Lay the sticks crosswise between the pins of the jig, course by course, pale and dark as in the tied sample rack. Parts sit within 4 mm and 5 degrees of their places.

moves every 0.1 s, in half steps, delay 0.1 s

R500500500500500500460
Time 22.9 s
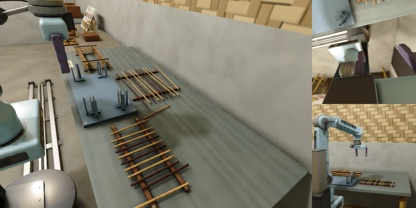C535 R444539348501600500551500414072e364471351

R507506496500500500460
R518516490500500500460
R536532480500500500460
R553548473500500500464
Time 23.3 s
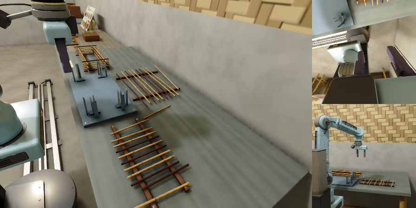C535 R447541347501600500551500414042e366472352

R566560467
R573564462
R574564460
R575564462
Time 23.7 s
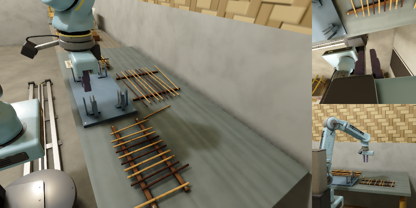C535 R461554339500600501552500414013e384474354

R577566461
R574566460
R574566460
R575566462
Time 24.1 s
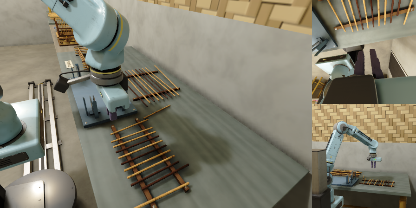C535 R478569331500600501551500414013e406481353

R574564463
R574564463
R575566462
R574566463
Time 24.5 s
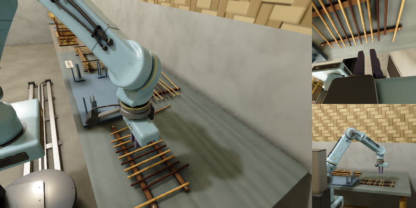C535 R494583322500600501551500414013e425492349

R568564466
R559556471
R544546478
R528534487
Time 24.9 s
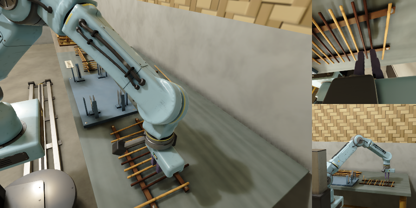C535 R508596315500600501551500414013e440506343

R513520494
hold
R502502499
R500500500
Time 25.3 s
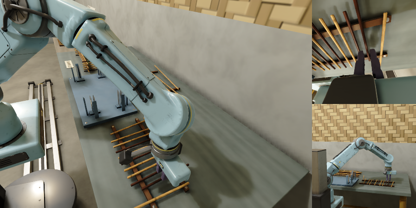C535 R511600314501600501551500414013e444512341

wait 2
R500502500
R501518502500498500500
R503534500
R503536500
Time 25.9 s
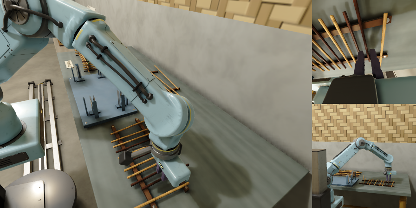C535 R511602314501600500552500415013e444512341

R500526500500500500487
R500514500
hold
R502500499
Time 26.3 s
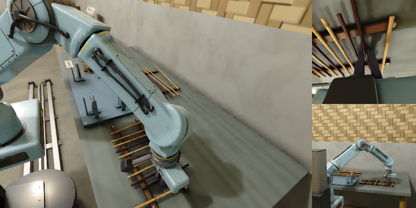C535 R511607314501600501552500415007e446515340

hold
hold
hold
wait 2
R498484501
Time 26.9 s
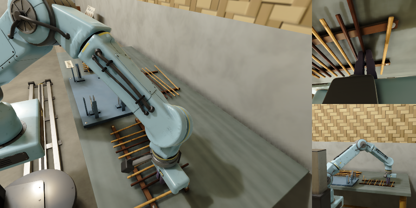C535 R511608314501600501552500415005e446515340

R495468507
R475462532
R451464560
R437464577
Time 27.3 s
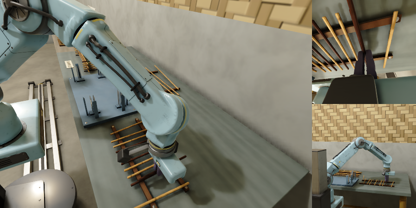C535 R507601319501600501552500415005e443510343

R433468581
R433470581
R431470583
R431472583
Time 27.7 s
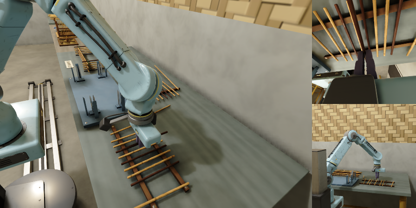C535 R493594336501600500552500415005e431497353

R431472583
R429472587
R431474585
R432476584
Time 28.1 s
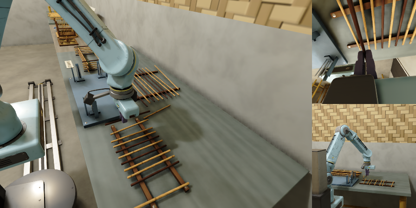C535 R477588355501600500552500415005e416486361

R432478584
R431480585
R433482581
R439486576
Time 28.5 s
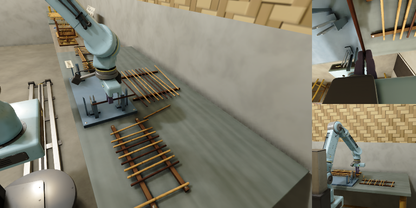C535 R462583373501600500552500415005e402480367

R448494565
R464504544
R480510525
R492510512
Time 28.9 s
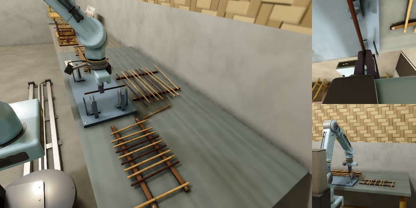C535 R452583385500600500552500415005e394477369

R498506504
hold
hold
hold
R500508500
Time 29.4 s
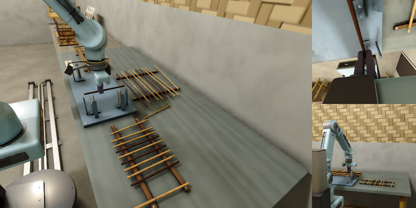C535 R451584386500600501552500415005e394477370

R500518500500502500500
R500528500
R500536500e521512522
R500546500
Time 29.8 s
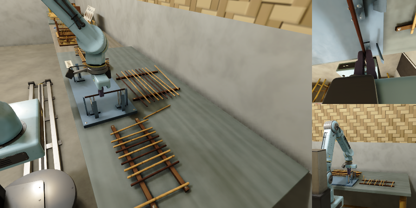C535 R451588386500600501551500414005e396478371

R500556500
R500560500
R500556500
R498540501
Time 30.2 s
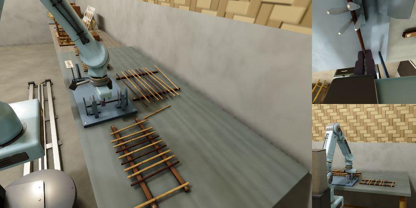C535 R451601386500600501551500414005e404483376

R498522501500500500510
R500510500500500500507
hold
hold
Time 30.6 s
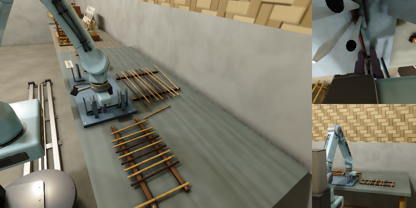C535 R451605386500600500551500414013e409485378

hold
hold
R498486504
R500472503
R518472474
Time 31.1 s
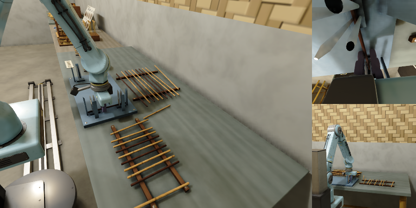C535 R451604387500600501551500414013e408485378

R541480444
R557488425
R560492420
R559496418
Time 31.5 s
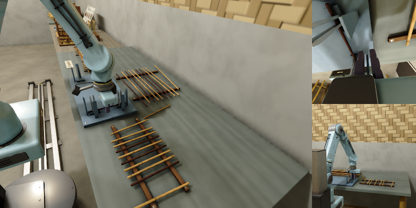C535 R459599376500600501551500414013e409484372

R560496417
R563498417
R563498417
R562498416
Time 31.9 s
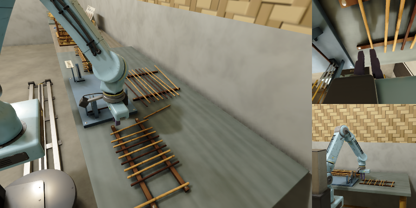C535 R472598358500600501551500414013e418487363

R562498416
R562498416
R560500420
R562500418
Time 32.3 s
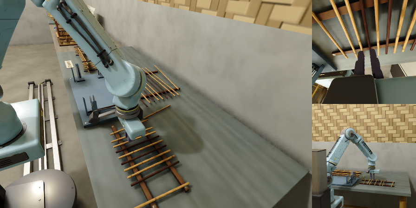C535 R486598340500600501551500414013e427493354

R560502420
R554502428
R546504437
R532508457
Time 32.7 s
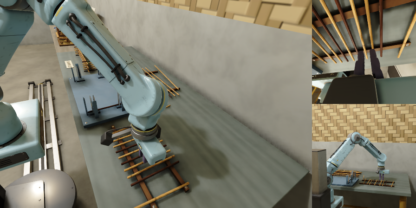C535 R499598323500600500551500414013e435502345

R519512476
R508510491
hold
R500500500
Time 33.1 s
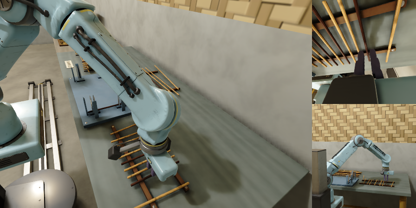C535 R504600316500600500551500414013e439506341

hold
hold
R500518500
R500536500
R500538500
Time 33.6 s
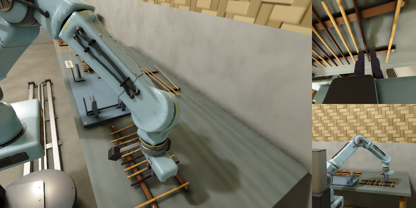C535 R504601316501600500551500414013e440507341

R499526498500500500487
R499512498
R502504499
R502500499
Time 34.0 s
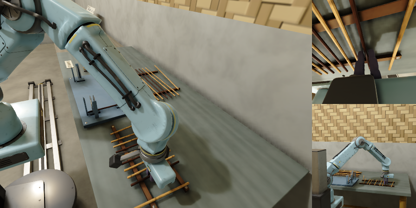C535 R504607316500600500551500414006e442509340

hold
hold
hold
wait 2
R500484500
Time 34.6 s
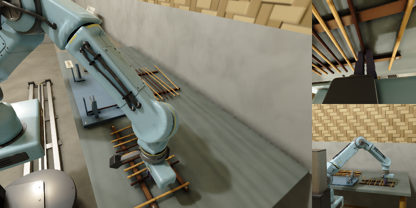C535 R504607316500600500551500414005e442510340

R497466505
R481450527
R466444553e457448542
R452448573
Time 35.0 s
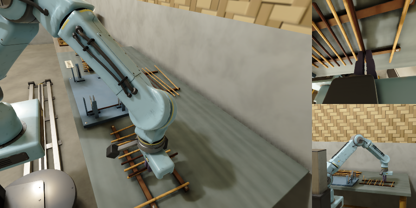C535 R500598322501600500551500414005e436502345

R445460584
R441468588
R440472590
R439474592
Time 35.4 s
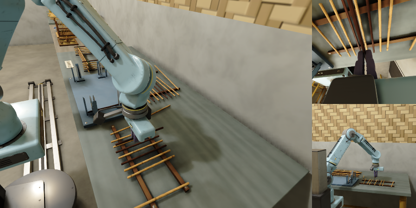C535 R489591338501600500551500414005e427493353

R439478592
R440480590
R439482592
R439482592
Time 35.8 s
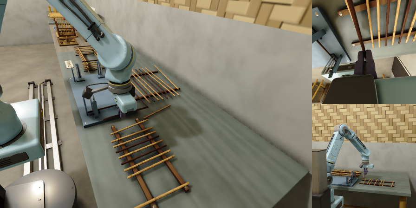C535 R475586358501600500551500414005e413485362

R439484592
R437484593
R439486592
R439488592
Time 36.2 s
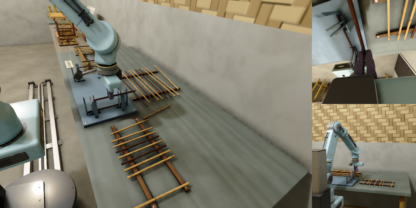C535 R462582379501600500551500414005e401480367

R440490590
R440490590
R437490593
R438490590
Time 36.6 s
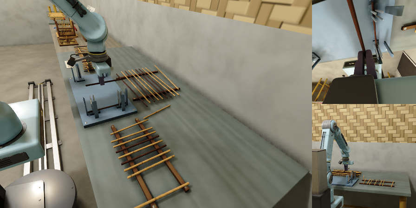C535 R448580399500600500551500414005e392477372

R437492593
R439494594
R440496593
R437498593
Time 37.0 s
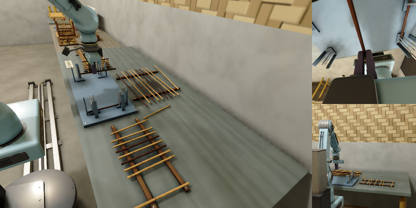C535 R434578419500600500551500414005e387477376

R437498593
R439502592
R439506592
R445512581
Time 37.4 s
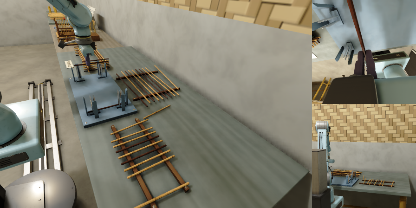C535 R420578439500600500551500414005e384478384

R453516569
R469522547
R484522524
R495514507
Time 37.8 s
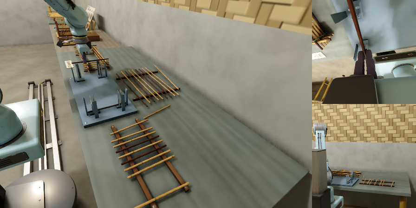C535 R411582452500600500551501414005e383482393

R498508501
hold
hold
hold
R502508499
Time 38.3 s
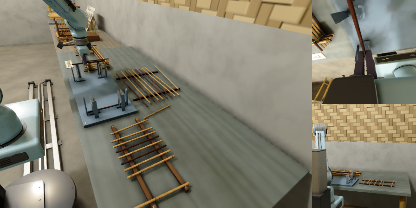C535 R411584453500600501551501414005e384482395

R502518499
R502528499
R500534500
R500546500
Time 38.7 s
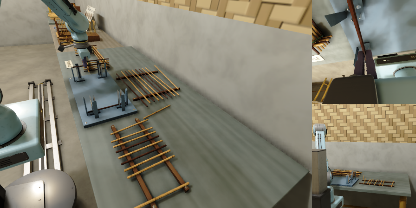C535 R411590453499600501551501414005e385484398

R500554500
R500558500
R500556500
R500540500
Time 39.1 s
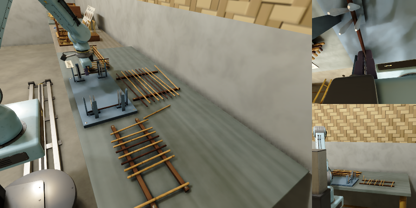C535 R411600453499600501551501414005e388488403

R500522500500500500510
R500508500500500500507
hold
R500500500
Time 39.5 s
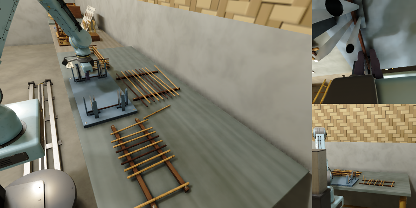C535 R411605453499600501551501414013e390490407

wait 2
R498484504
R497464508
R502438512
R513422512
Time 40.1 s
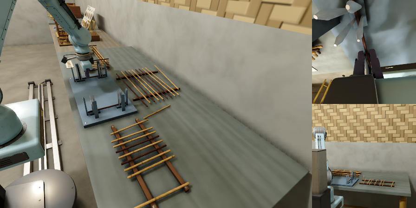C535 R411601454499600501551501414013e388489405

R537418516500498500500
R562426518500492500500
R587448518499476498500e526506499
R597470515499458496500
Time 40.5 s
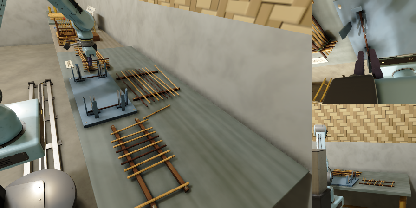C535 R419584457500600501554501416013e388485399

R604488514500448494500
R607498511500448494500
R604506511498448494500
R606512510498446494500
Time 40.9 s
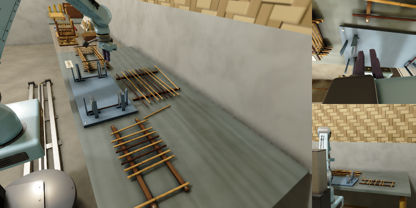C535 R441580460503600501579498439013e398490401

R606518510500446494500
R607522508500446494500
R604526508499446493500
R602528508499448493500
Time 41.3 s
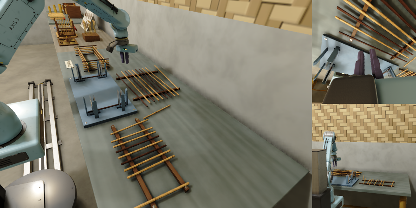C535 R467584462507600502598493481013e417503404

R600530509500448494500
R604534508500448494500
R599534508500450494500
R596536508499450496500
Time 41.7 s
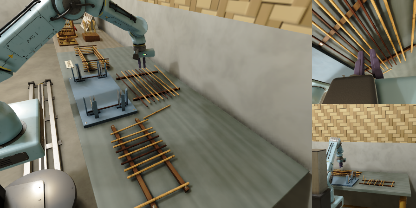C535 R487589464510599504598489516013e429514405

R589538506499454496500
R576534506500462494500
R551528507502476496500
R528524505
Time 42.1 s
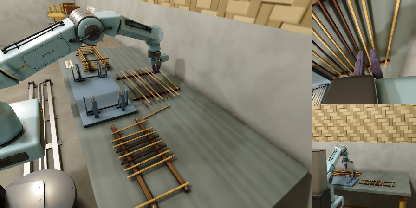C535 R506596465512599507587486547013e441533407

R513514502
hold
hold
hold
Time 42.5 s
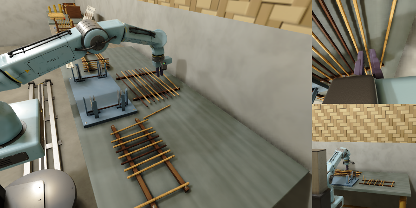C535 R510600465512599508585485551013e443539408

R504520502
R507538502
R507540502
R504526502500500500487
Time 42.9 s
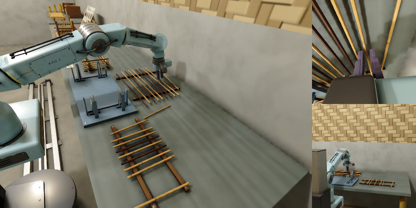C535 R511605466512599508585486550013e444542409

R504514502
hold
hold
R500500500
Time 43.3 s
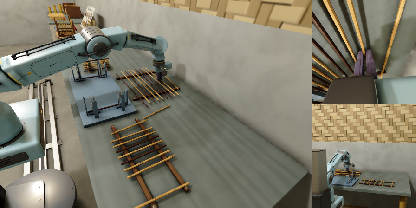C535 R511608466512599508585485550005e444545409

hold
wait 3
R497486500
R493470498
R478466487
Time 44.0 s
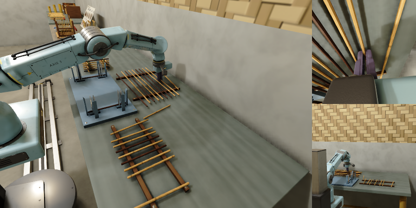C535 R511607466512599508585486550005e444544409

R461470476
R449470468
R436468462
R427468457
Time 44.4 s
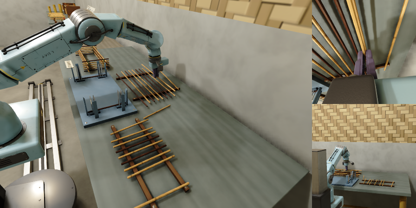C535 R504600462512599508585485550005e440528403

R420466453498500504500
R416468451495500507500
R415468449495500507500
R415468449497500508500
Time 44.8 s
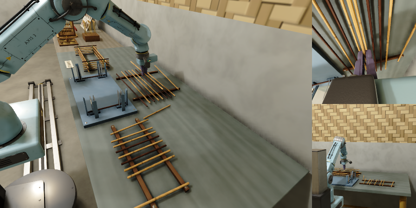C535 R487593452511599507585487551005e431508394

R413470448497500508500
R413472451494500508500
R415474449494500508500
R415476449497500508500
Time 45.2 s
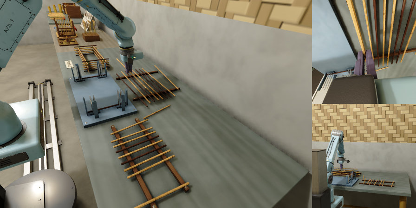C535 R468586440506600504586493551005e419494385

R420482453497498508500
R432488461495498507500
R453502472
R470510483
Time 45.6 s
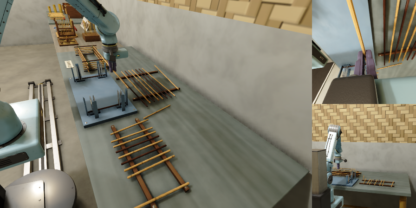C535 R451582430501600502586498552005e407485378

R488510495
R496504498
R500502500
hold
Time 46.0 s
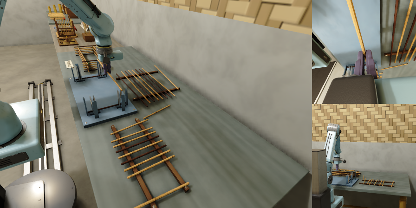C535 R447584428500600501586499552005e405483377

hold
hold
R500508500
R500518500
R500528500
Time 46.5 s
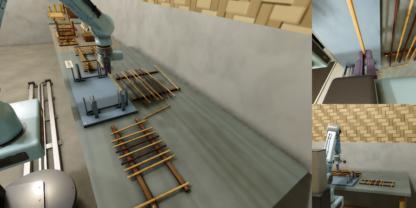C535 R447585428500600501586499552005e406484377

R500534500
R500542500
R500550500500500500500
R500552500
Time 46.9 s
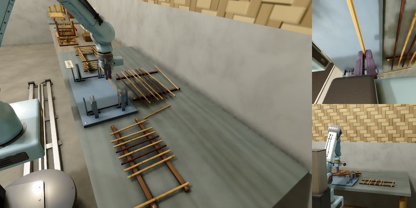C535 R447592428500600501586499552005e410486380

R500550500
R500536500
R500520500500500500510
R502508499500500500507
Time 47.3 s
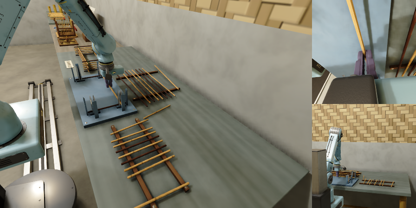C535 R447602428500600501586499551005e415490384

R502504499
hold
hold
hold
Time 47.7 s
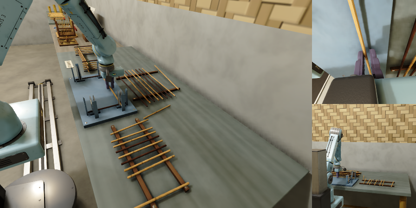C535 R447604428500600501586499551013e416491384

R496484498
R497470500
R527470516
R564482538
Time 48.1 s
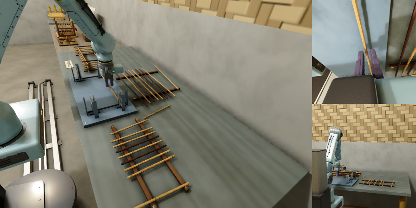C535 R447599428500600501586499551013e414489383

R585492551500500500500
R591496554502500499500
R595498556
R595500556500500497500
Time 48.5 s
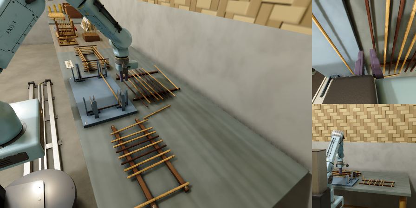C535 R466597439500600501586499551013e422497387

R595500556
R593500557502500496500
R588502554
R581502549
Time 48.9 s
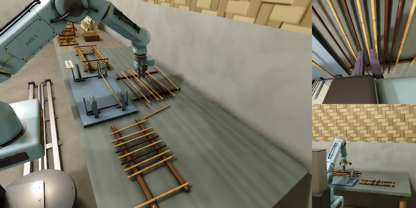C535 R486597451502600502586497551013e433511395

R576504543
R566506541
R553508534
R538512523500500497500
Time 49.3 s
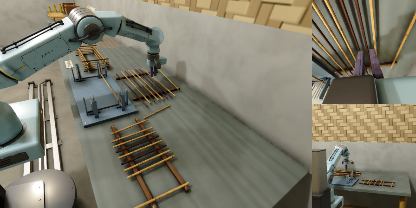C535 R502598460502600502586497551013e441530404

R522510513
R510506505502500499500
R504504502
hold
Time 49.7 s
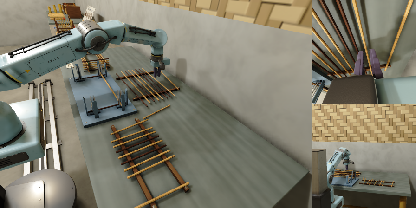C535 R506600463503600503586496551013e443540408

hold
hold
R499518498
R499536498
R502536499
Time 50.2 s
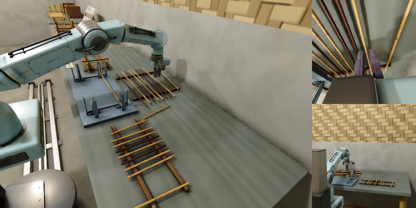C535 R506603463503600503586496551013e443541408

R503524500500500500487
R501512502
R501506502
hold
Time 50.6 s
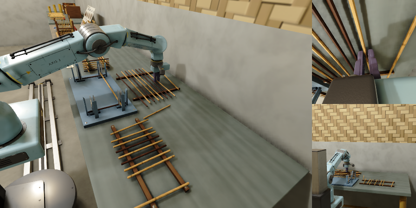C535 R506607463503600503586496551006e444542408

hold
hold
hold
R500486500
R496466498
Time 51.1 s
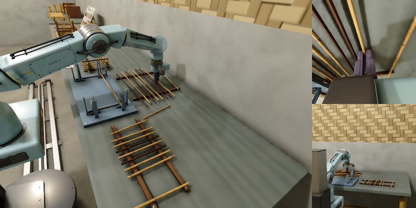C535 R506607463503600503586496551005e444543408

R478446487
R458436475
R442442466
R431456459
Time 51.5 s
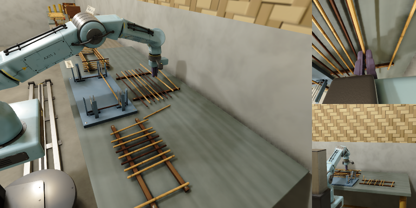C535 R501597460503600503586496551005e441530405

R424466454
R416468451
R413472451500500503500
R412474446
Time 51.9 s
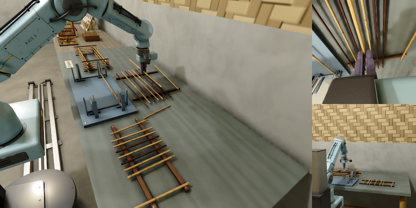C535 R485589450503600503586495551005e431508394

R413478448497500503500
R412482449
R413484448
R412486446500500503500
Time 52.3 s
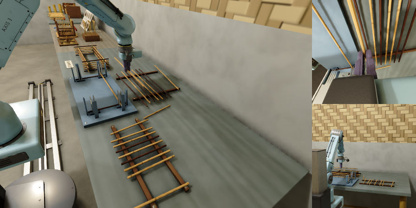C535 R465584439503600502586497551005e417493385

R408486447
R410488448
R409492446497500503500
R410496448
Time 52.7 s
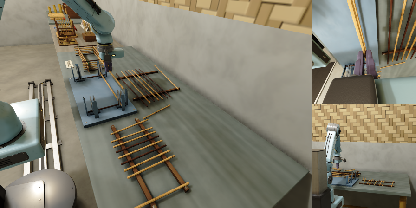C535 R446581427502600502586497551005e403482376

R419500454
R427504457500500503500
R447510469
R469514482
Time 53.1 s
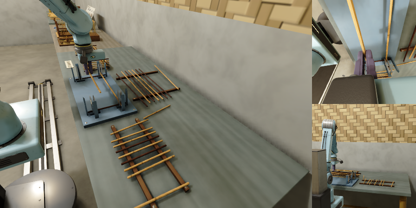C535 R428581416501600501586499551005e389476369

R485512492
R496508498
R500504500
hold
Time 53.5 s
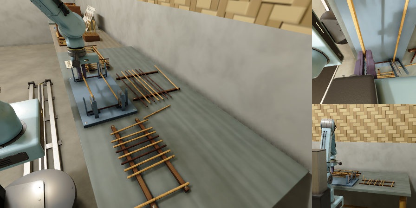C535 R423584414500600501586499551005e387475368

hold
R502508499
R502518499
R500526500
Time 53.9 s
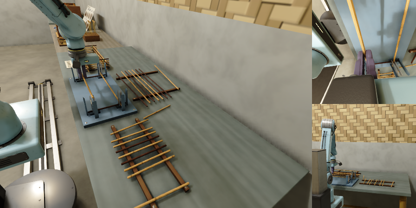C535 R423585413500600501586500551005e388475368

R500534500
R500544500
R500550500
R500552500
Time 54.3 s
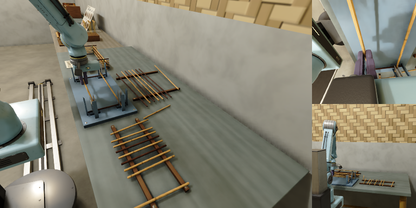C535 R424595413500600501586500551005e395479373

R499550498
R500538500
R500520500500500500510
R499508498500500500507
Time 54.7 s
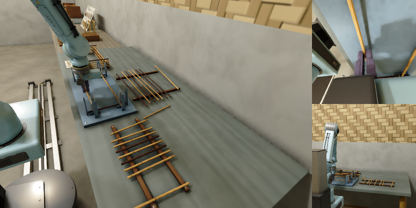C535 R424603413500600501586500551005e401481378

R500504500
hold
hold
hold
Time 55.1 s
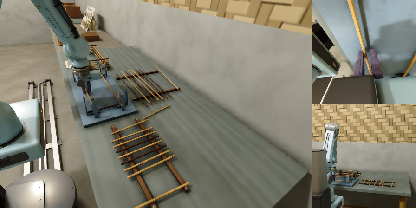C535 R424604413500600501586500551013e402482379

R497484497
R498472491500504500500
R521474472500520500500
R548482451500538500500
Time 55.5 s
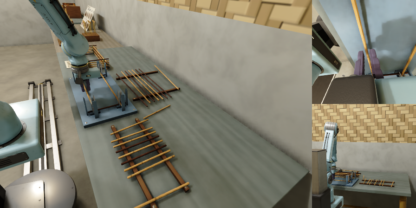C535 R424600412500600501587499548013e399480376

R566490439500550500500
R573494435500556500500
R576498435500558500500
R576498435500558500500
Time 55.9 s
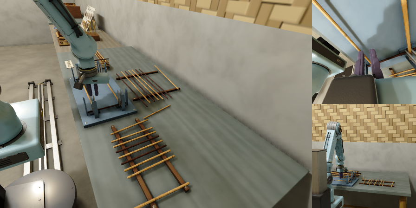C535 R439598398500600501599500511013e401480370

R576498435498558501500
R578500434497558500500
R578500434499558498500
R578502434500560500500
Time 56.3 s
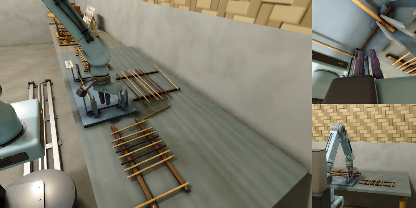C535 R455597384500600501595500467013e407482366

R579502435500560500500
R577504437499558498500
R568504442499550498500
R559506449500542500500
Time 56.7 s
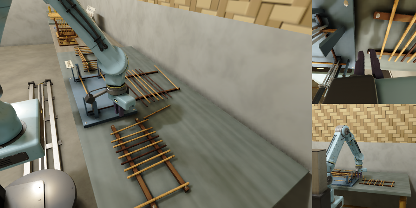C535 R472598370500600501571500430013e416487362

R541510465500526500500
R523512481499510498500
R511508491
R503504497
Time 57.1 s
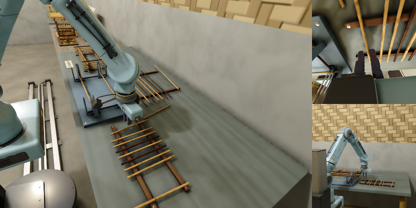C535 R480600363501600501558500419013e423491361

R498502501
hold
hold
hold
R500518500
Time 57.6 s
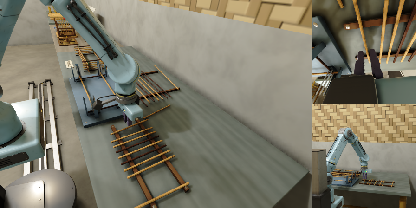C535 R480600363501600500559500419013e423491361

R500536500
R501536502
R500524500500500500487
R500514500
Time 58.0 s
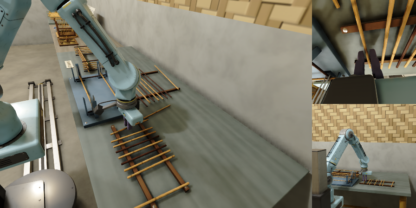C535 R480606363501600501559500419013e427494361

R502506499
hold
hold
hold
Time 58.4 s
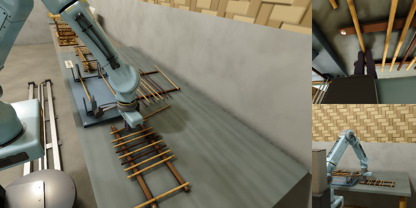C535 R480608363501600500559500419005e428494361

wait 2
R500484500
R497464503
R480442517
R462430535
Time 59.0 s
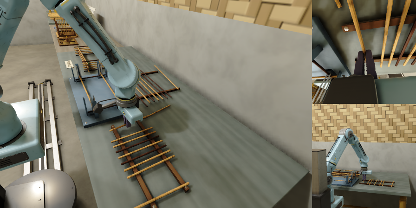C535 R480602364501600500559500419005e425492361

R447428548
R439432555500502500500
R433438560501506502500
R430444563500510503500
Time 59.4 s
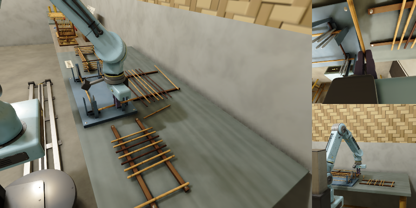C535 R468587375501600501557500418005e409483364

R437466559500510503500
R445486552501508502500
R462508535500506500500
R483522514
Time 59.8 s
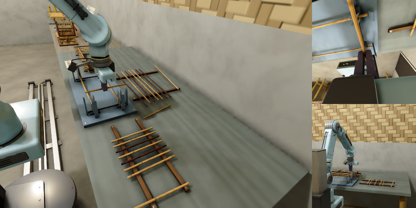C535 R454580386501600501552500415005e396477366

R495520504
R500508500
R500502500
hold
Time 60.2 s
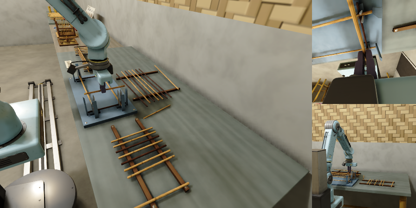C535 R453584387500600500551500414005e396478367

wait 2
R500508500
R502518499
R502528499
R500532500
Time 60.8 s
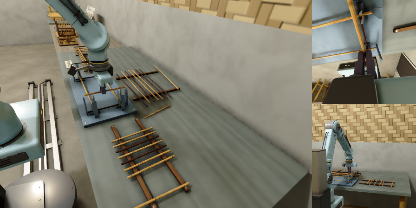C535 R453586387500600500551500414005e398478368

R498538501
R500544500
R500546500
R500542500
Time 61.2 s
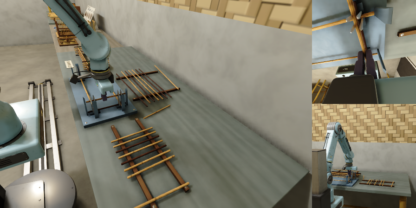C535 R453594387500600500551500414005e404481370

R497532500
R498520501500500500510
R500508500500500500507
R501502502
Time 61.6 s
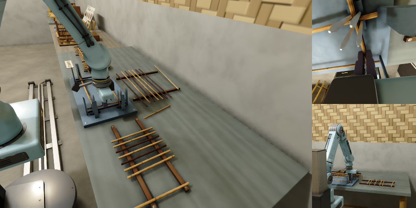C535 R453601387500600500551500414005e409484372

R500500500
hold
hold
hold
R498486504
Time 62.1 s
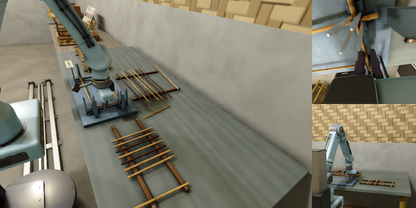C535 R453602387500600500551500414013e409484372

R497468508
R501444510
R512428511
R534426513
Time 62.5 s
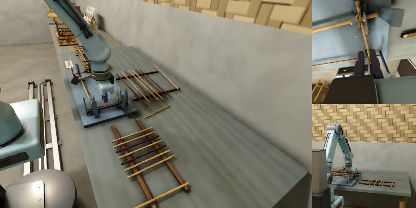C535 R453593389501600500551500414013e404481371

R560434512
R582460509500496500500
R590486507500492500500
R597504506500488500500
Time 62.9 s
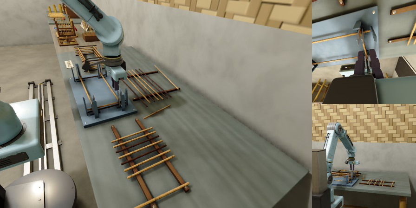C535 R467581392501600500553500415013e403481370

R596516505500488500500
R593528502500488500500
R591538501500488500500
R586546503502488499500
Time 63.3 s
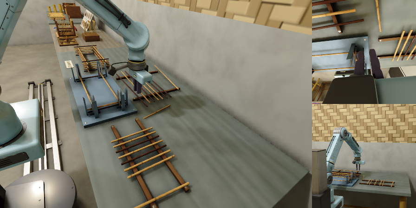C535 R488585392500600500561500420013e419490373

R579554501502490499500
R565558499500490500500
R550556500500492500500
R527546501
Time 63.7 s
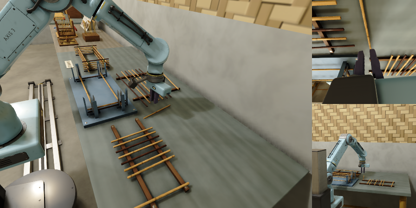C535 R504596393499600500567501426013e435503374

R511534501
R501518502
R500508500
hold
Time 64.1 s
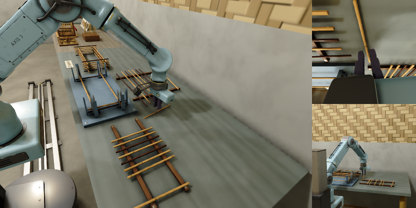C535 R507602393500600501567501426013e440509375

hold
hold
R500518500
R500536500500498500500
R500538500
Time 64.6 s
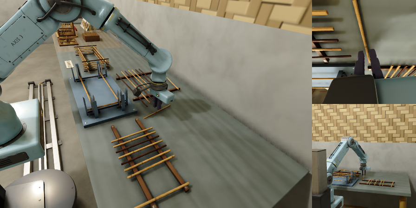C535 R507604393500600501567500426013e440509375

R499526498500500500487
R499512498
R502504499
hold
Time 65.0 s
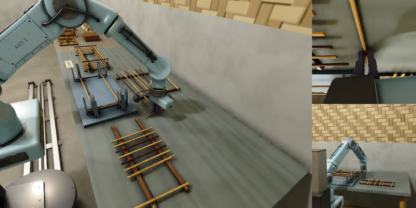C535 R507610392500600501568501426005e442512375

hold
hold
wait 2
R500486500
R498466501
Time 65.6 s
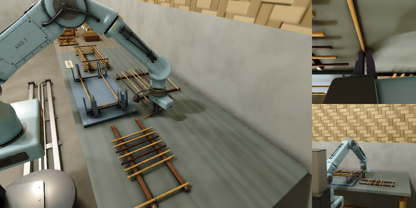C535 R507610392500600501568501426005e442512375

R494438505
R486418512
R467414523
R448420534
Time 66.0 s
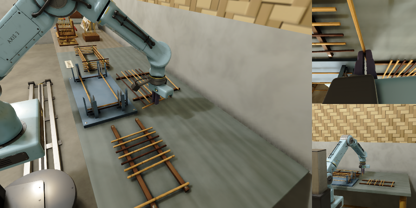C535 R504595394500600501568500426005e437506375

R434436543500502500500
R427448550500506500500
R419460553500506500500
R418470555500506503500
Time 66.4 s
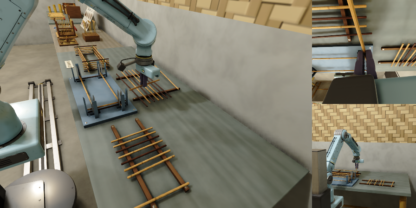C535 R489582404501600501566500425005e424494377

R415476557500506503500
R413482558500506500500
R413488558500506500500
R413494558500506500500
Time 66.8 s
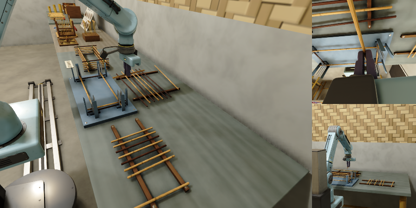C535 R470577416500600501562500422005e410487380

R413498558500506500500
R413498558500506500500
R415502557500506503500
R415504557500504503500
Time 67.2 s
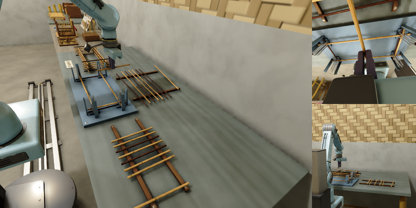C535 R451576429500600500558500419005e400483383

R415506557500504500500
R412510557500506500500
R413512558500506500500
R416514556500506500500
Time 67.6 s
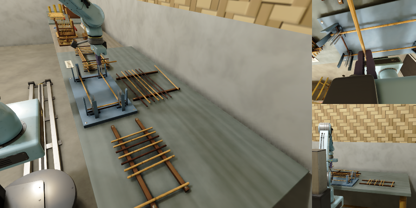C535 R432578442500600500555500416005e392481387

R421514552500506500500
R434514543
R455516531501502502500
R472516519
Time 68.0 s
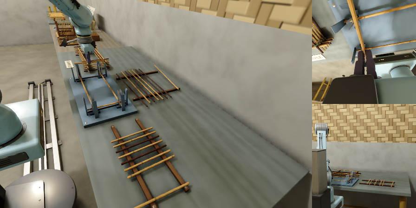C535 R416581452500600500552500415005e387482393

R488508508
R494504502
hold
hold
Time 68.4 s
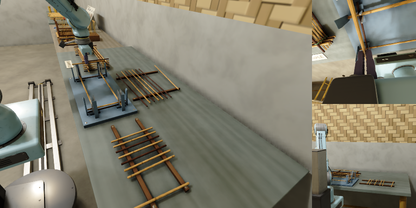C535 R413583454499600501552501414005e386483395

hold
R500508500
R500518500
R500528500
R500534500
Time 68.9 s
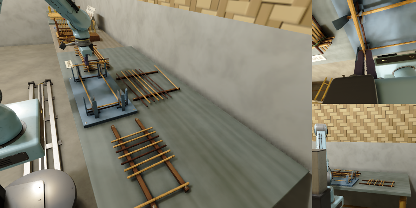C535 R413586454499600501552501414005e386483396

R500540500
R499544498
R499546498
R500542500
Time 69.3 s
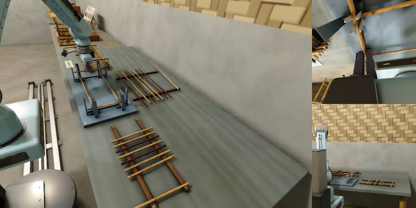C535 R413595454499600501552501414005e389486400

R500532500
R500520500500500500510
R500510500500500500507
hold
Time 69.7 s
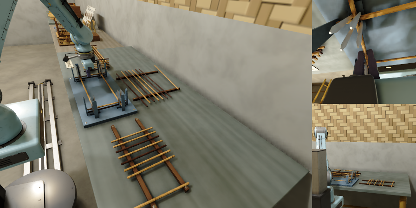C535 R413601454499600501552501414013e391489404

hold
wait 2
R498484504
R498466507
R506440510500498500500
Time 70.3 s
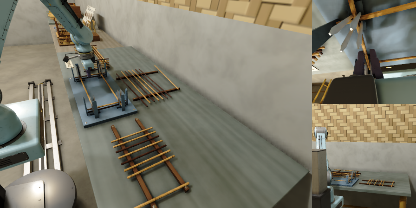C535 R413600454499600501552501414013e391489404

R522424513500494500500
R550426512500476500500
R577442510500458500500
R597462509500450500500
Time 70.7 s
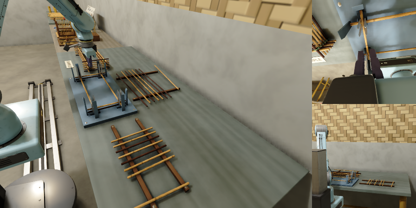C535 R418585457499600501559501419013e390485398

R602478508500448500500
R606492507500446500500
R606500504500446500500
R605506503500448500500
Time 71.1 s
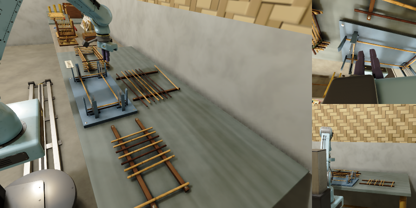C535 R440579458499600500585501448013e402490398

R605512503502448499500
R608518503502446499500
R605522503500448500500
R603526501500448500500
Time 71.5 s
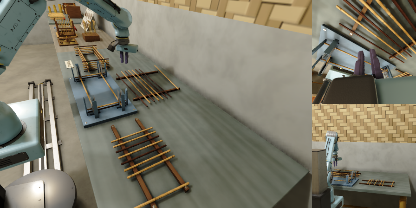C535 R463581459500600500599501485013e417500399

R602530502502446499500
R599536502502448499500
R593542502502450499500
R582546501502454499500
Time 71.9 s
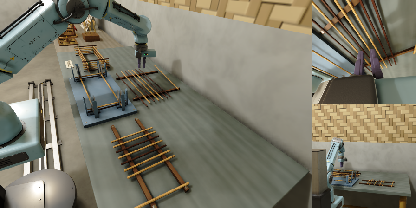C535 R486588459500600500597500525013e432516402

R564546501500462500500
R538542502500476500500
R517534501
R506518500502498499500
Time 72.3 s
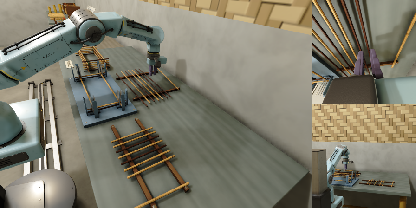C535 R500597459499600500586500550013e442532404

R501506502
hold
hold
R500520500
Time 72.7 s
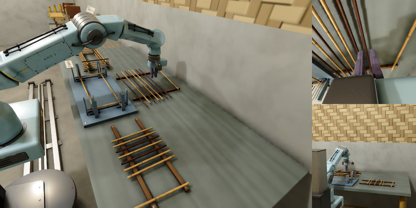C535 R501600459500600501586500551013e442533404

R500538500
R500538500
R500526500500500500487
R501514502
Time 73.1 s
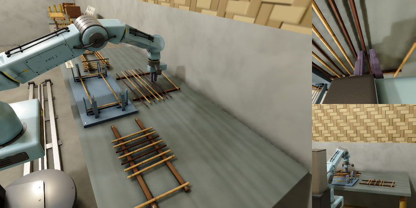C535 R501606459500600501586500551013e443536405

hold
R501500502
hold
hold
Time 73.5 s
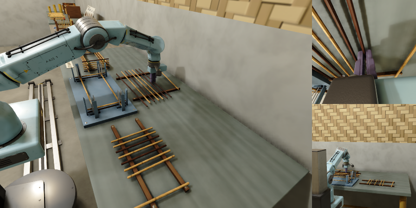C535 R501608460500600501586500551005e444537405

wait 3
R500484500
R496468498
R473460484
R447460469
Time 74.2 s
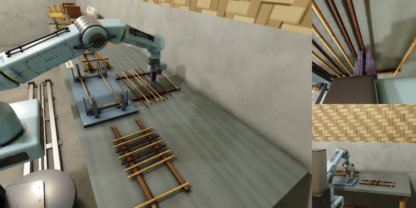C535 R501604460500600501586500551005e443535405

R430456458
R423458453
R419460451
R416462451
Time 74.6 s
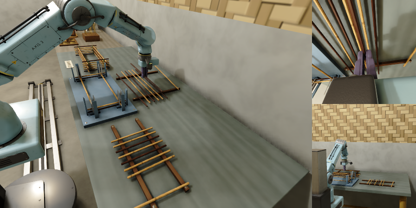C535 R487596451500600501586499551005e435514395

R415462449
R415462449
R416468451
R416470451
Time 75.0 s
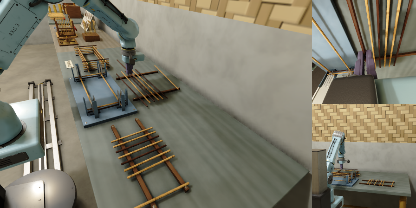C535 R468587440500600501586499551005e423496385

R421476454
R431484459
R451498471
R470508483
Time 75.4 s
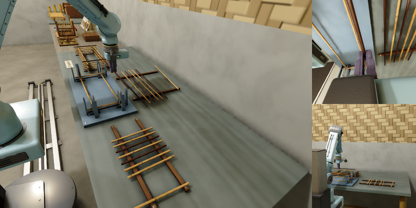C535 R451582430500600501586499551005e409485377

R486512493
hold
R500502500
hold
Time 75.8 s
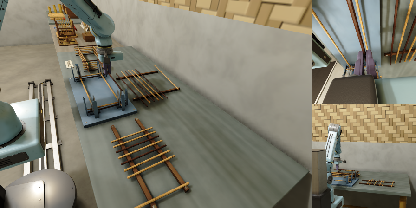C535 R447584428500600501586500551005e407484376

hold
R500508500
R500518500
R500534500
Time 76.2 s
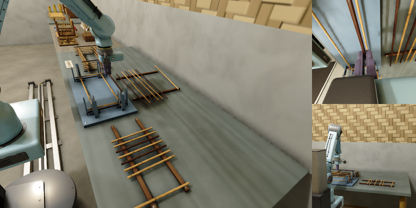C535 R447585428500600501586500551005e408484376

R500546500
R500558500
R500558500
R500542500
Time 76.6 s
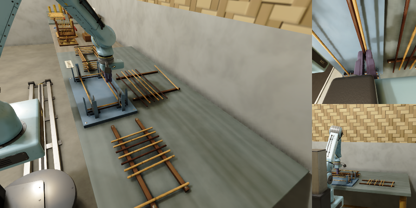C535 R447596428500600501586500551005e412488379

R499520498502500499510
R499508498502500499507
hold
hold
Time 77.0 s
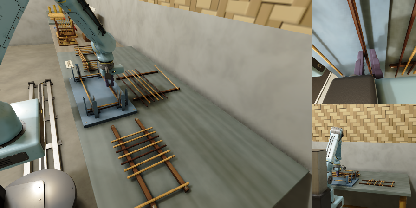C535 R447601428500600501586499551013e415490381

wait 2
R496484498
R499470498
R530474517
R567486538
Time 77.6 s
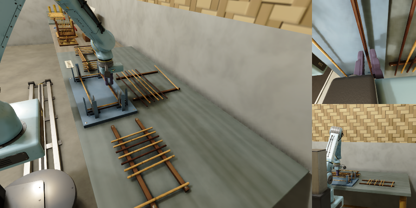C535 R447597427500600501586499551013e413488380

R585496551
R591500554
R592506555
R593506557
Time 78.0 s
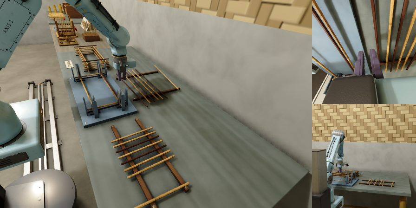C535 R463595437500600501586499551013e423496385

R593506557
R594508554
R584510549
R572512544499500498500
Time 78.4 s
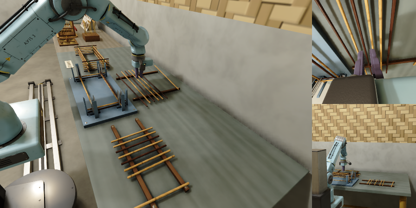C535 R484597449500600501586500551013e434512394

R549514529
R528514518
R514510507
hold
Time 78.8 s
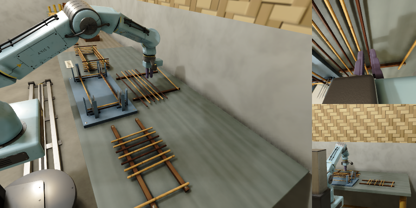C535 R495599456500600501586500551013e440525401

R500502500
hold
hold
R500518500
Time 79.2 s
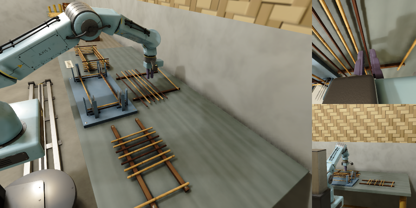C535 R496600456500600501586499551013e440526401

R498534501
R498538501
R500526500500500500487
R502514499
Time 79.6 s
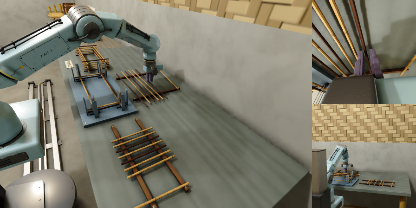C535 R496606457500600501586499551013e441528402

hold
R501500502
hold
hold
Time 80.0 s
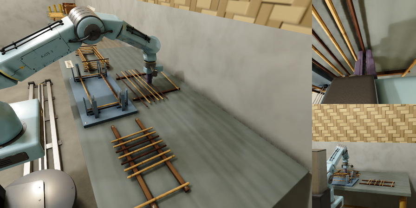C535 R496607457500600501586499551005e442529402

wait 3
R500484500
R496466498
R480446488
R461436476
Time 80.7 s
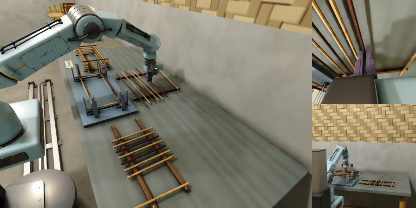C535 R496604457500600501586499551005e441527401

R439436463
R424450454
R416462451
R415466449
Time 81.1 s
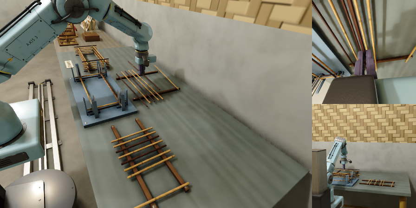C535 R483591449501600501586499551005e432509393

R413472448
R410476448
R410478448
R412480449
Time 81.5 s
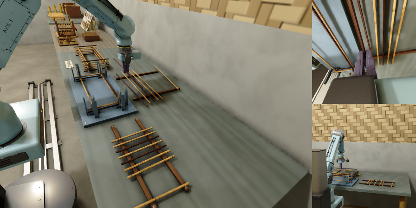C535 R464585438501600501586499551005e419493383

R409484446
R409486446
R409490446
R412494449
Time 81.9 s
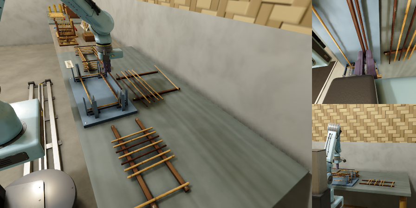C535 R444581426501600501586499551005e403482374

R420500453
R431506459
R453512472
R474514485
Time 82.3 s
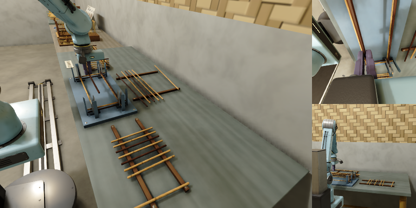C535 R427581416501600501586499551005e389476368

R489512493
R496506498
hold
hold
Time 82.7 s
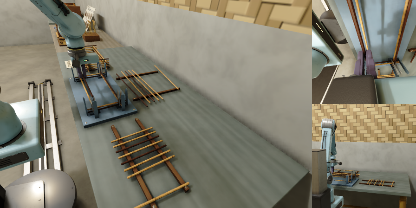C535 R423584413500600500586499551005e387475368

hold
R501508502
R500518500501500502500
R500534500
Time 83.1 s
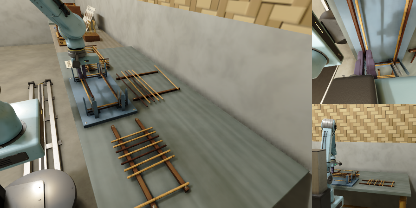C535 R423585414500600500586500551005e388475368

R500548500
R500560500
R500560500
R500542500
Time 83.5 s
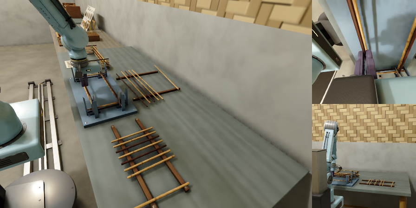C535 R423596414500600501586500551005e396478372

R500522500500500500510
R500508500500500500507
hold
hold
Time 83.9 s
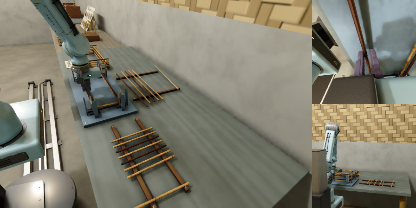C535 R423601414499600501586500551013e401481376

hold
hold
R496484498
R495466494
R500442484
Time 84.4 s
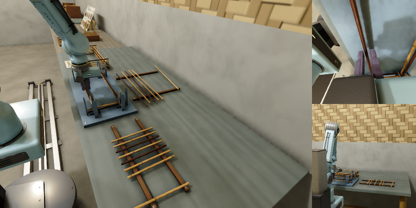C535 R423598413500600501586500551013e399480375

R511424472
R531430453500502500500
R553448436500508500500
R567468427500528500500
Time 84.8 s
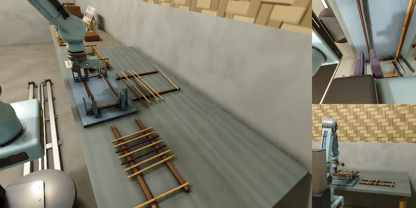C535 R427584405500600501587500550013e388475365

R571484423498550501500
R574498426498558501500
R577506424500560500500
R575510425499562498500
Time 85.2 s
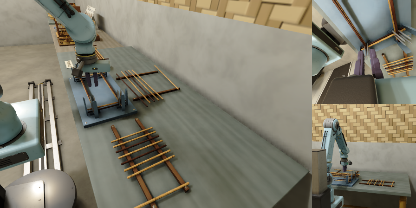C535 R443581389500600501599500516013e389475360

R575516428499560498500
R576522429500560500500
R578524428500560500500
R576526429497560500500
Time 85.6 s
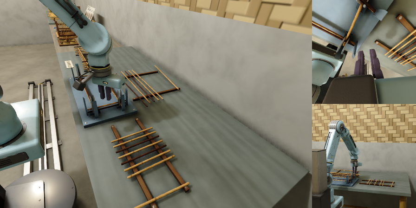C535 R460584373500600502595501470013e400478357

R574530429497560500500
R573534432499558498500
R573536435500558500500
R563536444500552500500
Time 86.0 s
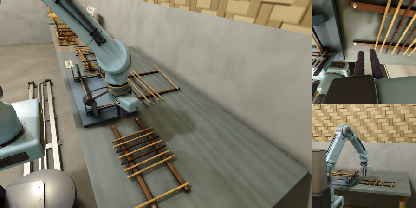C535 R477591357500600501572501431013e414485355

R552536453499542498500
R535534467499526498500
R517528486
R506516495
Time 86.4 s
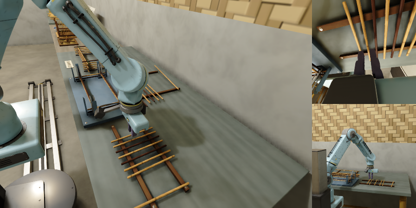C535 R487599348500600501551501414013e426493353

R503506500500500500500
R500502500
hold
hold
hold
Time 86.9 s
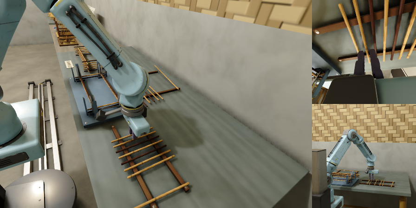C535 R487600348500600501551501414013e428494352

R498518501
R498536501
R500536500
R500524500500500500487
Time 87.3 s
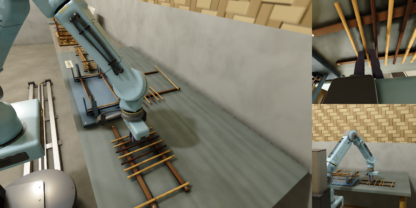C535 R487605348500600501551501414013e430496352

R502514499
hold
R500502497
hold
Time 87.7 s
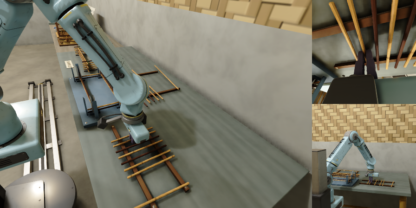C535 R487607348500600501551501414005e432497352

hold
R500486500
R497466505
R481450524
R461442547
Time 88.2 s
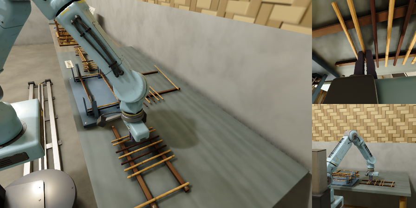C535 R487604348500600501551501414005e430496352

R447444564
R439450570
R439456573
R437458575
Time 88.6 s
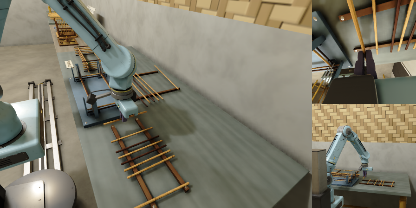C535 R476592361500600501551500414005e416486358

R433460578
R433464578
R441476569
R450486558
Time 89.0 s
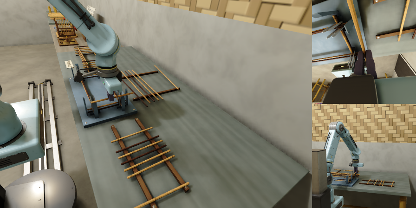C535 R462583378500600501551500414005e402479364

R465500543
R481512524
R492512509
R497506503
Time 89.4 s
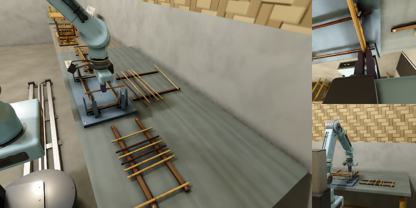C535 R454583387500600501552501414005e397478366

hold
hold
hold
R500508500
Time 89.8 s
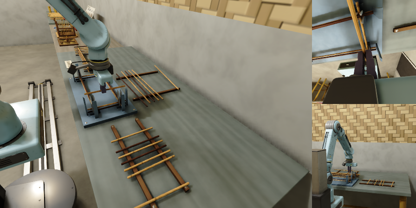C535 R453584388500600501551501414005e397478366

R499518498
R499532498
R500542500
R500550500
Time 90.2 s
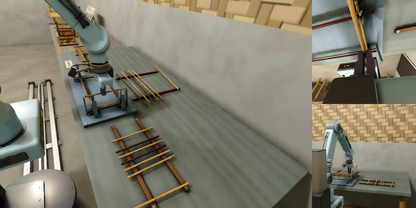C535 R453588387500600501552501414005e400479367

R500552500
R500538500
R500520500500500500510
R500506500499500498507
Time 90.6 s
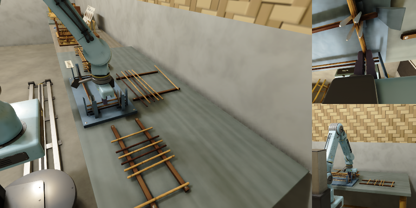C535 R453598387500600501551501414005e407482370

R500502500
R500500500500500500500
R500500500
hold
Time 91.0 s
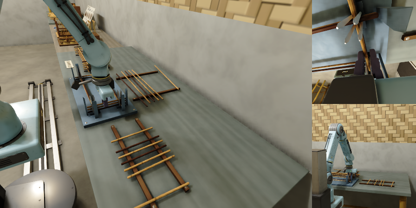C535 R453599387500600500551500414013e407483370

hold
R498484504
R501470502
R523474475
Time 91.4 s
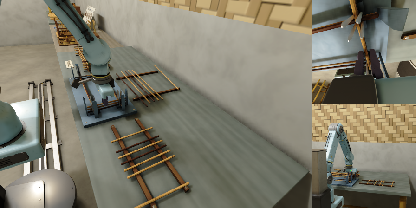C535 R453597388500600500552500414013e406482370

R553490442
R568502423
R572506418
R573510416
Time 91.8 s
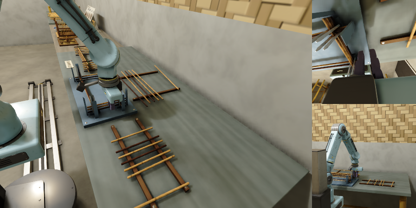C535 R465595375500600501552500414013e410483365

R572512418
R565514426
R556514436
R536516459
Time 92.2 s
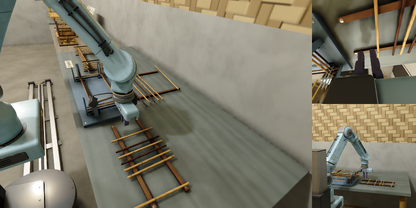C535 R480597358500600501552501414013e420489357

R522516476
R509512489
R503506497
hold
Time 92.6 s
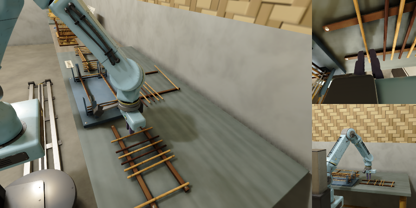C535 R484600353500600500552500414013e426492354

hold
hold
R500518500
R500536500
R500536500
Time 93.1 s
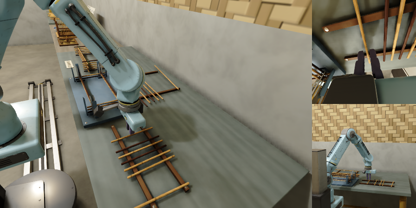C535 R484602353500600500552500414013e426493354

R498526501502502499487
R500514500
R502506499500500500500
R502500499
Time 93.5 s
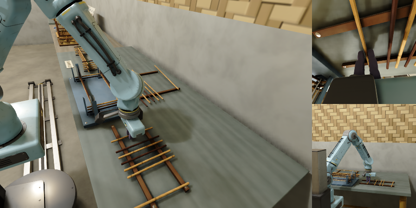C535 R484608353501600501551501414006e430496354

hold
hold
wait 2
R500484500
R498464501
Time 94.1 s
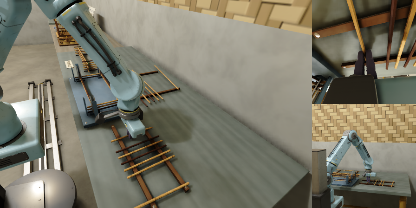C535 R484608353501600501551500414005e430496354

R489438515
R479424531
R465428551
R452440567
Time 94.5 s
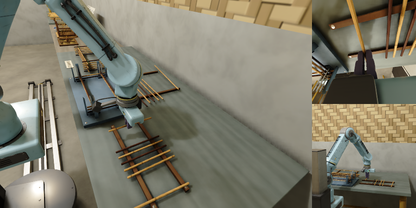C535 R482595356501600501551500414005e421489356

R444452579
R441464585
R441474588
R439480589
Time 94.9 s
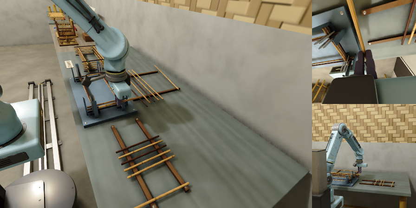C535 R470584373501600501551500414005e408482362

R439484589
R439488589
R439492586
R439492589
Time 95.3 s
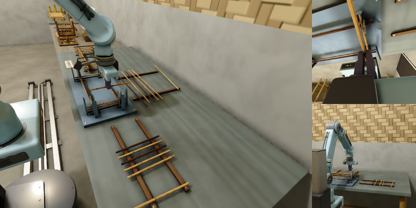C535 R456581393501600501551500414005e398478368

R438496590
R436498591
R439498589
R438500590
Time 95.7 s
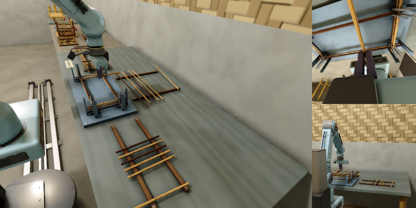C535 R442580412500600501551500414005e392477373

R439504589
R439504589
R438506590
R439508586
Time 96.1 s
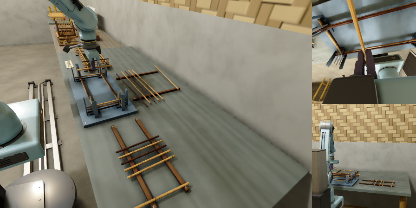C535 R428580432500600501551501414005e390479381

R446510578
R453510569
R466512550
R479512531
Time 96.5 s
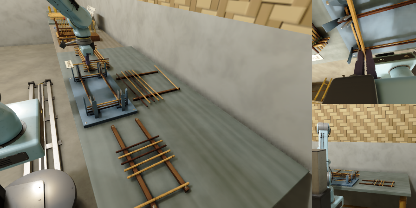C535 R416582450500600501551501414005e389482391

R489508515
hold
hold
hold
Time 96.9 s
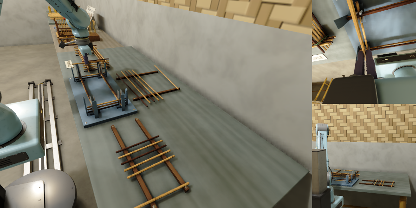C535 R413584454500600501551501414005e389483394

R500502500
hold
R500508500
R500516500
R500530500
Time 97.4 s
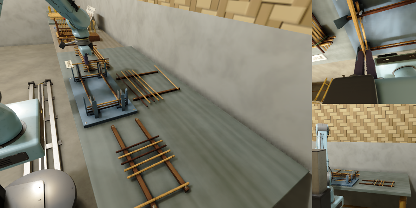C535 R413584454500600501551501414005e389483394

R499542498
R499552498
R500552500
R500538500
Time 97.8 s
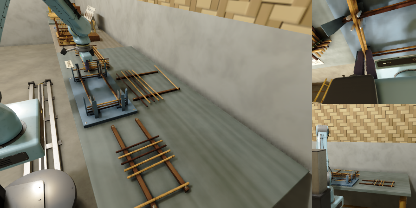C535 R413593454500600501551501414005e391486398

R500522500500500500510
R500508500500500500507
hold
hold
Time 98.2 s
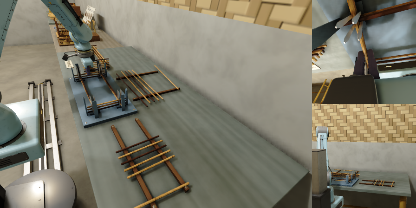C535 R413599454500600501551501414012e393488402

hold
hold
R498484504
R497466508500496500500
R505442509500482500500
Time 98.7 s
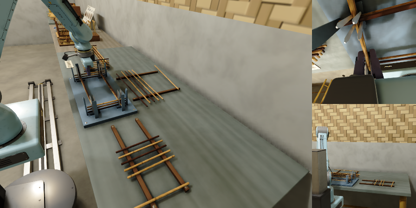C535 R413598454500600501551501414013e393488401

R521426509500466500500
R553430507500454500500
R580452505500448500500
R596480502500446500500
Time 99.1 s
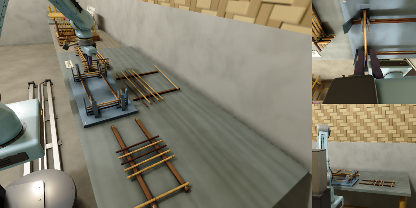C535 R418583456500600501570501428013e393485395

R602496500500444500500
R605510497500444500500
R607518496500444500500
R604522495500444500500
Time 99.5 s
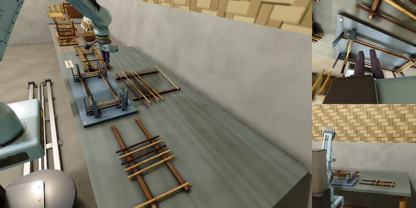C535 R440581456500600501593501462013e406490394

R601528495502446499500
R598532495502446499500
R598534495502444499500
R600538494500444500500
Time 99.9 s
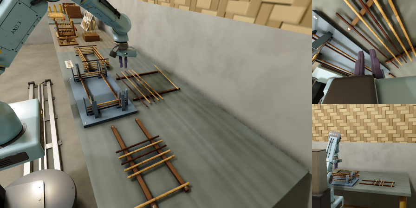C535 R462587455500600501600500503013e421500395

R594538493500448500500
R583536495502454499500
R573534496502460499500
R550530497500476500500
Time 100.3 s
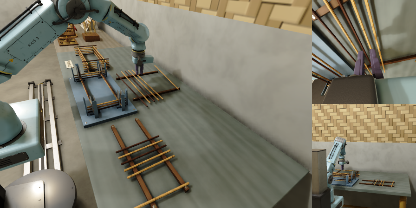C535 R483595454499600501591500541013e435513395

R526524499500490500500
R508512501
R503506500
hold
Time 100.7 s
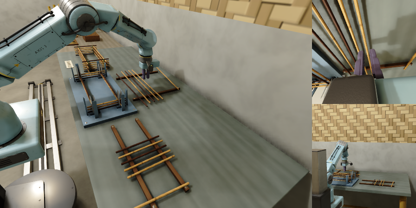C535 R490600453499600501586500552013e440520396

hold
hold
R500518500
R500536500
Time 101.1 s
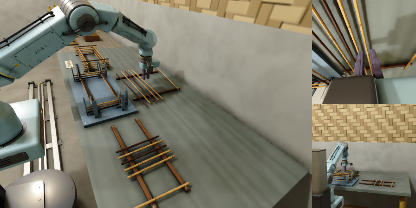C535 R490600453500600501586500551013e440520396

R500536500
R498526501500500500487
R501514502
hold
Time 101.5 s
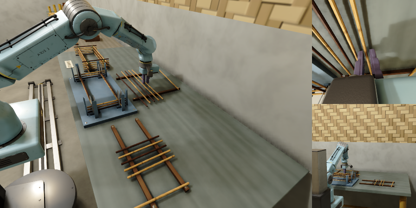C535 R490607453499600501586500551009e441523396

hold
R500500500
hold
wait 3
R500484500
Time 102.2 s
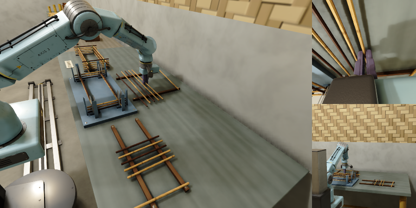C535 R491607453500600501586500551005e442524397

R496466498
R474450485
R450446469
R432444458
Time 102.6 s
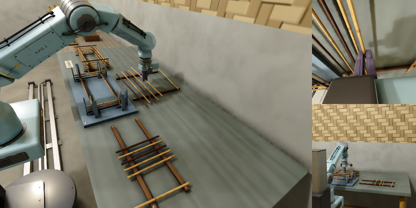C535 R488601452500600501586500551005e439519395

R423450456
R417452452
R415456449e443428449
R415462449
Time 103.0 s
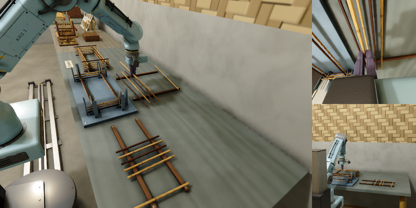C535 R472590443500600501586499551005e428501385

R415466449
R423474456
R431484459
R453500472
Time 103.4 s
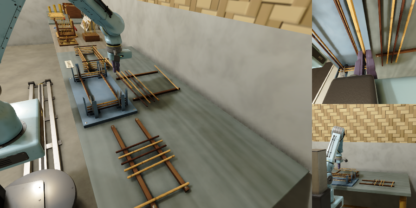C535 R454583432500600501586499551005e414488375

R474512485
R490512495500500500500
hold
R500502500
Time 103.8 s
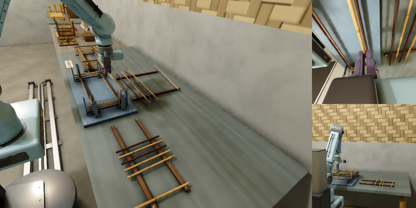C535 R447584428500600501586500551005e410485373

hold
R500500500
hold
R500500500
R498508501
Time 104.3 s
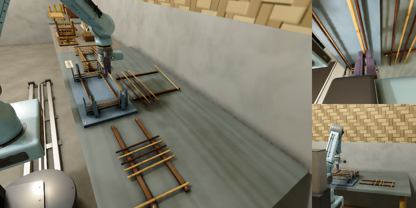C535 R447584428500600501586500551005e410484373

R500518503
R500530503
R500538500
R499542498
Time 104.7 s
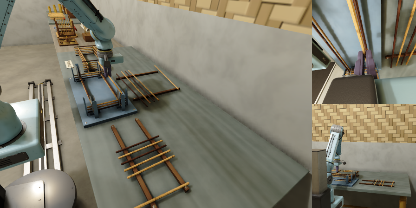C535 R447589428500600501586500551005e412486375

R500544500
R500534500
R500520500500500500510
R500508500500500500507
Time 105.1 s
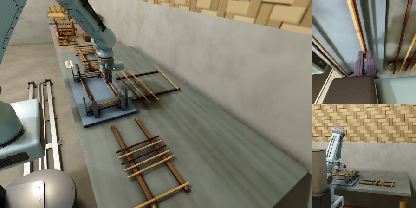C535 R447597428500600501586500551005e416489377

hold
R500500500
hold
hold
R496484498
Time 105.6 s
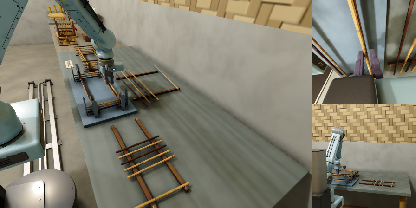C535 R447597428500600501586500551013e417490378

R499470498
R530476517
R567492538
R585506551
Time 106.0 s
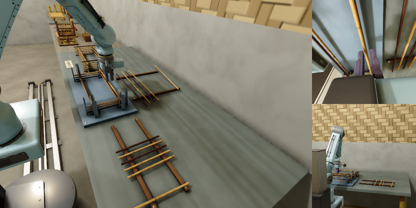C535 R449593429500600501586499551013e416489377

R591510554
R595514556
R592516553
R584516549
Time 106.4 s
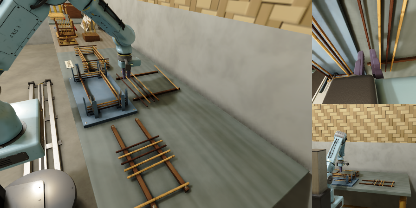C535 R468595441499600501586500551013e428500384

R572518541
R547516528
R527518516
R511512507
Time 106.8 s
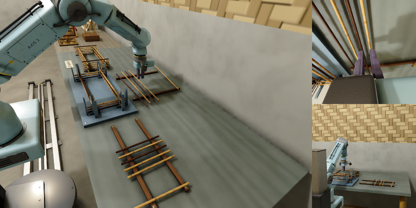C535 R484598449499600501586500551013e437514392

hold
hold
hold
hold
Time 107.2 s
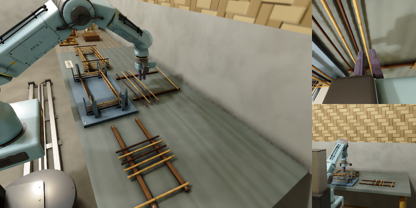C535 R485600450500600501586500551013e438515393

R500518500
R500534500
R498536501
R498526501500500500487
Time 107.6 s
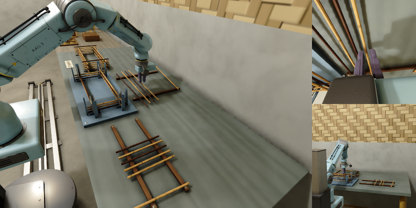C535 R485604450500600501586500551013e439517393

R500514500
R503506500
hold
hold
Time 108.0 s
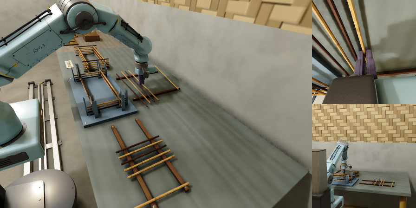C535 R485607450500600501586500551005e440519394

hold
R500484500
R496464498
R481440490
R462430477
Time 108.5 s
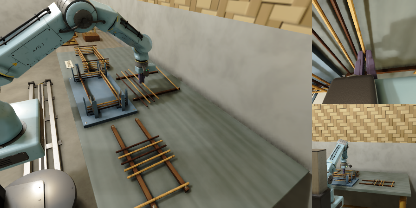C535 R485603450500600501586500551005e439517393

R442432466
R425440456
R417450450
R415458449
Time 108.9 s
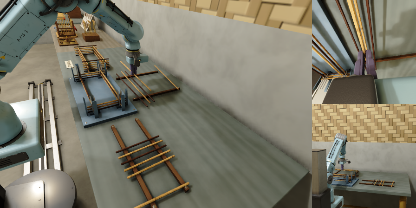C535 R473589443500600501586499551005e428501385

R410464448
R409470446
R409474446
R408478445
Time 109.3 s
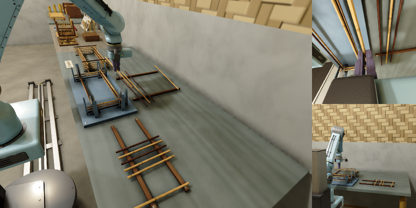C535 R454581432500600501586499551005e413487376

R408486445
R409494446
R417504452
R429516460
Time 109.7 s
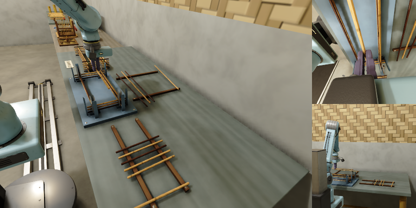C535 R434578420500600501586499551005e395477368

R457524474
R480526488
R493518495
R499508498
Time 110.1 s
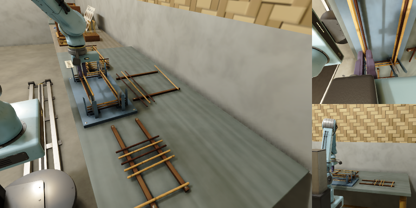C535 R424582414500600501586500551005e389475366

hold
hold
hold
R500508503
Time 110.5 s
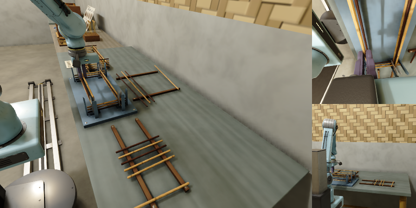C535 R423583414500600501586500551005e389475366

R498518504
R498528501
R500536500
R500544500
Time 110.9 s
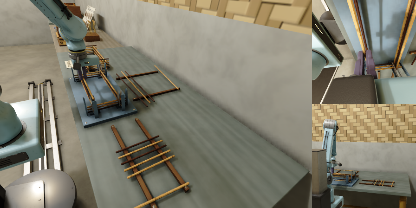C535 R423587414500600501586500551005e392476368

R500548500
R500534500
R500518500500500500510
R500506500500500500507
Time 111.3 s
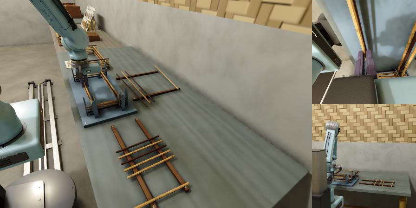C535 R423596414500600501586500551005e400480372

R500502500
hold
hold
hold
R496486498
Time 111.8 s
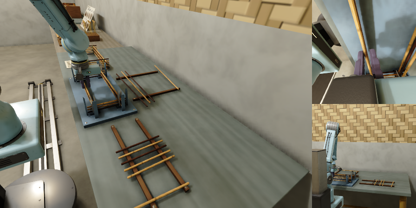C535 R423597414500600501586500551013e400480372

R495468494
R506446479
R521436463
R540448445
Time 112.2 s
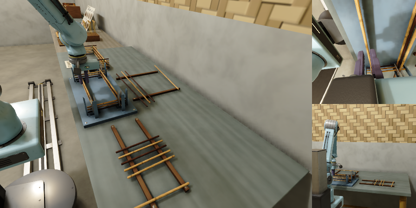C535 R424588411500600501586500551013e394477368

R555468432500506500500
R567484424500524500500
R568492423500542500500
R570500425500550500500
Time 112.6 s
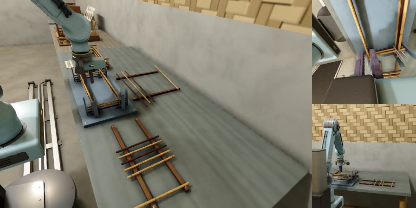C535 R436582396500600501591500540013e389475360

R570506425498554501500
R571510426498554501500
R573512425499554498500
R571514426499552498500e547518475
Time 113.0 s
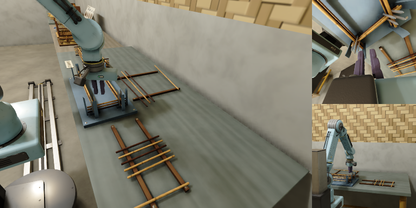C535 R452583379499600501600501501013e396477356

R572516428499552498500
R572518428500552500500
R571520429500554500500
R571524429499554498500
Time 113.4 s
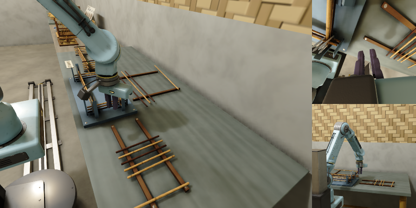C535 R468586363500600501592501462013e407481351

R571526429499552498500
R569526430499552498500
R569528430500552500500
R563532438500546500500
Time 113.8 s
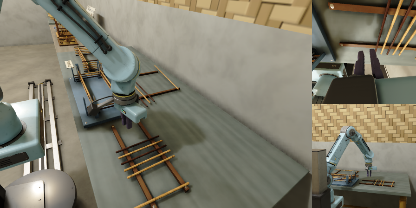C535 R483592348501600501570500428013e419488347

R551532451499536498500
R532528470499522498500
R515524484500508500500
R505516493
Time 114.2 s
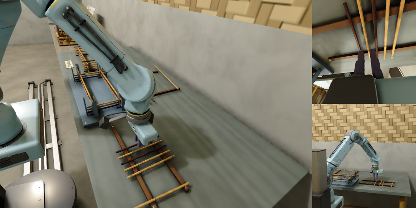C535 R493599338501600501551500414013e429496344

hold
R501500502
R501500502
hold
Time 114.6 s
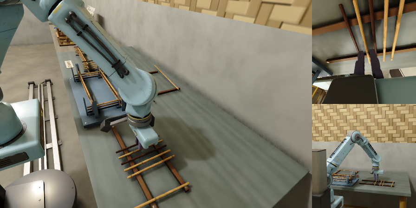C535 R494600338501600501551501414013e431497343

hold
R500518500
R500536500
R500538500
R500526500500500500487
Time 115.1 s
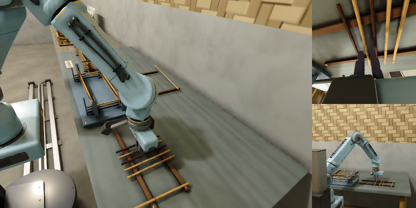C535 R494604338501600501552500414013e433499343

R500514500
R502506499
hold
hold
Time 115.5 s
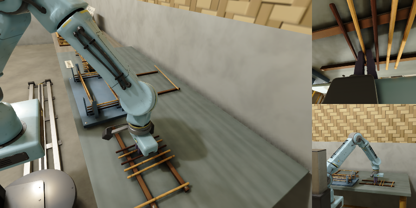C535 R494608338501600501552501414005e434501343

hold
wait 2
R500484500
R497468505
R478458529
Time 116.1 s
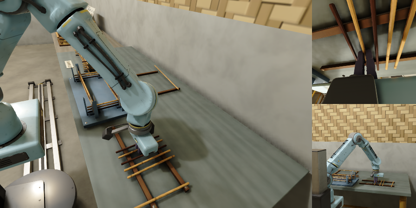C535 R494607338500600501552501414005e434500343

R457456555
R445456568
R440458575
R438460579
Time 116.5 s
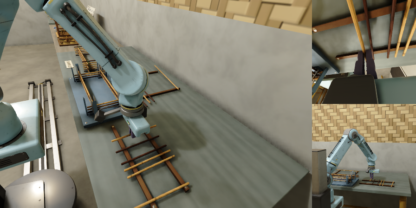C535 R486597348501600501551500414005e425492349

R439464576
R437464577
R438464579
R440468578
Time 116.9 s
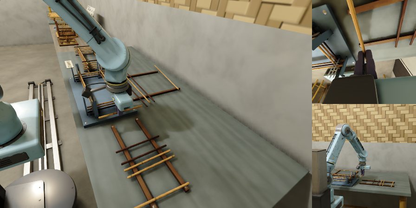C535 R472589365501600501552500414005e411483357

R439472576
R440478572
R451488560
R468500543
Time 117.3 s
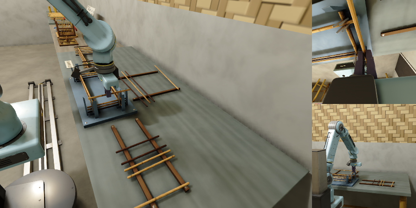C535 R457582383501600501552500414005e398478363

R481510524
R492512512
hold
hold
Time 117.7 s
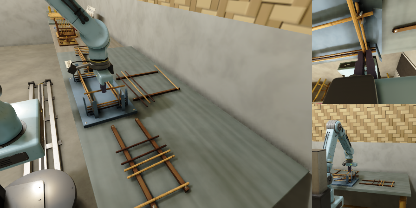C535 R453584388500600501552501414005e398478364

hold
R502508499
R499518498
R499528498
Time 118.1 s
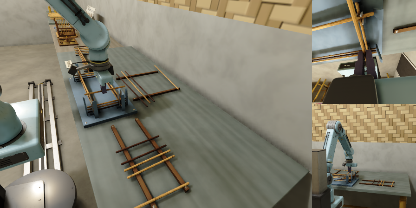C535 R454585388500600501552501414005e398478364

R500532500
R501536502
R500540500
R500530500
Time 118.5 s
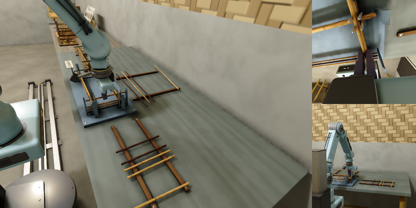C535 R454592388500600501552501414005e403480366

R498518501500500500510
R498508501500500500507
hold
hold
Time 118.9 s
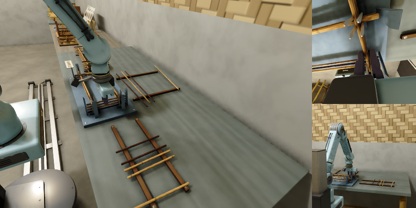C535 R453596388500600501552501414013e406482367

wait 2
R500484503
R500472500
R521476472
R547490438
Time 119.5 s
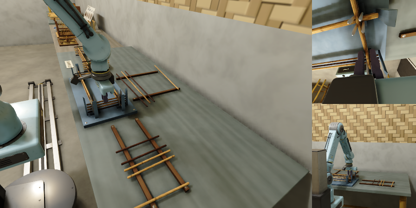C535 R453593388500600501552501414013e404481366

R563500417
R563504414
R567508412
R565508413
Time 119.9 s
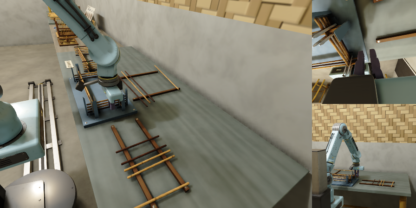C535 R466592372500600501551501414013e410483359

R565508410
R565508413
R567510412
R567512412
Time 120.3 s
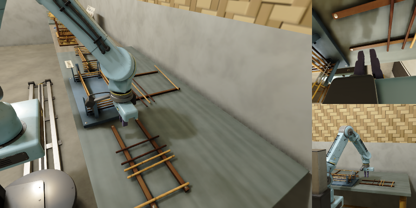C535 R480594353500600501552501414013e420488351

R567512412e544538450
R565512413
R557512422
R551514433
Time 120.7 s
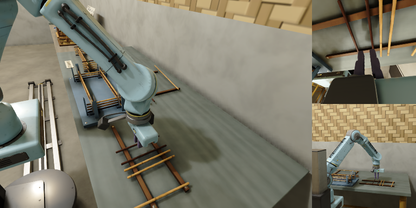C535 R494596333500600501552501414013e430497341

R533516456
R519516473499502498500
R509510489
R503504497
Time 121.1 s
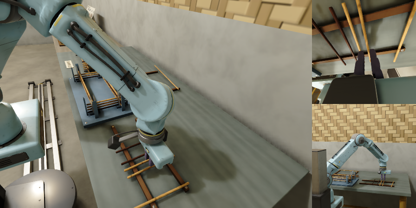C535 R503600322500600501551500414013e436504335

hold
hold
R500500500
hold
R500504500
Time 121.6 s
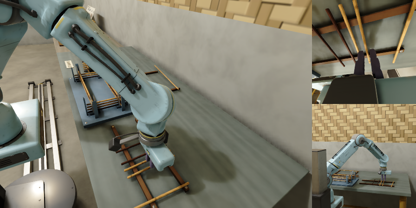C535 R503600322501600500551500414013e436504335

R500518500
R498534501
R500534500
R500526500500500500487
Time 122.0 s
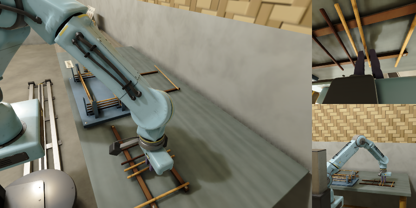C535 R503605322501600501551500414013e437506334

R500514497
hold
hold
hold
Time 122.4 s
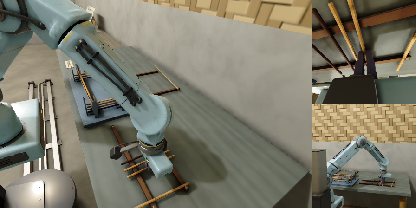C535 R503607322501600501551500414005e439507334

hold
hold
R500484500
R497466505
R482450526
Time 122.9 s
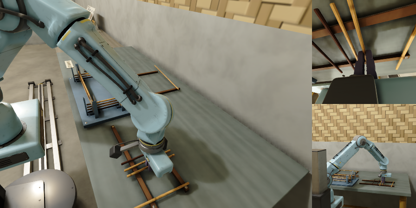C535 R503605322501600501551500414005e438507334

R468444549
R455448570
R447460580
R444468585
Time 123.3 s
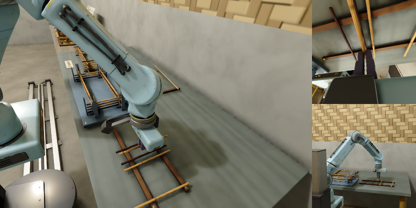C535 R495594334501600500551500414005e430497340

R442470586
R442476586
R439478589
R441480588
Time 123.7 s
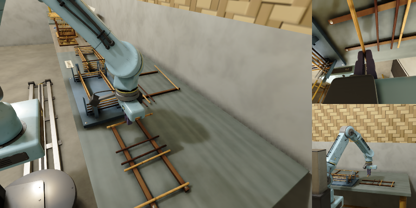C535 R482588353501600500551500414005e419488350

R442480586
R442482589
R442484589
R439484589
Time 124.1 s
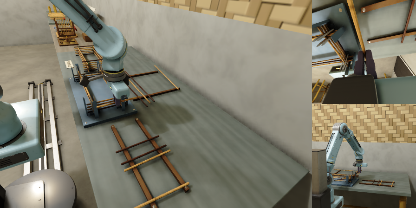C535 R469584372501600500551500414005e408482358

R441486588
R441488588
R440488590
R441488588
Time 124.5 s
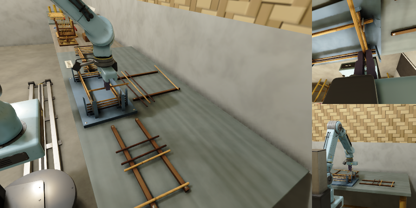C535 R455581392501600500551500414005e399478364

R442490589
R442492589
R441492588
R441494588
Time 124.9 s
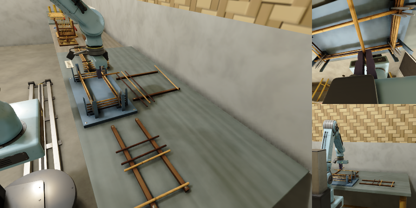C535 R442579411501600500551500414005e393477370

R440496590
R442498589
R441498588
R439502589
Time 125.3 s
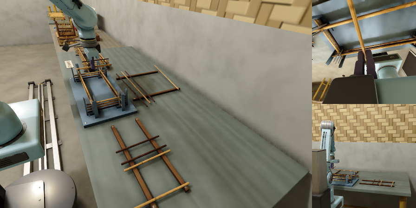C535 R429578431500600501551500414005e391478377

R441506588
R447512580
R458518565
R471522543
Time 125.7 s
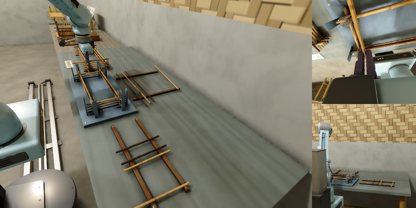C535 R416580449500600500551500414005e390481387

R485522523
R495514510
R500506503
hold
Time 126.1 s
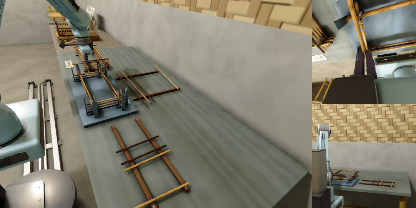C535 R413584454500600501551501414005e391483393

hold
hold
R500508500e511504501
R500518500
R502526499
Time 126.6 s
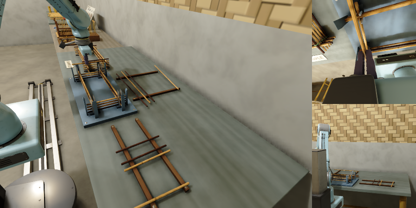C535 R413584454500600501551501414005e392484393

R500532500
R500538500
R500538500
R499528498
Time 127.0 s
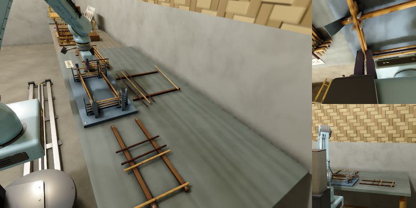C535 R413591454500600501551501414005e395486396

R500518500500500500510
R500508500500500500507
hold
hold
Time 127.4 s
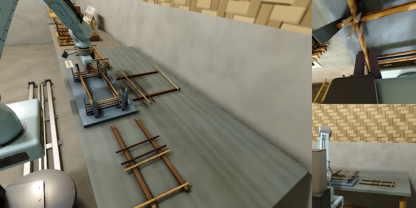C535 R413596454500600501551501414013e396488398

hold
hold
R498484504
R501472507500504500500
R526470499500520500500
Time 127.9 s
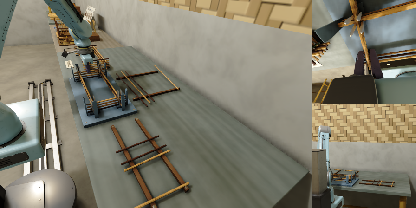C535 R413594454500600501551501414013e396487398

R556480489500540500500
R574492482500552500500
R578502481500558500500
R580508476500560500500
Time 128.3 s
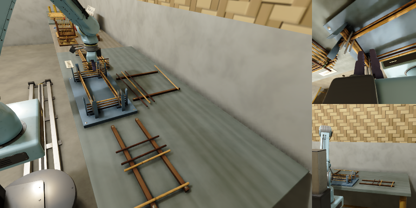C535 R425590452500600501522501402013e397487396

R581508475500562500500
R578510478500560500500
R580512476500560500500
R580514476500560500500
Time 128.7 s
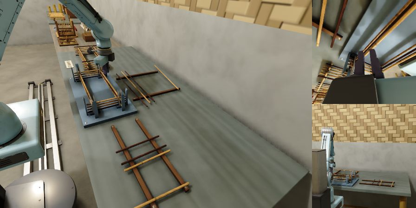C535 R443592447500600501475501403013e403490397

R577514476500560500500
R579514475499560498500
R579516475499560498500
R568516478500554500500
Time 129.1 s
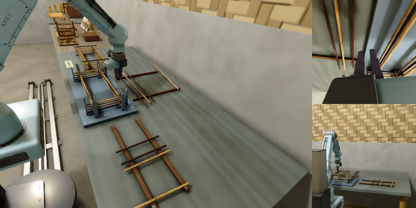C535 R460595441500600500435500424013e410495399

R558516482502544499500
R542516485502526499500
R526518491500510500500
R513512497
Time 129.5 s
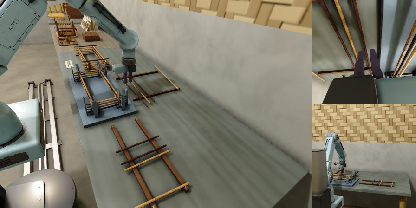C535 R472599438500600501417500445013e416500401

R503506500
hold
hold
R498518501
R498536501
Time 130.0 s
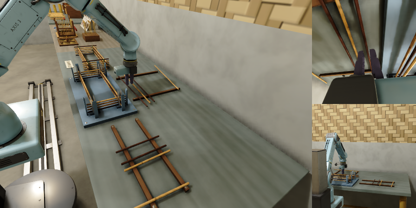C535 R473600438500600501416500445013e418501402

R500538500
R500526500500500500487
R499514498
hold
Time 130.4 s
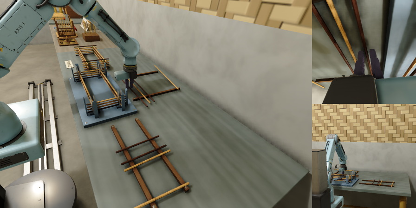C535 R473607438500600501416500445012e420504403

hold
hold
hold
hold
R500486500
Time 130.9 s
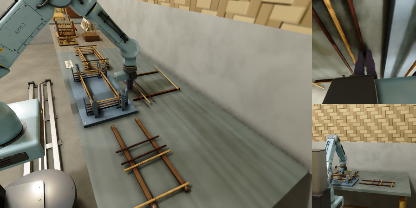C535 R472608438500600501416500445005e420505404

R500470500
R493444498
R483428496
R467424489
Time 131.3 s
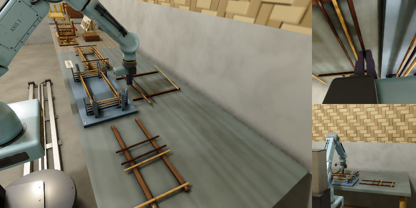C535 R471599437500600501416500445005e417501402

R452428483
R438438477500502500500
R431450475500504500500
R434468475498506501500e452462462
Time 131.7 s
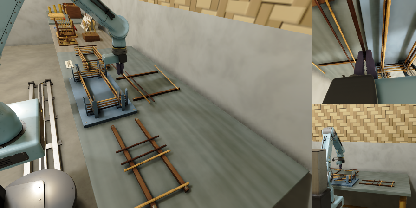C535 R460584433500600501416501446005e406490395

R439486478498506501500
R459506485
R479516494
R495514497
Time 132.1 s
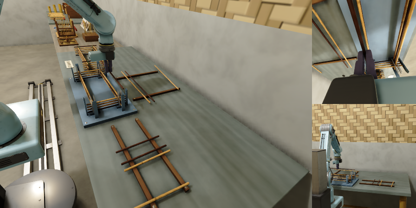C535 R449582429500600501414501449005e397484388

R499508498
hold
hold
hold
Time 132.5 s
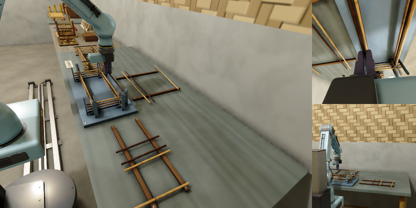C535 R449584429500600501414500449005e397484389

R500508500
R498518501
R498524501
R500526500
R499530498
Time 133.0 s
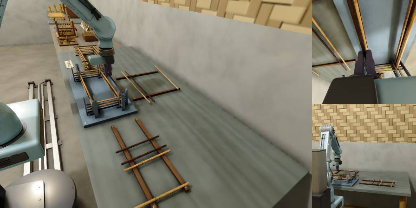C535 R448587429500600501414500449005e398485390

R500532500
R501526502
R502516499500500500510
R502508499500500500507
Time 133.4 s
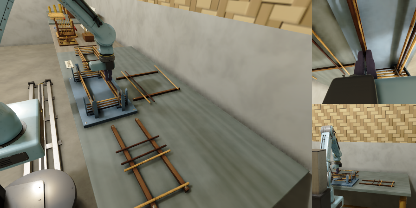C535 R448593429500600501414500449005e401487393

hold
hold
hold
hold
R503486503
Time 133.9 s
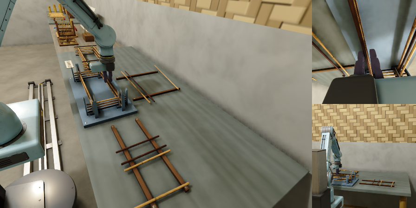C535 R448594429500600501414500449013e401487393

R511476507
R534480518
R560492533
R575508544
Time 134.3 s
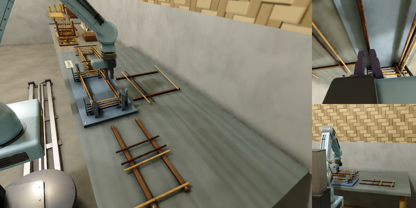C535 R452591431500600501414500449013e402488393

R577516547
R581522549
R580524547
R569524541
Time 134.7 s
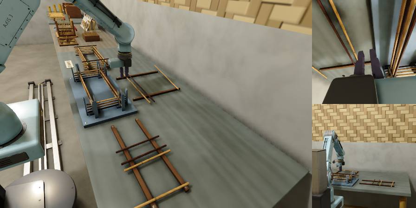C535 R469593441500600500414500449013e413498401

R558524534
R541522523
R520520512
R508512506
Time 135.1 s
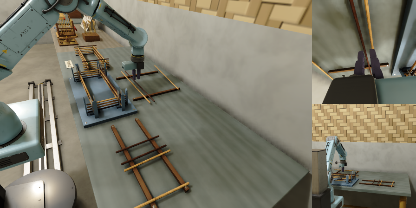C535 R481598448499600500414500449013e422509407

R503506503
hold
hold
R500518500
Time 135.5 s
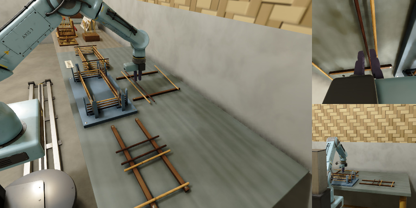C535 R482600449500600501414500449013e423511408

R500536500
R500538500
R499528498500500500487
R499514498
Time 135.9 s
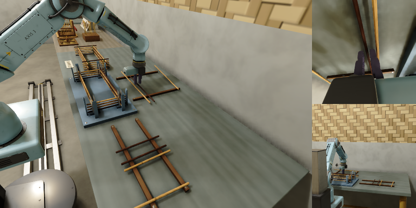C535 R482606449500600501414500449013e425514409

hold
hold
hold
hold
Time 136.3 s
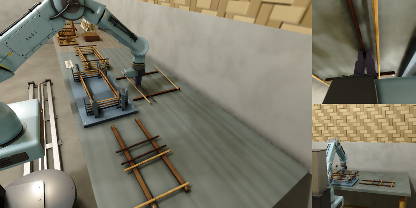C535 R482608449500600501414500449005e425514410

hold
R500484500
R497466500
R484444490
R467432480
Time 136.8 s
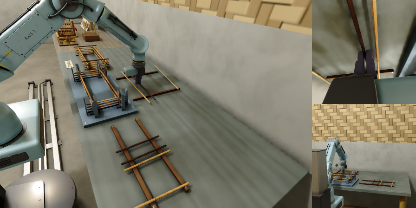C535 R482604449500600501414500448005e424512409

R449432468
R434442459
R423450456e443432452
R419456454
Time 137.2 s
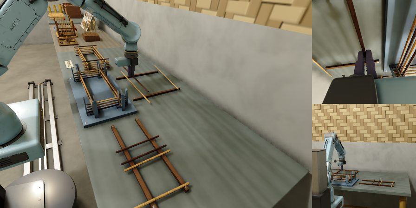C535 R471590442500600501414501448005e413499402

R419464451
R415468449
R415474449
R413478448
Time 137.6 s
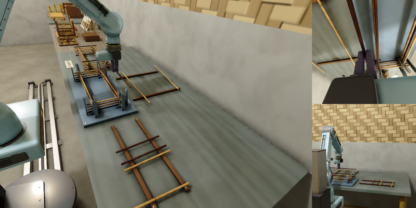C535 R454582432500600501414501448005e400486391

R413486448
R413494448
R421506454
R436516462
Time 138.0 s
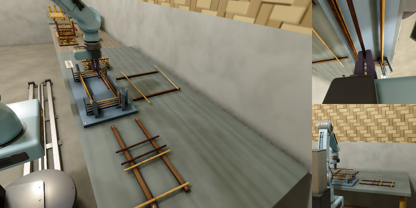C535 R435579420500600501414501448005e386477379

R461524478
R481524490
R495518497
hold
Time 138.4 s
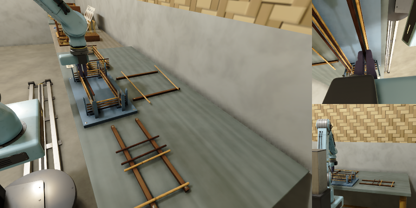C535 R425583415500600501414500448005e382476375

hold
hold
R500508500
R499518498
R500524500
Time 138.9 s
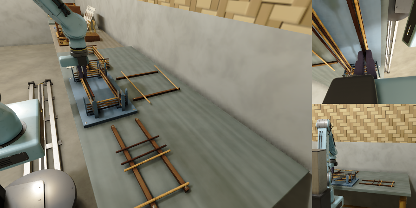C535 R425585415500600501414500448005e382476376

R500528500
R500532500
R502532499
R500524500
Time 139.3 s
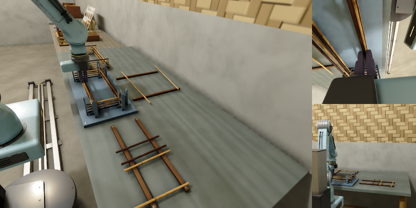C535 R425591415500600501414500449005e386477380

R500516500500502500510
R500508500500500500507
hold
R500500500500500500500
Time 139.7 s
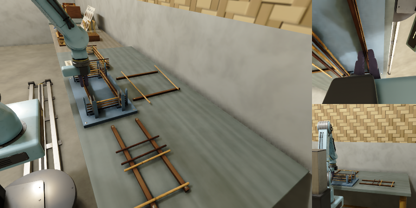C535 R425595415500600501414500449014e388479382

hold
hold
hold
hold
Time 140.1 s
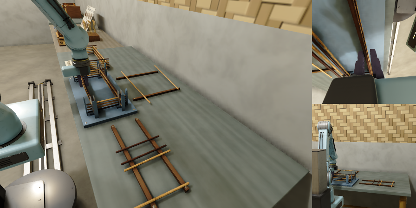C535 R425595414500600501414500449013e388479382

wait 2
R504484502
R511466501
R525448486
R542440466
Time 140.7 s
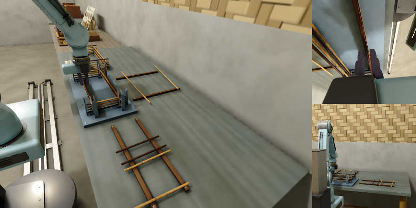C535 R426591415500600501414501449013e386478380

R558454442500496500500
R570474427500488500500
R575492418500472500500
R573500414500456500500
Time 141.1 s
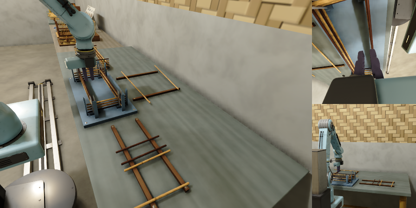C535 R438581404500600501416501445013e386476372

R570506416500450500500
R569510417499450498500
R569514415499448498500
R571518413500446500500
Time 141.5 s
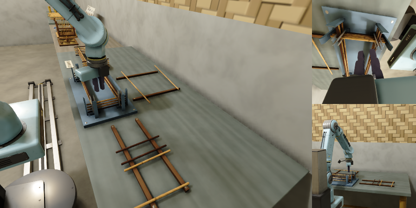C535 R454582385500600501440501420013e394477368

R570520416500448500500
R569520417499448498500
R568522416499448498500
R568524416499448498500
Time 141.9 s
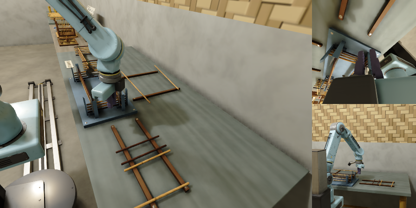C535 R469586366500600501476501403013e407482363

R569526415500448500500
R566526417500448500500
R568528416500448497500
R565528419500450497500
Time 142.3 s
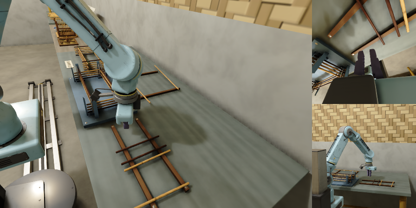C535 R484591347500600501516501401013e421489353

R558528424500454500500
R550526439500464500500
R536524456499476498500
R520520477
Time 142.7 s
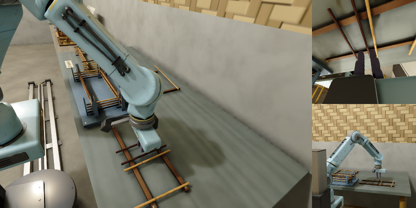C535 R497597331500600501547501412013e432499341

R509512492
R503508497500500500500
hold
hold
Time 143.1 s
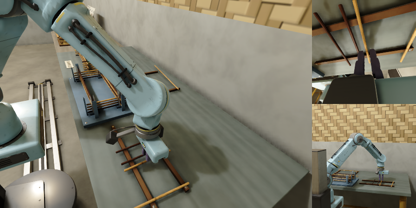C535 R500600327500600501551500414013e434502339

R500518500
R499536498
R500538497
R500528500500500500487
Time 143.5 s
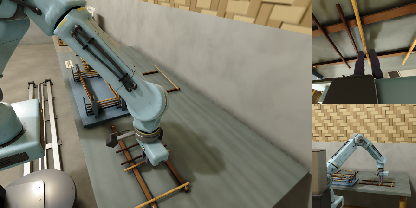C535 R500604327500600500551500414013e436503338

R500514500
R502506499
hold
hold
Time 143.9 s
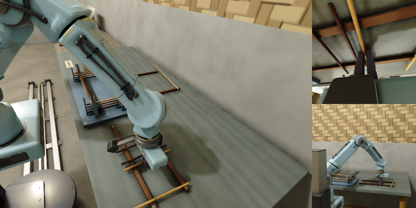C535 R500608327500600501551500414005e438505338

hold
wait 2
R500486500
R495470507
R476460531
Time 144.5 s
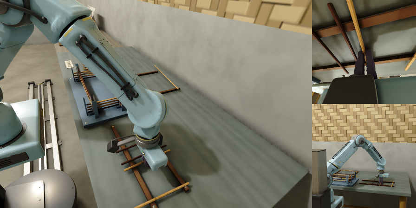C535 R500607327500600501551500414005e437505338

R459460556
R446460572
R442464576
R440464580
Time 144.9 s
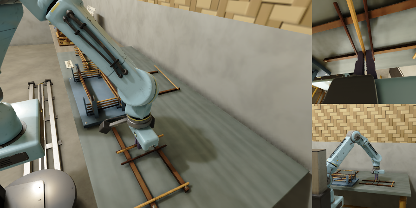C535 R492598338501600500551500414005e429496344

R440466580
R440468580
R440470580
R438470582
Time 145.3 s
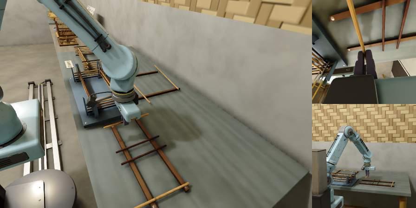C535 R479591355501600500551500414005e417487353

R438472579
R438474579
R440478580
R443484575
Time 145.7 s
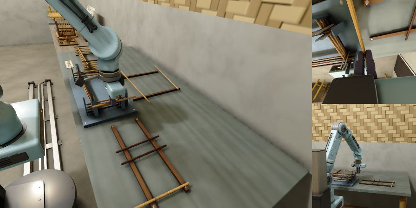C535 R465585373501600500551500414005e404480360

R453492562
R468502543
R482510526
R493510511
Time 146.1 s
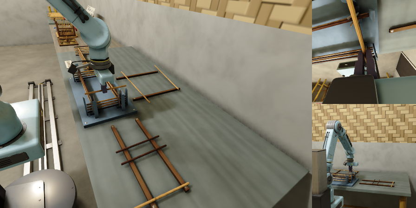C535 R454583386500600500551500414005e397478364

R497506503
hold
hold
hold
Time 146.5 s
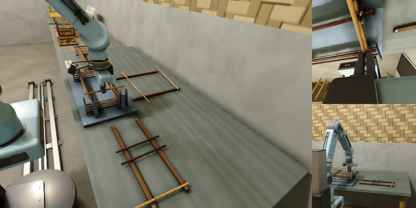C535 R453584388500600501551500414005e398478364

R500508500
R500518500
R500534500
R500542500
R500534500
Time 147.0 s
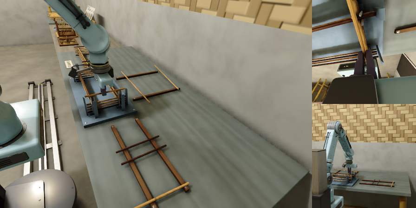C535 R453588388500600501551500414005e401479365

R500518500500500500510
R498508501500500500507
hold
R500500500
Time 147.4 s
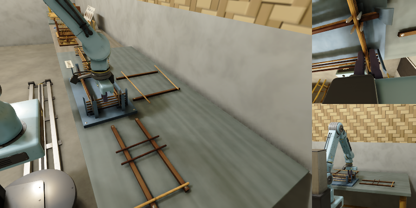C535 R453593388500600500551500414015e404481367

hold
hold
hold
R498484504
R501472502
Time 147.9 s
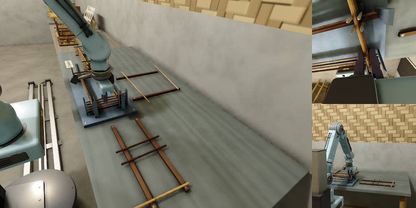C535 R453592388500600501551500414013e403480366

R518478472
R542492438
R553500418
R558506411
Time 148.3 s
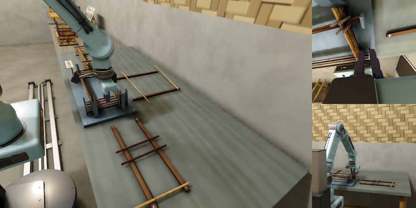C535 R459589379500600501551500414013e403480364

R558508411500502500500
R558508411
R558508411499502498500
R559510412499504498500
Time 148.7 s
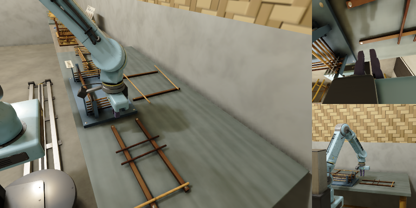C535 R472591359500600501550501414013e412484356

R558510411500504500500
R558510411500504500500
R559510412e542532451
R558512411500502500500
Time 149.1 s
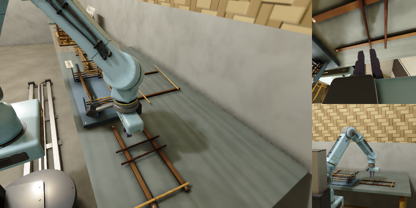C535 R485593340500600500548500412013e421490348

R558512408502504499500
R558512411
R558512411499504498500
R558514414
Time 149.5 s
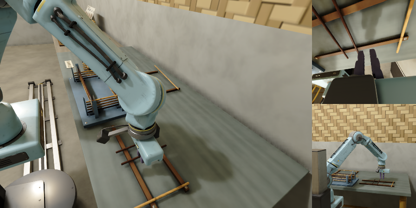C535 R500596318500600501546501411013e433501334

R552514422500502500500
R544514431500502500500
R529514454
R516514476
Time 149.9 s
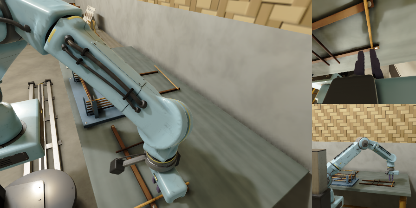C535 R509598304500600501545501411013e439510327

R508508491
R503506497
hold
hold
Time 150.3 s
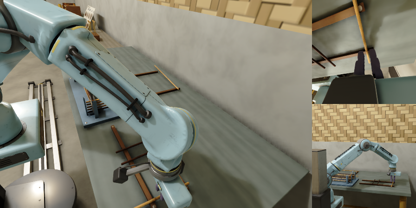C535 R510600302500600501545500411013e441513325

hold
R500518500
R500536500
R500538500
R500526500500502500487
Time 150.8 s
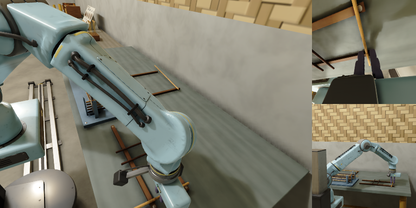C535 R510604302501600501545500411013e442515325

R502514499
R502506499
hold
hold
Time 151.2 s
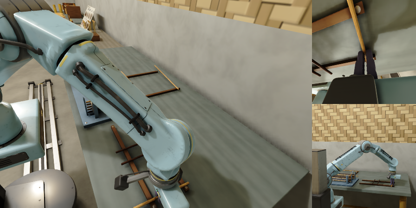C535 R510607302501600501544500410005e443516324

R500484500
R497464505
R485444526
R471438549
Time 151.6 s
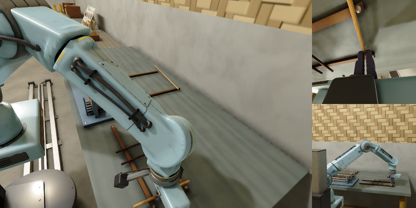C535 R510604302501600501544500410005e442514325

R456442572500498500500
R447458582
R442468592
R440474593501498502500
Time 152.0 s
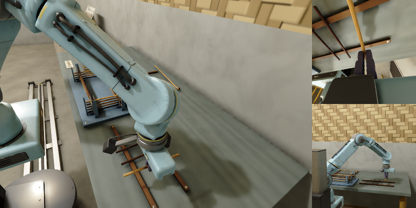C535 R501592316501600500545500410005e432501334

R440478596
R443482593500498500500
R441484595
R440486593
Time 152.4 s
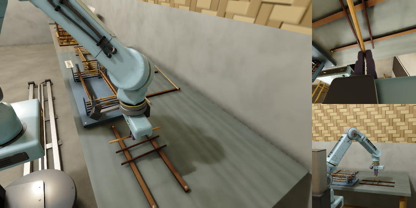C535 R488587337501600501546500411005e421490345

R442488592500498503500
R441490595
R441492595500498500500
R440492596
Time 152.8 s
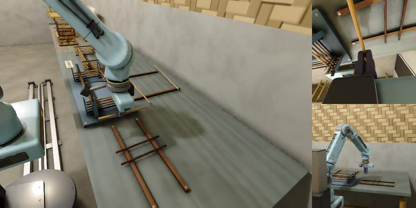C535 R475584357500600500547500412005e411483354

R440492596501498502500
R440492596501498502500
R440494593
R440496596500498500500
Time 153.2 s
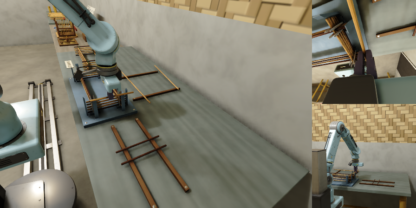C535 R462583378500600501548500412005e402479361

R441496595
R440496596
R440498596501498502500
R441498595
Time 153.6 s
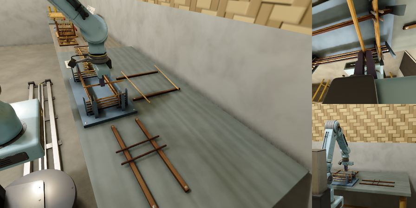C535 R446582402500600500549500413005e394477369

R440498596500498500500
R441498595500498500500
R440500596
R439502594
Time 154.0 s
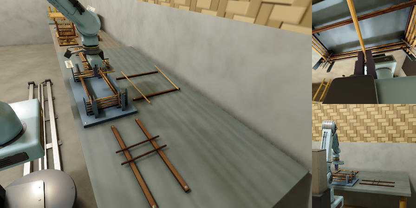C535 R435581420500600500550500413005e392478375

R440502593500498500500
R441502595
R446504585
R456504572501498502500
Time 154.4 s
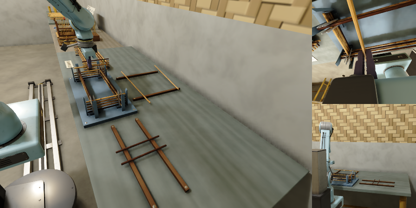C535 R421582441500600500551500414005e391480385

R467506554
R480510533
R490508516
hold
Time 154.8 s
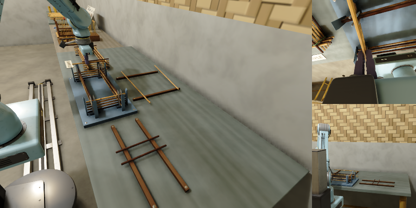C535 R414583453499600500551501414005e391483392

hold
hold
R500500500
R500502500
R500508500
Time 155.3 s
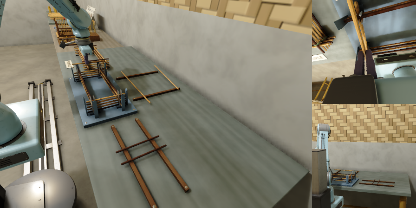C535 R413584454499600501551501414005e391483393

R499518498
R499532498
R500542500
R501534502
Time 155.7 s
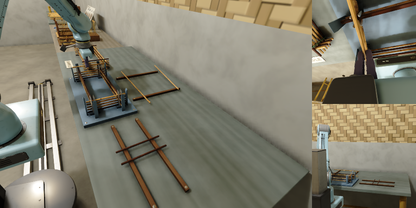C535 R413589454499600501551501414005e392485395

R500518500502500499510e511506507
R500506500502500499507e507502499
R502502499
hold
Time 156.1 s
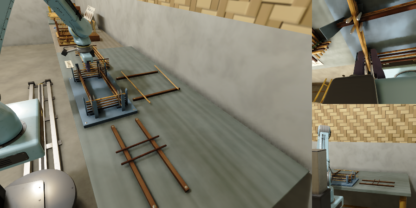C535 R414593454500600501551501414013e394486397

hold
hold
R498486504
R501468507
R523454515
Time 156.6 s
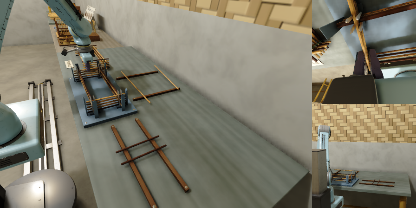C535 R413592454500600501551501414013e394486396

R549452521499496498500
R576464524496482493500
R592480524495468488500
R603494525494460484500
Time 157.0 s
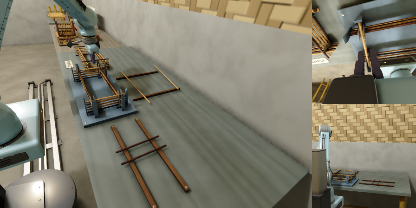C535 R423582458502600500556499417013e396486395

R603500522494458484500
R602504524494460484500
R605510524493458482500
R600512522493458482500
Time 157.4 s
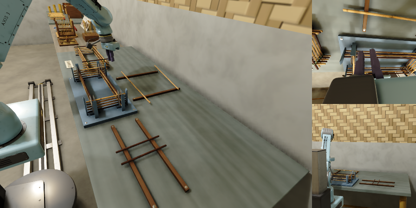C535 R449582464516599498580486442013e407495402

R602514524494460484500
R605516524494460484500
R602518524494458484500
R600520522496458483500
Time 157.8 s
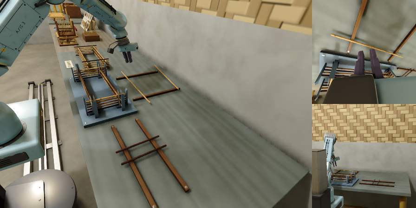C535 R468584469527596499591475466013e415503406

R600524522496460483500
R598526522494460484500
R598526522494458484500
R599532523496458483500
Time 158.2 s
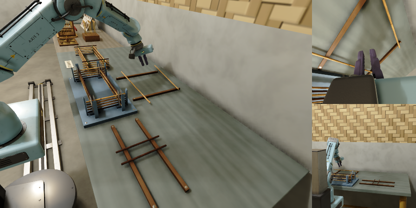C535 R490589473537593504593463497013e426514409

R593536523496460483500
R583540521495464485500
R570540517497470487500
R544534512498482491500
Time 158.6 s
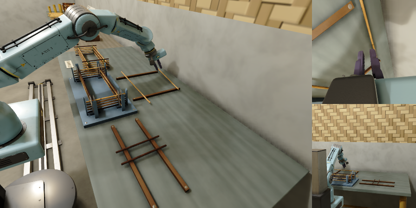C535 R511596478545588513585453525013e436531411

R523528509
R508516506
R503506503
hold
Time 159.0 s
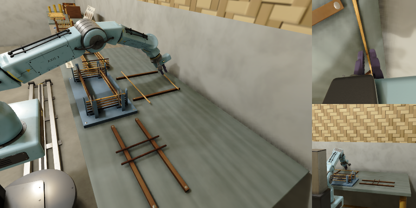C535 R517602479548587515580450532013e440540413

hold
hold
hold
R508518503
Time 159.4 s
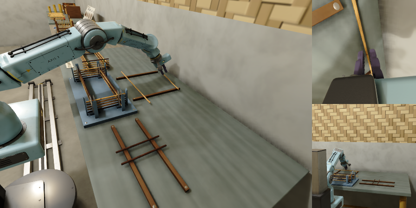C535 R518602479548587515580450532013e440540413

R517532504
R517534504
R511520504500500500487
R507512505
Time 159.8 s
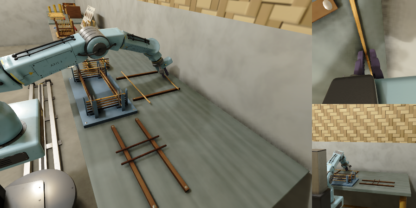C535 R520608480548587515580450532013e441546414

R504504502
R503504500
hold
hold
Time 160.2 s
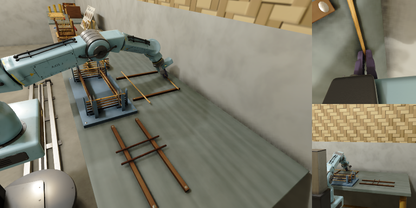C535 R521608481548587515580450532005e441549415

hold
hold
R496486498
R489470496500500500500
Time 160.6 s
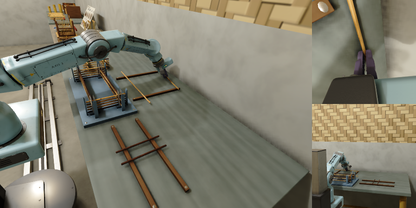C535 R521608481548587515580450532005e441549415

R476464484
R463472472500498500500
R455476465501496502500e486412459
R445476460501496502500e482410455
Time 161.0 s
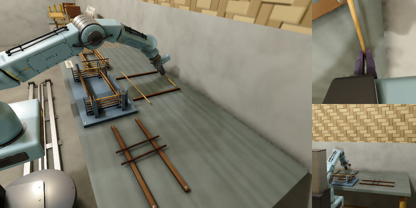C535 R515601476548586516580450533005e439536411

R436474450500496500500
R428470443500494500500
R421470438501494502500
R420472437500494503500
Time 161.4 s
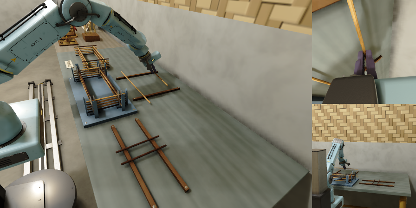C535 R500595465548586519578449535005e433515401

R417472437500494503500
R417472437501494502500
R419472435501494502500
R417474437498494501500
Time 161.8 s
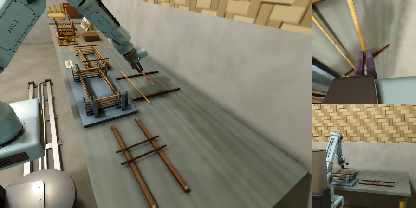C535 R482589451546586522577449538005e420497391

R416474435498494501500
R417476437501494502500
R417478437501494502500
R421482438500494500500
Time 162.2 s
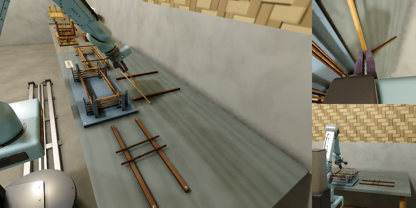C535 R464584437545586525575449541005e405484382

R430490446
R446500459498496501500
R465508475
R484512487
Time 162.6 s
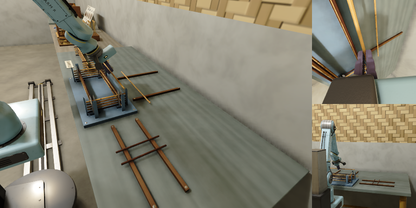C535 R450582426544586526574449544005e391477375

R493510495
hold
hold
hold
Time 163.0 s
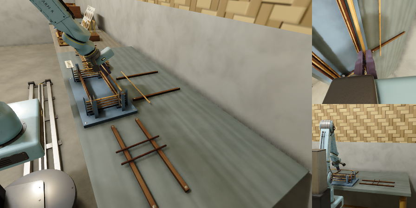C535 R449583425544586526574449544005e389477376

R501508502
R501516504e501508520
R501520504e499508527
R500520500e499508527
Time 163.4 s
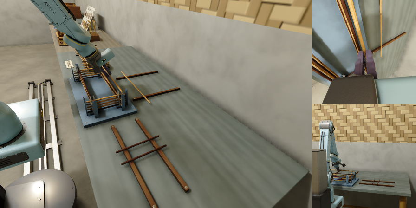C535 R449586426544586526574449544005e389478378

R499520498e509506516
R499520498e520506502
R500518500e526506496
R500514503500500500510e522506495
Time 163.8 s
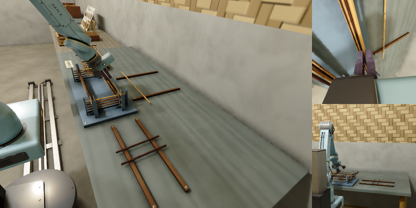C535 R449590426544586526574449544005e391479381

R498506501500500500507e513504497
Re506502498
R500500500
hold
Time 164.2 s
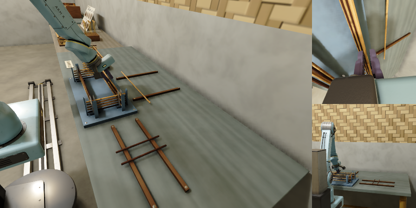C535 R449591426544586526574449544013e394480381

hold
hold
hold
hold
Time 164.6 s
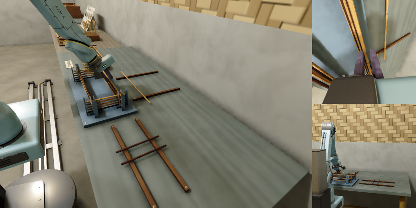C535 R449591426544586526574449544013e394480380

R490490495
R484480490
R492480497
R509488508
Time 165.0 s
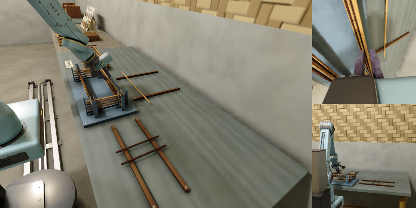C535 R447589425544586526574449544013e391479379

R517490514
R516490513
R519488513498500501500
R518490511
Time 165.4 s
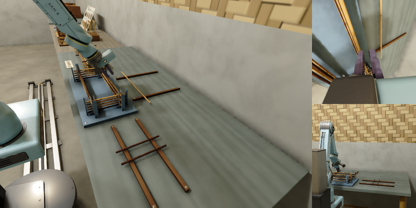C535 R450586427544586526574449544013e391479379

R523496515495500507500
R530504519492500512500e553516489
R533510520492500515500e557522496
R527510522492498518500e557524496
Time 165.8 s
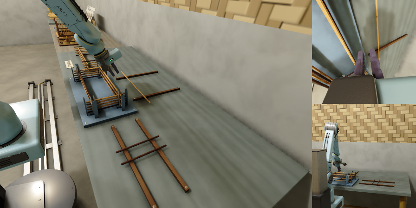C535 R456586431538590522577456546013e399481376

R528510521492500518500e558526497
R542518527487500522500
R558528540482500531500
R565536542480500535500
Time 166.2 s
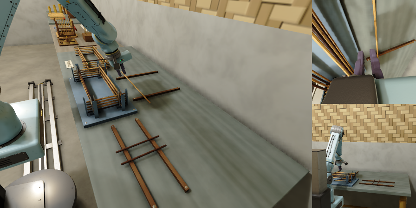C535 R464589437523596513583473549013e414487376

R555540537480498535500
R539540527485498526500
R523536515492500512500
R507522505
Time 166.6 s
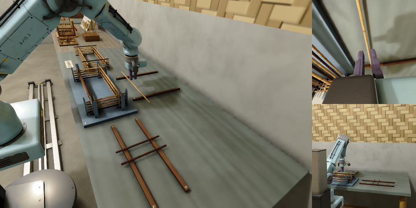C535 R474598444500600501586499551013e433505384

R503512500
R500504500500500500500
R500500500
hold
hold
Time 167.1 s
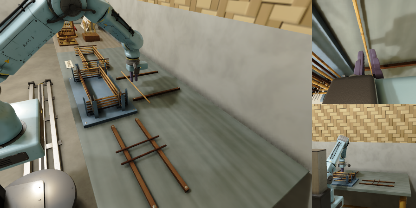C535 R475600444500600501586500551013e435508386

R500518500
R500534500
R500536500
R500526500500500500487
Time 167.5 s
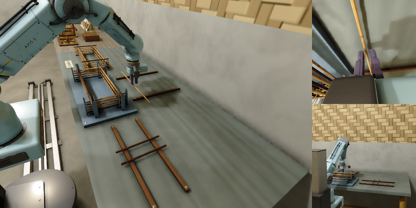C535 R475605444500600501586500551013e436510387

R501514502
hold
hold
R500484500
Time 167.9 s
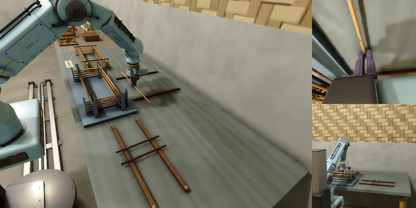C535 R475607444500600501586500551005e437512387

R499464498
R486436493
R473422484
R451420471
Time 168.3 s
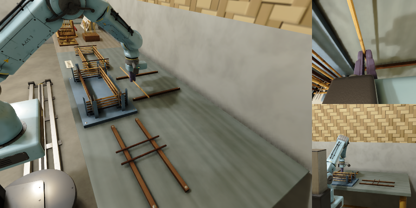C535 R473598443500600501586500551005e434507386

R431430459
R417448452
R410460448
R408470445
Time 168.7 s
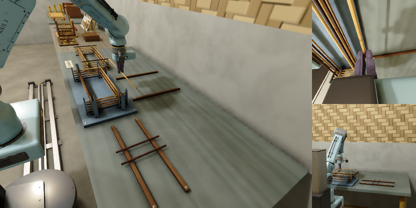C535 R458584434500600501586499551005e421492377

R408478445
R405486444
R405494444
R415502449
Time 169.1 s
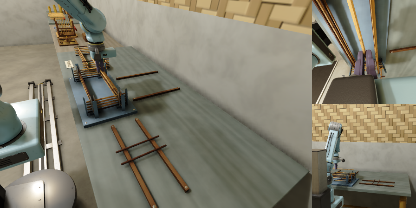C535 R438580422500600501586499551005e404481368

R427510457
R450518472
R474520485
R492516494
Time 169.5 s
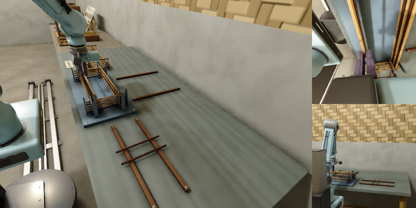C535 R424582414500600500586499551005e391476365

hold
hold
hold
R498508501
R498518504
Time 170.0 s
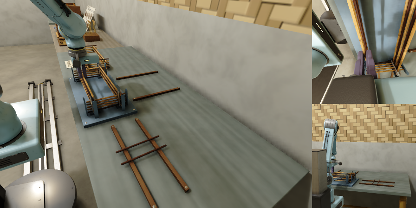C535 R423584414500600500586500551005e392476365

R498528504
R498534501
R500528500
R500516500499500498510
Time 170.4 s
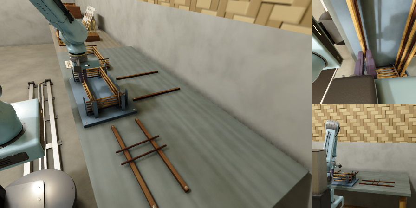C535 R423590414500600501586500551005e396478367

R500510500500500500507
hold
R500502500500500500500
hold
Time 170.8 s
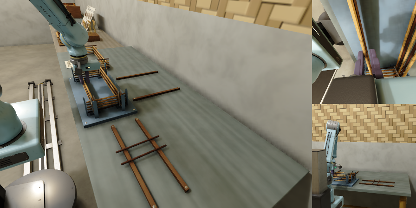C535 R423592414500600500586500551013e398478368

hold
hold
R496484498
R496470493
R512456474500502500500
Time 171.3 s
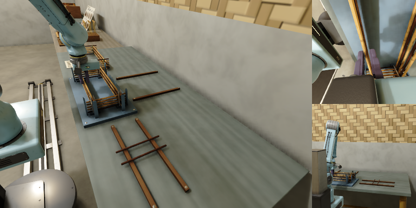C535 R423590414500600500586500551013e396478367

R533452453500506500500
R552466435500524500500
R567486427500542500500
R574500424500550500500
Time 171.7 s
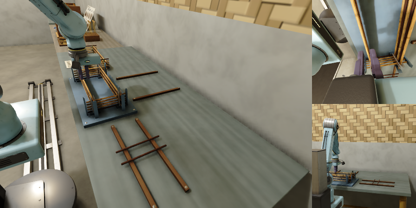C535 R429581405501600500590499544013e388475361

R573506422500554500500
R573510425500552500500
R576512422500554500500e545514472
R573516425500552500500
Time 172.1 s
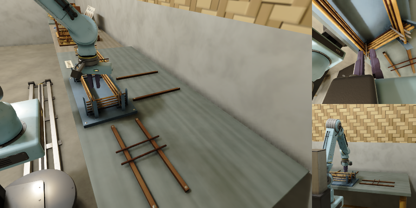C535 R446582388500600501600500506013e394476357

R573518425498552501500
R574520426497552500500
R575522425499552498500
R574524426499552498500
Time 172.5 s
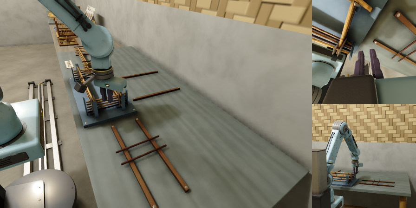C535 R462586371500600501594500466013e405480351

R572526428500552500500
R574528429500552500500
R571530432499550498500
R565532437499548498500
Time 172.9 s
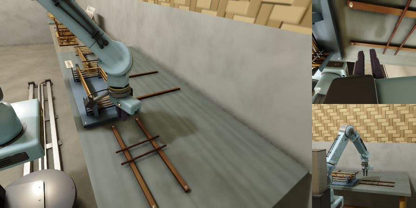C535 R478591355500600501574501432013e417487346

R554532446500540500500
R534530466500522500500
R517526483
R508516494499502498500
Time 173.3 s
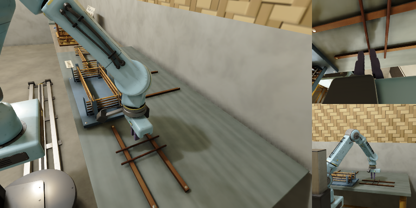C535 R490598344500600501552501415013e427495343

R502506499
hold
hold
hold
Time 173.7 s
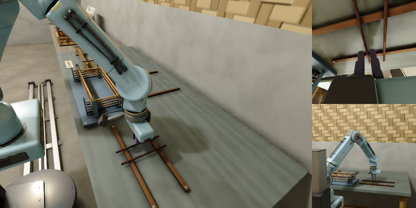C535 R490600343500600500551500414013e429496343

R500518503
R500536503
R500538500
R499526498500500500487
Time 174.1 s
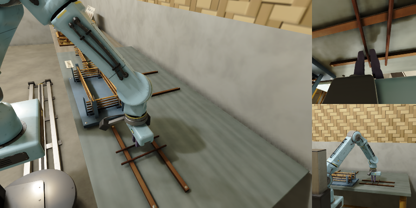C535 R490605343500600500551500414013e431498343

R500514497
hold
hold
hold
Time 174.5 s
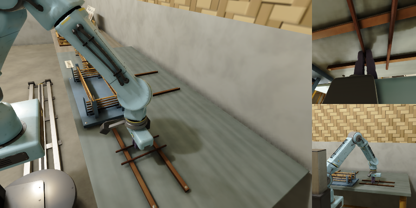C535 R490608343500600500551500414005e433499342

R500486500
R498470504
R484454521
R465448543
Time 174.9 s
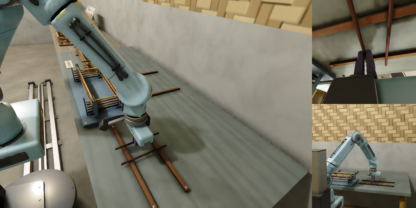C535 R490603344501600500551500414005e431498343

R452450557
R447456567
R442460571
R442462571
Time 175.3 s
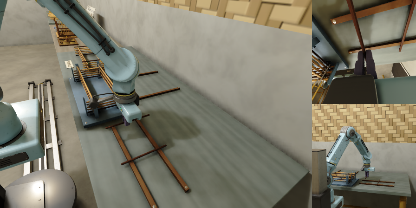C535 R479593357501600500551500414005e420489349

R442466571
R440468572
R439470573
R440474572
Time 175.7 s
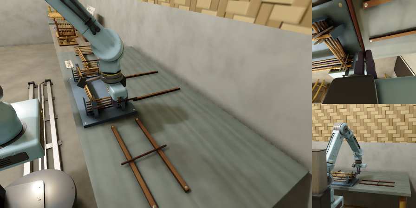C535 R466585372501600500551500414005e408482356

R447482567
R454490557
R470502539
R483512520
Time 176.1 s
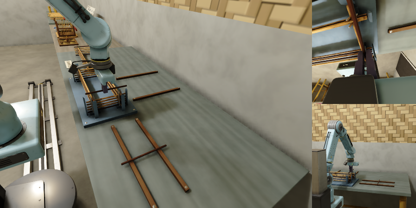C535 R455582386501600500551500414005e399478361

R492512509
hold
R500502500
hold
hold
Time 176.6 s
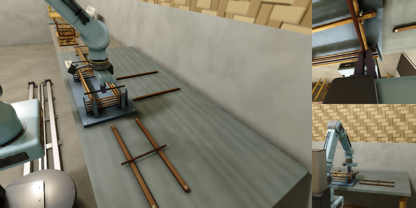C535 R453584388500600500551500414005e399478362

hold
R502508499
R502516499
R500522500
R500522500
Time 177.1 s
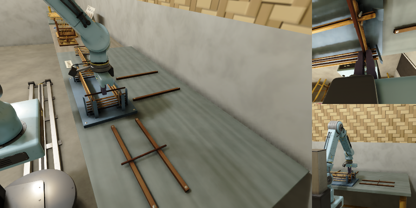C535 R454586387500600500551500414005e400479362

R500518500
R500512500500500500510
R500506500500500500507
hold
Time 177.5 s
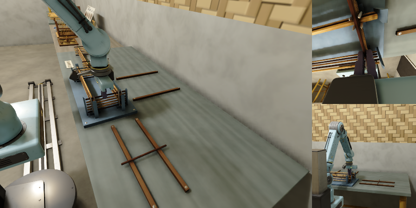C535 R453590387500600500551500414010e403480363

R500500500
hold
hold
R498484504
R500472503
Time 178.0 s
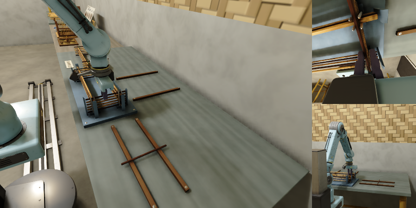C535 R453590388500600500551500414013e403480363

R522480473
R550498439
R563512417
R565516413e547520460
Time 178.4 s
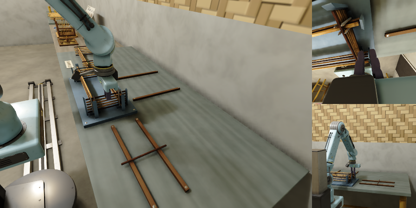C535 R462587377500600501551500414013e406481359

R568518413
R569520412
R566520414
R567520412
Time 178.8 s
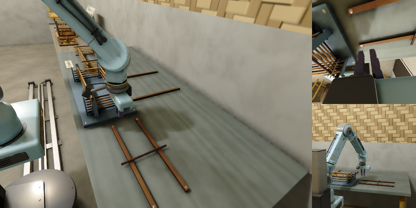C535 R475591360500600501551501414013e414485352

R566522414
R566524414
R560524422
R550522436
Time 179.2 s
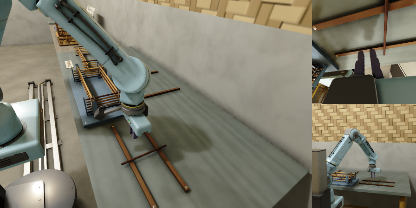C535 R490596341500600501551501414013e425493343

R535520457
R519518473
R507512489
R503504497
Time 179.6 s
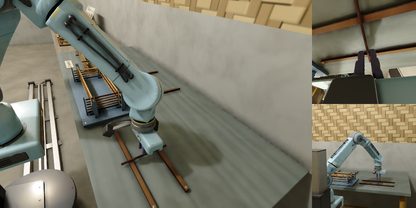C535 R496600333500600501551500414013e432499337

hold
hold
R500520500
R500536500
R500536500
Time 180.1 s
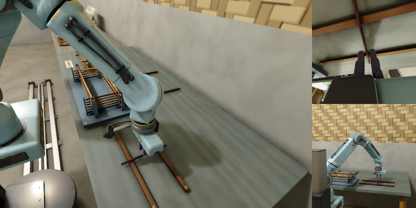C535 R497602332500600500551500414013e433500337

R500526500500500500487
R500514500
R502506499
hold
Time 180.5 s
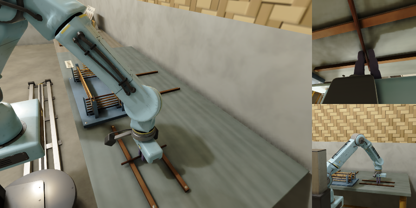C535 R497608332500600500551500414006e435503336

hold
hold
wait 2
R500484500
R498466504
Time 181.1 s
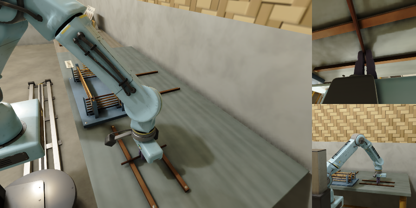C535 R497608332500600500551500414005e436503336

R487446522
R473434542
R458440562
R449450575
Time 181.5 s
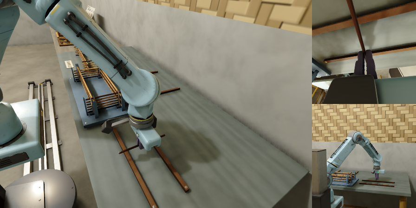C535 R494597337500600500551500414005e429497340

R444462585
R441470585
R441476588
R441478588
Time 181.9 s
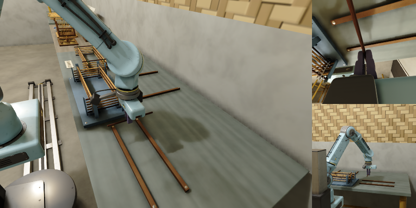C535 R482588355500600500551500414005e418487349

R439482589
R441484588
R440486590
R440488590
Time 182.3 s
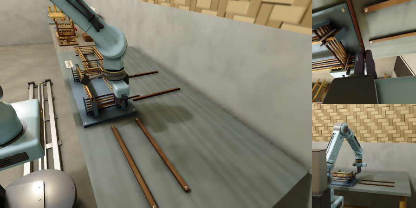C535 R468584374500600500551500414005e407481357

R438488590
R439490589
R439492589
R440494590
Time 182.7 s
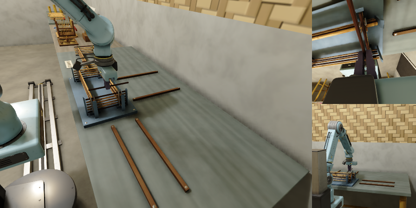C535 R455581393500600500551500414005e399479364

R440494590
R439494592
R439496589
R439498589
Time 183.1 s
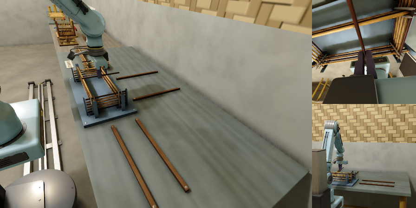C535 R441580413500600500551500414005e395478370

R439500592e500506534
R439502589e503510534
R440504590
R442506586
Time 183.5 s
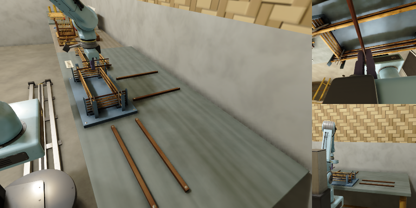C535 R428580433500600500551500414005e394479378

R446508578
R453510569
R469514547
R481516527
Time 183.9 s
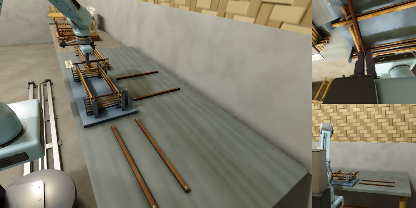C535 R416581450500600500551501414005e394482388

R493512511
R498506504
hold
hold
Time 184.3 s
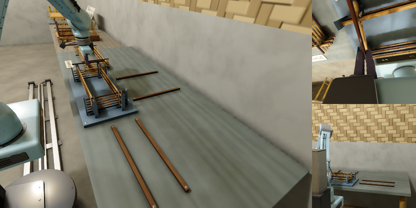C535 R413584454499600501551501414005e395484392

hold
R500508500
R500516500
R500522500
R500522500
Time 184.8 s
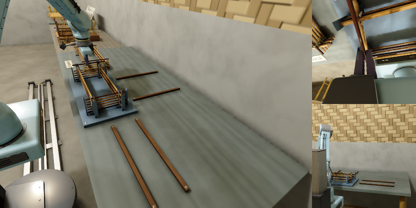C535 R413586454499600501551501414005e395485392

R500518500
R500512500500500500510
R500508500500500500507
hold
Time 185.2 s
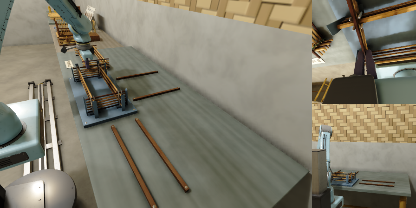C535 R413590454499600501551501414005e396486394

hold
hold
hold
R498484504500500500540
R495466507500500500540
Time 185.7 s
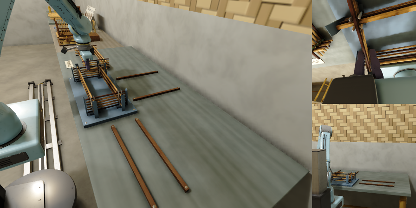C535 R413590454499600500551501414013e397486394

R495456507500500500540
R498454504500500500540
R500446500500500500534
R502440499
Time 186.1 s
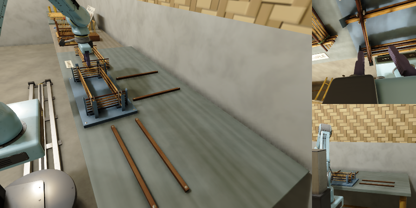C535 R413580455499600501551501414060e394484391

R500450500
R501462502
R500476500
R500484500
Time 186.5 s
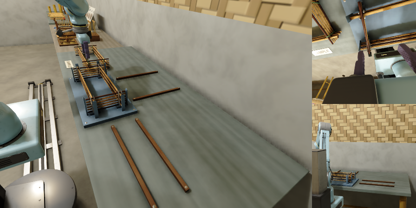C535 R413570455500600501551501414072e390481387

hold
hold
hold
hold
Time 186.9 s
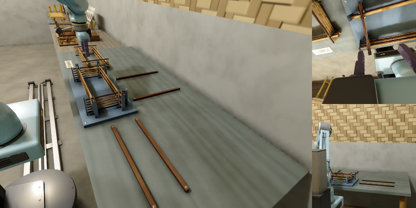C535 R413568455500600501551501414072e390480386

hold
hold
hold
hold
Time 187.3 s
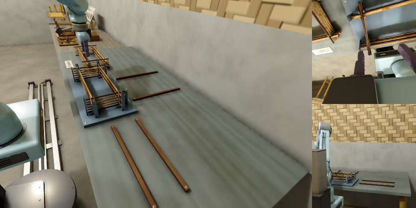C535 R413569455500600501551501414072e390480386

hold
hold
hold
hold
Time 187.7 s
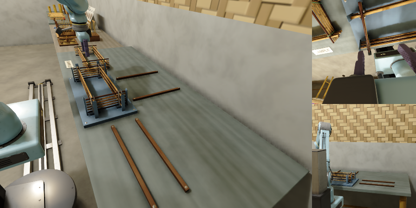C535 R413569455500600501551501414072e390480386

done
